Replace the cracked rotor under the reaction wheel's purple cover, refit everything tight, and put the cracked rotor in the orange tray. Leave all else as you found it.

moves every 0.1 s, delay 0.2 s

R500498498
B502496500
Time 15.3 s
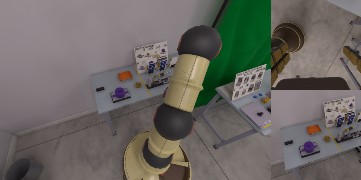C553 R572695388500600499572501569132e544549323

B506487500
B511473500
B516461500
B520451500
B523444499
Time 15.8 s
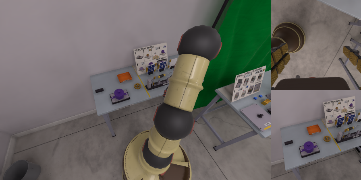C552 R573694390500600499572500569132e545549324

B524441499
R500498498 B524442500
B522447500
B519456500
B514467500
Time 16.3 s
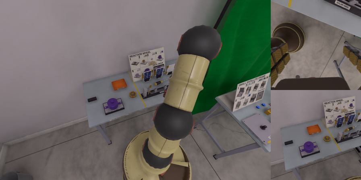C553 R572695388500600499572501569132e542549320

B508481500
hold
hold
hold
hold
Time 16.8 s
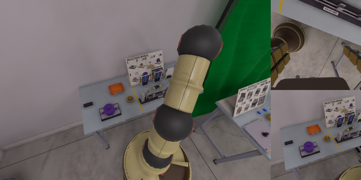C553 R571694386500600499572501569132e543548320

hold
hold
hold
hold
R498499504501506500500
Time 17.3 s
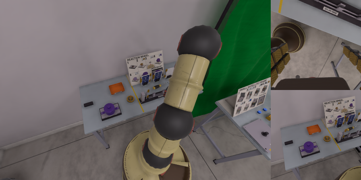C553 R572695388500600499572501569132e544549323

R496502515501514500460
R493505530501525500460
R490508542501535500460
R488509549501542500500
R486510552501545500500
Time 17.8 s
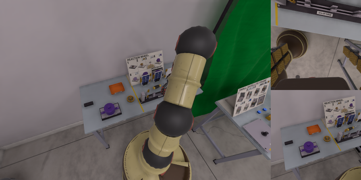C553 R570696397500600500587500548132e544551328

R486509552501546500460
R486508552502546500460
R486509552502546501460
R486509552502546501460
R488511551501545501460
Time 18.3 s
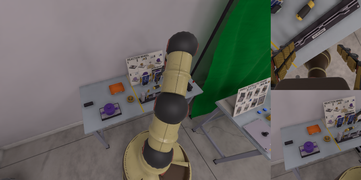C553 R563702423501600499595499470104e543564345

R488514547501542500464
R491524535501532500500
R493533523502522500500
R497542510502511500500
R500544502
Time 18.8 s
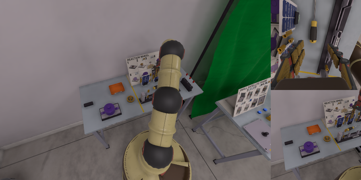C553 R558712446501600498554498416058e541581361

R501536498501500500500
R501524497
R501510498
hold
hold
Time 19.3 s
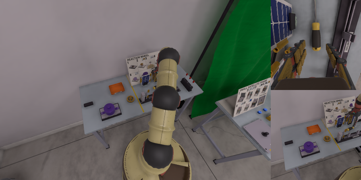C553 R557730448501600499548499412054e541594368

hold
R500498499
hold
R500497498
R500496498
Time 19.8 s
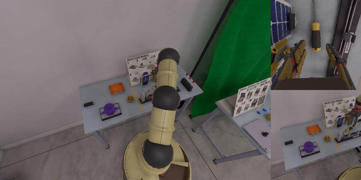C553 R558730449501600499548499412054e541595368

R500496498
hold
hold
R501505499
R503514499500501500500
R504525498
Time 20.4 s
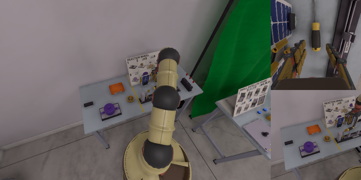C553 R558730448501600499548499412054e541595368

R504532499501501500500
R502533498501501500500
R501528498
R500518498
R500510499501500500460
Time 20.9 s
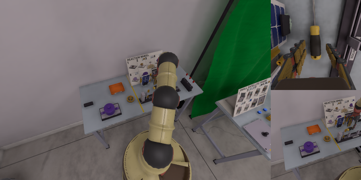C553 R559743449500600499547499412054e543604371

R499503499501500500460
R499500498500500500460
R500498498
R500498498500500500460
R500498498500500500460
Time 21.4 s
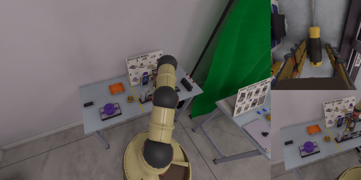C553 R559749449500600500546500411049e543608372

R500498498500500500467
hold
hold
hold
hold
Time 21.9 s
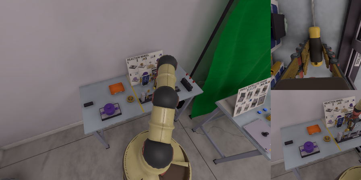C553 R559749448501600500546499411032e543609372

R500498498
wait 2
R500493498
R500485498
R499473497500498500500
R497464493500494500500
R493455486500488500500
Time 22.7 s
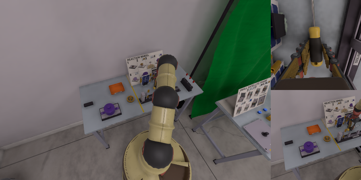C553 R559747448500600500546499411031e543607372

R490450480500482500500
R487447476500478500500
R484448474499475500500
R482449474499473500500
R480451474499470500500
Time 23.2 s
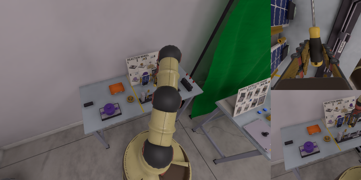C553 R555726441500600501566500425031e540586363

R476460471499465500500
R470471467499459499500
R464484463499453498500
R459491463499449497500
R459496466499450494500
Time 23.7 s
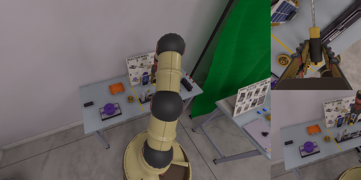C553 R544705427500600501596500474031e533566349

R460496471500453491500
R462496475500457487500
R463497478500460483500
R463499481498461481500
R462502482496462480500
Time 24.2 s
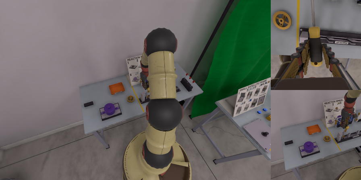C553 R524702412512599504582487555032e519557338

R462507485494463479500
R461512485493464478500
R460515487490465478500
R459517489488467478500
R461519492488470479500
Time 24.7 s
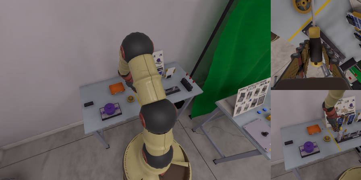C553 R505705405541590514521475594031e499560335

R465520494489475481500
R476517496492483487500
R488512498495490493500
R497506499498496498500
R501501499499499500500
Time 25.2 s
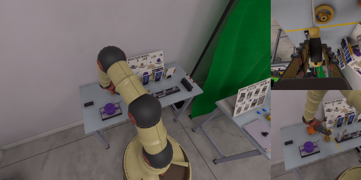C553 R488715402562575522469497595031e478575339

hold
hold
hold
hold
hold
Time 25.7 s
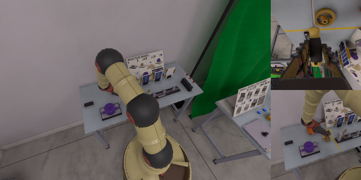C553 R486717402563575523466500594031e475577340

R501498500
hold
hold
hold
R499502499
R498505498
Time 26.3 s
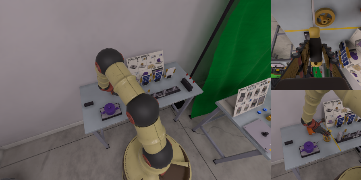C553 R486717402563575523466500594031e476577340

R496509497
R494510497500500501500
R491506496499500504500
R488499495498500507500
R484490493496500512500
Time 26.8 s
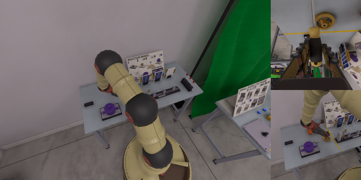C553 R484721402562575523466500594032e474579341

R481483492494500517500
R479480492493500520500
R477482490491500521500
R475485489491499522500
R473488490490499522500
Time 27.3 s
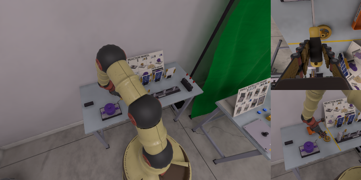C553 R476717399544588517466499594032e480570337

R474490490491499522500
R476492491492499520500
R482496491494500516500
R488499493495500511500
R494501495
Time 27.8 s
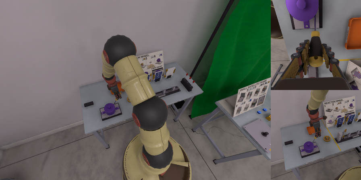C553 R462711394510599504466499594031e488560334

R497502496
hold
hold
R500499496499500502500
R501496496
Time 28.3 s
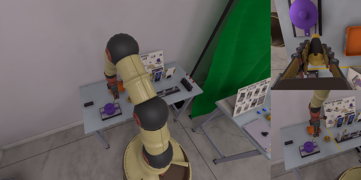C553 R459710394501600501466499594031e489560335

R502493497
R503490498
R503488498498501500500
R502486497499504500500
R501484497499515500500
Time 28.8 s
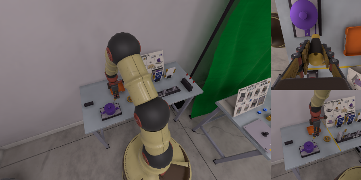C553 R460708393500600501466499594030e492558333

R500484496499528501500
R501489496499541501500
R502495495500550500500
R502498495500555500500
R501499494500556500500
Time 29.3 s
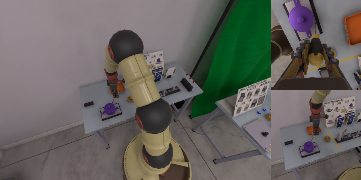C553 R460702392499600500502500600030e493555330

R502498494499556501500
R502498494499555501500
R502498495499556501500
R502499494499556500500
R502499494500556500500
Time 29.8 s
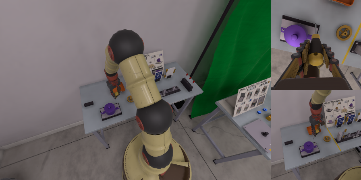C553 R461702390500600500584500554030e494554329

R502498494500556500500
R502498494500556501500
R502498494500556501500
R502498494500556501500
R502498494499556500500
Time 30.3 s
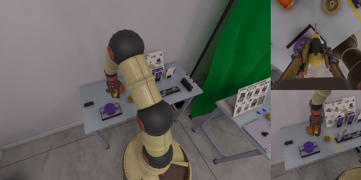C553 R461702387500600500591500458030e494553327

R502500494499553500500
R502502495500547500500
R501503496501533500500
R501503498500520500500
R501502498500509500500
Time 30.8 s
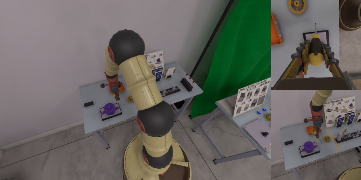C553 R462703385501600499519499402030e494553327

R501500499
hold
R501498499500501500500
hold
hold
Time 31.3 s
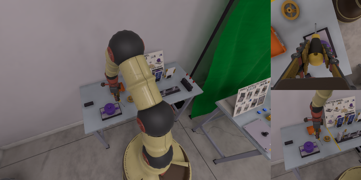C553 R462704385501600500501500400030e494554327

R494498504500499500500
R487498510500498500500
R474499518500496500500
R464499522500495501500
R454499523501494501500
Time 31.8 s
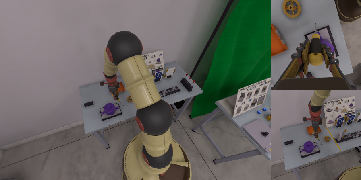C553 R459704388501600499502499400030e492555329

R449499518501493501500
R446498509501491500500
R446498499501491501500
R448498487501491501500
R451498476500491501500
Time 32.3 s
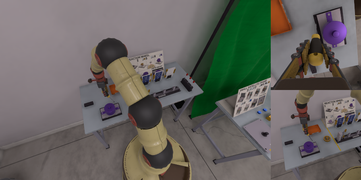C553 R434705396501600499515499401030e480563334

R456498466500491501500
R461499460500492501500
R469500457500494501500
R476501459499495501500
R485501470499496501500
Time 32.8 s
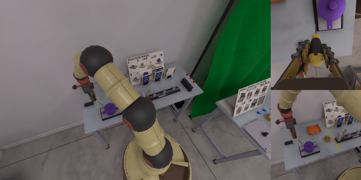C553 R411705383501600500529500404030e469566328

R493502481
R499501492
R502500498500500500500
hold
hold
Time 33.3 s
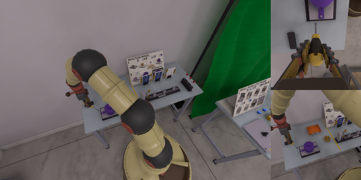C553 R405707372500600500534500406030e464566322

R501497499
hold
hold
R502497500
hold
hold
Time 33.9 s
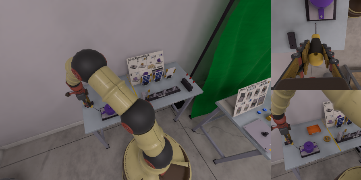C553 R405706371500600500534500406030e464565322

hold
R503501500
R505504500
R507508500
R508510501
R510509502
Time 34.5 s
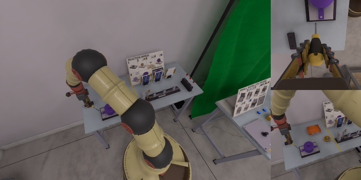C553 R405707371501600500534500406030e464566322

R512505503
R514499505
R518496506
R520494507
R520494507
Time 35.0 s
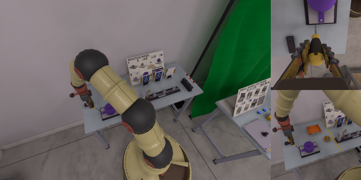C553 R410711373499600500534500406031e466566324

R519496506
R517497506
R513497504
R509497503500500498500
hold
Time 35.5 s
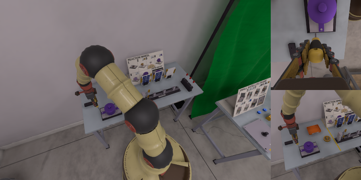C553 R418710376499600500534500406031e470564325

Re495500505
hold
hold
R501495500
R500491499
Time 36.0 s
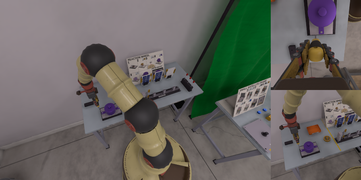C553 R420710376500600500534500406030e471563326

R501487498501501499500
R504486497500504500500
R511485494500512501500
R518485491500520501500
R520489489500521500500
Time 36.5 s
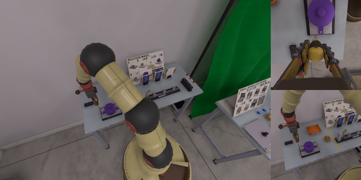C553 R420706376501600500532500405030e472561324

R518494490499518500500
R511499495499511500500
hold
hold
hold
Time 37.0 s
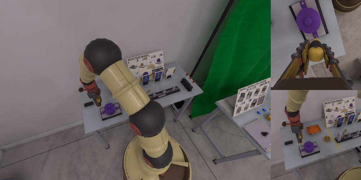C553 R427702372500600500502500400030e477556321

R497502499500502500500
R495507499500504500500
R496511499
R499511500500497501500
R501506500500478501500
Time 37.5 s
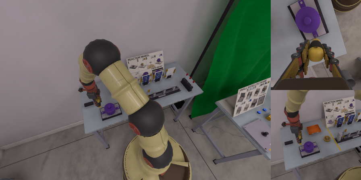C553 R426704372501600499499499400030e475557322

R502502499500457500500
R502502499501445500500
R502501499501442500500
R502501500500442500500
R502501500500442500500
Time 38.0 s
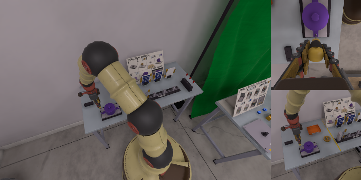C553 R425707372501600500546500411030e474559323

R502501500501443500500
R502501499501443500500
R502501499501443500500
R502501500501442500500
R502501500501442501500
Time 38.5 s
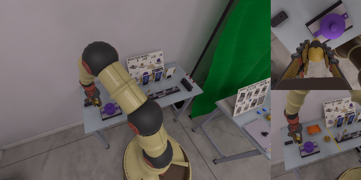C553 R425707372501600500600499493030e474559323

R502501500500442501500
R502501500500443500500
R502501500501443500500
R502501499501443501500
R502501499501442501500
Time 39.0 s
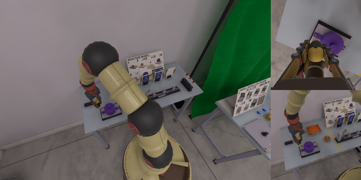C553 R425707372501600500558500581030e474559322

R502501500501442500500
R501501500500442500500
R501501500500443500500
R502501500501443500500
R502501499501443501500
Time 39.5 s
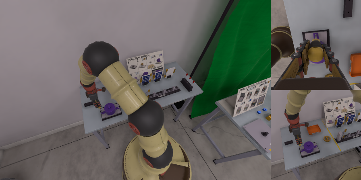C553 R425707372500600500461500592030e474559322

R502501500501442501500
R501501500501442500500
R501501500500443500500
R501501500501443500500
R502501499501446501500
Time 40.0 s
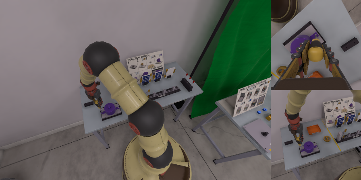C553 R425707372500600500401500516030e474559323

R502501499501465501500
R502501500500486501500
hold
hold
R501497499
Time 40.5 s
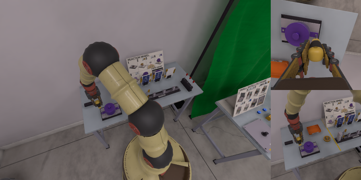C553 R425707372500600500415500447030e474560323

R501494498501504501500
R501493498500522501500
R502494499500542501500
R502497500499554500500
R502498500499556500500
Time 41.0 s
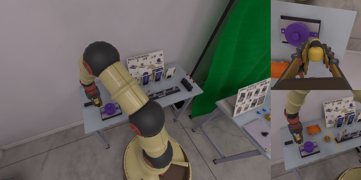C553 R426706371500600500410500457030e476559321

R501498500500556500500
R501498500500555500500
R501498500500555500500
R501498500500556501500
R501498500500556501500
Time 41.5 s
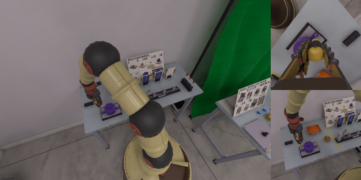C553 R426705371500600500414500551030e476558321

R502498499499556501500
R502498500499556500500
R501498500499556500500
R501499500500556500500
R501499500500556501500
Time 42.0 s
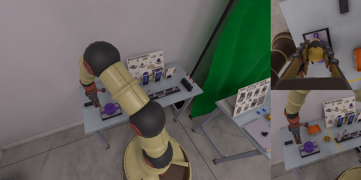C553 R426705372500600500495500600030e476558321

R502498500500556501500
R502497500499556501500
R502498500499556500500
R502499500499556500500
R501499500500556500500
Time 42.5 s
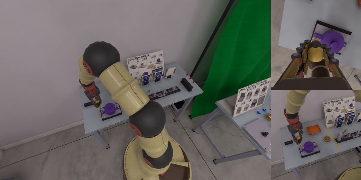C553 R425705372500600501581500558030e476558321

R501498500500556501500
R502498500500556501500
R503498500500556501500
R502499500499556500500
R501500500499552500500
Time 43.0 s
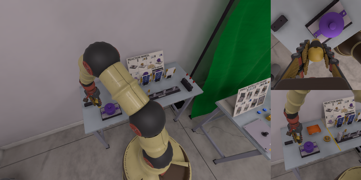C553 R426705372500600500593500463030e476559321

R501503500500534500500
R501504500501510501500
R502502499500480501500
R502501500500458500500
R501501500500446500500
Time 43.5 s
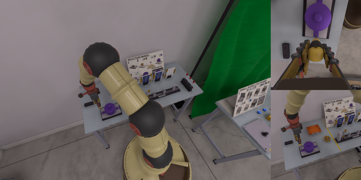C553 R426707372501600500549499413030e475560322

R501501500501443500500
R501501499501443500500
R501501499501443500500
R501501500500443500500
R502501500500442500500
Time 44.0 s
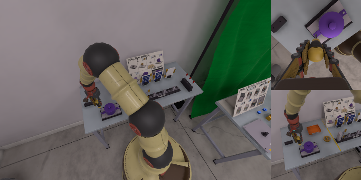C553 R425707372501600500598499481030e475560322

R502501500500443501500
R502501499501443501500
R501501499501443501500
R501501499501443500500
R501501500501443500500
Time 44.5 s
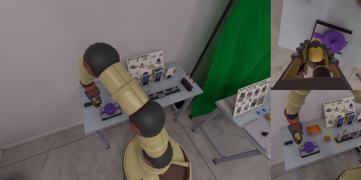C553 R425707372500600500570500572030e475560322

R502501500501442500500
R502501500501442501500
R502501499501443501500
R502501499501443500500
R501501500501443500500
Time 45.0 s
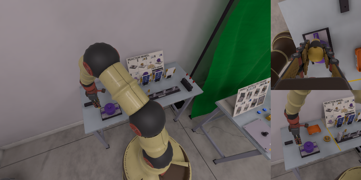C553 R425707372500600500477500597030e475560322

R501501500501443500500
R502501500501443501500
R502501500501443501500
R502501500501443501500
R501501500501442501500
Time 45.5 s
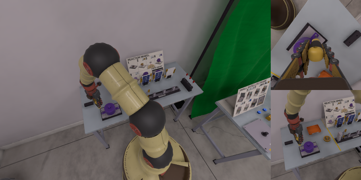C553 R425707372500600499406501534030e475560322

R501501499501446501500
R501501499501465501500
R501501499501485501500
hold
R501501500500499501500
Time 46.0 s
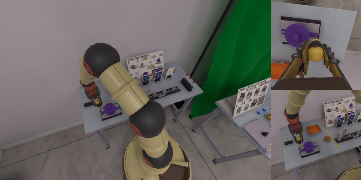C553 R425707372501600499414500449030e475560322

hold
hold
R502497499
R502493499500503501500
R501492499500522501500
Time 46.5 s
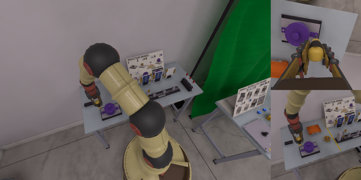C553 R425707372501600499415500447030e475560322

R501494499500542501500
R502498499500553500500
R501498500500555500500
R501498500499556500500
R500498500499556501500
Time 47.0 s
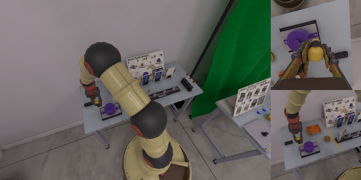C553 R426705371500600500400500493030e476559321

R501498500500556501500
R502498500500556500500
R502498500499556500500
R501499500499556500500
R501498501500556500500
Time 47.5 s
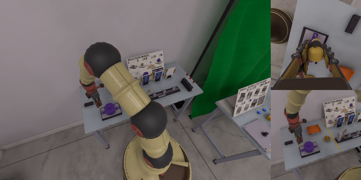C553 R425705371500600500440499580030e476559320

R501498500500556500500
R501498500500556501500
R501498500500556501500
R502498500499556501500
R502498500499556500500
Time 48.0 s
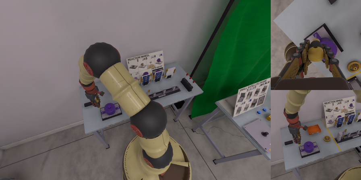C553 R425705372500600501534499594030e476559320

R502499500499556500500
R502498500500556500500
R502498500500556501500
R502498500500556501500
R502499500499556501500
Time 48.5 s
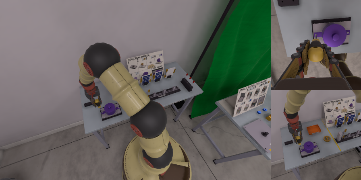C553 R425705372501600500598499522030e476559321

R502499500499556500500
R502500500500556500500
R502500500500552500500
R502502499500534501500
R502503499500510501500
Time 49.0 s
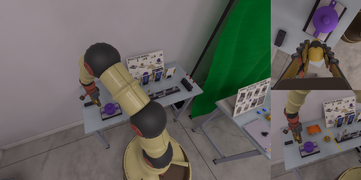C553 R425705372501600500572499430030e476560321

R502503500500480500500
R501501500500458500500
R501500500500446500500
R501501499501443500500
R501501499501443500500
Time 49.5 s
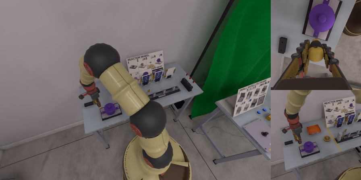C553 R425707372501600500571499429030e475560322

R501501500500443500500
R501501500500443500500
R501501500500443500500
R501501499501443501500
R501501499501443501500
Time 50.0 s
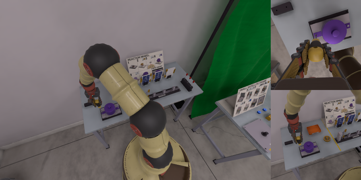C553 R425707372501600500598499521030e475560322

R501501499500443500500
R501501500500443500500
R502501500500443500500
R502501499500443501500
R502501499501443501500
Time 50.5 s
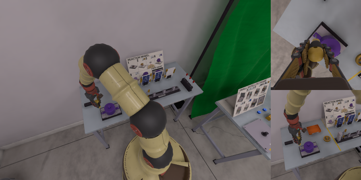C553 R425707372501600500536500593030e475560321

R502500499501443500500
R501500499501443500500
R501500499501443500500
R502500500501443500500
R502500500500443501500
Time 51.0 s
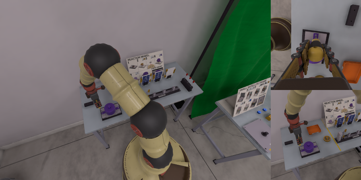C553 R425707372500600500441500581030e475560321

R502500500500443501500
R501500500501443500500
R501500500501443500500
R501500500501447500500
R502500500500465501500
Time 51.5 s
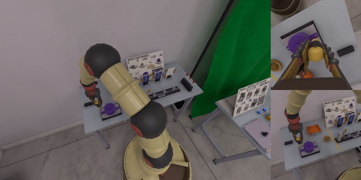C553 R425707372500600499400500495030e475560321

R502500500500485501500
hold
hold
R501496499
R501493499500503501500
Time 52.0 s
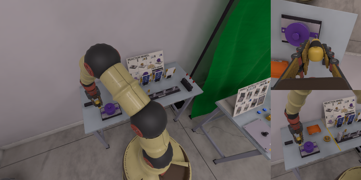C553 R426706372500600499415500447030e476560321

R501493499500522501500
R501495499500542501500
R501498499499554500500
R501498500499556500500
R501499500500556500500
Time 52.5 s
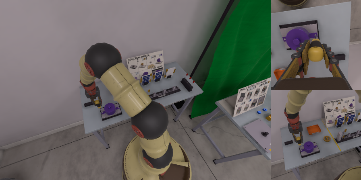C553 R426705371499600500401499483030e477559320

R501498500500555500500
R501498500500556500500
R501498500499556501500
R501498500499556501500
R501498501500556500500
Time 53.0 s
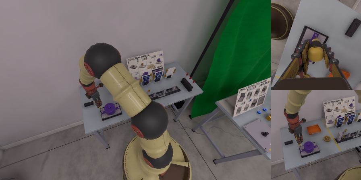C553 R425705371500600500432500574030e476559320

R501498501500556500500
R501498501500556500500
R501498501499556501500
R501498501499556501500
R502499500499556501500
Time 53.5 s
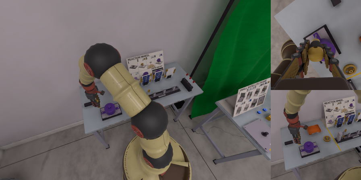C553 R425705372500600501525499597030e476559320

R502498500500556500500
R502498500500556500500
R502498500500556500500
R503498500499556501500
R503498500499556501500
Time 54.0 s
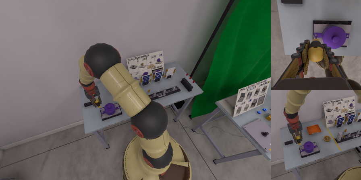C553 R425705372501600501595499532030e476560320

R502498500500556501500
R502499500500556500500
R502499500500556500500
R502500500499552500500
R502502499500534501500
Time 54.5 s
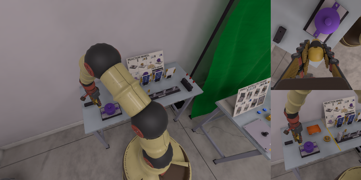C553 R426705372501600500578500438030e476560320

R502504499500510501500
R502503500500480500500
R501501500500458500500
R501501500500446500500
R501501500501443500500
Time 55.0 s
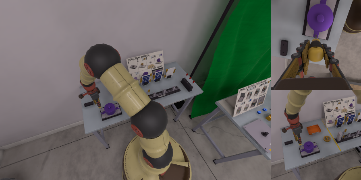C553 R426707372501600500564500423030e476560321

R500501500500443500500
R500501500501443500500
R501501499501443500500
R501501499501443501500
R501501499500443501500
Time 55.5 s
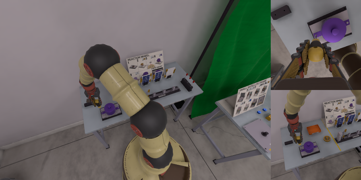C553 R425706372501600500599499511030e475561321

R501501499500443500500
R501501499500444500500
R501501499501444501500
R502501499501443501500
R502501499501443501500
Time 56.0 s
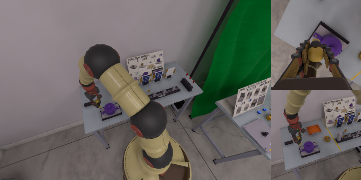C553 R425706372501600500545500589030e475561321

R502501499501443500500
R502500499501443500500
R502500499501443500500
R502500499501443500500
R502500499501443500500
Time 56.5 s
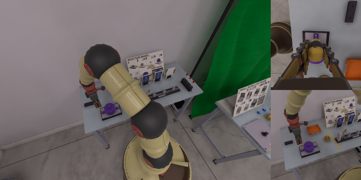C553 R425706372500600500450500586030e476561321

R502500500501443501500
R502500500501443501500
R502500500501443501500
R502500500501443501500
R502500500501447501500
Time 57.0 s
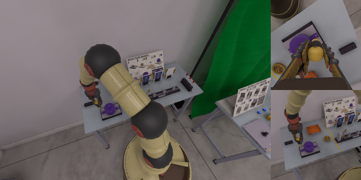C553 R425706371500600499400500504030e476560321

R502500500501465501500
Re495501505
hold
hold
R501496500
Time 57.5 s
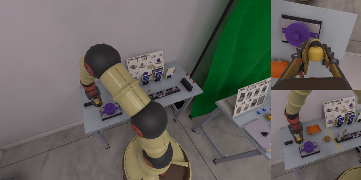C553 R426706372500600500415500447030e476560321

R501493499500503501500
R501492499500522501500
R501495498500542501500
R501498499499553500500
R500499500499555500500
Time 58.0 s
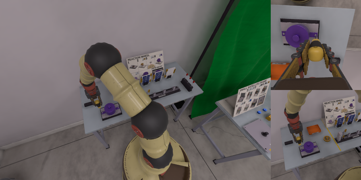C553 R426705371500600500406500465030e477559320

R500498501500556500500
R501498500500556500500
R501498499500556501500
R501498500499556501500
R500498501499556500500
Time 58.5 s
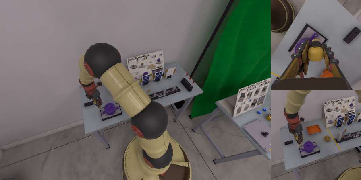C553 R425705371500600500419500559030e477559320

R500498501499556500500
R501499501500556500500
R502499501500556501500
R502498501500556501500
R502498501499556500500
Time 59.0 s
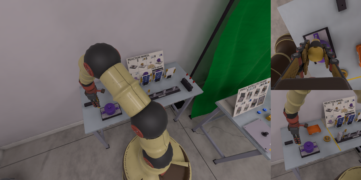C553 R425705371500600500505500600030e476559320

R502498501499556500500
R502498501500556500500
R502498501500556501500
R502498501500556501500
R503498500499556501500
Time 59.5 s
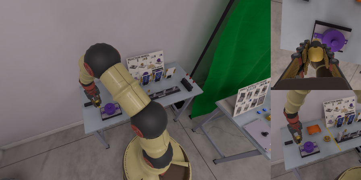C553 R425705372501600500587499550030e476560320

R503498500499556500500
R503498500499556500500
R502499500500556500500
R502499499500556501500
R503500499500552501500
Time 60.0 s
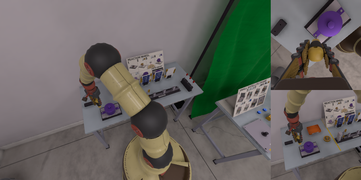C553 R426705372501600500589499454030e476560321

R503502499500534500500
R502504500500510500500
R500503500500480500500
R500500500500458500500
R500500500500446500500
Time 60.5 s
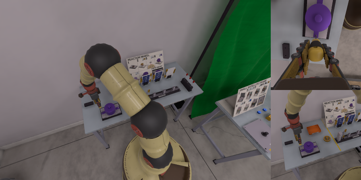C553 R426706372501600500551500414030e476560321

R500500499500444501500
R501500499500443501500
R501500499500443501500
R501500499500443500500
R500500499500443500500
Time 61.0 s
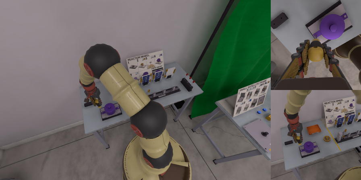C553 R425706372501600500600499491030e475560321

R501500499500443500500
R502500499500443500500
R502500498500443500500
R502500499501443500500
R502500499501443500500
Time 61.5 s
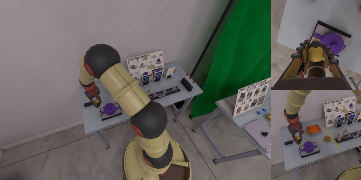C553 R425706372500600500562500579030e476560321

R502500500500443500500
R502500500501443500500
R502500500501443500500
R502500500501443500500
R501500500501443500500
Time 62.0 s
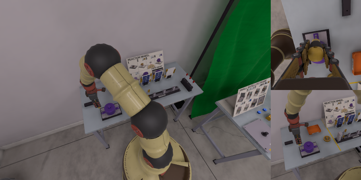C553 R425706372500600500467500595030e476560321

R501500499501443500500
R502500499502443500500
R502500499501443501500
R502500500501443501500
R502500500501443501500
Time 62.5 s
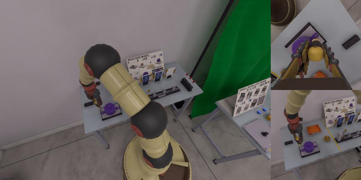C553 R425706372501600499403501524030e476561321

R502500500501447501500
R501500500501466501500
R501500500501486501500
hold
hold
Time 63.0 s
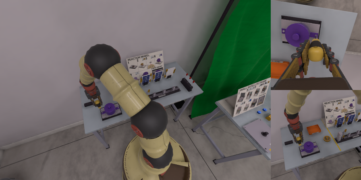C553 R425706372501600499415501448030e476561321

R502496499
R502493499500503501500
R501492499500521501500
R501495499500542501500
R501498499500554501500
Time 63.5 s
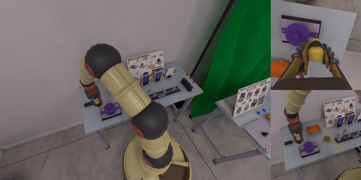C553 R426705371500600500413500451030e477560320

R501498499499556500500
R500498500499556500500
R500498501500556500500
R501498500500557500500
R501498500500557501500
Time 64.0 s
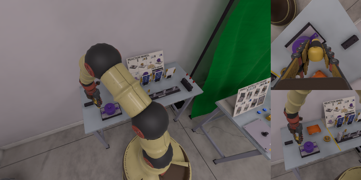C553 R425705371500600500409500542030e477559320

R501498500499556501500
R501498501499556501500
R501498502499556500500
R501499501500557500500
R502499501500557500500
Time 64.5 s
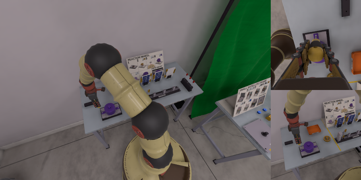C553 R425705372500600500487500599030e477559320

R502499500500556500500
R502498501499556501500
R502500501499553501500
R503502500500534501500
R502505500500510500500
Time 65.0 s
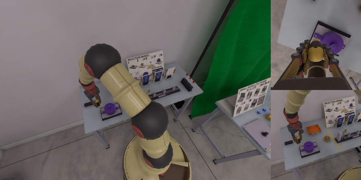C553 R425705372500600500576500565030e476560320

R501503499500480500500
R500501499500458500500
R501500498501446500500
R501500499501443501500
R501500499500443501500
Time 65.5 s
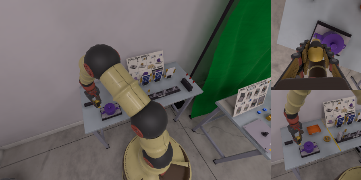C553 R425706372501600500564499577030e475561321

R501500499500446500500
R501500499501465500500
R501500499501485501500
hold
R502500500500499501500
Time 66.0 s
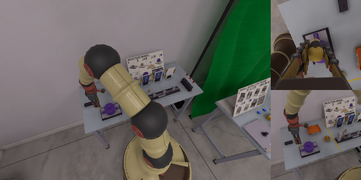C553 R425706372500600500489500599030e475561321

hold
Re494501506
hold
hold
R501500499501480500500
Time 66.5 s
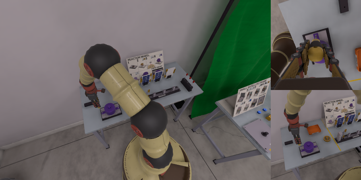C553 R425706372500600500488500599030e475560321

R501500499501460500500
R502500499500450500500
R502500499500450501500
R502500499500449501500
R502500499501449500500
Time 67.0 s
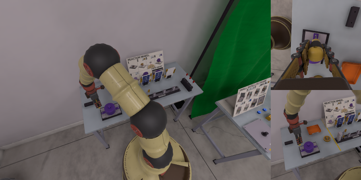C553 R425706372500600500440500580030e475560321

R502500499501449500500
R502499499500449501500
R503499500500449501500
R503499500500452501500
R502499500500469501500
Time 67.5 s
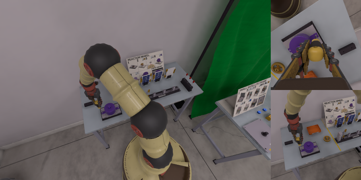C553 R425706371500600500400500503030e476560321

hold
R501499500500498500500
hold
hold
R502496499
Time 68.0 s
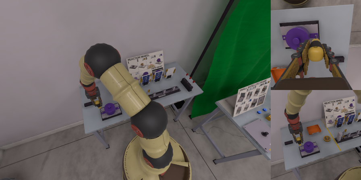C553 R426706371500600499405500467030e476560321

R502493500500501501500
R501490503500504501500
R502491507500510500500
R503492514500522500500
R504493520500534500500
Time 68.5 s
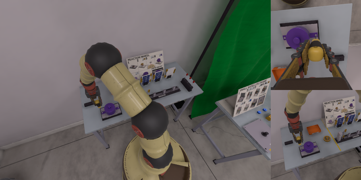C553 R426704372500600500404499471030e477559320

R505495525500544500500
R507497526500550500500
R508498524500553501500
R509498522500553501500
R510498520500553500500
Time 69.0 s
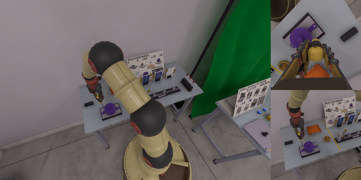C553 R428702383500600500408500540030e478561325

R510498518500554500500
R511499516500554500500
R511498514500553500500
R513498512500553500500
R513498510500554500500
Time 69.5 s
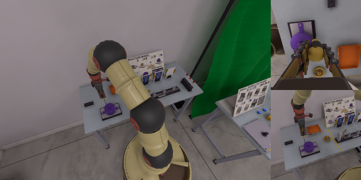C553 R432702392500600500479500598030e480563330

R514498507500554500500
R514498506500554500500
R515498504500553500500
R516498502500553500500
R517498499500554501500
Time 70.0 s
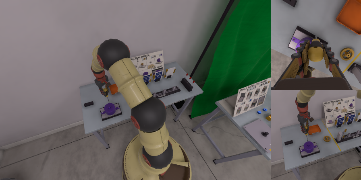C553 R439702397500600500568499573030e483563332

R518498497500554501500
R518498495500554500500
R519498494499553500500
R519498492499553500500
R521498490499554500500
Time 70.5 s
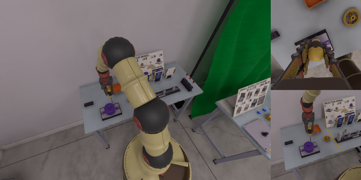C553 R447702396501600500599500487030e487561331

R521498487500554500500
R522498486500553500500
R522498484500551500500
R521498483500547500500
R516499485500536500500
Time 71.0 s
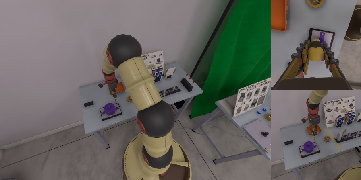C553 R457702391500600500547500412030e492557328

R511498489500523500500
R505499494499511500500
hold
R501498499500501500500
hold
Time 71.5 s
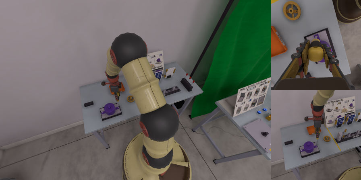C553 R463702385500600499502499400030e495554325

R501498499
hold
R498501499
R496503498500501500500
R496505497
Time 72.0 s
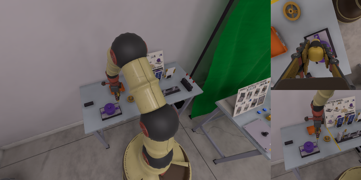C553 R463703386500600500502500400030e496554325

R496506497500501500500
R498508497
R500509498500497500500
R501506499500477500500
R500503500500456500500
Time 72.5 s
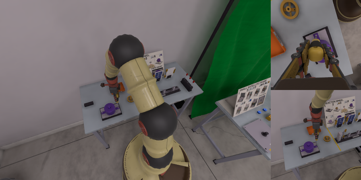C553 R461707385501600499501499400030e494556326

R500503500501444500500
R499502500501441500500
R499502499500440500500
R499502499500441500500
R500502498500441500500
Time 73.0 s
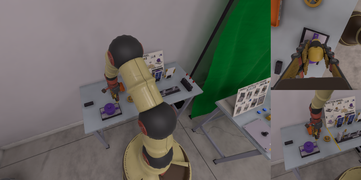C553 R460707386501600500574500432030e493557328

R500502497501441500500
R501502497501441500500
R501502498500441500500
R501502499500441499500
R501502498500441499500
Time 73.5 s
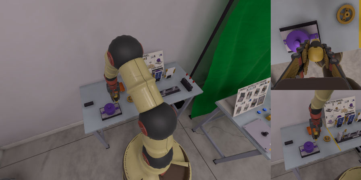C553 R460707385500600501596500529030e493557327

R502502498500441499500
R502502498501441499500
R502502498501441499500
R502502499501441499500
R502502499501441499500
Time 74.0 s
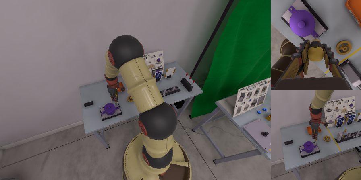C553 R460707385499600500523500597030e493557327

R502502499501441499500
R501502499502441499500
R501502499502441499500
R501502499502441500500
R502502500502441500500
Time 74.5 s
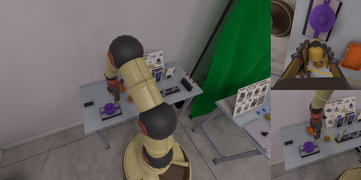C553 R460707385499600499428500569030e493557327

R502502500501441500500
R501502500501444500500
R501502499501463500500
hold
R501502499
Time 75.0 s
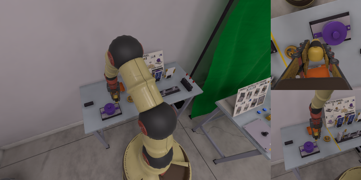C553 R460707385501600499403500477030e493557327

R501502499501500501500
hold
hold
R501497499
R501494498501504501500
R500493498501522501500
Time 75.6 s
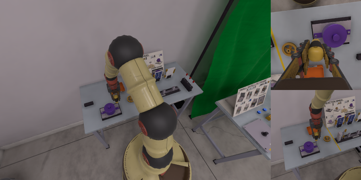C553 R460707385500600499404500472030e493557327

R500494498500542501500
R500497498499553500500
R499498499499556500500
R499498500500556500500
R499498500500556500500
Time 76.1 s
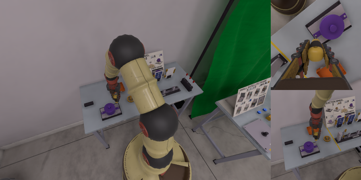C553 R460706384500600500405500530030e494556325

R499498500500555500500
R499498500500556501500
R500498501500556501500
R501498501500556501500
R501498501499556500500
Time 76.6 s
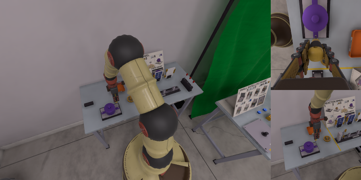C553 R460705384500600500474500596030e493556325

R501499501499556500500
R501499501500556500500
R501498500500556501500
R502498499500556501500
R502498500500556501500
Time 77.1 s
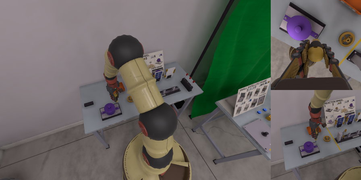C553 R460706385500600500566499575030e493556326

R502498500499556500500
R502498500499556500500
R502499499500556500500
R503499499500556501500
R503498498500556501500
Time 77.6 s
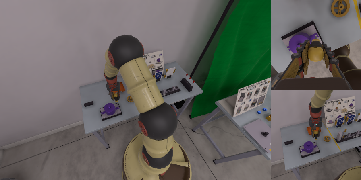C553 R460705385501600500599499485030e493556326

R502498498500556501500
R502499498500556500500
R501500498500552500500
R501502498500534500500
R501504499500510500500
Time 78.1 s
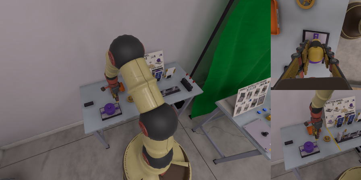C553 R461706385500600500541500409030e494556326

R500503499500480500500
R500501500500458500500
R500501500501446500500
R500501499501443500500
R499501499501443500500
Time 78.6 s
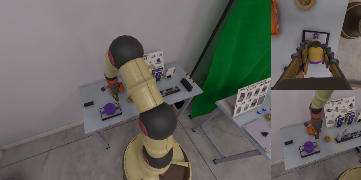C553 R461707385501600500557499418030e493557327

R499501499500443500500
R499501499500443499500
R500501498500443500500
R501501497501443500500
R501501497501443500500
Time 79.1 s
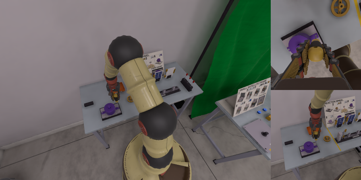C553 R460707386501600500600499503030e493557327

R501501497501443499500
R501501498500443499500
R502501499500443499500
R502501499500443499500
R502501498501443499500
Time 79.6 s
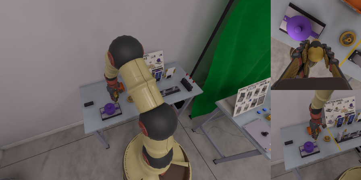C553 R460707385499600500552500585030e493557327

R502501498502443499500
R502501499502443499500
R502501500501443499500
R501501500501443499500
R501501499502443499500
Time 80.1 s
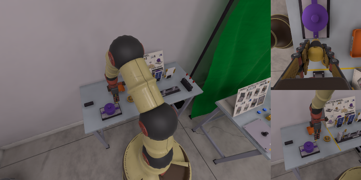C553 R460707385499600499456500590030e493557327

R501501499503443500500
R502501499502443500500
R502501499502443500500
R501501499502446500500
R501501499501464500500
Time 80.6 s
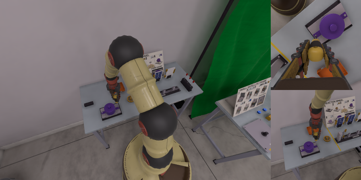C553 R460707385500600499401500513030e493557327

hold
R501501499501497501500
hold
hold
R501497498
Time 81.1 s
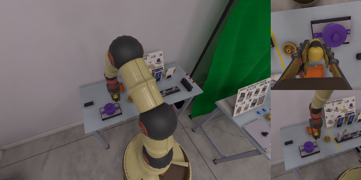C553 R460707385500600499404500472030e493557327

R501493498501503500500
R500493498500522501500
R500495499500542501500
R500497499499553500500
R500498499500555500500
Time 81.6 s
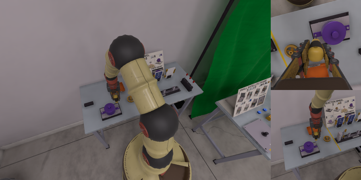C553 R460705384499600500400499492030e494556325

R499498500500556500500
R500498500500556501500
R500498500500556501500
R501498500499556500500
R500498500499556500500
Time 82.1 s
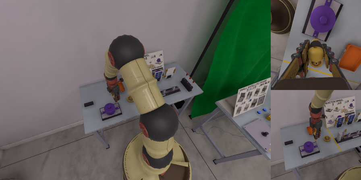C553 R460705384499600500438499578030e494556325

R500498501500556500500
R501499500500556501500
R501498500500556501500
R501498500500556501500
R501498500500556500500
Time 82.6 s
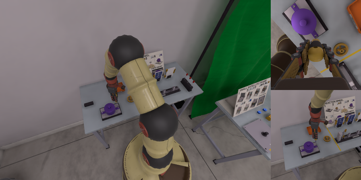C553 R460705385500600500532500595030e494556325

R502499499499556500500
R502498499499556501500
R502498500500556501500
R502498499500556500500
R502498499500556500500
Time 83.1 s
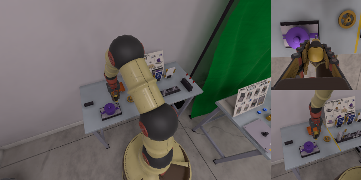C553 R460705385500600500597500525030e494556326

R501498499500556501500
R501499499500556501500
R502499498499556501500
R502499498499556500500
R501500498500552500500
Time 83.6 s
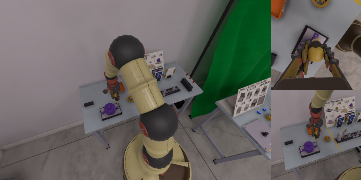C553 R461705385500600500573500432030e494556326

R501502498500534500500
R501504498500510500500
R501503499500480500500
R501501500501458500500
R500500500501446500500
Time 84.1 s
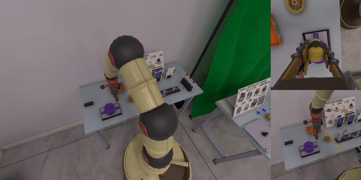C553 R461707385500600500526499404030e494557326

R500500500501443499500
R500501500501443499500
R500501500501443500500
R500501499501443500500
R500501499501443500500
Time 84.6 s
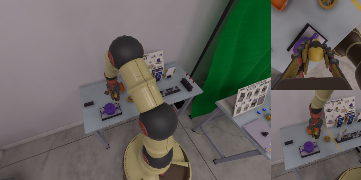C553 R461707385500600500593499464030e493557327

R500501499501443500500
R500501499501443500500
R500500499501443500500
R500500498501443500500
R500500498501443500500
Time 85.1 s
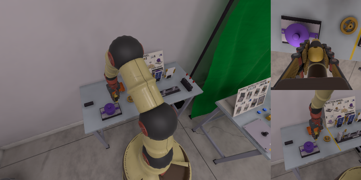C553 R460707385500600500581500559030e493557327

R500500498501443500500
R500500498501443500500
R500500498501443500500
R501500498501443500500
R501500498501443500500
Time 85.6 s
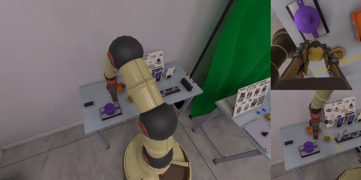C553 R460707385500600500494500600030e493557327

R501500498501443500500
R501500498501443500500
R502500498501443500500
R502500498501443500500
R502500499501443500500
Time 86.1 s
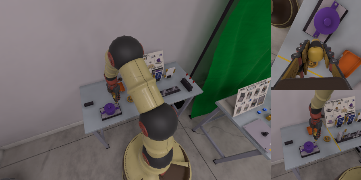C553 R460707384500600499413500549030e493557326

R502500499501447500500
R501500499501465500500
R501500499
hold
hold
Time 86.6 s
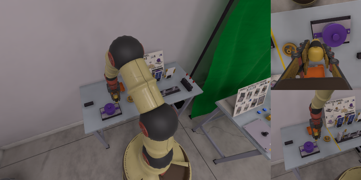C553 R460707384500600500404500472030e493557326

R501496499
R501493499500503501500
R500492499500522501500
R500495499500542500500
R500498499500553500500
R499499499499555500500
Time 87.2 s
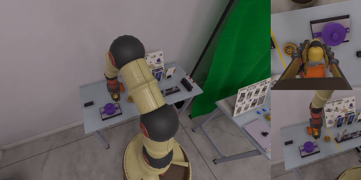C553 R461705384499600500401499483030e494556325

R499498500499556501500
R500498500500556500500
R500498500500556500500
R500498499500556500500
R500498500500556501500
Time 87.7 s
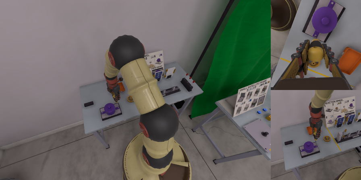C553 R460705384500600500430500572030e494556325

R501498500500556501500
R501498501499556501500
R501498501499556500500
R501499501500556500500
R501499500500556500500
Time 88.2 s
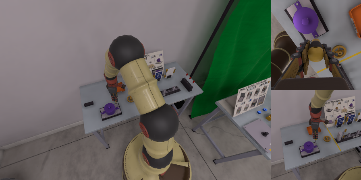C553 R460705385500600500522500597030e494556325

R502498499500556501500
R502498499500556501500
R502498499500556501500
R502498499499556500500
R502498499499556500500
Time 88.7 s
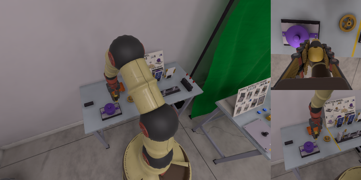C553 R460705385500600501594500534030e494556325

R502499499500556500500
R501499499500556501500
R501499498500556501500
R502499498500556501500
R502500498500552500500
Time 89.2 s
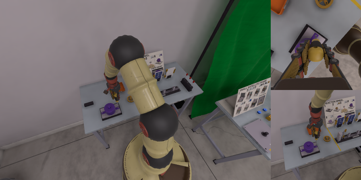C553 R461705385501600500580499440030e494556325

R501502498500534500500
R500504499500510500500
R500503499500480500500
R500500500500458500500
R500500500501446500500
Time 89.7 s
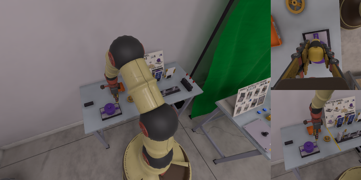C553 R461707385500600500524500403030e494557326

R500500500501443500500
R500500499501443500500
R500500500501443500500
R500500499501443500500
R500500499501443499500
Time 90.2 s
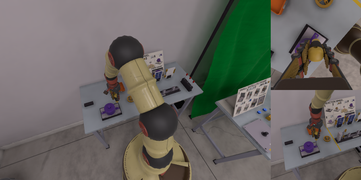C553 R461707385500600500589500455030e493557327

R500500499501443499500
R500500499501443500500
R500500499501443500500
R500500499501443500500
R500500498501443499500
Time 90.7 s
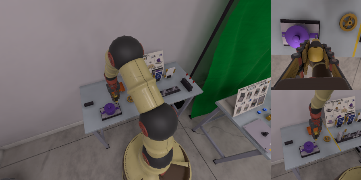C553 R460707385500600500586500551030e493557326

R500500498501444499500
R501500498501443500500
R501500498501443500500
R501500498501443500500
R501500498501443500500
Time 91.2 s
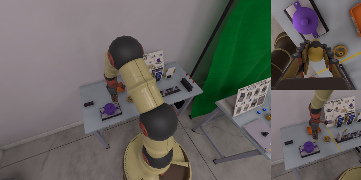C553 R460707385500600500504500600030e493557326

R501500499501443500500
R501500499501443500500
R502500499501443500500
R502500498501443500500
R502500499501443500500
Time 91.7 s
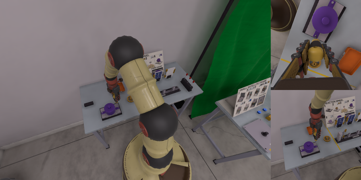C553 R460707384500600499418500558030e493557326

R502500499501447500500
R501500499501465501500
R501500499
hold
hold
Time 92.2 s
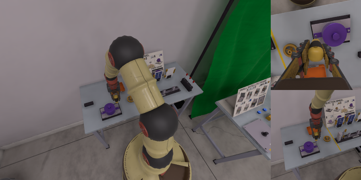C553 R461706384500600499403500474030e493557326

R500496499
R501493498500503500500
R500492498500521501500
R500495498500542501500
R499498499500554500500
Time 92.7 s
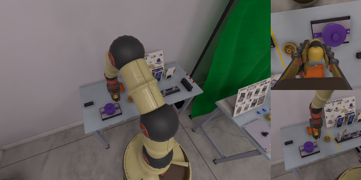C553 R461705384500600500403500476030e494556325

R499499500499556500500
R499498500500556500500
R500498500500556500500
R500498500500555500500
R500498500500556501500
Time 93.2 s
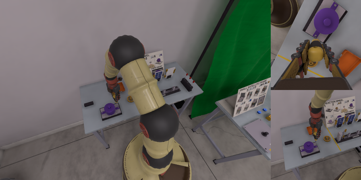C553 R460705384500600500424500565030e494556325

R500498500500556501500
R500498501499556501500
R500498501499556500500
R501499501499556500500
R501499500500556500500
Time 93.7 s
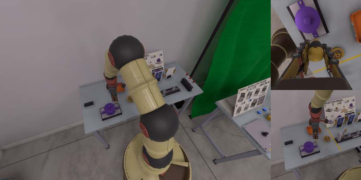C553 R460705385500600500513500599030e494556325

R502498500500556501500
R502498500500556501500
R502498500500556500500
R502498500500556500500
R502498499500556500500
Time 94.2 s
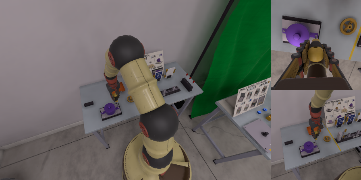C553 R460705385500600500590500543030e494556325

R503498499500556501500
R503498498500556501500
R502498498500556501500
R502499498499556500500
R501500498499556500500
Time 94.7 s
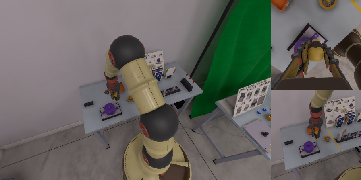C553 R461705385500600500585500448030e494556325

R501500498500552501500
R501502498501534501500
R501504499500510500500
R501503499500480500500
R500500500500458500500
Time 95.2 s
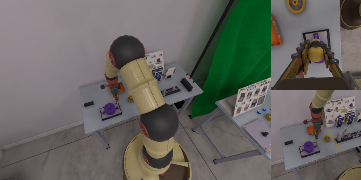C553 R461706385500600500522500403030e494556325

R500500500501446500500
R499500500501443499500
R499500499501443500500
R499500499501443500500
R500500499500443500500
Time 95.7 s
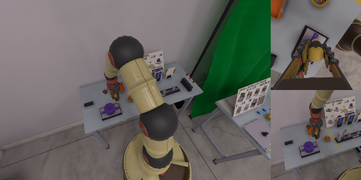C553 R461706385501600500584499446030e493557326

R500500498500443500500
R500500498500443500500
R500500497501443500500
R501500498500443499500
R501500498500443499500
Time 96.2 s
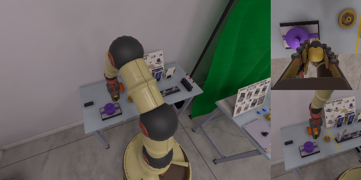C553 R460706385500600500591500542030e493557326

R502500498500443499500
R502500498501443499500
R502500498501443499500
R502500499501443499500
R501500500501443499500
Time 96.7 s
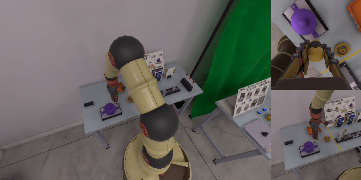C553 R460706385499600500515500599030e494557326

R501500500501443499500
R501500499501443499500
R501500499502443499500
R501500499502443500500
R501500499502443500500
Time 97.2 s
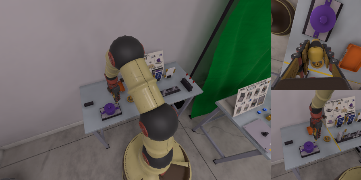C553 R460706385499600499425500566030e494557326

R501500499501443500500
R501500499501446500500
R501500499501464500500
hold
hold
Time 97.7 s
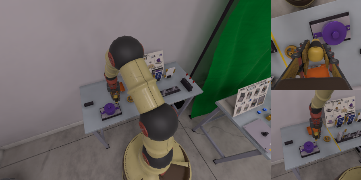C553 R460706384500600499403500477030e493557326

hold
hold
R501496499
R501493498501503501500
R500492498501521501500
R500495498500542500500
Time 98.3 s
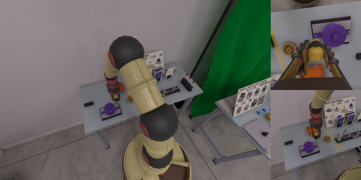C553 R461706384500600499404500472030e494557326

R499497499499553500500
R499499500499556500500
R499499500500556501500
R500499500500556501500
R500497500500556500500
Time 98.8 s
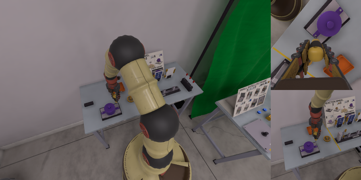C553 R460705384500600500413500549030e494556325

R500497500499556500500
R500498500500556500500
R501499500500556501500
R501499501500556501500
R501498501499556501500
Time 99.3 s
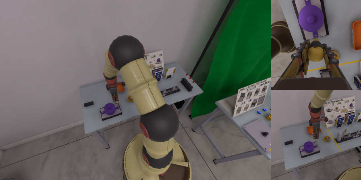C553 R460705385500600500493500600030e494556325

R501498501499556500500
R502498500500556500500
R502498499500556500500
R502498499500556501500
R502498499500556501500
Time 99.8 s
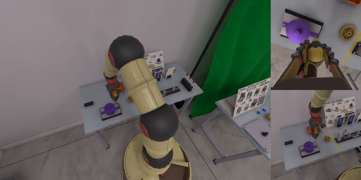C553 R460705385500600500580499560030e494556325

R502499500499556500500
R502498499499556500500
R502498499500556501500
R502498498500556501500
R503499498500556500500
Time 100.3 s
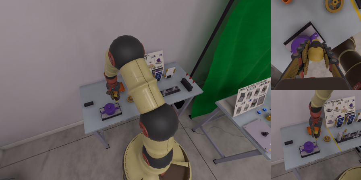C553 R461705385501600500594499465030e494556325

R502500498500556500500
R501500498500552500500
R501502498500533501500
R501504499500510500500
R501503499500482500500
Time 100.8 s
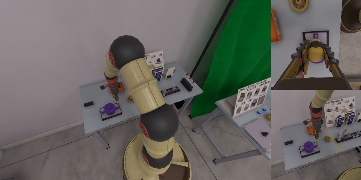C553 R461705385501600500527499404030e494556325

R500500500500461500500
R500500500501449500500
R500500500501447500500
R500500500501446500500
R499500500501447499500
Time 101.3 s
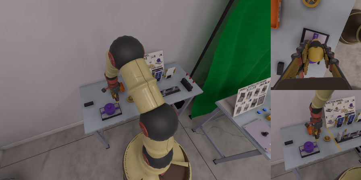C553 R461706385500600500570500428030e494557326

R499500500501447499500
R499500500501450500500
R500500499500467500500
R501500499500486500500
R501500499
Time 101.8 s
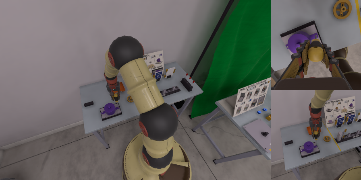C553 R460706386500600500600500509030e493557326

hold
hold
R500500499501480500500
R500500499501460500500
R500499498501450500500
R500499498501449500500
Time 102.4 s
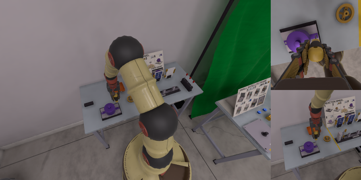C553 R460706386500600500597500523030e493557326

R500499498501449500500
R500499498501450499500
R500499498501450499500
R500499498500450500500
R501499498500450500500
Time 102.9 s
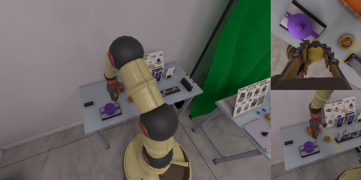C553 R460706385500600500543500590030e493557326

R501499498500453500500
R501499498501470500500
R501499499501488500500
hold
hold
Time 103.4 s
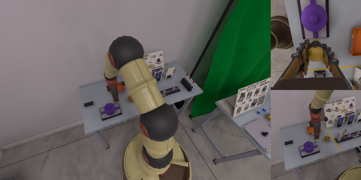C553 R460706384500600500467500594030e493557325

R500496500
R500492500
R499488502
R496487506
R490488517500500499500
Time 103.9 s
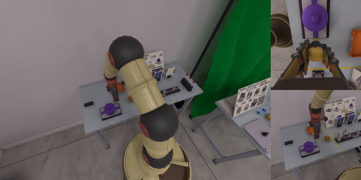C553 R460705384500600500465500594030e494556325

R482490531500500498500
R475494543502500493500
R472500549505499488500
R471505549508499482500
R473509546510500480500
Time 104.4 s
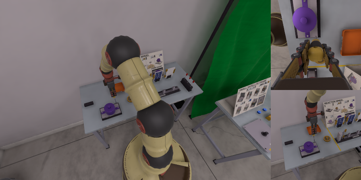C553 R453701397504600501465501594030e489560331

R479516535509500483500
R486524523507499488500
R492527510504499495500
R493527501501500501500
R488523494498500508500
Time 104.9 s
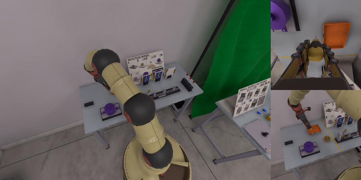C553 R442708417533594512464501593030e471580341

R482522490496499512500
R476522489495499514500
R475525490495500514500
R477527491495500513500
R479528491495500512500
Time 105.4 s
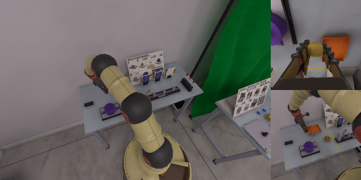C553 R433720416522597509464500593031e468586345

R483529491496500510500
R486530492497500508500
R489531493498500507500
R491530495498500506500
R494526496
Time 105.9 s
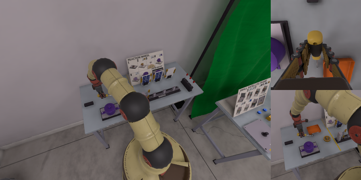C553 R422735411506600502464500593031e466595348

R497520497
R499513497
R500507498499501502523
R501503499
R501501500
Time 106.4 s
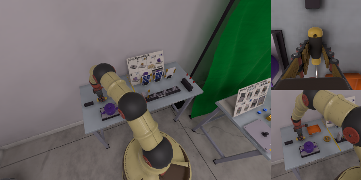C553 R419748410501600501463500593031e464603350

hold
hold
R501498499
Re495501504
hold
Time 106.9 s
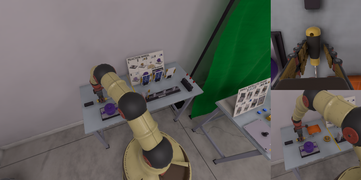C553 R419749410500600500464500593046e464605351

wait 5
R501499499
hold
hold
hold
R501494499
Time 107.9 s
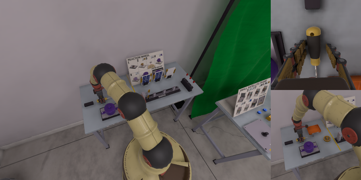C553 R419749410500600500464500593054e464604351

R501488499
R500479498
R499474494500500500463
R495474484
R494481472
R494489459500500500500
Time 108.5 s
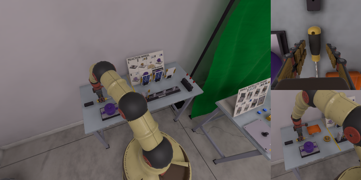C553 R418743409500600500464500593054e465599349

R496495451
R503498447
R511498448
R517498453499501500500
R520499461
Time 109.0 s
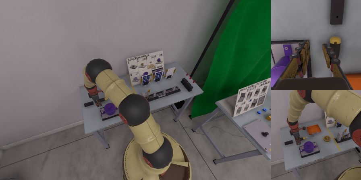C553 R416738389500600501464499593031e463587339

R518500473
R513501484
R506500493
R503500497
hold
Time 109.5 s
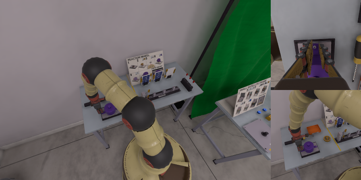C553 R424738372499600501465499594017e464580332

hold
R501500500
R501504501
R501509501
R501511501
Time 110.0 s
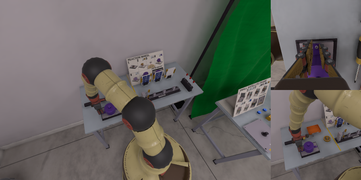C553 R424739371500600500465500594017e464580331

R501509500
R501504500501500500483
hold
R501499500
R501499500
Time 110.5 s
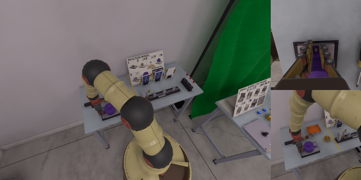C553 R424744371500600500465500594017e463584333

hold
hold
hold
hold
hold
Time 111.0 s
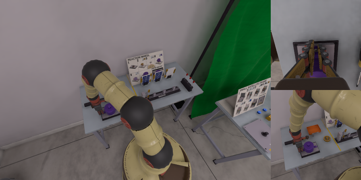C553 R424744371500600501465499594008e462584333

R501494500
R500488501
R494483504
R485481508
R472485515
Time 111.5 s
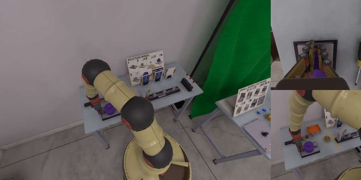C553 R424741371500600501465499594008e463583332

R462492521
R456497524
R453498525500500501500
R453498525
R454498524
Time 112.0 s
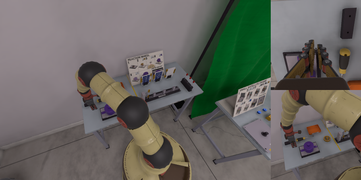C553 R406737381501600500465500594008e458587334

R458499523
R462500520
R474502514
R485502508
R495500504
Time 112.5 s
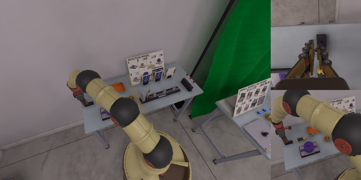C553 R384737393501600500465500594008e448602338

R499498501500500501500
hold
hold
hold
hold
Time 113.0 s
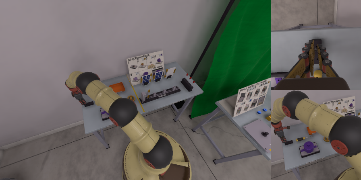C553 R381738394500600500465500594008e446606339

R502498500
R502498501
hold
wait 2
R502501501
R503504502
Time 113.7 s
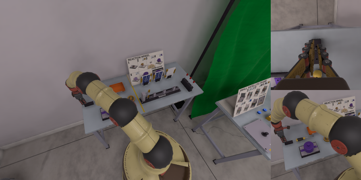C553 R381738394500600500465500594008e447607339

R503506502
R502505501
hold
hold
hold
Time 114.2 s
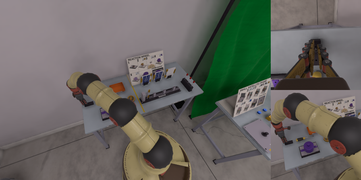C553 R382741395500600500465500594008e446609339

R502498499
hold
hold
R501500500
R501503500
R502504500
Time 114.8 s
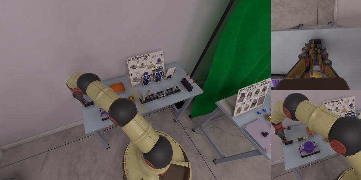C553 R382741395500600500465500594008e446609339

R502503500
R502503499
hold
hold
R502500499
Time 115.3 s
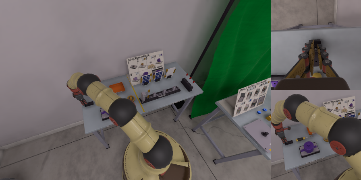C553 R381742396500600500465500594008e445610340

R502493500
R502487499
R502486498
R501486498
R500489498
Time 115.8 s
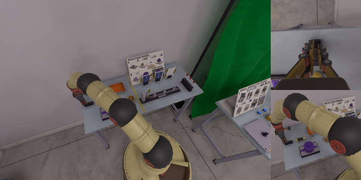C553 R382741395500600500465500594008e446609339

hold
hold
R502498500
hold
hold
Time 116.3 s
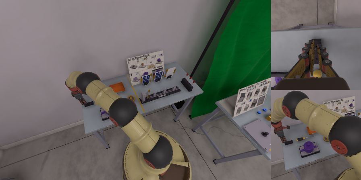C553 R381738394500600500465500594008e447606339

hold
hold
R502498499
hold
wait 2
R501502501
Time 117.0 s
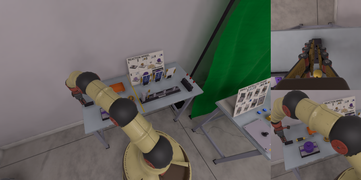C553 R381738394500600500465500594008e447606339

R502506502
R502508502
R502507501
hold
hold
hold
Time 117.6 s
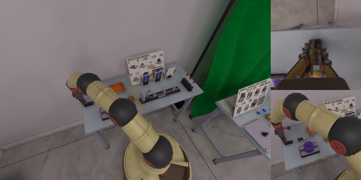C553 R381741395500600500465500594008e446609339

hold
R501501500
R501503500
R501505499
R502504499
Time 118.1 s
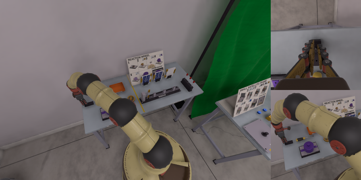C553 R381741395500600500465500594008e446609340

R502502499
hold
hold
R502498500500500500510
hold
hold
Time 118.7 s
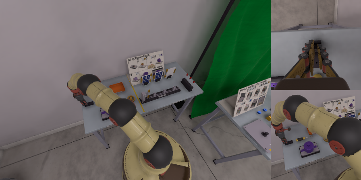C553 R381744395500600500465500594008e446611340

hold
hold
hold
hold
hold
R502496500
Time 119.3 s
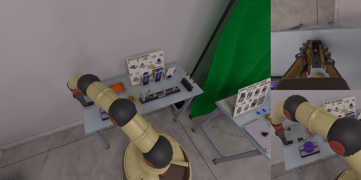C553 R381744395500600500465500594018e446611340

R502491500500501500500
R507486504500506500500
R515483511500514501500
R528485518500525501500
R540491524500537500500
R548496525499546500500
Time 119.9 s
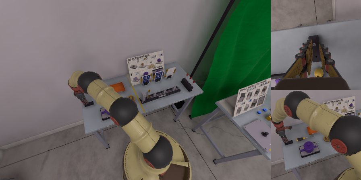C553 R385739398499600501478499598018e448607340

R551498522499550500500
R551498518500552500500
R551498512500553500500
R551498507500553500500
R550498502499553500500
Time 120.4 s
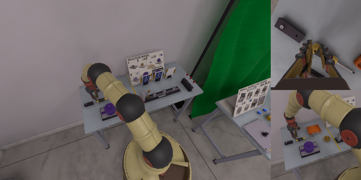C553 R409738408500600501558500581018e459600346

R549499496499553500500
R549499491499553499500
R548498485499552499500
R547498480500552500500
R546498475500553500500
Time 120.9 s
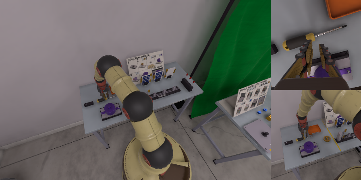C553 R433738407500600500600500501018e472591349

R546498470499553500500
R542498467499550500500
R538500465499545499500
R530500469499536499500
R520500477499524499500
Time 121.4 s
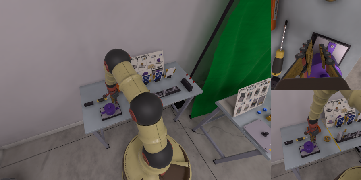C553 R456738393499600500562501421018e482580345

R510500487500513500500
hold
R501499498
hold
hold
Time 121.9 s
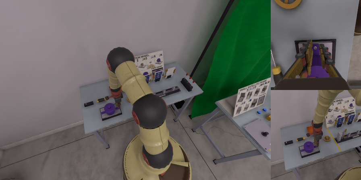C553 R463739385500600500534500406018e486577342

hold
hold
R500498499
Re494502506
R500499499
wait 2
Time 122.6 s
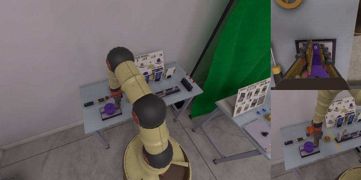C553 R462738385500600500535500406018e486576342

R499500499500500500500
R499504499
R499508500
R499510500
R500508500
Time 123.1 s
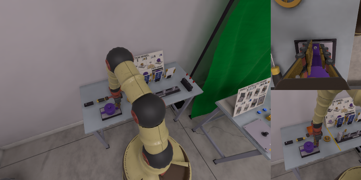C553 R462740385500600500535500406018e485577343

R500505499500500500482
hold
R501500498
R501499499
hold
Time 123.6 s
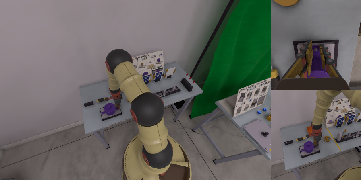C553 R462744385500600500535500406018e484580345

hold
hold
hold
hold
R500493499
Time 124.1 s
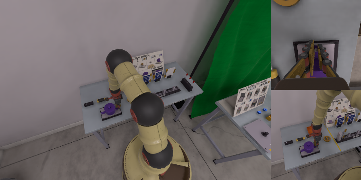C553 R462744385500600500535500406008e484580345

R499487502
R495481510
R488481520
R478486533
R469494540
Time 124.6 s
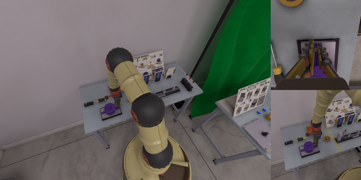C553 R460739388500600500535500406008e485578344

R460498542
R455499537
R450497529
R447497521
R444497510
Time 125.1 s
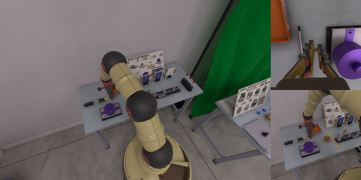C553 R442737407501600499535498406008e478586349

R442498501
R442498491
R443498483
R448499477
R454499475
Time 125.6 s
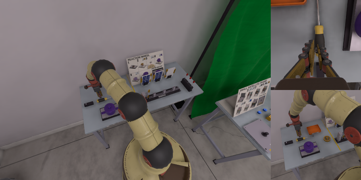C553 R413737410501600500535499406008e464597349

R468500479
R481500485
R493500493
hold
hold
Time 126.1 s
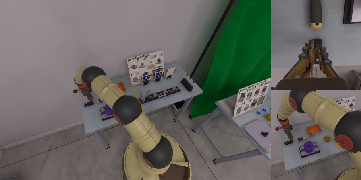C553 R396737401501600500535500406008e454601343

hold
hold
hold
hold
hold
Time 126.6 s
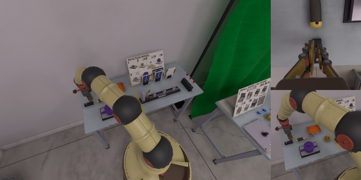C553 R395737401501600500535500406008e453602343

hold
R501502499
R500506497
R500508497
R501506499
hold
R502499500
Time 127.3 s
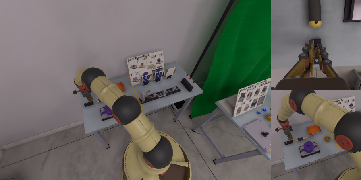C553 R395740400501600500535500406008e452603343

hold
R501498499
R501499499
R501501500
R501503500
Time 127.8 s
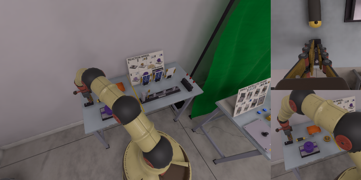C553 R395741400501600500535500406008e452604343

R501504500
R501504499
R502502499
hold
hold
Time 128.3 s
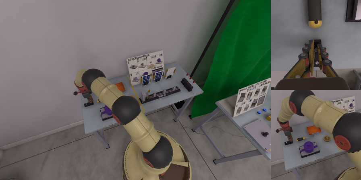C553 R395743400501600500535500406008e452606343

R502498500500500500510
hold
hold
hold
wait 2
R501497499
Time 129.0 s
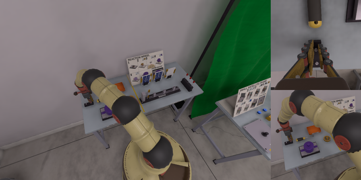C553 R395743400501600500535500406014e452606343

R502493499
R505487498500497501524
R513480495500489501500
R524474491500480500500
R537474485500469499500
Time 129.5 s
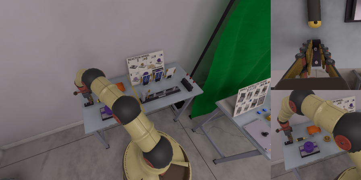C553 R395742399500600500536500407018e453604343

R545475481500460499500
R551477478500456499500
R551477479500455499500
R552479479500454499500
R551481479499454499500
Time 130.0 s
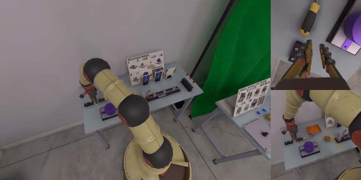C553 R413730392500600501581501441022e463584338

R550484479499456498500
R547488480500459498500
R536493485500468499500
R524496490499478499500
R511498495499489499500
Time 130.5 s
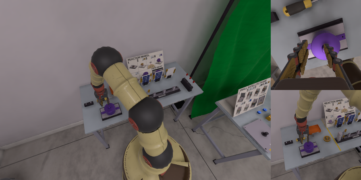C553 R437721381500600501599500515042e477568331

R504499498
hold
hold
R502502499
R502507499
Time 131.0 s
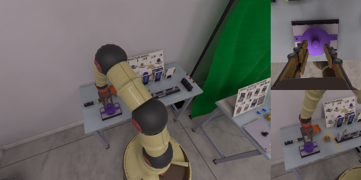C553 R443721378500600500594500535042e480566330

R502515500
R501519501
R501517500
R501510499501500500460
R501503499501500500460
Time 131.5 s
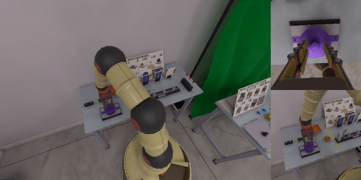C553 R443726378500600500594500535042e478570333

R501500499500500500460
hold
hold
hold
hold
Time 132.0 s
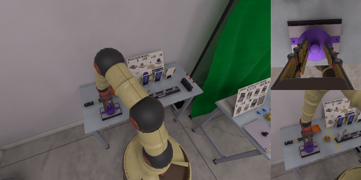C553 R443730378501600500594499535042e477572334

hold
R501499499500500501463
hold
R502499499500500500500
hold
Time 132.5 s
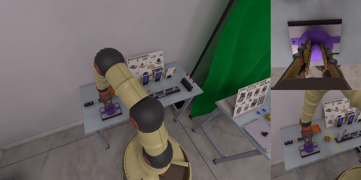C553 R443730378500600500594500535025e477572334

hold
R501494499
R501488499
R501476500
R501467500
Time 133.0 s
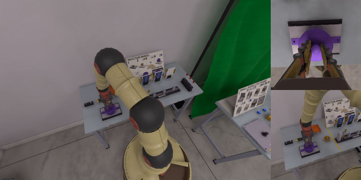C553 R444729378500600500594500535024e478571333

R497461499500504500500
R492463496500510500500
R481472492500522500500
R471482488499534500500
R463493485499543500500
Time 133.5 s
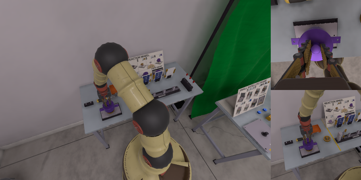C553 R442715378500600500596500529024e481562327

R459500484500548501500
R458508483500551501500
R459514483500551501500
R461523483499549501500
R463529484500545502500
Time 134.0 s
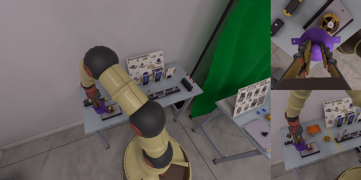C553 R423712371501600500590499456024e473564322

R471533487500536502500
R481533491500526502500
R492529496500515501500
R499522499
R501513500
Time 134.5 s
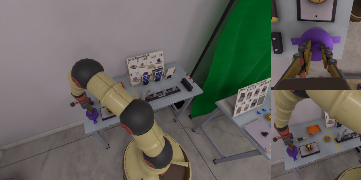C553 R407727364501600500540499408024e459577323

R502506500500500501516
R501502500
hold
hold
hold
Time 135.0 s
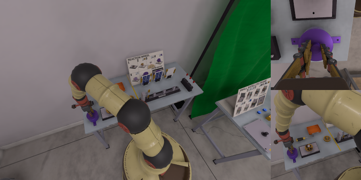C553 R406735364501600500535499406024e456582325

hold
R502498500
hold
hold
hold
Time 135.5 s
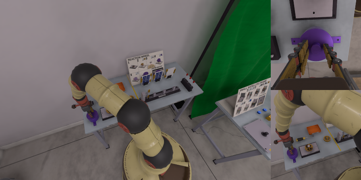C553 R406735364501600500535499406040e456582325

R501493500
R502487500
R508478502
R517476505500500500493
R530479511
R543488516
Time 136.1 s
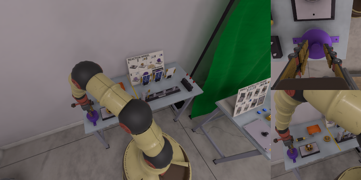C553 R408729364500600500535500406040e458579324

R552496519
R555500521
R554501520
R550500518
R538500513
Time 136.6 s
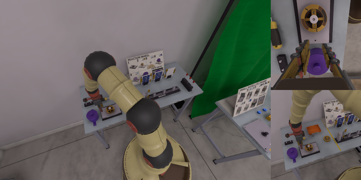C553 R430726373500600499535499406033e470571328

R525500509
R511499505
R504499501
hold
hold
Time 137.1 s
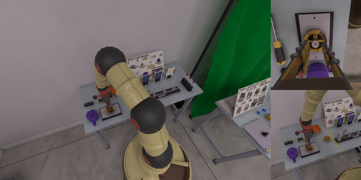C553 R443726378500600499535499406033e478570332

R501502499
R501507499
R501514499
R500517500
R500515500
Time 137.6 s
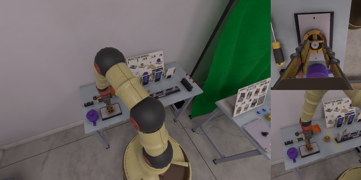C553 R443729378500600499535499406033e478571333

R501509499501500500467
R502503499
R502500498
hold
hold
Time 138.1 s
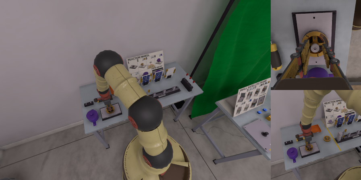C553 R443735378501600500535500406031e476575335

hold
hold
Re495503507
hold
hold
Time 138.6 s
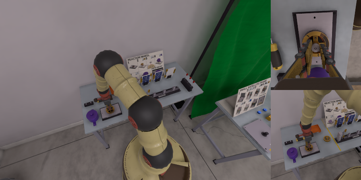C553 R443735378500600500535500406019e476575335

hold
R502499499499478500500
R502499499500456500500
R502499499500444500500
R501499498500443499500
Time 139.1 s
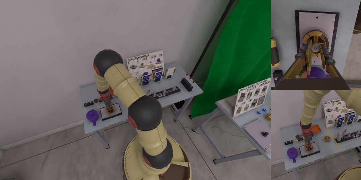C553 R443734378500600500552500414019e476575335

R502499498500442499500
R502499498500442499500
R502499498500443499500
R502499498500443499500
R502499498500443499500
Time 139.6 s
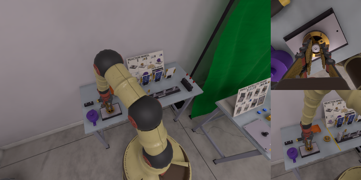C553 R443734378500600501600500497019e476575335

R502499498500443499500
R502499498500443499500
R502499498501443499500
R502499498501443499500
R502499498501443499500
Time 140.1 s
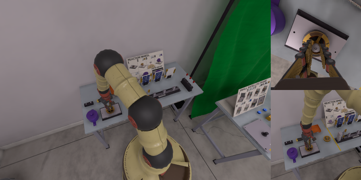C553 R443734378499600500557500582019e476575335

R502499499500443499500
R502499499500443499500
R502499499501443499500
R502499499501443499500
R502499499501443499500
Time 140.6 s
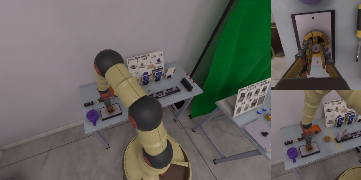C553 R443734378499600500461500592019e476575336

R502499499501443500500
R501499498500443500500
R501499498500444499500
R501499498501444499500
R501499498501447500511
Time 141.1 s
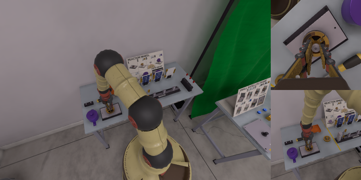C553 R443734378499600500401500517019e476575335

R501499498500465500500
hold
hold
hold
hold
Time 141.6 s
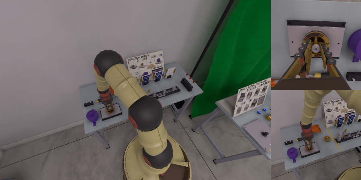C553 R443734378500600500409500458025e476575335

R501498500500504500500
R501499500500523500500
R501499500500544500500
R501499500500556501500
R501498500500559501500
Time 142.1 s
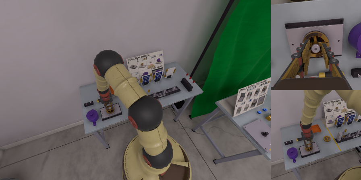C553 R443735378500600500403500478030e476575335

R502498500500559500500
R501498500499559500500
R501498500499559501500
R501499500500559501500
R502499499500559500500
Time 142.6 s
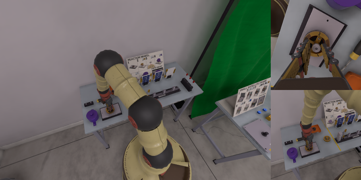C553 R443734378500600500431500573030e476575335

R501498499500559500500
R501498499499559500500
R501498499499559501500
R501499500500559501500
R501499500500558500500
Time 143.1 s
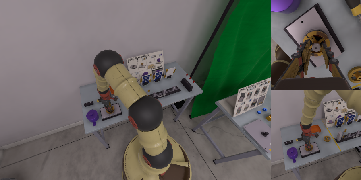C553 R443734378500600500529500596030e476575335

R501498499499558500500
R501498499499559501500
R501498499500559501500
R502499499500559500500
R501498499500559500500
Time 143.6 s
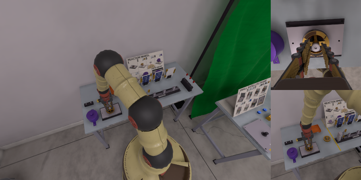C553 R443734378500600500597500523030e476575335

R501498499500559501500
R501498499500559501500
R501499499499559501500
R500499500499559500500
R501499500499559500500
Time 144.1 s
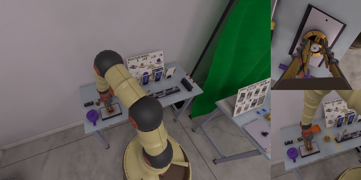C553 R443734378500600500569500427030e476575335

R501498500500558500500
R501498499500558501500
R500498499500558501500
R501499499500554500470
R501499500500535500500
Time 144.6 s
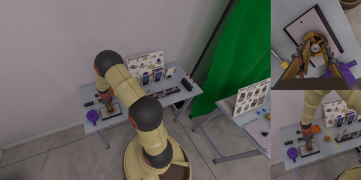C553 R443734378500600499472499404030e476575335

R501498500500515500500
hold
R501498499
hold
hold
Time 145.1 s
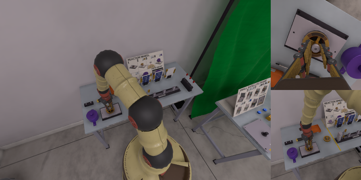C553 R443734378500600499435500424020e476575335

hold
hold
R501499499500477500500
R501499499500454500500
R501499499500442500500
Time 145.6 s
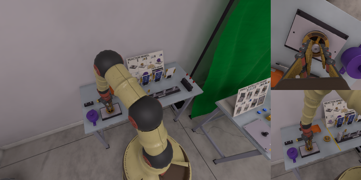C553 R443734378500600500437500423019e476575335

R501499498500441500500
R501499498500441500500
R501499498500441500500
R501499498500441500500
R501499498500441499500
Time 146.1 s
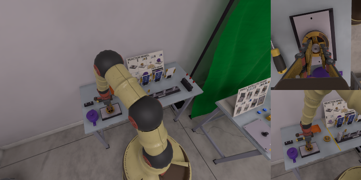C553 R443734378500600500532500405019e476575335

R501499498500441499500
R501499498500441500500
R501499498500441500500
R501499498500441499500
R501499498500441499500
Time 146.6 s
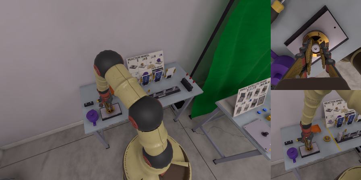C553 R443734378500600500598500481019e476575335

R502499498500441499500
R502499498500441499500
R502499498500441499500
R502498498500440499500
R502498498500441499500
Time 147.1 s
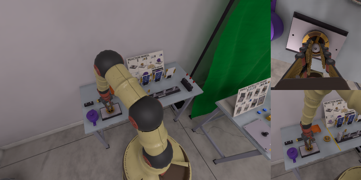C553 R443734378500600501566500575019e476575335

R502498498501441499500
R502498498501441499500
R502498498501441499500
R502498498500441499500
R502498498500441499500
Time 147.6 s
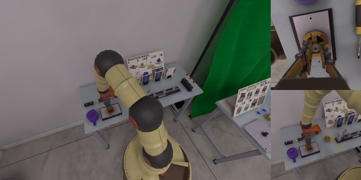C553 R443734378500600501468499595019e477575335

R502498498500441499500
R502498498500440499500
R502498498500440500500
R502498498500441500500
R502498498500445499511
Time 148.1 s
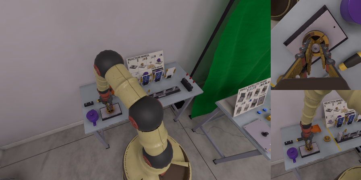C553 R443734378500600500402500519019e476575334

R502498498500464499500
R502498498500485500500
hold
hold
hold
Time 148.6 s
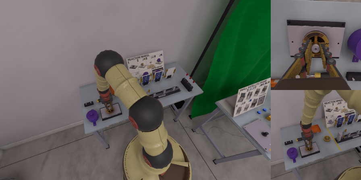C553 R443734377500600499410499457024e476575335

R500499501500504500500
R500499501500524500500
R501499500500545500500
R501498499500556500500
R501498499500558500500
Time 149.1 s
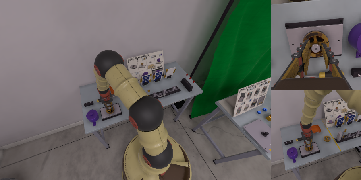C553 R443734378500600499402500478030e476575335

R501498500500559501500
R501499500500559501500
R501498500500559500500
R501498500499559500500
R501498500500559501500
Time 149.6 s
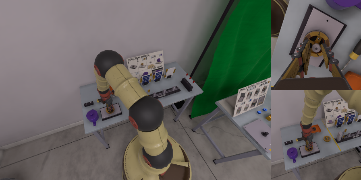C553 R443734378500600500431500573030e476575335

R502499500500559501500
R502499499500559500500
R501498499499559500500
R501498499499559501500
R501498500500559501500
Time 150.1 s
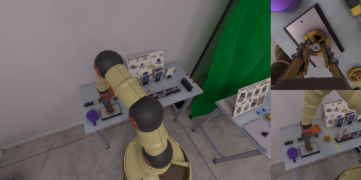C553 R443734378500600501529499596030e476575335

R502499499500559500500
R501499499500558500500
R501499499499558501500
R501498499499559501500
R501498499500559501500
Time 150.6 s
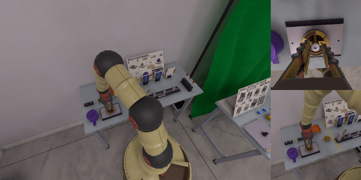C553 R443734378501600501597499524030e476575335

R501498499500559500500
R501498499500559500500
R500498500500559501500
R500499500500559501500
R501499499499559501500
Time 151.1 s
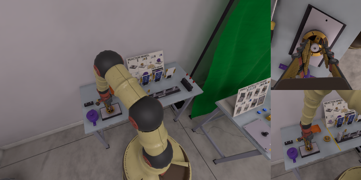C553 R443734378501600500569500427030e476575335

R501499499499558501500
R501498499500558500500
R501498500500558500500
R500498500500553500470
R501498500500535501500
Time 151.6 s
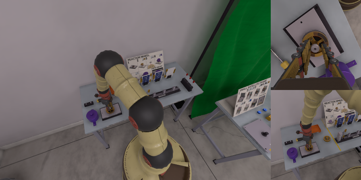C553 R443734378500600500472500404030e476575335

R501499499500516500500
R501499499500504500500
hold
hold
hold
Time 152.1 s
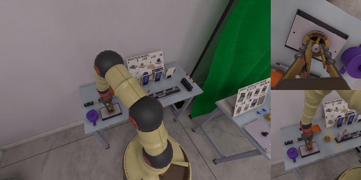C553 R443734378500600500435500424020e476575335

hold
R500498499500477500500
R500498499500453500500
R501498498500441500500
R500498498500440500500
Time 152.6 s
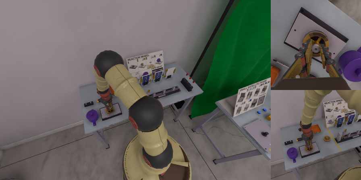C553 R443734378501600500451500413019e476575335

R500498498500440500500
R501498497500440500500
R501498497500440500500
R502498497500440500500
R502498497500440500500
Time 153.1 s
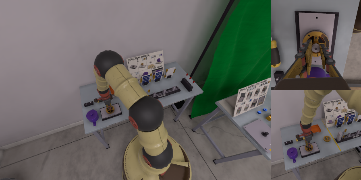C553 R443734378500600500551500414019e476575334

R502498497500441499500
R502498497500441499500
R502498498500440499500
R502498498500440499500
R502498498500440499500
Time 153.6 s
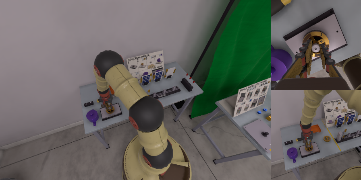C553 R443734378500600501600500501019e477575334

R502498498500440499500
R502498498500440499500
R502498498500440499500
R502498498500440499500
R502498498500440499500
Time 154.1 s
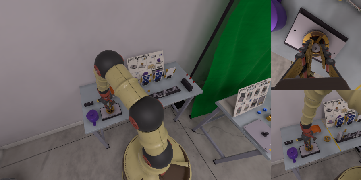C553 R443734378500600501549500587019e477575334

R502498498501440499500
R502498498501440499500
R502498498500440499500
R502498498500440499500
R502498498500440500500
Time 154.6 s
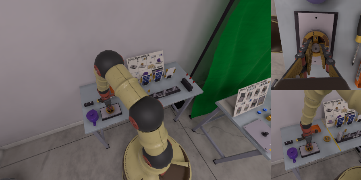C553 R443734378500600501449499586019e477575334

R501498498500440499500
R501498498500440499500
R501498498501440500500
R501498498500444500511
R501498498500463500500
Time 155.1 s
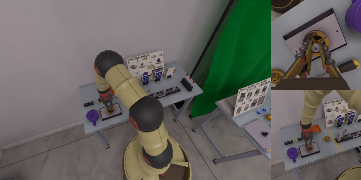C553 R443734378500600500400500499019e476575334

hold
R501498498500497500500
hold
R501498500
R501498500500504500500
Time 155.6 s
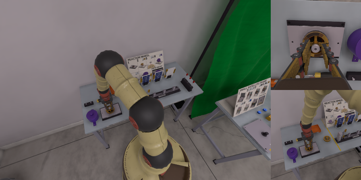C553 R443734378500600500409500458030e477575335

R501498500500523500500
R501499500500544500500
R501499500500556500500
R501499500500559501500
R501498500500559501500
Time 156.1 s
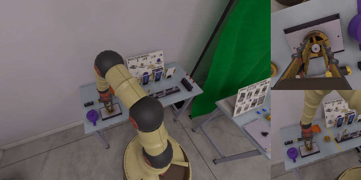C553 R443734378500600500400500498030e476575334

R501498499499559501500
R501498500499559500500
R501498500500559500500
R501499500500559500500
R502499499500559501500
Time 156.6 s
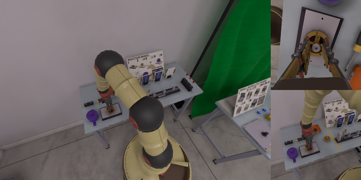C553 R443734378500600500448500586030e476575335

R502498499499559501500
R501498499499558500500
R501498500499558500500
R501499499500559500500
R501498499500559501500
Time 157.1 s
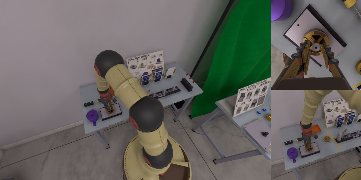C553 R443734378500600500547500588030e476575335

R501498499500559501500
R502498500500559500500
R501499499499559500500
R501499499499559501500
R501499499500559501500
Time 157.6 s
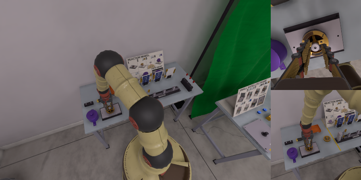C553 R443734378501600500600499503030e476575334

R501498499500559500500
R501498499500558500500
R500498500500558501500
R501499499500559501500
R501498499499559501500
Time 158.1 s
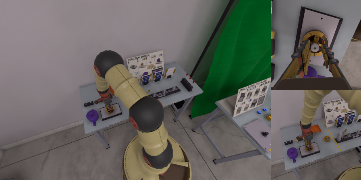C553 R443734378501600500553500415030e476575334

R501498499499559501500
R500498500500558500500
R501499500500553500470
R500499500500535500500
R501499499500516500500
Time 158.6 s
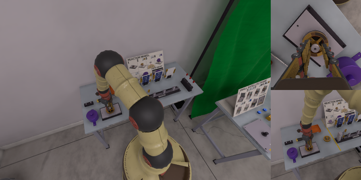C553 R443734378500600500454500411030e476575334

R501498499
hold
hold
hold
hold
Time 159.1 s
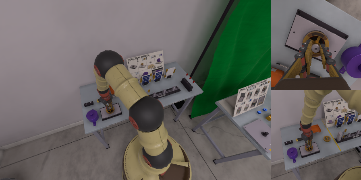C553 R443734378500600500435500424020e476575334

hold
R501498499500477500500
R501498499500453500500
R501498499500442500500
R501498499500441500500
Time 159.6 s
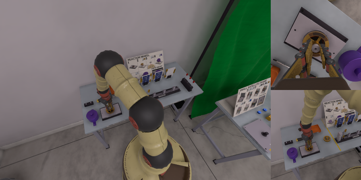C553 R443734378500600500452500412019e476575334

R501498498500441500500
R501498498500441500500
R501498498500441500500
R501498498500440499500
R501498497500440499500
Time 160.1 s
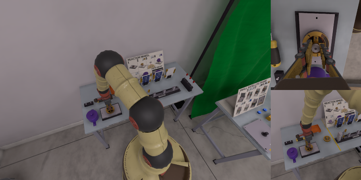C553 R443734378500600500551500414019e477575334

R501498497500441499500
R501498498500441500500
R502498498500441499500
R502498498500441499500
R502498498500441499500
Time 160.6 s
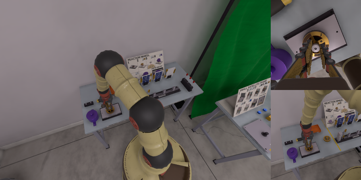C553 R443734378500600501600500501019e477575334

R502498498500440499500
R502498498500440499500
R502498498500441499500
R502498498500441499500
R502498498501441499500
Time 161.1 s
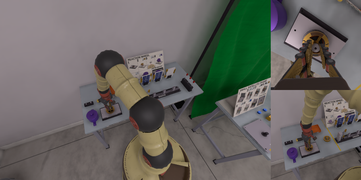C553 R443734378499600501549500587018e477574334

R502498498501441499500
R502498498501441499500
R502498498501440499500
R502498498501440499500
R502498498500441499500
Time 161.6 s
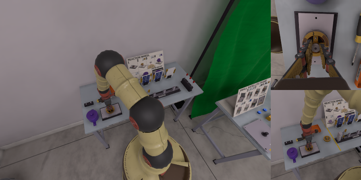C553 R443734378499600500449499586018e477575334

R502498498500441499500
R502498498500441499500
R502498498501441499500
R502498498501444500511
R502498499500464500500
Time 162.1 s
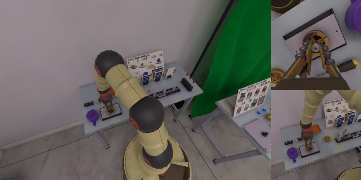C553 R443733378500600500400500499018e477575334

R502498499500485499500
hold
hold
hold
hold
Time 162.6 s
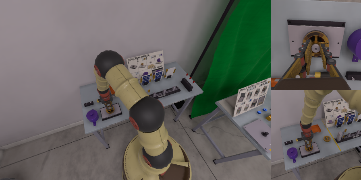C553 R443733378500600500410500457025e477575334

hold
R500499499500504500500
R501498499500523501500
R501498499499543501500
R501498500499555501500
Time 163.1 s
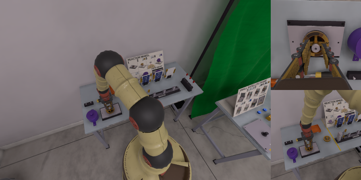C553 R443733378500600500407500462030e477575334

R501499501500557500500
R501499500500558500500
R501499499500558500500
R501498499500557501500
R501498500500557501500
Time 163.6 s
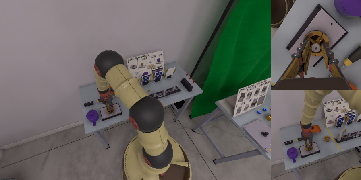C553 R443733378500600500417500555030e477575334

R501498500499558501500
R501498500499558500500
R501499500499557500500
R501499500500557500500
R502499499500558500500
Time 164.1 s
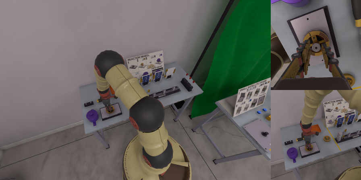C553 R443733378500600500503500600030e477575334

R502498499500558501500
R501498499500557501500
R501498499499557501500
R501498499499557500500
R501498499499557500500
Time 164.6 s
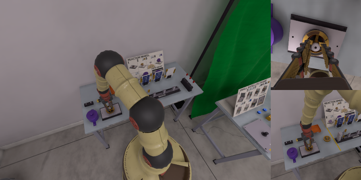C553 R443733378500600501587500550030e477575334

R501499499500557500500
R501499499500552501470
R501498499500534501500
R501498500500515500500
R501498500500504500500
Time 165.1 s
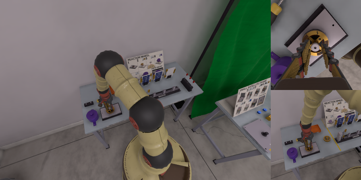C553 R443733378500600500590500457030e477575334

hold
hold
hold
hold
R502499499500477500500
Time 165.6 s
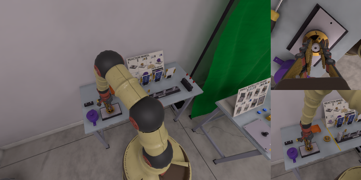C553 R443733378500600500587500451019e477575334

R502498499500455499500
R502498499500443499500
R501498499501442499500
R501498499500442500500
R501498499500443500500
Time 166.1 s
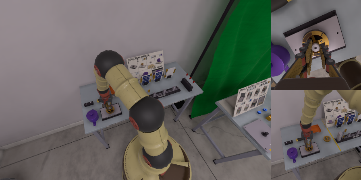C553 R443733378500600500599500510018e477575334

R501498499500443499500
R501498499501442499500
R501498499501442499500
R501498498500442500500
R501498498500443499500
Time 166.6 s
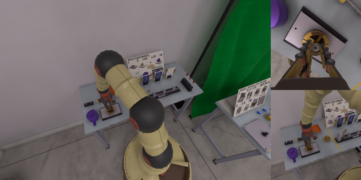C553 R443733378500600501543500590018e477575334

R501498498500443499500
R501498498500442499500
R501498498500442500500
R501498498501442500500
R501498497501442500500
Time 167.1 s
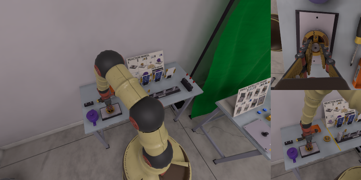C553 R443733378500600500446500584018e477575334

R501499497501442499500
R501499497500443499500
R502499498500443499500
R502499498500446500500
R502499498500465500500
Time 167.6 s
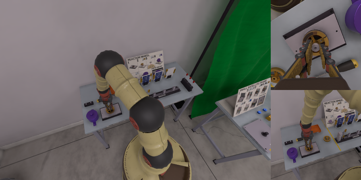C553 R443733378500600500400500498018e477575334

R502499498500486500500
hold
R502499498499500499500
hold
hold
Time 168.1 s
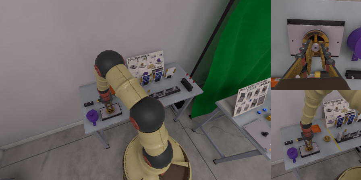C553 R443733378499600500409499458018e477574334

R502494498
R503488498
R508481499500503500500
R514477501500506500500
R522481508500512500500
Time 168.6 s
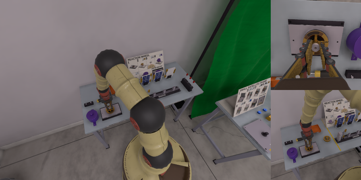C553 R444731377500600499409500458018e478573333

R529491515499517500500
R528506525499521500500
R521517531500520500500
R511529527501515499500
R504533519501510500500
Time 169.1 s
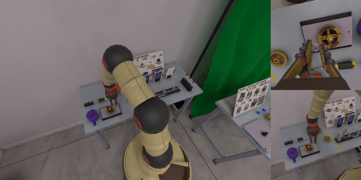C553 R454727386499600499401499483018e484570335

R500530508501505500500
R500523502
R500514498
R500507498501500500511
hold
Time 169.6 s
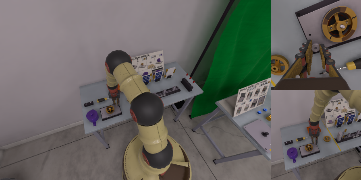C553 R457742392500600499400500495018e484582345

R500500500
hold
hold
hold
hold
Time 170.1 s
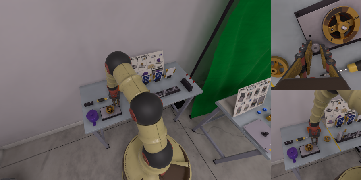C553 R456743392500600500400500496022e483584346

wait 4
R500498499
hold
hold
hold
R500493499
R499487499500501500500
R497480499500507500500
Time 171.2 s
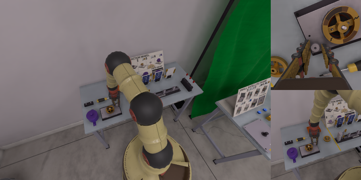C553 R456743392500600500400500495030e483584346

R495477498500515500540
R490478498500529500540
R486481498500541501540
R485485497499549501540
R486486497499552500540
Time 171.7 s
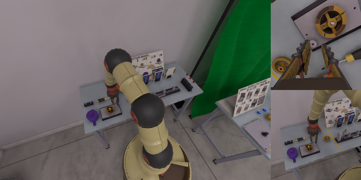C553 R454735392500600500401500517030e483578342

R487488495499553500540
R488490493500553500540
R491493491500553501540
R492496490500554501500
R494498488499554501500
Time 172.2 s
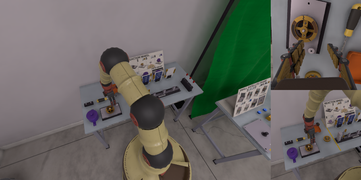C553 R447729390500600500453500588066e481575338

R495499487499553500500
R496500486499553500500
R498501485500553500500
R500501484500551501500
R501500484500546501500
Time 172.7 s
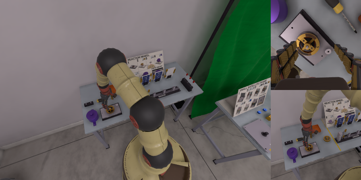C553 R443728385500600500545500589097e478573335

R502500487499535501500
R502500491499523500500
R502499496500511500500
hold
hold
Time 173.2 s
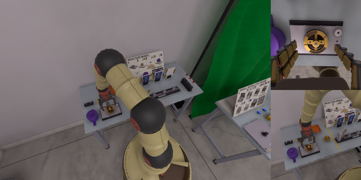C553 R443729378500600500592500538097e478572333

hold
hold
hold
R501499500
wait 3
R502505500
R502514500
R502523500
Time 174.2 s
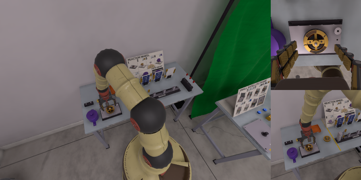C553 R443729378500600501593499536097e478572332

R501525501
R502520499
R501511499500500501460
R501503499500500501460
R501501499500501500460
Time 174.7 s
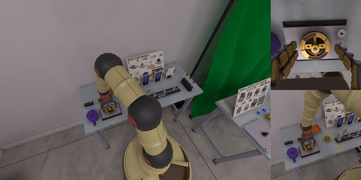C553 R444740378501600500593499536097e475580336

hold
R501499500500500500460
R501498500500499500460
R501498499500500500460
R502499499500500500490
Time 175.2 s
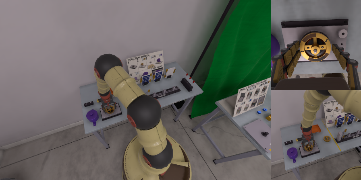C553 R443742378500600500594500535080e474581337

R502499499500500500490
R502499499500500500490
hold
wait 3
R502494499
R502488499
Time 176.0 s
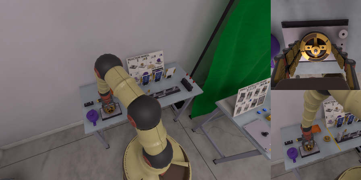C553 R443741378500600500594500535078e475581337

R502477499
R502468500
R503464505
R502466513
R503476527
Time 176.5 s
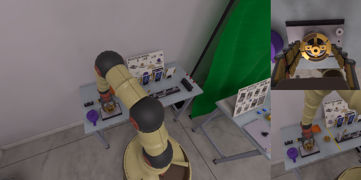C553 R444733378500600500594500535078e477575334

R504486539
R506496549
R507501553
R508505554
R508507553
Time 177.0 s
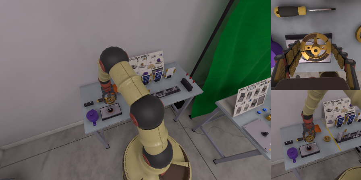C553 R446725396500600499594500535078e481574339

R508508553
R507509553
R507509553
R507509552
R507508549
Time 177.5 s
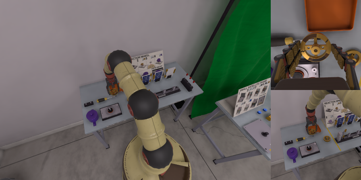C553 R449731423500600499594500535078e483587353

R506507544
R504504532
R502501520
R501498508
hold
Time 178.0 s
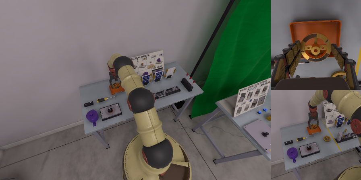C553 R453736444500600499594500535078e485604364

R500497498
hold
R500498499
hold
R499497499
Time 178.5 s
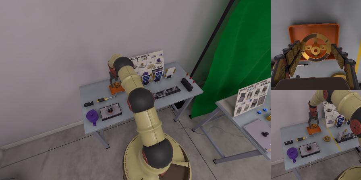C553 R453736446500600500594500535078e485606366

hold
Re495502504
hold
R500497498
hold
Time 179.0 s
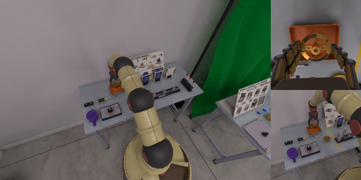C553 R452736446500600500594500535078e485606366

R500502498
R499510498
R498520498
R498526498
R499523498
R500514498
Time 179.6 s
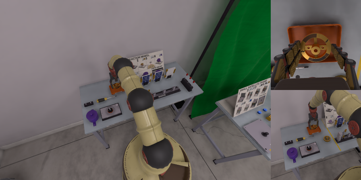C553 R452741447500600500594500535078e484609367

R500504499501499500512
R501500498
hold
hold
hold
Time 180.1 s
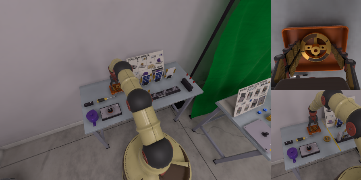C553 R452749446500600500593500536078e484615368

hold
hold
hold
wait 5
R500492498
R501485497500501500500
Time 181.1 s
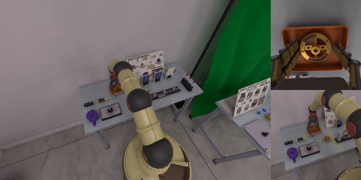C553 R452749446500600500593500536091e484615369

R504476495500504500500
R509473490500510500507
R520475481500521500500
R531482472500532500500
R540489464500541500500
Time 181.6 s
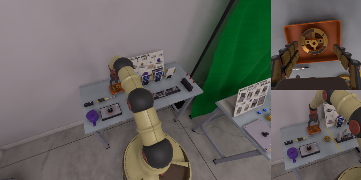C553 R454740444500600500596500527091e485608366

R544491461499546501500
R545493459499547501500
R545494460499547500500
R543494460499546499500
R539494463499542499500
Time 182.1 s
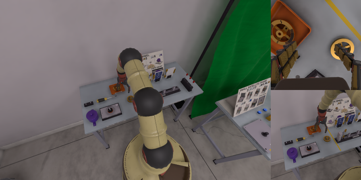C553 R474735426499600501588501453097e495589359

R530495472499532500500
R520496482499521500500
R510498491499511499500
hold
hold
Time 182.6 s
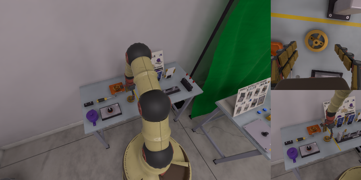C553 R490734412500600500547501412097e504579353

hold
R500499498500505500500
R499502498500513501500
R499507499500523501500
R498511499500530500500
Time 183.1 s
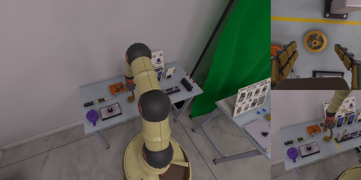C553 R490734412501600500541500409097e504579353

R498517499500529500500
R498521498500524500500
R499523498500514500500
R500521498
R501515498501501500500
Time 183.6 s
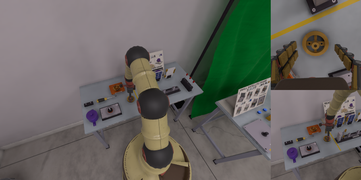C553 R489743412500600499497499400097e503584356

R501508499501500500460
R500502499501500500460
R500500499500500500460
hold
R500498499500500500460
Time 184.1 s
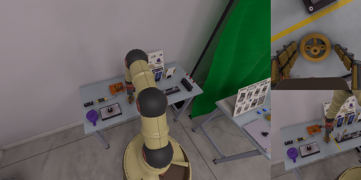C553 R489749411501600500495500400097e502590359

R500498499500500500460
R500498498500500500460
R500498498500500500490
R500498498500500500490
R500498499500500500490
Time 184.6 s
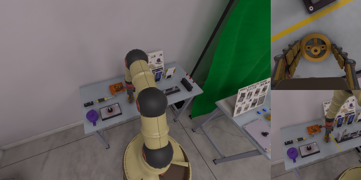C553 R489749412501600499495499400079e502590359

hold
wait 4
R500493499
R499485498500499500500
R496473496501495501500
R491465492500489500500
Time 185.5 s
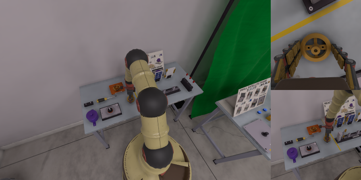C553 R489748411501600499495499400078e502590359

R481465484500476500500
R469472476500463499500
R460480469500453499500
R455484466500448500500
R454486465499445500500
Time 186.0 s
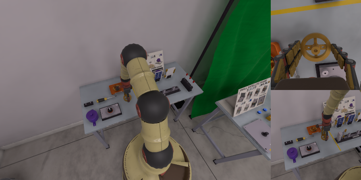C553 R479734405501600501535500406078e498578350

R455486464499444500500
R455487465499444500500
R455489465500445500500
R458494467500449500500
R464500472500456500500
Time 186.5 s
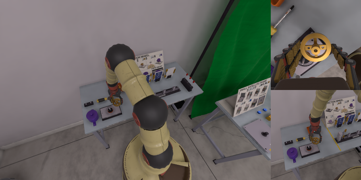C553 R457728388501600500597499477078e487571339

R475505481499469501500
R486507489499483501500
R495503496499493501500
hold
R502498500
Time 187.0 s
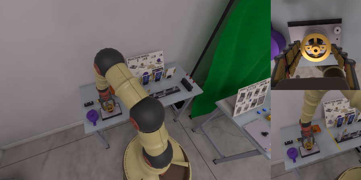C553 R443730378501600500594499534078e478572333

hold
hold
hold
R501498500
R501498501
hold
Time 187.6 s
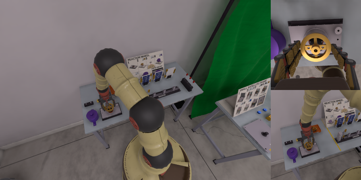C553 R443730378500600500594500535078e477572333

hold
hold
R501501499
R502506499
R502510500
R501511500
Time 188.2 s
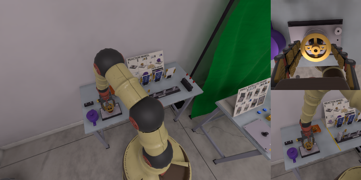C553 R443731378500600500594500535078e477573334

R501511500
R501511499
R501510499
R501509499
R501507499
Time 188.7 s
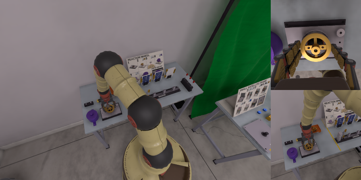C553 R443737378500600500594500535078e475577336

R501504500
R502501499
hold
hold
R501500499500500500515
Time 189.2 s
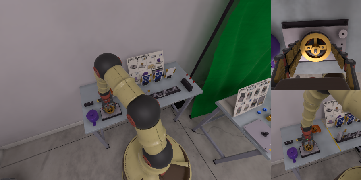C553 R443741378500600500594500535078e474580338

hold
hold
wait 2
R501500500
hold
hold
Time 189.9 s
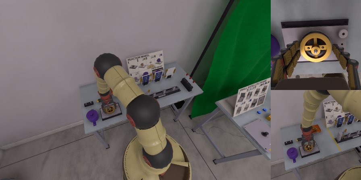C553 R443742378500600500594500535089e474580338

R501495499
R501490499
R501481499
R502471499500499500500
R505466500500493500500
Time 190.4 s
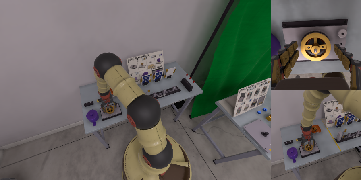C553 R443740378500600500594500535094e474579337

R510467500500484500500
R516476501500472500460
R521487503500460499460
R522495507500452499460
R520498511500448499500
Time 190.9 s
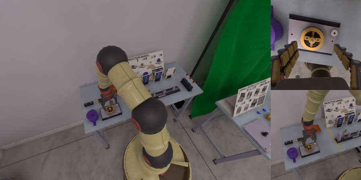C553 R448726379500600501580500560094e480569332

R517500514501447500460
R513502517501447500460
R509507519501449499460
R504515522501452499466
R501520518501462499500
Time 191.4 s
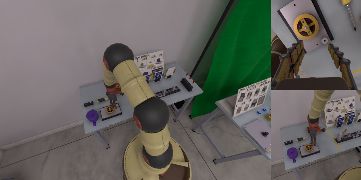C553 R456726385499600500500500600060e485569335

R500519513501475500500
R500511506501487500500
R501504501
hold
hold
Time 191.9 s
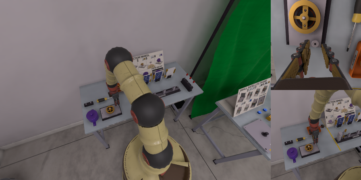C553 R457735392500600500452500588031e485577342

R500498499500500500500
R500499499
R500503499
R501507499
R501514498
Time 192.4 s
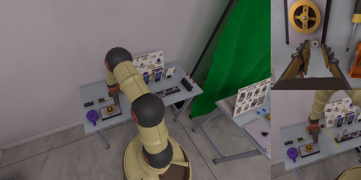C553 R456735392500600500452500588031e484577343

R501518498
R501516498
R500510500501500500469
R500503500
R501501498
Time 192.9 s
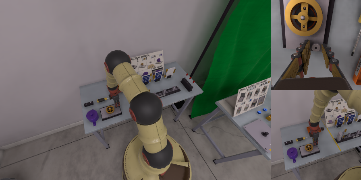C553 R457743392500600500452500588031e483583346

hold
hold
hold
hold
hold
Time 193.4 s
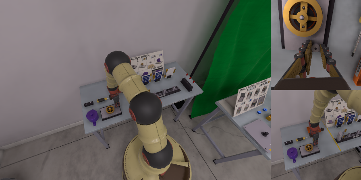C553 R457744392500600501452500588020e482584346

hold
R500494499
R500487498
R501476497
R501468493
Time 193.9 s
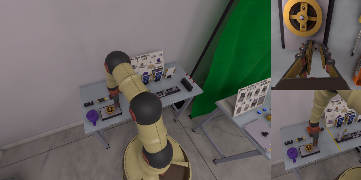C553 R456743392500600501452500588019e482583346

R499463485
R494464477499500500500
R485473472
R477483472
R472497478
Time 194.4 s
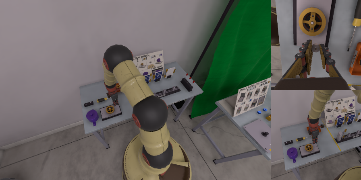C553 R455727385500600501452499588019e485571337

R472506488
R482512494
R492510498
R499505499
hold
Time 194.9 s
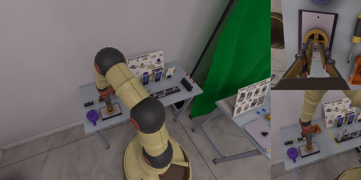C553 R443728378501600500452501588019e478571333

hold
R501498500
hold
R501502500
R501505500
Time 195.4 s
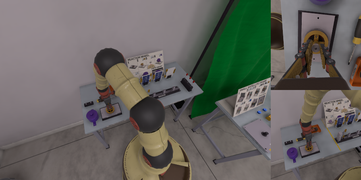C553 R443729378500600500452500588019e477572333

R502508500
R502509500
R502507499
R501503499
R501500499
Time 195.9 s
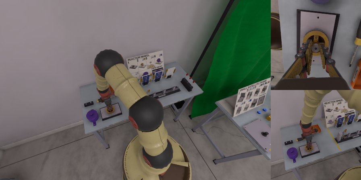C553 R443733378500600500452500588019e476574335

R501500499
hold
hold
R501500499500522501500
R501500499500544501500
R501500499500555501500
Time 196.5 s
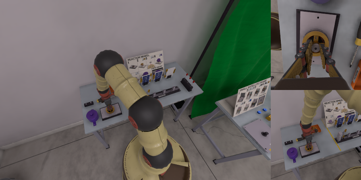C553 R443734378500600500452500588019e476575335

R501500499500556500500
R501500499500556500500
R501500499499556501500
R501500500499556501500
R501500500500556501500
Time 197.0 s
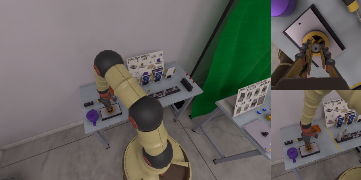C553 R443734378500600501537499593019e476575335

R501500500500556501500
R501500500500556501500
R501500500499557501500
R501500500499557501500
R501500500500556501500
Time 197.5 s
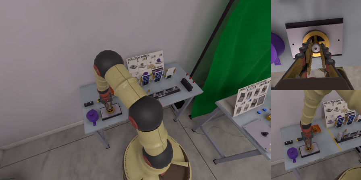C553 R443734379501600501598499520019e476575335

R501500500500556501500
R501500500500556501500
R501500500500556501500
R501500500500556501500
R501500500500557501500
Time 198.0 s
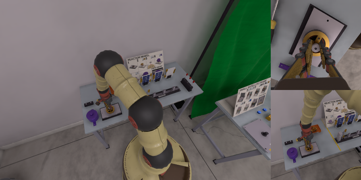C553 R443734378501600500571499429019e476575335

R501500500500557500500
R501500500500556500500
R501500500500556501500
R501500500500553501511
R501500500500534500500
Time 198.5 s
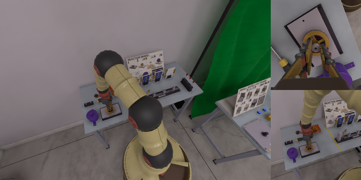C553 R443734378501600500480500402019e476575335

R501500500500514500500
hold
hold
hold
R501498499500496500500
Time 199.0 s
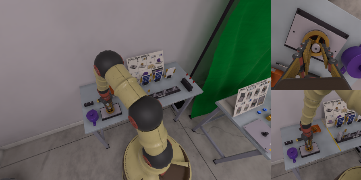C553 R443735378500600500435500424030e476576335

R501499499500477500500
R501499500500456500500
R501499500500444500500
R501498499500441500500
R501498499501441500500
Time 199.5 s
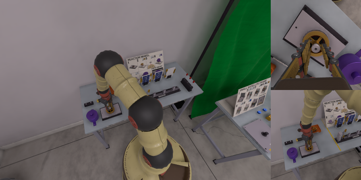C553 R443735378500600500461500408030e476576335

R501498499501441500500
R501498499500441499500
R501498500500441499500
R501499500500441500500
R502499500500441500500
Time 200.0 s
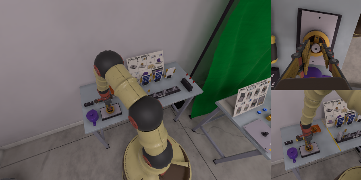C553 R443734378500600500560500420030e476575335

R502499499501441500500
R501498499501441500500
R501498499500442500500
R500498500500442500500
R501499500501441500500
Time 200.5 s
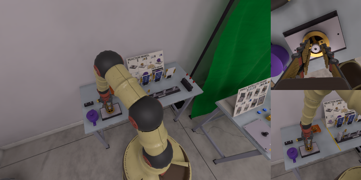C553 R443735378500600500599500513030e476575335

R501499500501441500500
R501498500501441499500
R501498500501441499500
R501499499500441500500
R501499499500441500500
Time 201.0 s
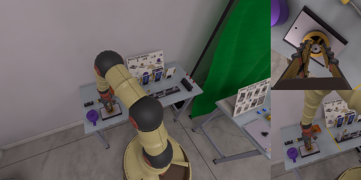C553 R443734378500600500539500592030e476575335

R501498500501441500500
R501498500501441500500
R501498499500442499500
R500499499500442499500
R500499499501441500500
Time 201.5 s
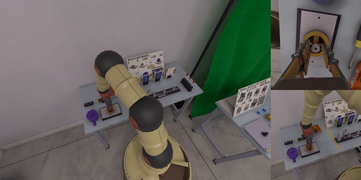C553 R443734378499600500440500580030e476575335

R501499499501441500500
R502498499500442500500
R501498500500447500470
R501498500500465500500
R501499499500484500500
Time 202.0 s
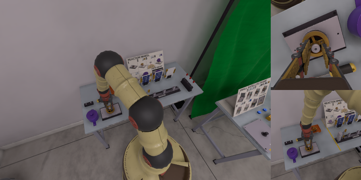C553 R443735378500600500401500489030e476576335

R501498499
hold
hold
hold
hold
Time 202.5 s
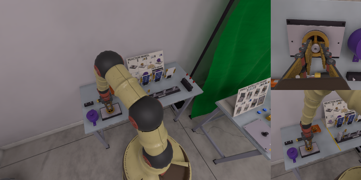C553 R443735378500600499409500458020e476576335

hold
hold
R502497500
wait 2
R502497499500523500500
R502497499500546500500
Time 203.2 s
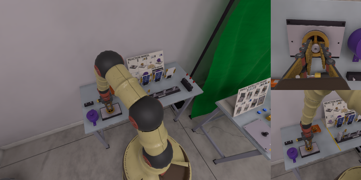C553 R443735378500600499409499458019e477576335

R502497499500558500500
R502497499500560500500
R502497499499560500500
R502497499499560501500
R502497499500560501500
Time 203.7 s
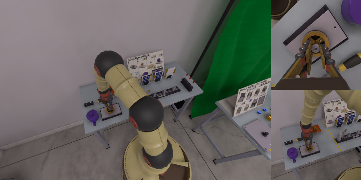C553 R443735378500600500408500538019e477575334

R502497499500560500500
R502497499499559500500
R502497499499559501500
R502497499499560501500
R502497499499560500500
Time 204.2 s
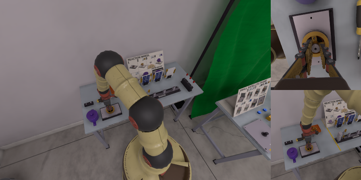C553 R443735378500600501486499599019e477575334

R501497499499560500500
R501497499499560500500
R501497499499560501500
R501497499499559501500
R501497499500559501500
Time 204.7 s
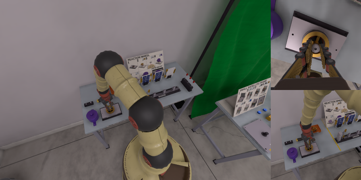C553 R443735378501600501579499561019e476575334

R501497499500559501500
R501497500500559501500
R501497500499559501500
R501497500499559501500
R501497500500559501500
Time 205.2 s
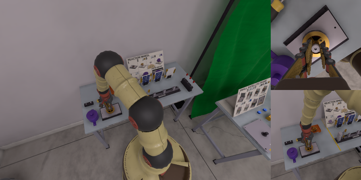C553 R443735378501600500592499462019e476576335

R501497500500559500500
R501497500500559500500
R502497500500559500500
R502497500500559500500
R502497500500559501500
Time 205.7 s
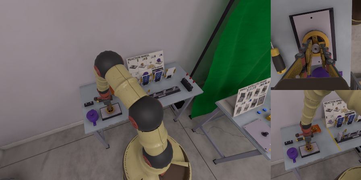C553 R443735378500600500513500401019e476576335

R502497500500555501511
R502497500500535500500
R502497500500514500500
hold
hold
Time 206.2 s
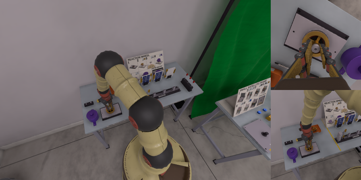C553 R443735378500600500435500424022e477576335

hold
R500499499500496500500
R501499499500477500500
R501499499500455499500
R501498500500443499500
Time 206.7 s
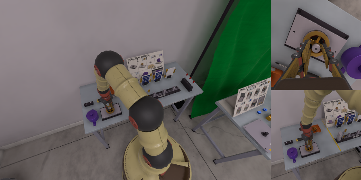C553 R443735378500600500438500421030e476576335

R501498500500441500500
R502499499500442500500
R502499499500441500500
R501498499501441500500
R501498500501441500500
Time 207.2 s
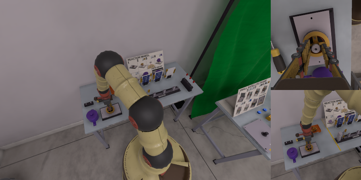C553 R443735378500600500532500405030e476576335

R501499499500441499500
R501498500500441499500
R500498500500442500500
R501498500500442500500
R501499499501441500500
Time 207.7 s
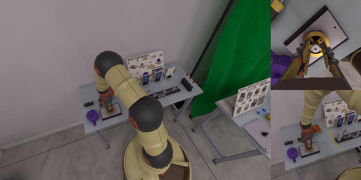C553 R443735378501600500598499481030e476576335

R501499499501441500500
R501498499500441500500
R501498500500441500500
R501498500501441500500
R501499500501441499500
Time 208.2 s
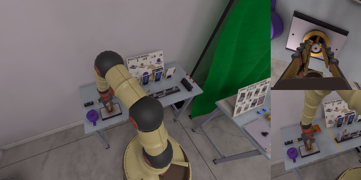C553 R443734378500600500566500575030e476576335

R501498500501441499500
R501498500500441500500
R501498499500442500500
R501499499501442500500
R501499499501441500500
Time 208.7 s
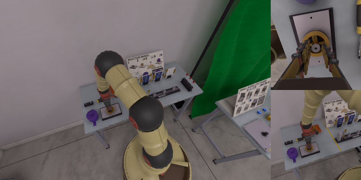C553 R443734378500600500468500595030e476576335

R501498499500441500500
R500498500500441500500
R501499500501441500500
R501499499501442500500
R501498499501447500470
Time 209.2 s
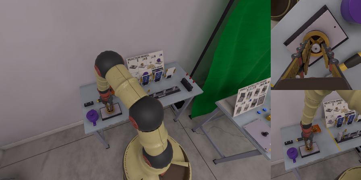C553 R443735378499600500402500520030e476576335

R501498499500465500500
R501498500500484500500
hold
hold
hold
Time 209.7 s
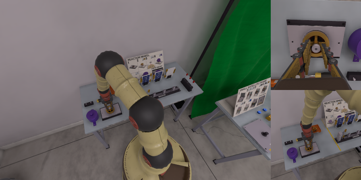C553 R443735378500600500409499458023e477576335

hold
hold
R502499499500523500500
R502499499500547500500
R502499499499558500500
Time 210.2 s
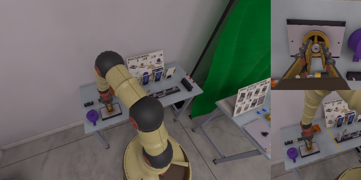C553 R443735378499600500409499460019e477576335

R502499499499559500500
R502499499499559500500
R501499499500559500500
R501499499500559500500
R501499499499559501500
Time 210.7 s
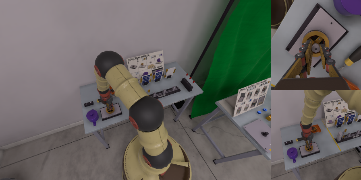C553 R443735378500600500418500557019e477576335

R502499500499559501500
R502499500499559501500
R501499500500559500500
R501499500500559500500
R501499500499559501500
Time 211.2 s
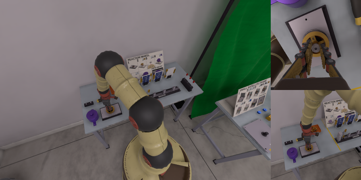C553 R443735378500600500508500600019e477576335

R502499500499559501500
R502499500500559501500
R502499500500559501500
R502499500500559501500
R502499500499559501500
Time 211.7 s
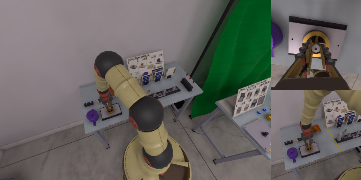C553 R443735378501600501590499543019e476576335

R502499500500559501500
R502499500500559501500
R502499500500558500500
R502499500500559500500
R502499500500559501500
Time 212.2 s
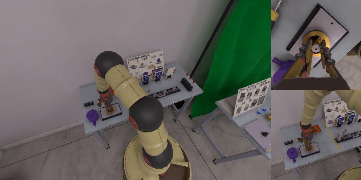C553 R443735378500600500582500443019e476576335

R502499500500559501500
R502499500500559501500
R502499500499559500500
R502499500499559500500
R502499499499555500511
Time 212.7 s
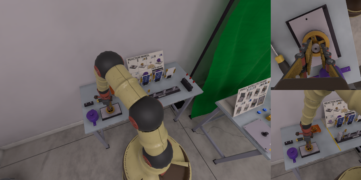C553 R443735378500600500492500400019e476576335

R502499499500535500500
R502499499500514500500
hold
hold
hold
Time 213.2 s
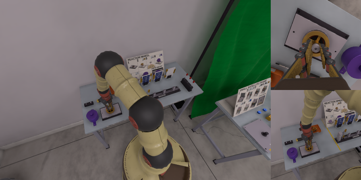C553 R443735378500600500435500424020e476576335

hold
hold
R500498500500496500500
R501498500500477500500
R501498500500456500500
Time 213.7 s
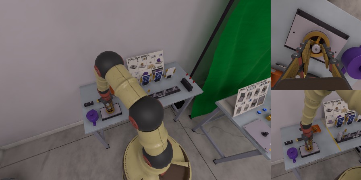C553 R443735378500600500435500424030e476576335

R501498499501444500500
R501499499501441500500
R501499499500441500500
R501499500500441500500
R501498500500441500500
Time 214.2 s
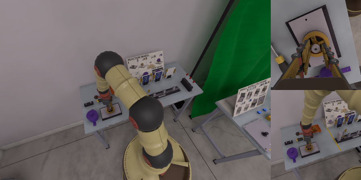C553 R443735378500600500512500401030e476576335

R501498500501441499500
R501498500501441500500
R501498499500441500500
R501498499500442500500
R501499500501442499500
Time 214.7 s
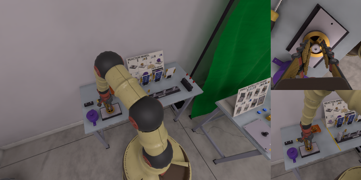C553 R443735378500600500592500461030e476576335

R501499500501441499500
R501499499500441500500
R501498499500441500500
R501498500500441500500
R501498500501441500500
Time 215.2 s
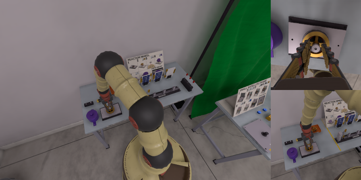C553 R443735378500600500580500560030e476576335

R501499500501441500500
R501499499501441499500
R501498500501441499500
R501498499500441500500
R501498499500442500500
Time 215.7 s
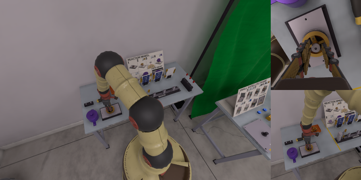C553 R443735378500600500488500599030e476576335

R501499499500442500500
R501499500501441500500
R501499500501441500500
R501498499501441500500
R501498499500442499500
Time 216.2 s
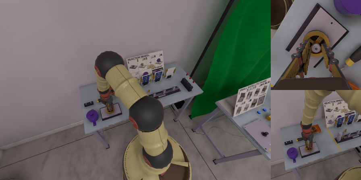C553 R443735378499600500408500540030e476576335

R501498499500447499470
R500498500500465500500
R501498500500485501500
R501498500500496500500
hold
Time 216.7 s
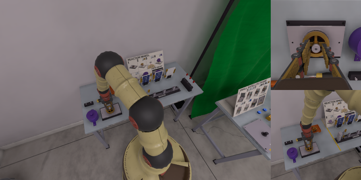C553 R443735378500600499409500459029e476576335

hold
hold
hold
hold
R502499500500524500500
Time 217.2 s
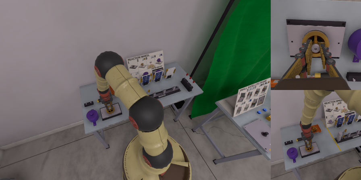C553 R443735378500600499409500458019e477576335

R502499500500547501500
R502499500500559501500
R502499499500559500500
R502499499499559500500
R502499499499560500500
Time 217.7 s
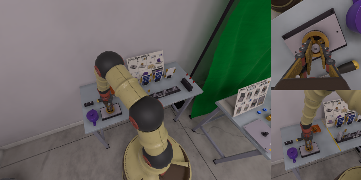C553 R443735378499600500402499518019e477576335

R502499499499560500500
R502499499500559500500
R502499499500559500500
R502499499499559501500
R502499499499559501500
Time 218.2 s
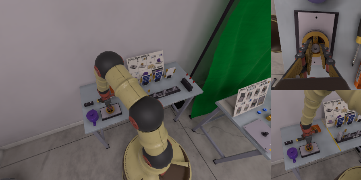C553 R443735378500600501467499594019e476576335

R502499499499559501500
R502499499499559500500
R501499499499559500500
R501499499499559501500
R501499499499559501500
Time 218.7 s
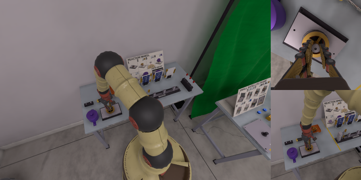C553 R443735378500600501565499576019e476576335

R501499499499559501500
R501499499500559501500
R501499499500559501500
R501499500500559501500
R501499500500559501500
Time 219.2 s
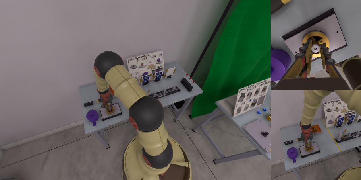C553 R443735378501600500598499482019e476576335

R501499500500559501500
R501499500500558501500
R501499500500558501500
R501499500500559501500
R502499500500559500500
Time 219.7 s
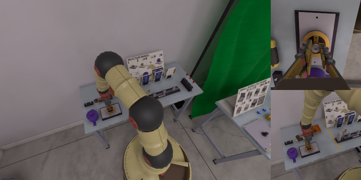C553 R443735378501600500534499406019e476576335

R502499500500559500500
R502499500500555500511
R502499500500536500500
hold
R502499500500502500500
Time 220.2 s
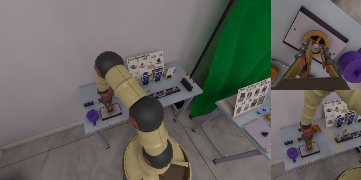C553 R443735378500600500439500421019e476576335

hold
hold
R501498500500496500500
R501498499500478500500
R501498499500458500500
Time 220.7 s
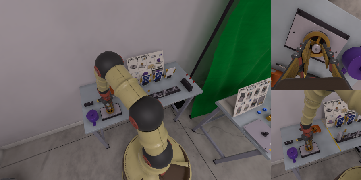C553 R443735378500600500435500424030e476576335

R501499499500447500500
R501499500500445500500
R501498500500445500500
R501498500501445500500
R501498499501445500500
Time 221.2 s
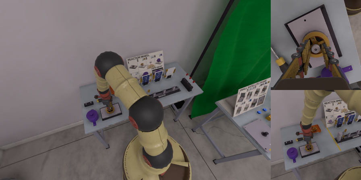C553 R443735378500600499507499400030e476577335

R501499499500445500500
R501498499500445500500
R501499500500445500500
R501498500501445500500
R501498500501445499500
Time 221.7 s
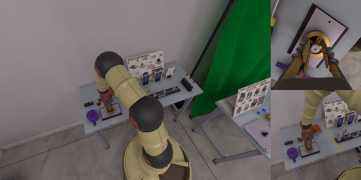C553 R443735378500600500587500450030e476576335

R501498499501445499500
R501499499500445500500
R501499499500445500500
R501499500500445500500
R501498500501444499500
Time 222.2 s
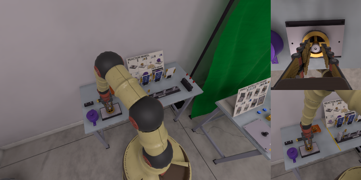C553 R443735378500600500590500544030e476576335

R501498500501444500500
R501498499500445500500
R501499499500445500500
R501499500501445500500
R501499500501445500500
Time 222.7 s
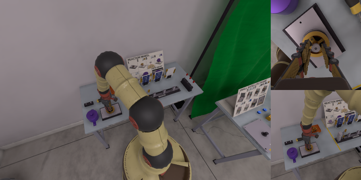C553 R443735378500600500513500599030e476576335

R501498499501445499500
R501498499501445499500
R501498499500445500500
R501499499500445500500
R501499500500446500500
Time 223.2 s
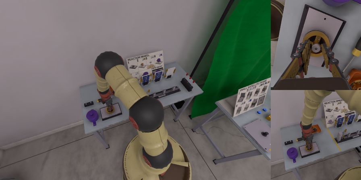C553 R443735378500600500425500566030e476576335

R501498500501450500470
R501498500500467500500
R501498499500485500500
hold
hold
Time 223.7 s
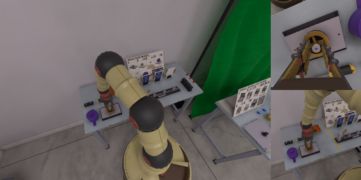C553 R443735378500600499400500494029e477576335

hold
hold
hold
hold
R502498499500522500500
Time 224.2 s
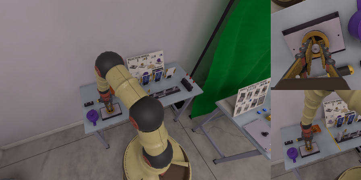C553 R443735378499600500400499493019e477576335

R502498499500544500500
R502498499499555500500
R502498499499556500500
R502498499499556500500
R502498499500556500500
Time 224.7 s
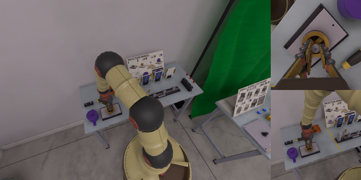C553 R443735378499600500412499548019e477576335

R502498499499556500500
R502498499499556500500
R502498499499557501500
R502498499500556501500
R502498499499556500500
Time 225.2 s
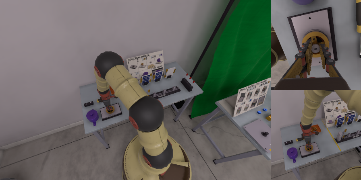C553 R443735378500600500491500600019e476576335

R502498499499556500500
R501498499499556500500
R501498499500555501500
R501498499500555501500
R501498499500555501500
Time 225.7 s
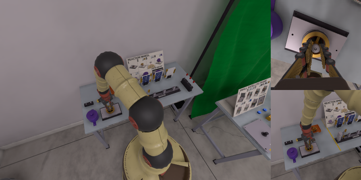C553 R443735378501600500579499562019e476576335

R501498499499555501500
R501498499499556501500
R501498500499556500500
R502498500500556500500
R502498500500556500500
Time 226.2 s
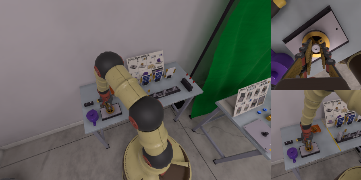C553 R443736378500600500595500470019e476576335

R502498500500556501500
R501498500500556501500
R501498500500556500500
R502498500500556500500
R502498500500556500500
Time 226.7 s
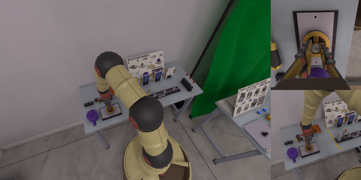C553 R443736378500600500528500404020e477577335

R501498500500556500500
R502498500499552500500
R502498499500534500500
R502498500500515501500
R502498500500503500500
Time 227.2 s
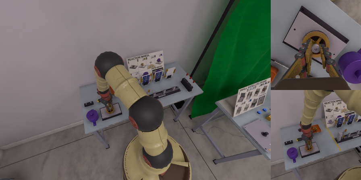C553 R443736378500600499439499420019e476577335

hold
hold
R502498500500500500512
hold
hold
hold
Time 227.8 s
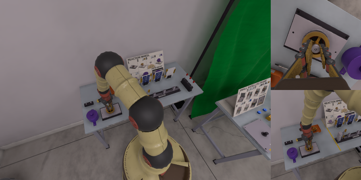C553 R443736378500600499435500424019e477577335

hold
hold
R500498500
R500494500
R500488499
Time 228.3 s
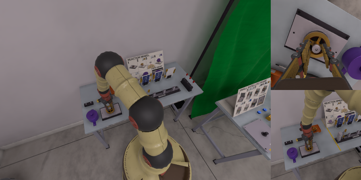C553 R443736378500600499435500424031e476577335

R497480500500497500500
R492475500500493500511
R479476500500485500500
R467482499500477500500
R456490495500469500500
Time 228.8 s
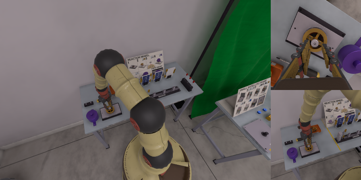C553 R441728378500600500440500420031e477572332

R451494491500464500500
R451496482500461500500
R455496476500461501500
R462499471500465501500
R470501472500471501500
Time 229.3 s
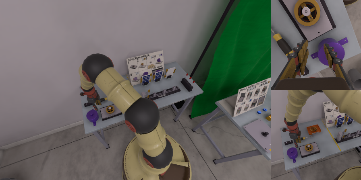C553 R418724374501600500496500400042e468574328

R481503479500480501500
R490503488500488501500
R497501495
R500499499
hold
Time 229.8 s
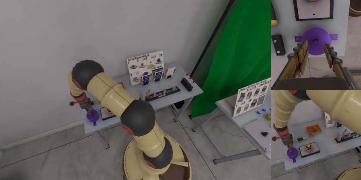C553 R406725364501600500534500406042e460576322

hold
R502502499
R502507499
R503515499
R502518499
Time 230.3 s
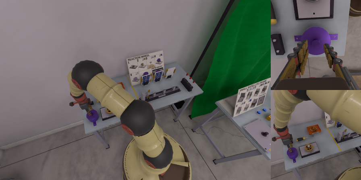C553 R405726364500600500534500406042e459576322

R503516499
R502509500500500500460
R502504500500500500460
R502501500500500500460
hold
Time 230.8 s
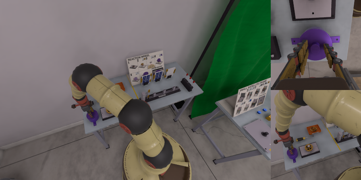C553 R406734363501600500534500406042e457581324

R501498500
R501498500500500501460
hold
R502498500500500500500
hold
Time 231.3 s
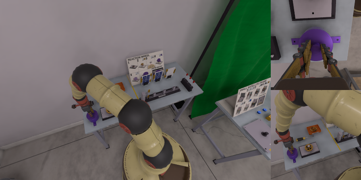C553 R406734364500600500534500406025e457582324

hold
R501493500
R502486500500499500500
R504474501500496500500
R510466502500490500500
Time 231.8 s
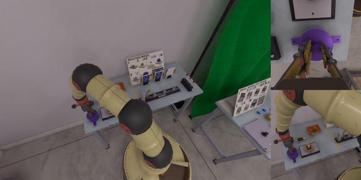C553 R406733363500600500534500406024e457582324

R520464508500478500500
R531468512500466500500
R540475516500455499500
R544479518500449499500
R547484519500446499500
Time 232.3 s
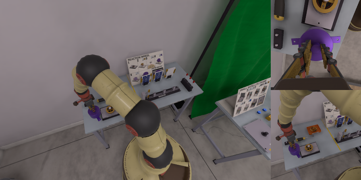C553 R415718367500600500566501425024e466570322

R546486518501446499500
R544492517501449499500
R539496516501454499500
R530500512500466499500
R519501507501478499500
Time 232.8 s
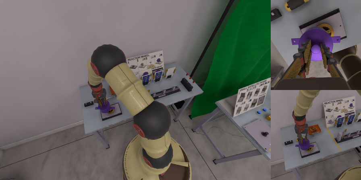C553 R437712376499600500600501508024e479563324

R509501502501489499500
hold
hold
hold
R501498500
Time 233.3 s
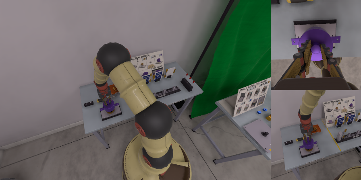C553 R443713378500600500594500535024e483562325

hold
R501499500
hold
hold
hold
R501506499
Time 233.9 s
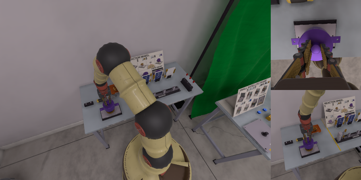C553 R443713378500600500594500535024e483562326

R501515499500501500500
R501526499
R500531500500501500500
R501527499
R501519499
R501510499
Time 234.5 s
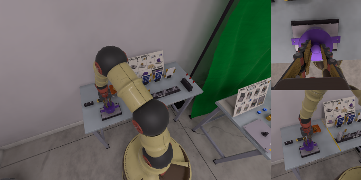C553 R443723378501600500594499534024e480568330

R501505499
R501501499
hold
hold
R502501499500500500516
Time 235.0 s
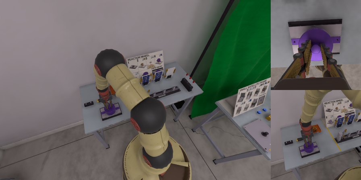C553 R443729378500600500594500534024e478572332

hold
hold
hold
hold
hold
hold
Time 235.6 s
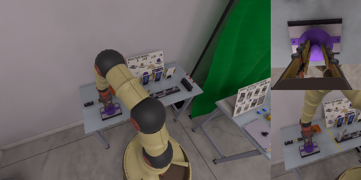C553 R443730378500600500594500534034e478573333

hold
R500495499
R500491499
R500484502
R499477506
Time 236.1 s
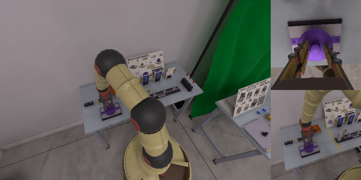C553 R443729378500600500594500534040e478572332

R493477516500500500477
R487484527
R479495536500498500500
R472503541500494500500
R466509539501485500500
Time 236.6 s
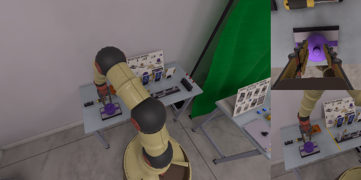C553 R439721387500600500594500534037e478570333

R462511534501474501500
R458512526501464501500
R454513519501457501500
R451513510501453501500
R449513501501452501500
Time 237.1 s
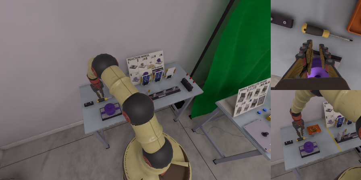C553 R420727404501600499572500569017e469584342

R449513493502454501500
R449512486502456501500
R452511480501460501500
R457510477500465501500
R467508479500474501500
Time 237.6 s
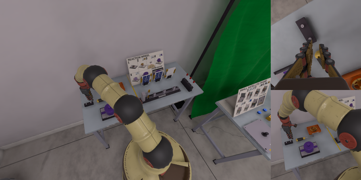C553 R394734402501600500500500600017e455600343

R478504484501483501500
R490501491501491501500
R498500496500496501500
R501499499
hold
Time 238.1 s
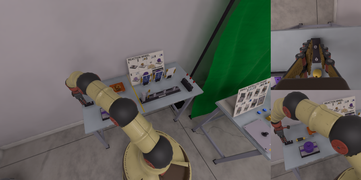C553 R381738395501600501465500594017e447607339

hold
R502501499
R502504500
R503509500
R502510500
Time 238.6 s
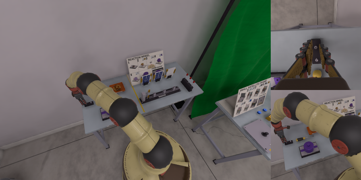C553 R381739395500600500465500594017e447607339

R502508500
R502504500500500501483
R502501500
Re494506505
hold
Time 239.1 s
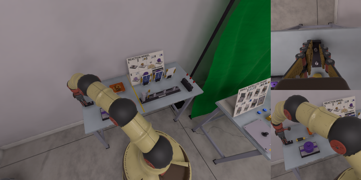C553 R382743395500600500465500594017e447611339

hold
hold
hold
hold
hold
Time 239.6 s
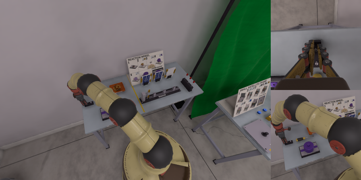C553 R381743395500600500465500594008e446610340

hold
R502499499
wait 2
R503494499
R504489498
R510483495
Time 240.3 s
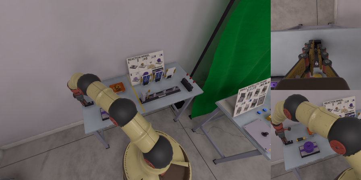C553 R381743395499600500465499594008e446610340

R518480490
R530484484
R539490479
R546496475
R547497474
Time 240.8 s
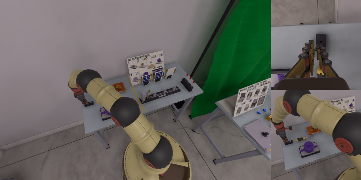C553 R388737391499600501465499594008e450599337

R548498473
R548499473
R545499475
R541500477
R531500484
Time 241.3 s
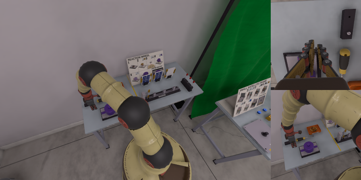C553 R411736378499600501465499594008e460585332

R520500490500500499500
R509499496
hold
hold
R501498499
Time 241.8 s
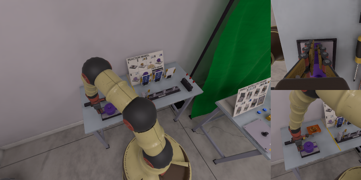C553 R424737370499600500465499594008e465579330

R502499499
R502502501
R502506503
R501508503
R501507501
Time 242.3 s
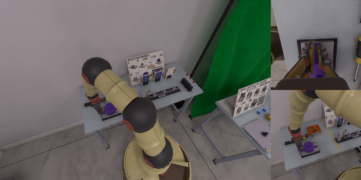C553 R424737370500600500465500594008e465580331

R501503500
R502500499
hold
hold
R501500500
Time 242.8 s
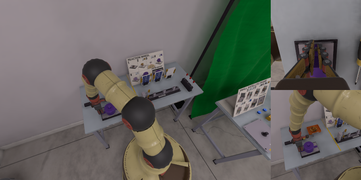C553 R424741371500600500465500594008e464582332

R501502501
R502503500
hold
R502502499
R502504499
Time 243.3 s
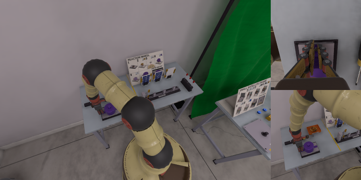C553 R424742371500600500465500594008e464583332

hold
hold
hold
R502500498499500500510
hold
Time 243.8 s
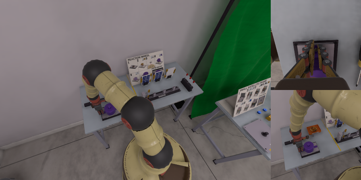C553 R424743371499600501465499594008e463584332

hold
hold
hold
hold
R501495501500501500500
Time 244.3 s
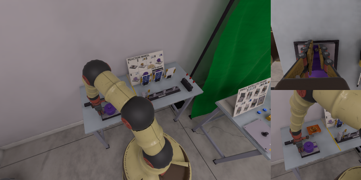C553 R424743371500600500465500594017e463584333

R501490501500502500500
R498486503500508500500
R495484506500519500500
R490486510500533500500
R485492515500546500500
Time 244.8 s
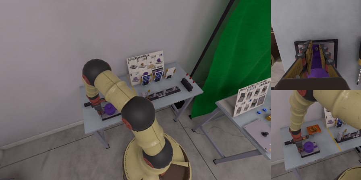C553 R424741371500600500469500595018e464582332

R483497517499553500500
R483499518500556501500
R483498518500557501500
R484498517500557501500
R483498518500556501500
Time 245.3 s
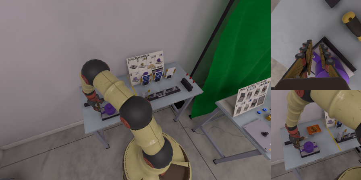C553 R416738379500600500546500589018e462585334

R483498518500556501500
R483498518500556501500
R483498518500557501500
R483498518500557501500
R483498517500556501500
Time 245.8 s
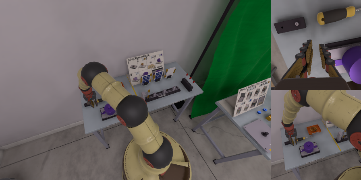C553 R407738388501600500600499509018e458591337

R483498517500555501500
R483498516500553501500
R487498514500545501500
R491499510500532501500
R496499505500519500500
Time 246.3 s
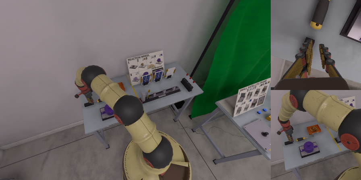C553 R398738397501600500562499422018e454599341

hold
hold
hold
R501501501
R501505501
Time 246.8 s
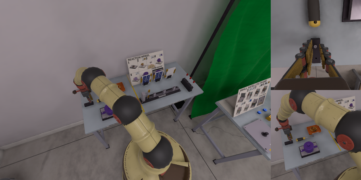C553 R395738399501600500535499406018e453602342

R502509501
R502510500
R502508500
R501504500500500501482
R501500500
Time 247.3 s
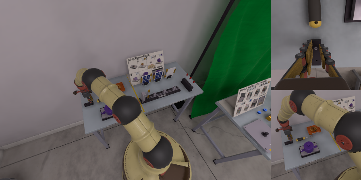C553 R395741400501600500535499406018e453605343

R501499500
hold
hold
hold
hold
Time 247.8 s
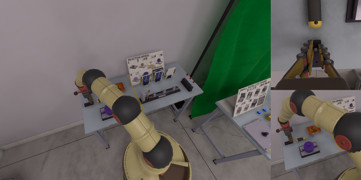C553 R395743400500600500535500406011e452606343

hold
hold
R502493500
R504487501
R512481504
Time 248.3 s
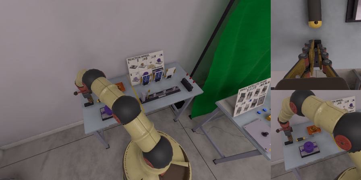C553 R395743400500600500535499406008e452606343

R523479508
R537482512
R549486513
R556491510
R557491506
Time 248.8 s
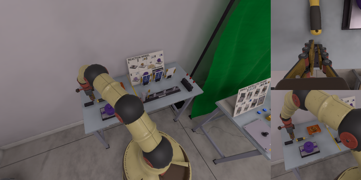C553 R403735403500600500535500406008e458598344

R558491499
R558490494
R557490487
R555492481
R552495476
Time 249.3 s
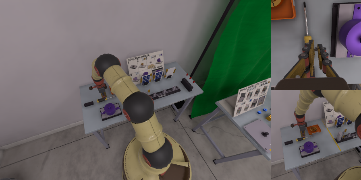C553 R431732404499600500535500406008e473585345

R548500473
R542509470
R535515471
R524516477500500499500
R515512485
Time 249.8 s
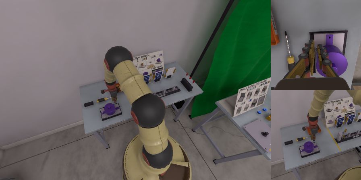C553 R456731393499600500535500406008e485575342

R507505493
hold
R500498499
hold
hold
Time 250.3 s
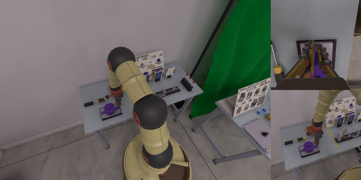C553 R463737386500600500535500406008e487576341

hold
R500498499
R499498499
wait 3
R500503498
R499507496
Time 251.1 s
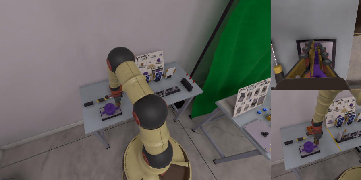C553 R463737386500600500535500406008e487576341

R498509496
R499507498
hold
hold
hold
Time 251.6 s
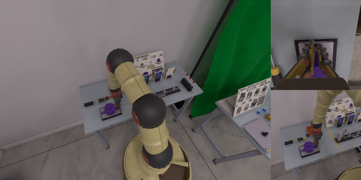C553 R462741385500600499535499406008e485578342

hold
R501501499
R501503499
R501503499
R501501500
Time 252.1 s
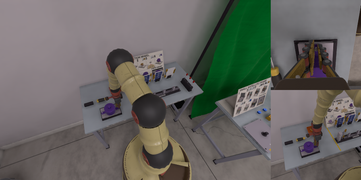C553 R462741385500600499535499406008e485579343

R501503500
R501505499
hold
hold
R502500498500500500510
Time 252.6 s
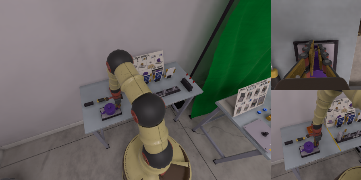C553 R462743385500600499535499406008e485581344

hold
hold
hold
hold
hold
R500497500
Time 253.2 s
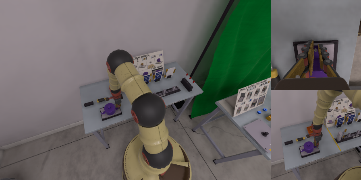C553 R462744385500600499535499406014e485581344

R500493500
R499488502501496500536
R496483510501486500500
R493481518500474499500
R488485526500461499500
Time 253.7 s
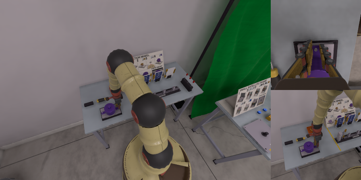C553 R462742385500600500537500407018e485579343

R483490530500450500500
R480493530500445500500
R478493528501444500500
R476493523501443500500
R475493519501443500500
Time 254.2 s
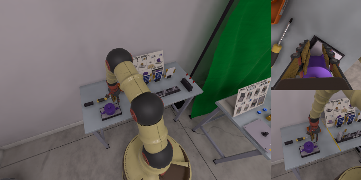C553 R455736398500600500589500454037e484580346

R473493516501443500500
R471494513501444500500
R469493510501444500500
R467493507501444500500
R466493503501443500500
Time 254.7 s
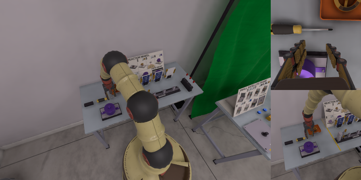C553 R442733409500600500586500550054e478585348

R465493500501444500500
R464493496501446500500
R465494494500450500500
R473495493500461500500
R482496494500474501500
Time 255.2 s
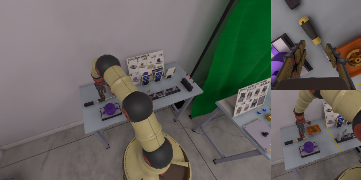C553 R425730411500600500505500600054e470590347

R492497497500487501500
Re495503504
hold
hold
R501505499
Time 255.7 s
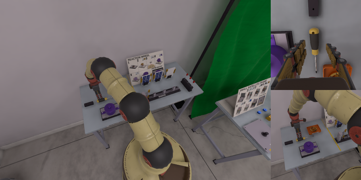C553 R416729409500600500464500593054e466591346

R502513498
R503525497
R503530498
R503532497
R502527499501499501500
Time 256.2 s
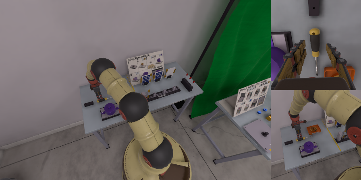C553 R416735409500600500464500593054e465594348

R502518499
R502510499501500500460
R501503499500500500460
R501501499500500500460
hold
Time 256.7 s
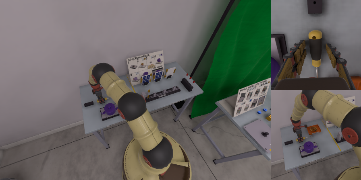C553 R417748408500600500463500593054e463603350

R501499499500500500460
R501498499500500500460
hold
hold
hold
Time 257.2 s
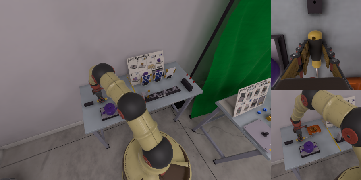C553 R417749408500600500463500593032e463603350

hold
hold
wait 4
R502493499
R501487499
R499478497500500502500
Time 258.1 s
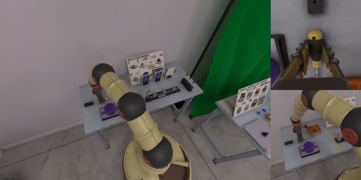C553 R417748408500600500463500593032e463603350

R497471493499500503500
R493467484497500507500
R487467475495500511500
R482469466493500516500
R479470460492501519500
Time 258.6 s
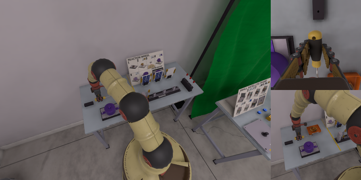C553 R415737403493600498464499593032e465594347

R478472458492501520500
R477472457492500520500
R476472457491500521500
R477474457491500521500
R479480461492500520500
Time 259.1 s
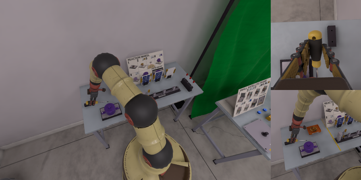C553 R403723383461591487465499594032e472581339

R483487467493499517500e502506496
R489495478495499512500e498509502
R494500488497500507500
R498501495
R500499498
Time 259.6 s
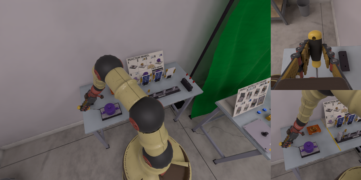C553 R393716368438575478465499594032e475579334

hold
hold
hold
hold
R502501500
R504505500
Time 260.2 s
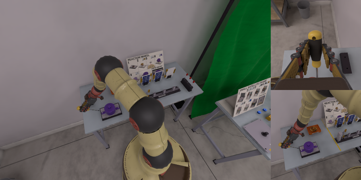C553 R393717367437574477466499594032e475580334

R507510501
R509511501
R511507503501500497500
R513499504503500493500
R518491506505500487500
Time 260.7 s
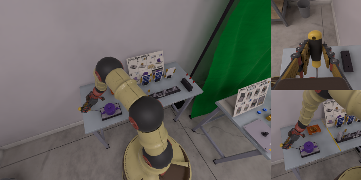C553 R395721367437574477466500594032e475583335

R521484507506500482500
R525483507507500479500
R526485508507500479500
R527487511508500478500
R527489511509499478500
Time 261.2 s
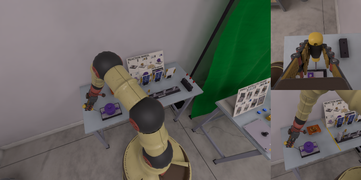C553 R403717370455588483465500594031e475573332

R527492510509500478500
R526494509509500479500
R520497507507500484500
R514499505505500489500
R509499502503500494500
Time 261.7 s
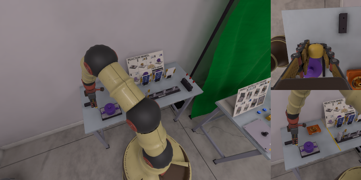C553 R416711375490599496465501594031e472565327

hold
hold
hold
R500495499
R499490499
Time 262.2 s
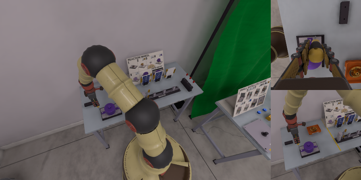C553 R420711377499600500465500594031e471565326

R499485499500499499500
R501484499500497500500
R503483498500490500500
R505482497500480500500
R506486495500467500500
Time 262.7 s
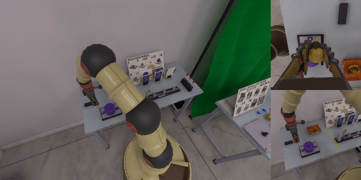C553 R419706376500600501462499593031e472562324

R508492494500457500500
R509497493500452500500
R509498493500450500500
R510499493500449500500
R510497494500449500500
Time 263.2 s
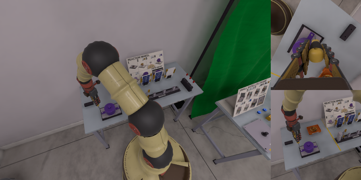C553 R422702373500600500413500549031e475558321

R510498493500451500500
R509499493500456499500
R507498495500467500500
R504498498500478500500
R503498499500489500500
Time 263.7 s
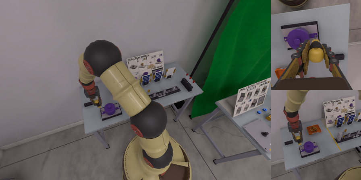C553 R426702370500600500405500467031e477557319

hold
hold
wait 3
R502499500
hold
hold
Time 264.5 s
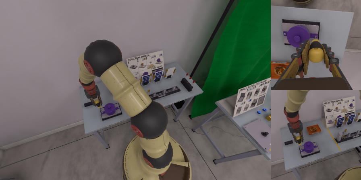C553 R427702370500600499411500454031e478556319

R502498500
hold
R502499500
R500503502500503500500
R498507504500507500500
R498510504
R499509502501506501500
R501507500500523501500
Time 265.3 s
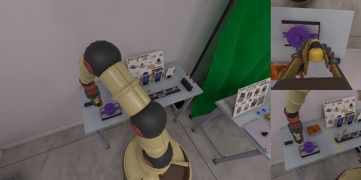C553 R426704371500600499409500459031e476558321

R501507500500543501500
R500507501500555501500
R500507501500558501500
R501507501500558501500
R501507501501558501500
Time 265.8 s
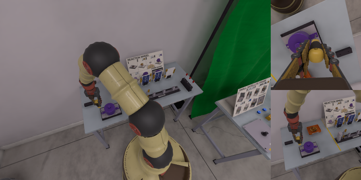C553 R424705372500600499400500509031e474559323

R502507501501558501500
R503507501501557501500
R504507501501557502500
R504507500501558501500
R504507500501558501500
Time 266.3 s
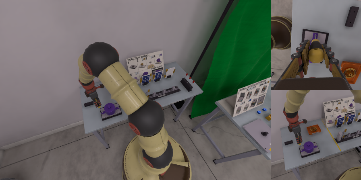C553 R424705373501600499456501590031e474560323

R503507499501558500500
R504507499501558501500
R504507499501558501500
R504507498501558501500
R503507498500558500500
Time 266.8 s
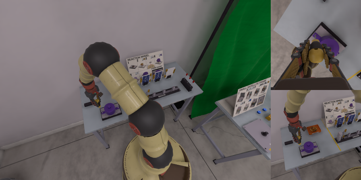C553 R424705374500600499553500585031e474560323

R503507498500557500500
R502507498500557501500
R503507497500558501500
R503507497500558501500
R503507497500558501500
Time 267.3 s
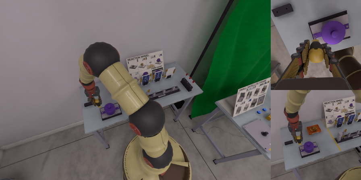C553 R425705374501600500600499500031e474560323

R502507498500558501500
R502507498500558502500
R502507498500558502500
R503506498500558502500
R503506498500558501500
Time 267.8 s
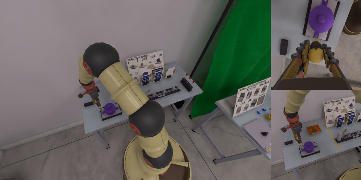C553 R425705373502600500552499415031e474560323

R503506498500557501500
R503506498500554501500
R503506497500535501500
R503506497500515500500
R503506497500503500500
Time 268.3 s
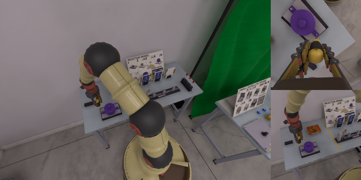C553 R425705373500600499456500410031e475560323

R503506498
R503505498
R503499500
R502494501500496500500
R502493501500478500500
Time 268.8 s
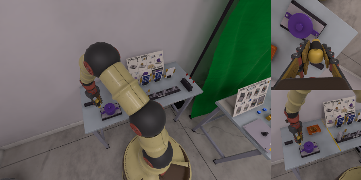C553 R425705373500600500445500416030e475560322

R501494500500457500500
R502497498500446500500
R501497499501445500500
R500498499501445500500
R500498499500444500500
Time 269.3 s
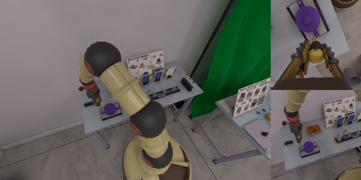C553 R426704373500600500502500400030e476559321

R501498499500444500500
R501498499500444500500
R502498499500444500500
R501498499500444500500
R502498499501444500500
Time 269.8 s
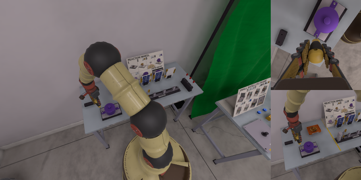C553 R425704372500600500585500447030e476559321

R502498499501444500500
R502498499501444500500
R502498499500444500500
R502499499500444499500
R502499500501444499500
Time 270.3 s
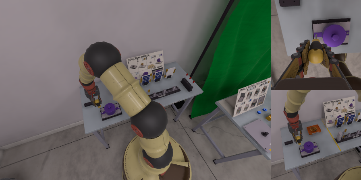C553 R425704372500600500591500542030e477558320

R502498500501444500500
R503498500500444500500
R503498500500444500500
R503499500500444500500
R502499501501444500500
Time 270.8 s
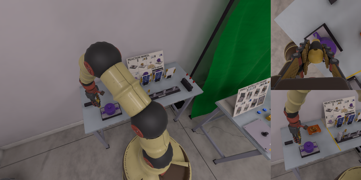C553 R426704372500600500514500599030e477558320

R502499501501444500500
R502499501501444500500
R502500500500448500500
R502502500500467500500
R502504500500490500500
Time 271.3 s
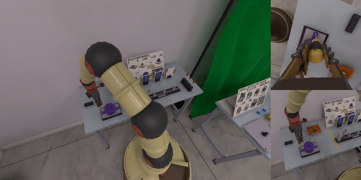C553 R426704372500600500425500566030e477558320

R502503500500520500500
R501500499500542501500
R501498498500553501500
R500498499500555501500
R500498500499556501500
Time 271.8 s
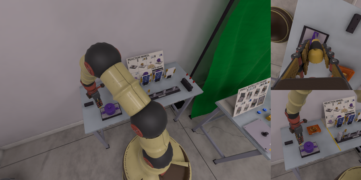C553 R426706372500600500438500579031e476559321

R500498500499557501500
R500498500500556502500
R500498500501556502500
R500498500501556501500
R500498501500556501500
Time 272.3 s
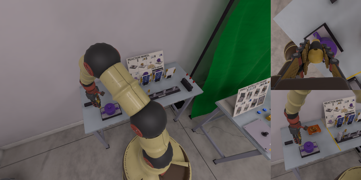C553 R426706372501600500532500595031e476560321

R500498501500556501500
R501498501501556501500
R501498501501556501500
R501498501501556501500
R501498502501556501500
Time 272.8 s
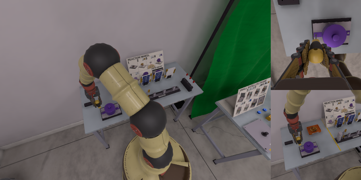C553 R425706372501600500597499524031e475560321

R501498502501556501500
R502498502501556501500
R502498501501556501500
R502498501501556501500
R502498501501556500500
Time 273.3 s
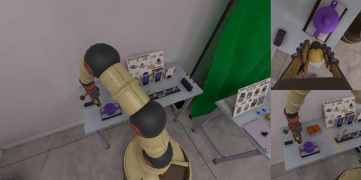C553 R425706372501600499573498431031e476560322

R502498501501556500500
R502498501501556500500
R503498501501556500500
R503498501501552500500
R502498500502534500500
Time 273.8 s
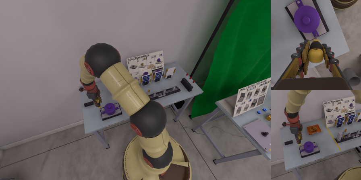C553 R426706373501600498482498402030e476560322

R502498500
R502498500502502500500
R502498501
hold
hold
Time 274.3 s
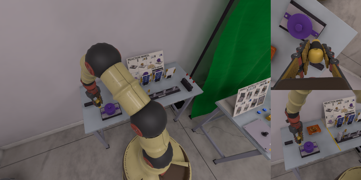C553 R426706373500600498444499417031e476560322

R501496501
R501494500
R501491500502495500500
R502491499501489500500
R502491499500477500500
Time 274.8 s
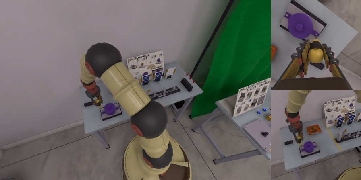C553 R426705373500600499445499417031e477560321

R501493499500465499500
R500495500500454499500
R500497500500448500500
R501498500500446500500
R501498499500445500500
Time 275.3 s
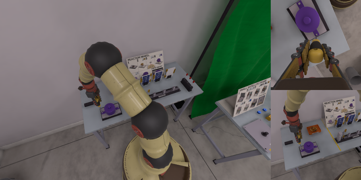C553 R425702373501600500499500400030e477558320

R501498499500445500500
R501497499500445500500
R501498500501445500500
R500498500501445500500
R500498499500445500500
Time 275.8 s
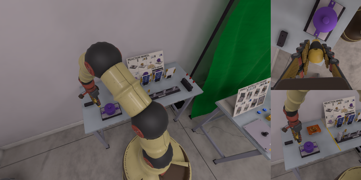C553 R425702372501600500582499443030e477558320

R500498499500445500500
R501498500500445500500
R501498500501445500500
R501497500501447500500
R501498499501451500500
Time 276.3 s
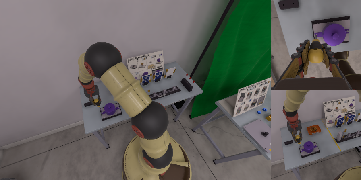C553 R425702372500600500593500536030e477558320

R501498499500463500500
R501498499500475500500
R501498500500487500500
hold
hold
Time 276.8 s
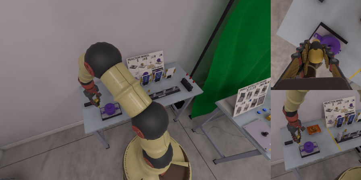C553 R424702372500600500550500586030e477558319

hold
R504503499500497500500
R507508498500495500500
R507511498500496500500
R504509500500502500500
R502505500500522500500
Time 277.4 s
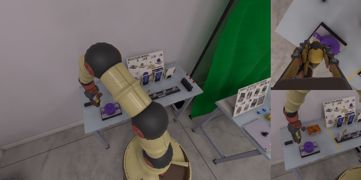C553 R425704372500600500546500589030e477559320

R501502500500543500500
R501501500500555500500
R502501501500558501500
R503501501500558501500
R503501501500558501500
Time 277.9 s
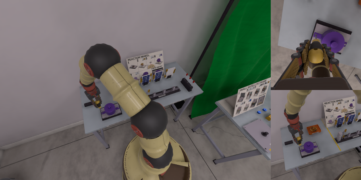C553 R425706372501600500582499557031e476560321

R502501500500558500500
R502501500500558500500
R503501500500557499500
R503501500500557500500
R503501499500558500500
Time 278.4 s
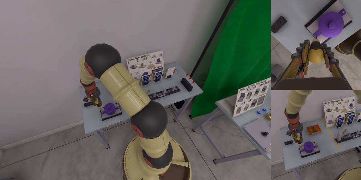C553 R426706372500600499592500460030e476560321

R503501499500558499500
R503501499500558499500
R503501499500558499500
R503501499500558499500
R503501499500554499500
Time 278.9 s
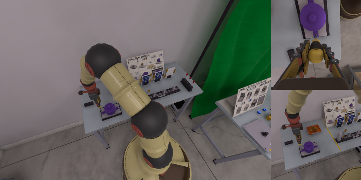C553 R426706372500600499514499401030e476560321

R503501499500535499500
R503501499500514499500
hold
hold
R502497499
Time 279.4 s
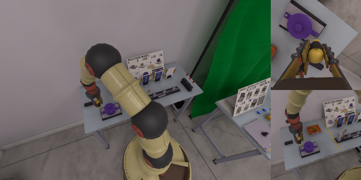C553 R426706372499600500445499416030e476560321

R502493499500496499500
R501493499500478499500
R501495500500458500500
R501498500500446500500
R502498501500444500500
R502498500500444500500
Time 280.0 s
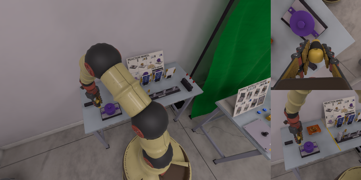C553 R426705372500600500472500404030e477559320

R502498500500445500500
R501498500501445500500
R501498500501444500500
R501498500500444500500
R501498500500444500500
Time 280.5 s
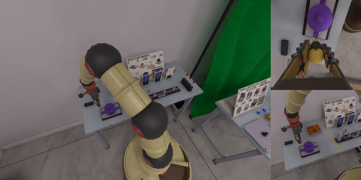C553 R426705372500600500565500424030e477559320

R501498500500444500500
R502498500501444500500
R502498500501444500500
R502498499501444500500
R501498499500444499500
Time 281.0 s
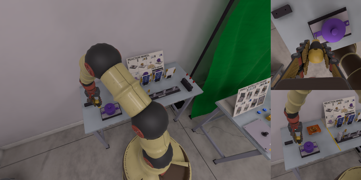C553 R426705372500600500599500513030e477559320

R501498500500444499500
R501498500500444500500
R502499500501444500500
R502498499501444500500
R501498499501444500500
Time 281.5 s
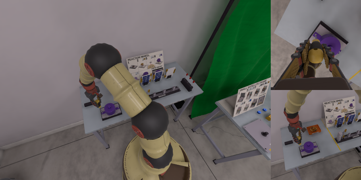C553 R426705372500600500543500590030e477559320

R501498500500444500500
R502499500500444500500
R502500500500444500500
R502500500501448500500
R502502500501466500500
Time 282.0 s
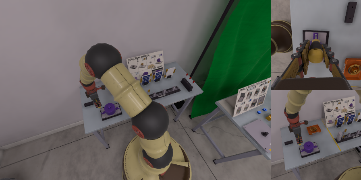C553 R426705372500600500447500585030e477559320

R501503500500490500500
R501503500500520500500
R501501500500542500500
R502501500500554501500
R502501500500557501500
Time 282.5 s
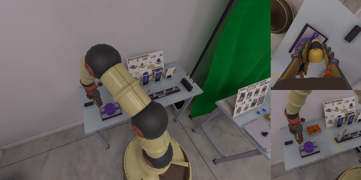C553 R426706372500600500419500559031e476560321

R502501500500557501500
R501501500500557501500
R501501500500557501500
R502501500500557501500
R502501500500557501500
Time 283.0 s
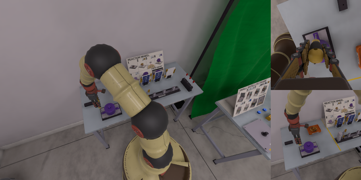C553 R425706372500600500503500600030e476560321

R502501500500557501500
R502501500500557501500
R502501500500557501500
R503501500500557501500
R503501500500557501500
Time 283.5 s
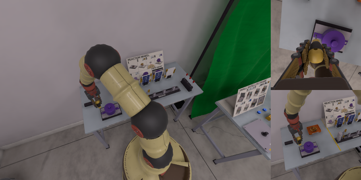C553 R425706372501600500585499552030e476561321

R503501500500557500500
R502501499500557500500
R502501499501557500500
R503501499501557500500
R503501499500558500500
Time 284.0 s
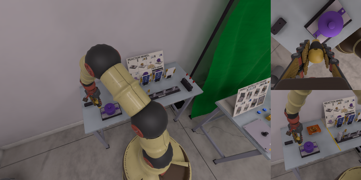C553 R425706372500600499590499457030e476561321

R503501500500558500500
R503501499500557500500
R503501499500557500500
R502501499500557500500
R502501499500553500500
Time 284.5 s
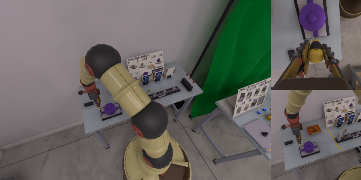C553 R426706372500600499512499401030e476561321

R502501499500535500500
hold
hold
R502501500500501500500
hold
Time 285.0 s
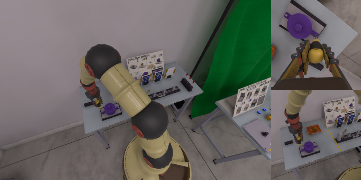C553 R426706372500600500445500416030e476561321

R502500499
R502497499
R502493499500497500500
R502493500500478500500
R502495500500458500500
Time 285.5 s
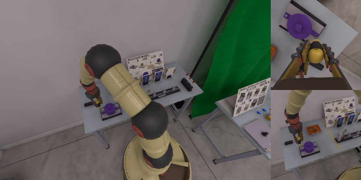C553 R426706372500600500445500417030e476560321

R502498500500446500500
R502498500500444500500
R502498500500444500500
R502498500500444500500
R501498500501444500500
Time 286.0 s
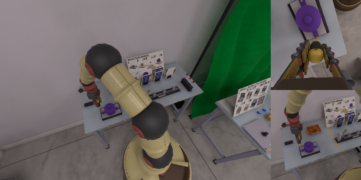C553 R426705372500600500511500401030e477560320

R501498500501444500500
R501498500501444500500
R501498500500444500500
R501498500500445499500
R501498500500445499500
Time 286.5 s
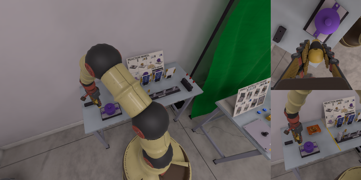C553 R426705372500600500590500455030e477560320

R501498500501444500500
R501498500501444500500
R502498500500444500500
R502498500500444500500
R502499500500444500500
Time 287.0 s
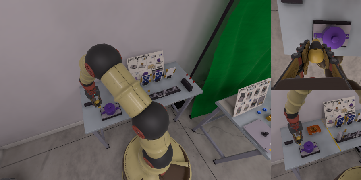C553 R426705372500600501586499550030e477560320

R501499499501444500500
R501498499501444500500
R501498499501444500500
R502498500500444500500
R502499500500444500500
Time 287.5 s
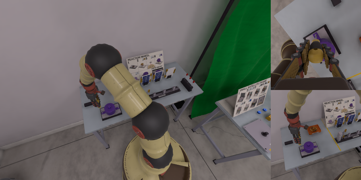C553 R426705372500600500505500600030e477560320

R502499500501444500500
R502500499501447500500
R502502499501466500500
R501504500500490500500
R501503500500520500500
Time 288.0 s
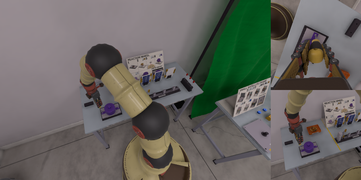C553 R426705371499600500419500559030e477560320

R501501500499542501500
R501501500500554501500
R501501500500557501500
R501501500500557501500
R502501501499557501500
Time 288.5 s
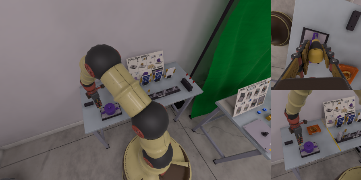C553 R425706372500600500446500584031e476561321

R502501501500557501500
R502501500500557501500
R502500500500557501500
R502500500500557501500
R502500500500557501500
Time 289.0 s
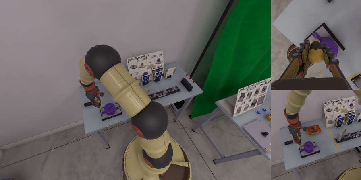C553 R425706372501600500541500591031e476561321

R502501500500557501500
R502501500500557501500
R502501500500557501500
R502501500500557501500
R502501500500557500500
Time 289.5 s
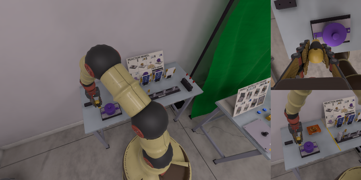C553 R425706372500600500599500515031e476561321

R502501500500557500500
R502501499500557500500
R503501499500557501500
R503501499500557501500
R502501499500557500500
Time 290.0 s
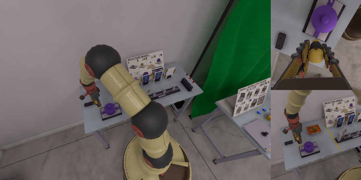C553 R426706372501600499566499425031e476561321

R502501499500557500500
R502501499500557500500
R502501499500553500500
R502501499500535500500
hold
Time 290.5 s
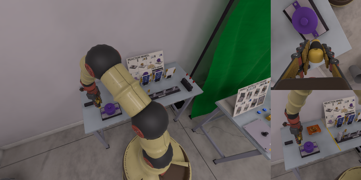C553 R426707372500600500473500404031e476561321

hold
hold
R502497499
R502493499500497500500
R502493500500478500500
R502495500500458500500
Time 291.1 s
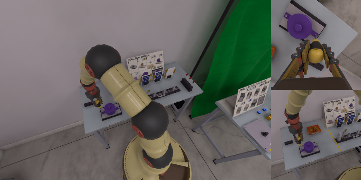C553 R426706372500600500445500416030e476561321

R502498500500447500500
R502498500500445500500
R502498501500444500500
R502498501501444500500
R501498500501444500500
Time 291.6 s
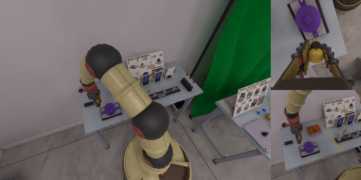C553 R426705372500600500511500401030e477560320

R501498500500444500500
R501498500500444499500
R501498501500444500500
R501498500501444500500
R501498500501444500500
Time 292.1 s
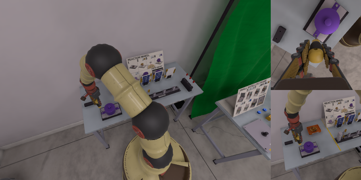C553 R426705372501600500589499455030e477560320

R501498499501444500500
R501498500500444500500
R501499500500444500500
R501499500500444500500
R501498499501444500500
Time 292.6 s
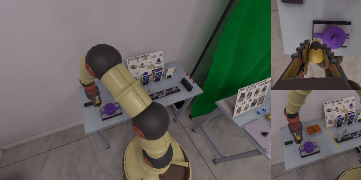C553 R426705372500600500586500551031e477560320

R501498499501444500500
R502498499501444500500
R502498499501444499500
R502498500501444500500
R501499500500444500500
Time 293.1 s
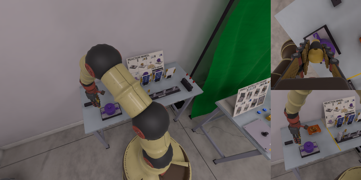C553 R425705372500600500504500600031e477560320

R502500499500444500500
R502500499501448500500
R502502499501466500500
R502504500500490500500
R501503500500520500500
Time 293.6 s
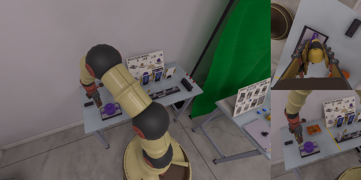C553 R426706371499600500419500559031e477560320

R501501500499543501500
R501501500500554501500
R501501501499557501500
R501501501499557501500
R501501501500557501500
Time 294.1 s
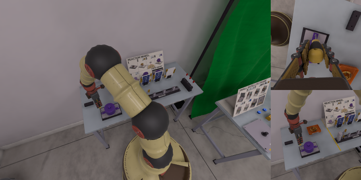C553 R425707372500600500446500584031e476561321

R502501500500557501500
R502501500500557501500
R502501500500557501500
R502501500500557501500
R502501500500557501500
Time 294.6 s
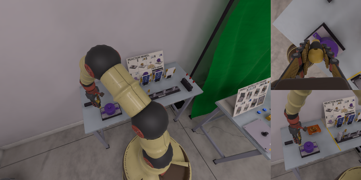C553 R425707372500600500541500591031e476561321

R502501500500557501500
R502501500500557501500
R502501500500557501500
R503501500500557501500
R503501500500558501500
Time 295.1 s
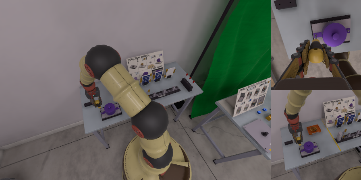C553 R425707372501600500599499515031e476561321

R503501499500558500500
R502501499500558500500
R502501499500558500500
R502501499500559500500
R502501499500559500500
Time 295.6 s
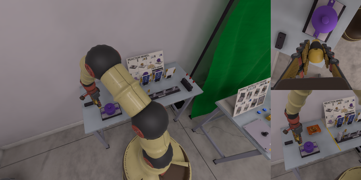C553 R426707372500600500567499426031e476561321

R502501499500559500500
R502501499500560501500
R502501499500557501500
R502501499499538501500
R502501499499518500500
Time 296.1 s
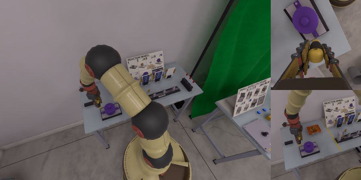C553 R426707372500600500476500403031e476561321

hold
hold
R502497499
R502493499500499500500
R502493499500480500500
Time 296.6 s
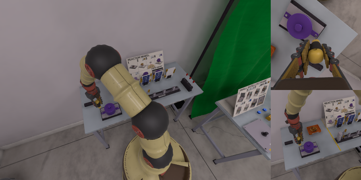C553 R426707372500600499447500415031e476561321

R502493500500459500500
R503496500500447500500
R502498501500444500500
R502499501500444500500
R501499501501444500500
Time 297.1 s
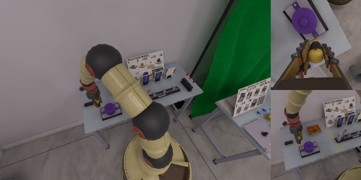C553 R426705372500600500491500400031e477560320

R501498500501444500500
R501497500501444500500
R502498500500444499500
R502499501500444499500
R501499501500444500500
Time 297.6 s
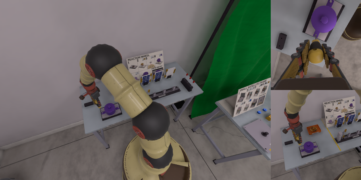C553 R426705372500600500579500438031e477560320

R500498500500444500500
R501497500501444500500
R501498500501444500500
R501498500500444500500
R501499499500444500500
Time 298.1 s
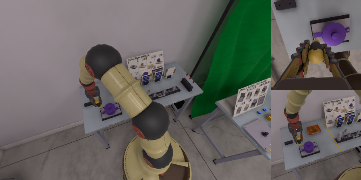C553 R426705372501600500594499533031e477560320

R501498500500444500500
R501498499501444500500
R501498499501444500500
R501498499501444500500
R501499499500444500500
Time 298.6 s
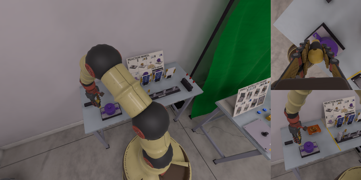C553 R425705372500600500524500597031e477560320

R502499499500444500500
R502500499501444500500
R502500500501448500500
R502502500501467500500
R501505500500490500500
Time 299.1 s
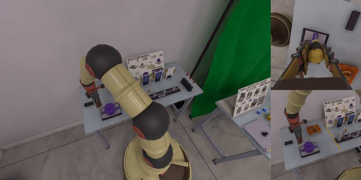C553 R425706372499600500431500573031e477560320

R501504500500519500500
R501502500500540501500
R502502500500553501500
R502502500499557501500
R501502500499557501500
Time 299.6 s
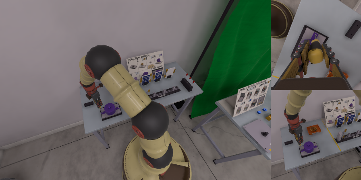C553 R425707372500600501428500570032e476561321

R501501500499557501500
R502501501500558501500
R503501500500557501500
R503501500500556500500
R503501500500555500500
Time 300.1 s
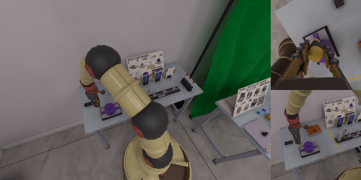C553 R425707372500600500516500599031e476561321

R502501500500556500500
R503500500500556501500
R503500500500556501500
R503500500500558500500
R503500500499558500500
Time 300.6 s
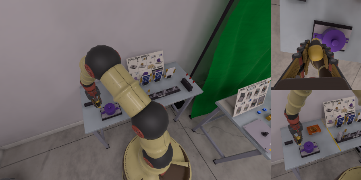C553 R425707372500600500589500546028e476561321

R503500499499558500500
R503500499500558500500
R502500499500555500500
R502500499500536500500
R502500499500516500500
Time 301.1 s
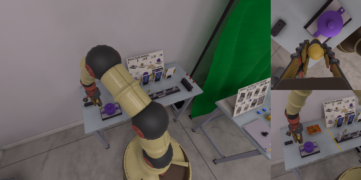C553 R426707372500600500589500454033e476561321

hold
hold
R502499500499498500500
R502498500499494500500
R502496500499494500500
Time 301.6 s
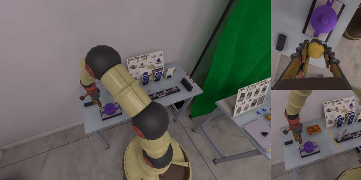C553 R426707372500600501571500430032e476561321

R502493499
R502490500500497500500
R502489501500495500500
R502489502500489500500
R502491503500484500500
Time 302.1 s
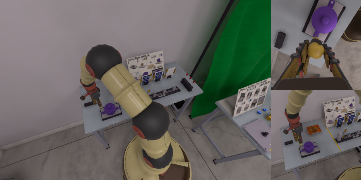C553 R426706372500600500576500435032e477560320

R502494503500484500500
R502497502500487500500
R502498501500492500500
hold
hold
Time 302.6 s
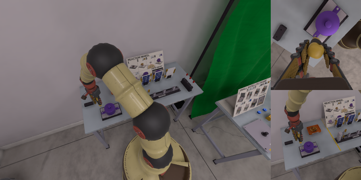C553 R427703373500600500589499454032e478559320

hold
R501500499501478500500
R500502498501456500500
R499504498500444500500
R499503498500444500500
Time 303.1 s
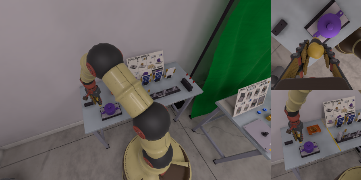C553 R427703373501600500597500475032e478559320

R499503498500444500500
R499503498501448500500
R500507498501466500500
R501509499500490500500
R502506500500519500500
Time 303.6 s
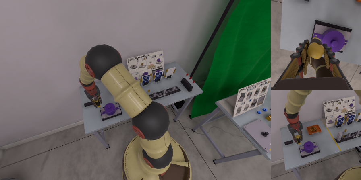C553 R425706372500600500577500564032e477560320

R503503501500541500500
R503504500500552501500
R503504500500555501500
R503503499500555501500
R503503499499555501500
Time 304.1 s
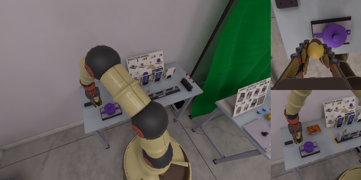C553 R425707373500600500598499519032e475562322

R503503499499555501500
R503503498499552501500
R503503498500534501500
R502502498500514501500
hold
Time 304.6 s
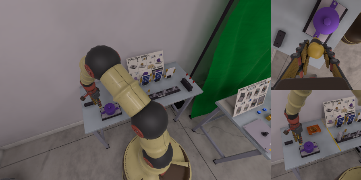C553 R425707373501600500575499433032e475562321

hold
R502503499499521501500
R502503499499540501500
R503502498499551501500
R503502498500548501500
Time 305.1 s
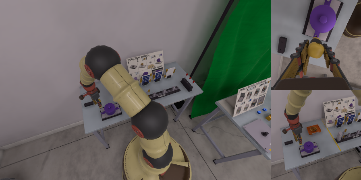C553 R425707373501600500559500419032e475562321

R503503498500532500500
R503502499
R503502499
hold
hold
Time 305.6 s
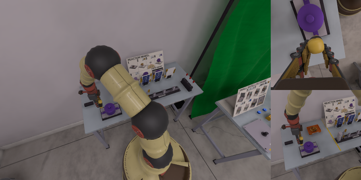C553 R426707372501600500512500401029e476562321

R503501499499498501500
R503499499499494501500
R503497499499495500500
R502494500499497500500
R502490502499497500500
R502487505500494500500
R502487514500484500500
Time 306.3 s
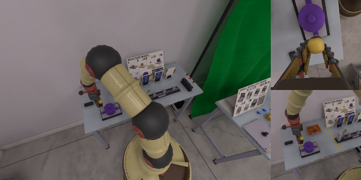C553 R426707372500600500518500402029e477561320

R503488524500472500500
R505492532500461500500
R508496535501453500500
R511499531501449499500
R513498527502448500500
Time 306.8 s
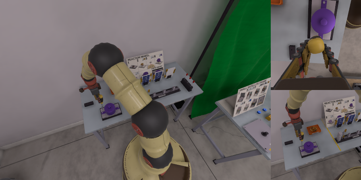C553 R427702381500600499552499415029e478561324

R514497522501448500500
R515497518501448500500
R516498513501447499500
R518499509501447499500
R520499505501448500500
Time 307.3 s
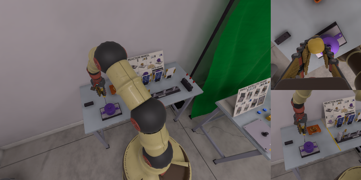C553 R433702394500600500599500490029e481564330

R522498501501448500500
R523498495501448499500
R524498491501448499500
R526499486500448499500
R527498484500448499500
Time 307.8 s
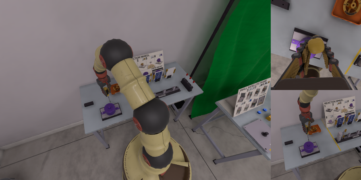C553 R443702396500600501568499574029e486562330

R528498480500451499500
R526498478500456499500
R520499481500467499500
R513499487500478499500
R507499493500489500500
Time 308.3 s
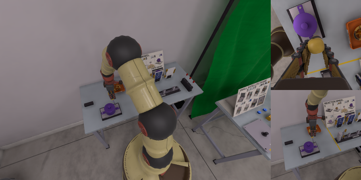C553 R456702387500600500487500599029e492556325

R503499497
hold
hold
R501498499500500500500
hold
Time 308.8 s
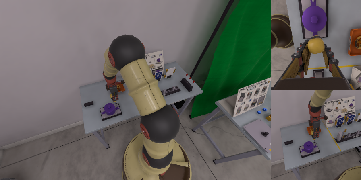C553 R459702384500600501467499594029e494555323

R500498498
hold
hold
hold
R504503500500495500500
R508508500500492500500
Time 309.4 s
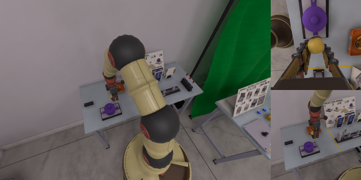C553 R459702384500600500467500594029e494555323

R507511500500493500500
R503510500500501500500
R500505499500522500500
R501502499500543500500
R501502498500554500500
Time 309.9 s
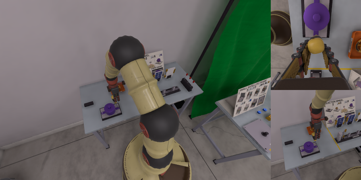C553 R460707384500600500460500592029e494557326

R501502499500557500500
R501502499500557500500
R502502499500557500500
R502502499500557500500
R502501499500557500500
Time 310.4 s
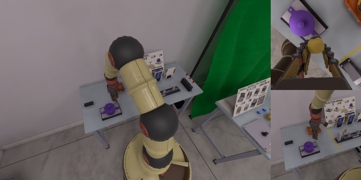C553 R460707385500600500546500589029e493557326

R502501499500557500500
R502501498499557500500
R502501498499557500500
R502501498499557500500
R502501498499557500500
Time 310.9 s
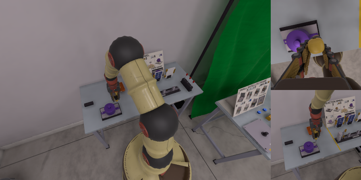C553 R460707385500600500600500509029e493557326

R502501498499557500500
R501501498499557500500
R501501498500557500500
R501501497500557500500
R502501498500557501500
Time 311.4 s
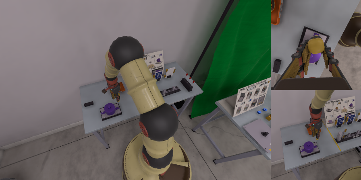C553 R461707385500600500561500421029e493557326

R502501498499557501500
R501501498499557501500
R501501498499557500500
R501501498500553500500
R501501498500535500500
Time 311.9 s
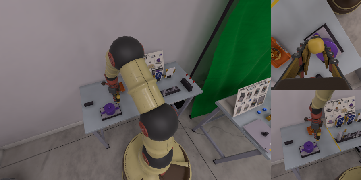C553 R461707385500600500466500406029e493557326

hold
hold
hold
R501497498
R502494498500497500500
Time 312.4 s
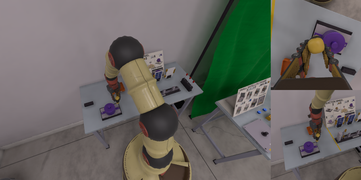C553 R461707385500600499425500434029e493557326

R502493498500478500500
R502495499500458500500
R501497500500446500500
R500498500500444500500
R500498500500444500500
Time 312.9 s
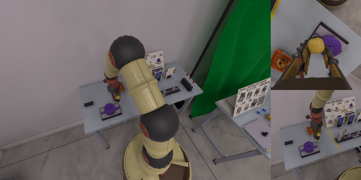C553 R461706384500600500456500410029e494556325

R500499500501445500500
R500498500501445500500
R500498500500444500500
R500498500500444499500
R500498500500444499500
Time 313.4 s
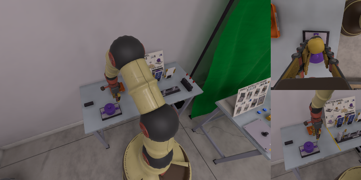C553 R461706385500600500551500414029e494557325

R499498499501444500500
R499498499501444500500
R500498498501444500500
R500498498500444499500
R500498498500444499500
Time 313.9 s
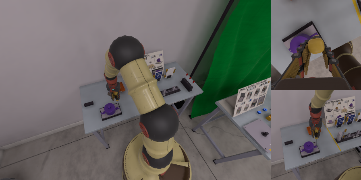C553 R460706385500600500600500496029e494557325

R500499499500444500500
R500499499500444500500
R501498498501444500500
R501498498501444500500
R501498497501444500500
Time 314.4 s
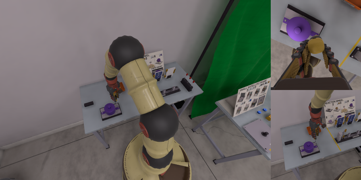C553 R460706385500600500558500582029e494557325

R501499498500444499500
R501499498501444499500
R501499499500444500500
R501500498500448500500
R501502499500466500500
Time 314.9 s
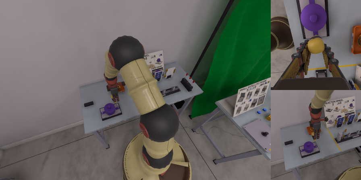C553 R460706384500600500463500593029e494556325

R501504499501490500500
R501503499500520500500
R500501499500542501500
R500501500500554501500
R500501500499557501500
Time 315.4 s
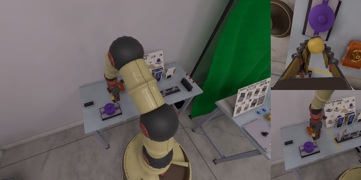C553 R460707384500600500445500583029e493557326

R500501500499557501500
R501501500500557501500
R501501500500557500500
R502501500500557501500
R502501500500557501500
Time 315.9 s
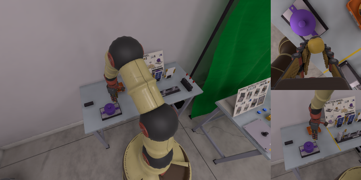C553 R460707385500600501539499592029e493557326

R502501499500557501500
R502501499499557500500
R502501499499557500500
R502501499499558501500
R502501498500558501500
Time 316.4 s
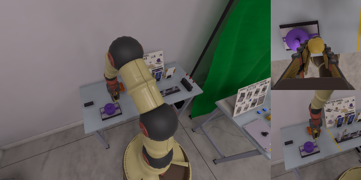C553 R460707385500600500598499518029e493557326

R502501498500557501500
R502501498500557501500
R502501498499557501500
R502501498499557501500
R501501498499557501500
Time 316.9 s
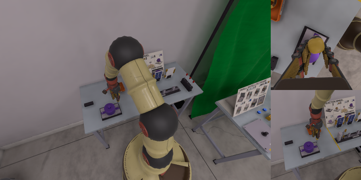C553 R461707385501600500568500427029e493558326

R501501498500557501500
R501501497500557501500
R501501497500557501500
R501501498500558501500
R501501498499554501500
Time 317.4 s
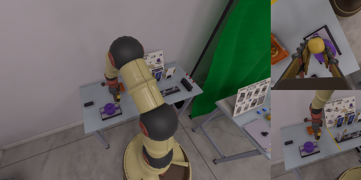C553 R461707385500600500476500403029e493557327

R501501499500535500500
R501501499500515500500
hold
hold
R501497498
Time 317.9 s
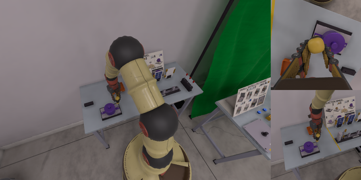C553 R461707385500600499425500434029e494557326

R501494497500497500500
R502493498500478500500
R502495500500458500500
R502497501500446500500
R501498501500444500500
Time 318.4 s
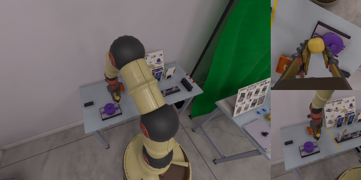C553 R461706384500600500439500421029e494556325

R500498501500444500500
R500499500501444499500
R500498500501444500500
R500498500500444500500
R500498500500445500500
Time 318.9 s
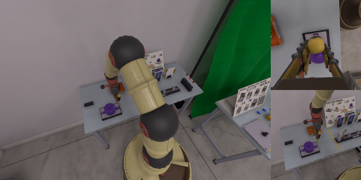C553 R461706385501600500533500406029e494557325

R500499500501444499500
R499498500501444500500
R499498500500444500500
R499498499500444500500
R499499499501444499500
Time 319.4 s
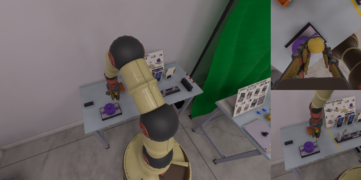C553 R461706385500600500597500476029e494557325

R499498498501444499500
R499498498500444500500
R500498498500444500500
R500498498501444500500
R500498498501444500500
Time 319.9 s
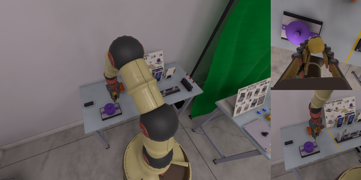C553 R460706385500600500573500569029e494557326

R500498497501444500500
R501499497500444499500
R501499497501444499500
R501499498501444500500
R502500498500448500500
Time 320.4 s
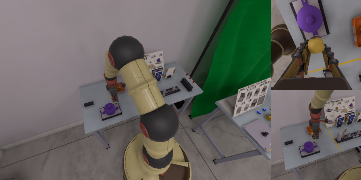C553 R460706384500600500482500598029e494557325

R502502499500466500500
R501504499500490500500
R500503500500520500500
R500501500500542500500
R501501500500554501500
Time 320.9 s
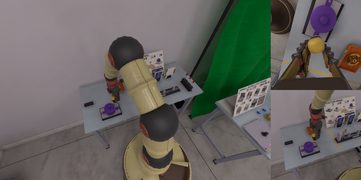C553 R460707384500600500433500574029e493557325

R502501500500557501500
R502501500500557501500
R502501500499557500500
R502501500499557500500
R502501499500557500500
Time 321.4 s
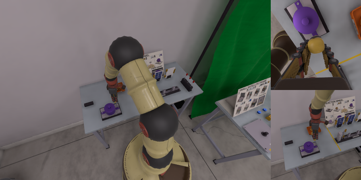C553 R460707385499600501520500598029e493557326

R503501499500557500500
R503501498500557500500
R503501498499557500500
R502501498499557500500
R502501498499557500500
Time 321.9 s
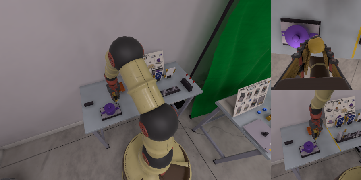C553 R460707385500600501593500537029e493557326

R502501497499557501500
R501501497499557501500
R501501497499557501500
R501501497499557501500
R501501498499558501500
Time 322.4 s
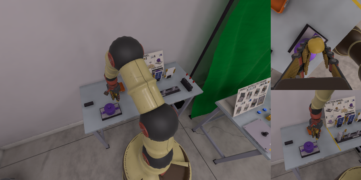C553 R460707385501600501582500442029e493557326

R501501498499558501500
R501501498499557501500
R501501498500557501500
R501501498500557501500
R500501498500557501500
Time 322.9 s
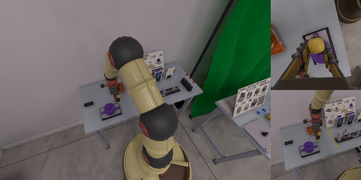C553 R461707385501600500495500400029e493558326

R500502498500553501500
R500501498500535501500
R501501499500515501500
hold
hold
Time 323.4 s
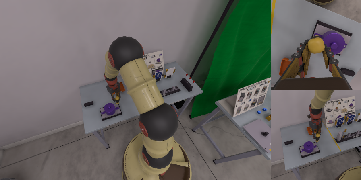C553 R461707385501600500425500433029e493558327

R501498498
R502494497501497501500
R502494498500478500500
R502495499500458500500
R502498500500447500500
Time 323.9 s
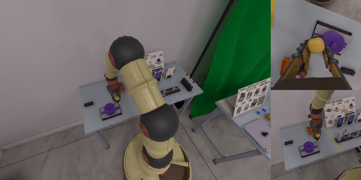C553 R461706384500600500428500431029e494557325

R501498501500444500500
R501498501500444499500
R501498501500444499500
R500498500501444500500
R500498500501444500500
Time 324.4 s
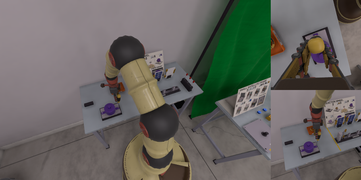C553 R461706385501600499514499401029e494557325

R500498500500444500500
R499498500500444500500
R499498500500444500500
R499498500501444499500
R499498499501444499500
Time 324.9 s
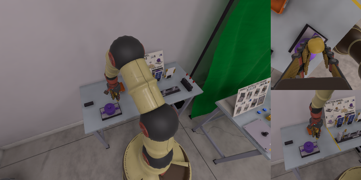C553 R461706385500600500591500458029e494557326

R499498499500444500500
R499498498500444500500
R500498498500444500500
R500499498501444500500
R500499498501444500500
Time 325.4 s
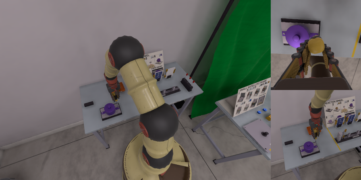C553 R460706385500600500585500553029e494557326

R500498498501444499500
R500498498501444499500
R500499497500444500500
R501499497500444500500
R502499498501444500500
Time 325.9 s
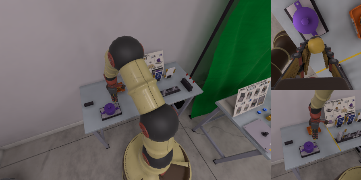C553 R460706384500600500501500600029e493557325

R502500498501448500500
R502502498500466500500
R501504499500490500500
R500503500500520500500
R500501500500543500500
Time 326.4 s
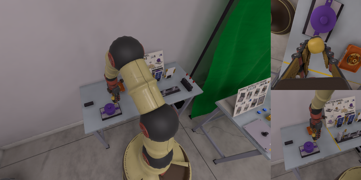C553 R460707384499600500430500571029e494557325

R501501500500554500500
R501501500500556501500
R502501500500557501500
R502501500500557501500
R502501500499557500500
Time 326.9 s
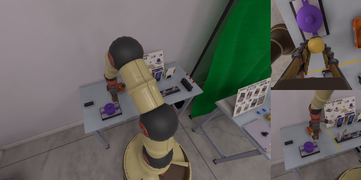C553 R460707385500600501500499600029e493557326

R502501500499557500500
R502502499499557500500
R503502498500557500500
R503502497500557500500
R502502497499558501500
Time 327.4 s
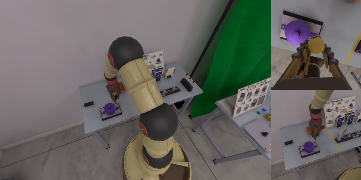C553 R460707385500600500584500555029e493558326

R502502498499558501500
R501502498499557501500
R501502497499557501500
R501502497499557501500
R501502498499557501500
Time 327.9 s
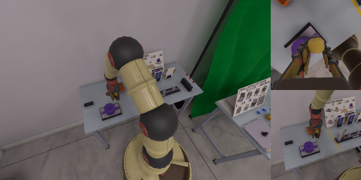C553 R460707385501600501591500459029e493558326

R501502498499557501500
R501502498499557501500
R501502498500557502500
R501502498500557502500
R500502498500557501500
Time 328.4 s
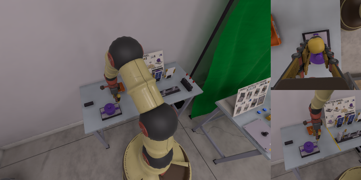C553 R461707385501600500515500401029e493558327

R500502498500557501500
R500502498500553501500
R501502499500535501500
R501502499500515501500
hold
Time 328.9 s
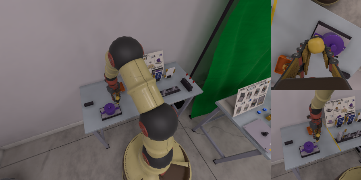C553 R461707385501600499429500430029e493558327

hold
R501498498
R502495497501497501500
R502494498500479500500
R502494499500458500500
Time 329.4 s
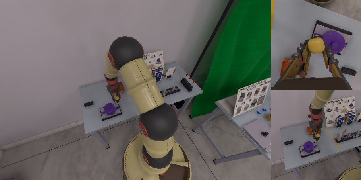C553 R461707384500600500425500434029e493558326

R501497501500446500500
R501498501500444500500
R501499501500444499500
R501498500501444499500
R500498500501444500500
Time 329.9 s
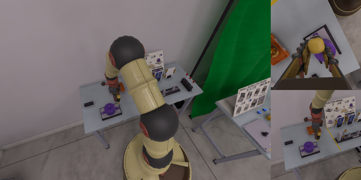C553 R461706385500600499494499400029e494557326

R500498500500444500500
R500498500500444500500
R500498500500444500500
R499498500500445500500
R499498499501445499500
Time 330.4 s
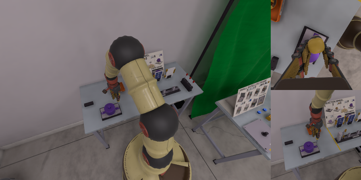C553 R461706385500600500581500441029e494557326

R499498499501444499500
R500498499501444500500
R500499499500444500500
R500499498500444500500
R499498498500444499500
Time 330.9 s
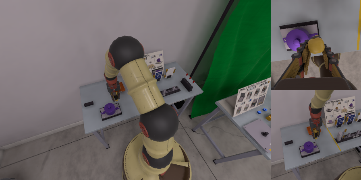C553 R460706385500600500594500535029e494557326

R499498498501444500500
R500498498501444500500
R501498497501444500500
R501498498501444499500
R501499498500444499500
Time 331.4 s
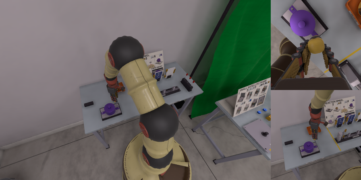C553 R460706385500600500522500598029e494557325

R501500498500444500500
R501500498500447500500
R501502498501466500500
R501504499500490500500
R501503499500520501500
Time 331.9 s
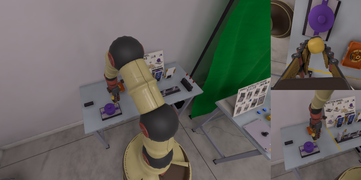C553 R460707384500600500433500574029e494557325

R501502500500542501500
R501502500500554501500
R501502500499557500500
R501502500499557500500
R502502500500557500500
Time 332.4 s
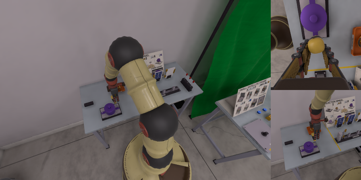C553 R460707385499600500480499598029e493558326

R502502499500557501500
R503502499500557501500
R502502499500557501500
R502502499499558500500
R502502498499558500500
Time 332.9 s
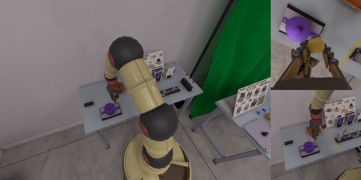C553 R460707385500600501571500570029e493558327

R502502497499557501500
R502502497500557501500
R502502497499557501500
R501502497499557501500
R501502498499557501500
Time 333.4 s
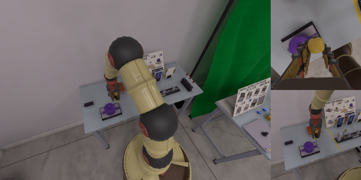C553 R460707385501600501598500478029e493558326

R501502498499557501500
R501502498499557502500
R501502498500557502500
R501502498500557501500
R500502498500558501500
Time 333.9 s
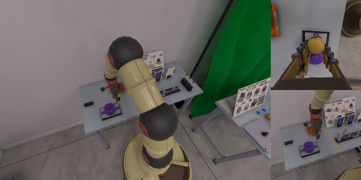C553 R461707385501600500535500406029e493558327

R500502498500558501500
R501502498500557501500
R501502498500553502500
R501502499500535501500
R501502499500515501500
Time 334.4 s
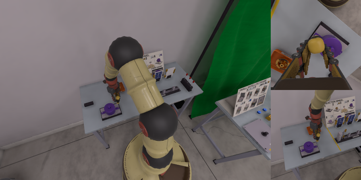C553 R461708385501600500440500420029e493558327

hold
hold
R501498498
R501495497501497500500
R502494498500478500500
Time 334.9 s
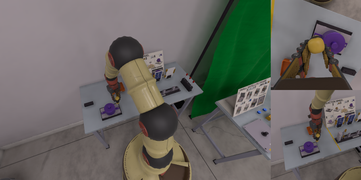C553 R461708385500600499425500434029e493558327

R502495499500458500500
R502497500500447500500
R501498501500445500500
R501498501500444500500
R501499500500444500500
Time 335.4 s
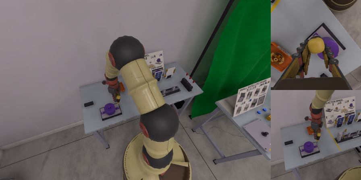C553 R461706384500600500474500403029e494557325

R500498500501444499500
R500498500501444499500
R500498500500444500500
R500498500500444500500
R500498500500444500500
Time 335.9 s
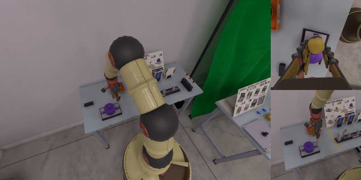C553 R461706385501600500567500426029e494557326

R499498499501444499500
R499499499501444500500
R499498499501444500500
R500498499500444500500
R500498498500444499500
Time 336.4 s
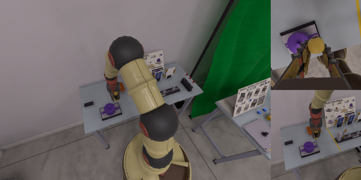C553 R460707385500600500599500516029e494557326

R500499498501444499500
R500498498501444500500
R500498498500444500500
R500498498500444500500
R500499498501444500500
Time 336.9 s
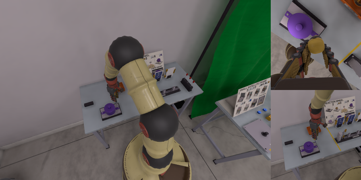C553 R460706385500600500540500591029e494557325

R501499498501444500500
R501499498501444499500
R501500498501448499500
R501503498500466500500
R501505499500490500500
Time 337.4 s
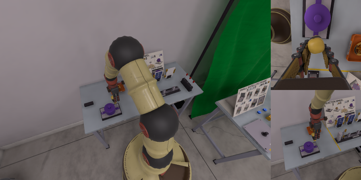C553 R460707384500600500445500584029e493557325

R501504500499520500500
R501503500500543501500
R502503500500554501500
R502503500500557500500
R502503500499557500500
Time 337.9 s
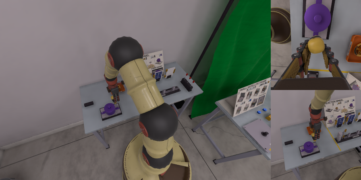C553 R460708385500600500461500592029e493558327

R502503499500557500500
R503503498500557500500
R503503498500558500500
R503503498499558500500
R502503498499557500500
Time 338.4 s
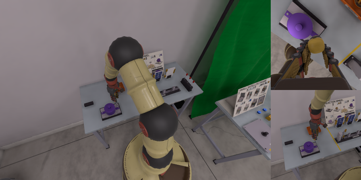C553 R460708385500600501556499583029e493558327

R502503497499557500500
R502503497499557501500
R502503497499557501500
R502503498499558501500
R502503498499558501500
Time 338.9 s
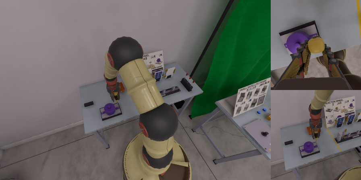C553 R460708385501600501600499498029e493558326

R502503498499554501500
R501503498499536501500
R501503498499516501500
hold
hold
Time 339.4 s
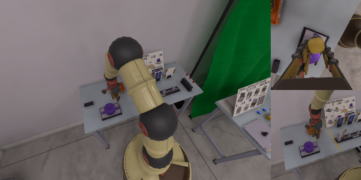C553 R460708385501600500569499427029e493558327

R501501499500498501500
R502500499500494501500
R502497499500494501500
R502494499
R502489501500500500500
R504485504
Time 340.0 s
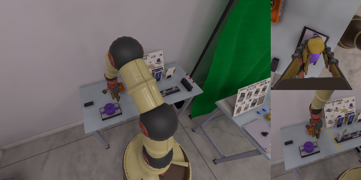C553 R461708385500600500573500432029e493558326

R512484513500501500500
R521485524500502500500
R531490535500503500500
R538495541500504500500
R542499543500504499500
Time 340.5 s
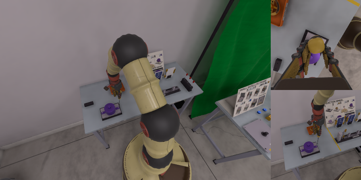C553 R465702390500600500572500431029e497556327

R544499542501504499500
R545498540501504499500
R545497538501504499500
R546498537501504499500
R546499536501504499500
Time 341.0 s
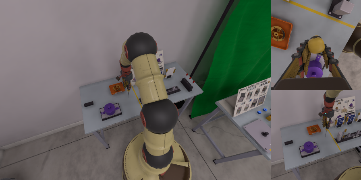C553 R486701411500600499567499426029e506560337

R548498535501504499500
R549498533501504499500
R550498531501504500500
R550497531501504500500
R551498529501504499500
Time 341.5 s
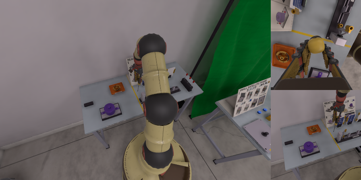C553 R510701430500600499562499421029e517567348

R552498527501504499500
R553498525501504499500
R554497525501504499500
R554498523501504498500
R555498522503504496500
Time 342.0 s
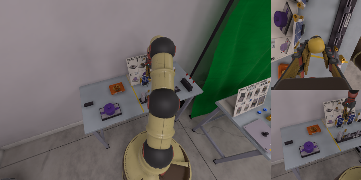C553 R536701445500600499556499417029e530575356

R555499520506504491500
R556500519508504486500
R554503516510504482500
R551508514511503481500
R541516510510502484500
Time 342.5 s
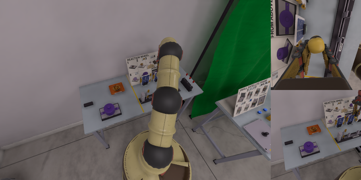C553 R564702456510599504550499413029e539583361

R528524506507501489500
R512529501
R498528497501500500500
R486524492498500505500
R480521488496500509500
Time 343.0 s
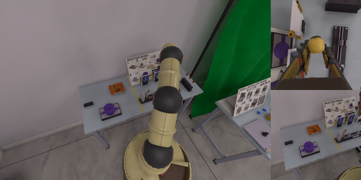C553 R583712461532593516546499411029e542590363

R476523484493500513500
R476528483492500514500
R477528486493500513500
R479528487494500511500
R480528487495500510500
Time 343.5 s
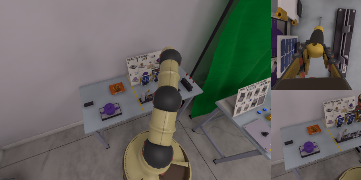C553 R574724457518598509546499411026e543596367

R483528489497500508500
R487529491498500506500
R490529492498500505500
R493525494
R495519496500500502500
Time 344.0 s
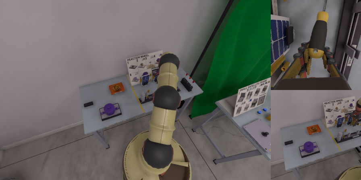C553 R565739452504600501546499411020e544605370

R497512497
R499506498500500501530
R500502498
hold
hold
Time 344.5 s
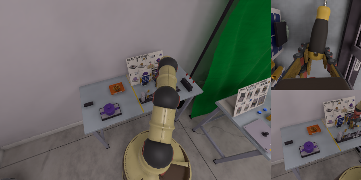C553 R562749450501600500546499411019e545612372

R500498499
hold
hold
hold
hold
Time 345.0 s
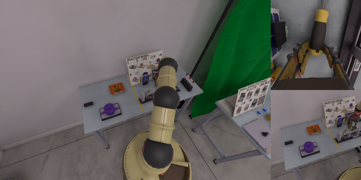C553 R562750450500600500547499411045e545612372

hold
hold
R499498498
hold
R499498498
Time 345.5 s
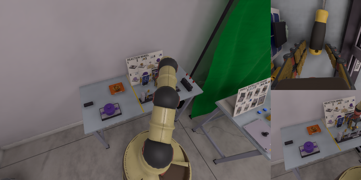C553 R562750451500600500546500411053e545612372

hold
hold
R500491498
R500481499
R500465499
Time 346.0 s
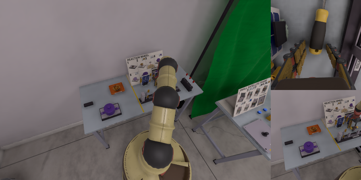C553 R562749450500600499547499411054e545612372

R499454498
R500445499
R500443498
R500443499
R500448499
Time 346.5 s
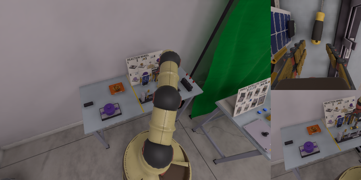C553 R562730450500600500546500411054e544599368

R500460499
R500474498
R500487499
R500494499
hold
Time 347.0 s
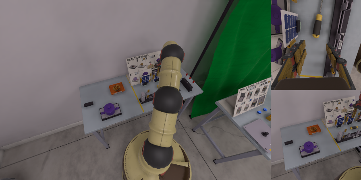C553 R562710451500600500546500411054e543586363

hold
R502505498500501500500
R505514499500503500500
R510528500500507500500
R513539502500509500500
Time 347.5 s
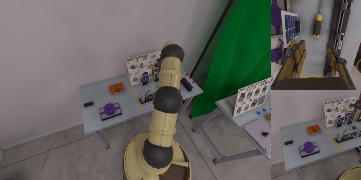C553 R563711451500600499546499411054e543587363

R515547502500511500500
R515549502501511500500
R512544501501509500500
R508539499501506500500
R504531499
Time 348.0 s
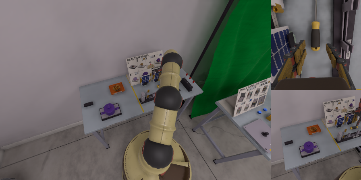C553 R569733452500600499530499405054e547602368

R501526498501501499500
R500517499
R500510499501500500460
R500503499501500500460
R500500498501500500460
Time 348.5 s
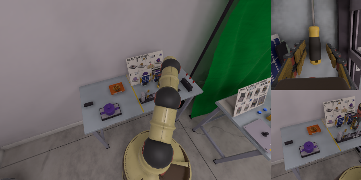C553 R571748452500600499526499403054e549614372

hold
R500498498500500500460
R500498499500500500460
hold
hold
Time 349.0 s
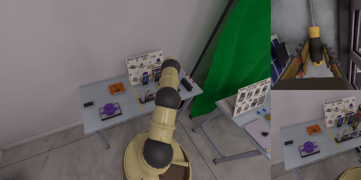C553 R571749452500600500526499403033e549615372

hold
R500495499
R499491498
R492489496500497500500
R484489493500494500500
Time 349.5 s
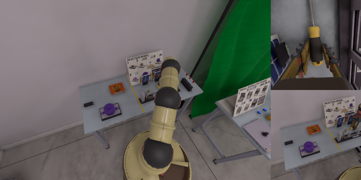C553 R571748453500600500526500403032e549615372

R476492491500491500500
R473496489500490500500
R478502491500491500500
R487505494500494500500
R494506496
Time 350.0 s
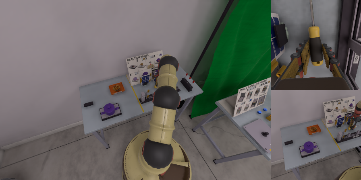C553 R561746449500600500538500408032e545609371

R498505498500500500522
hold
R500499498
hold
hold
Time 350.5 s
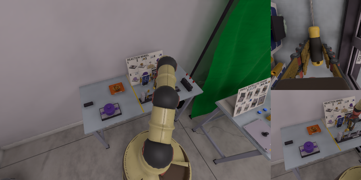C553 R559749448500600499541499409035e543610371

hold
hold
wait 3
R500497499
R500491499
R500482499
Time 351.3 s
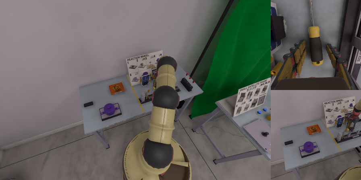C553 R559749449500600500541499409054e543610371

R500467498
R500455498
R500445499
R500443498
R500445499
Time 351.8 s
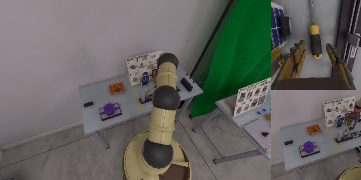C553 R559738448501600500541500409054e542601368

R500450499
R500461499
R500473499
R500487498
R500495499
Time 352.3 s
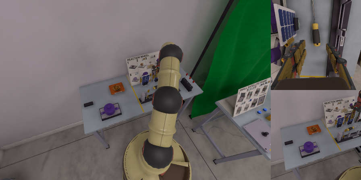C553 R559712449501600500541500409054e541586362

hold
hold
hold
hold
hold
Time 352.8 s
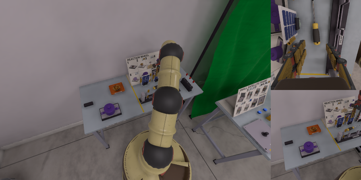C553 R559710449501600500541499409054e541584361

hold
hold
hold
hold
hold
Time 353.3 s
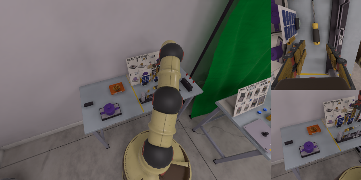C553 R559710449501600500541499409054e541584361

hold
hold
hold
hold
hold
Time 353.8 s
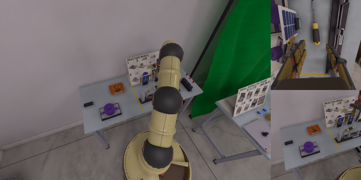C553 R559710449501600500541499409054e541584361

done
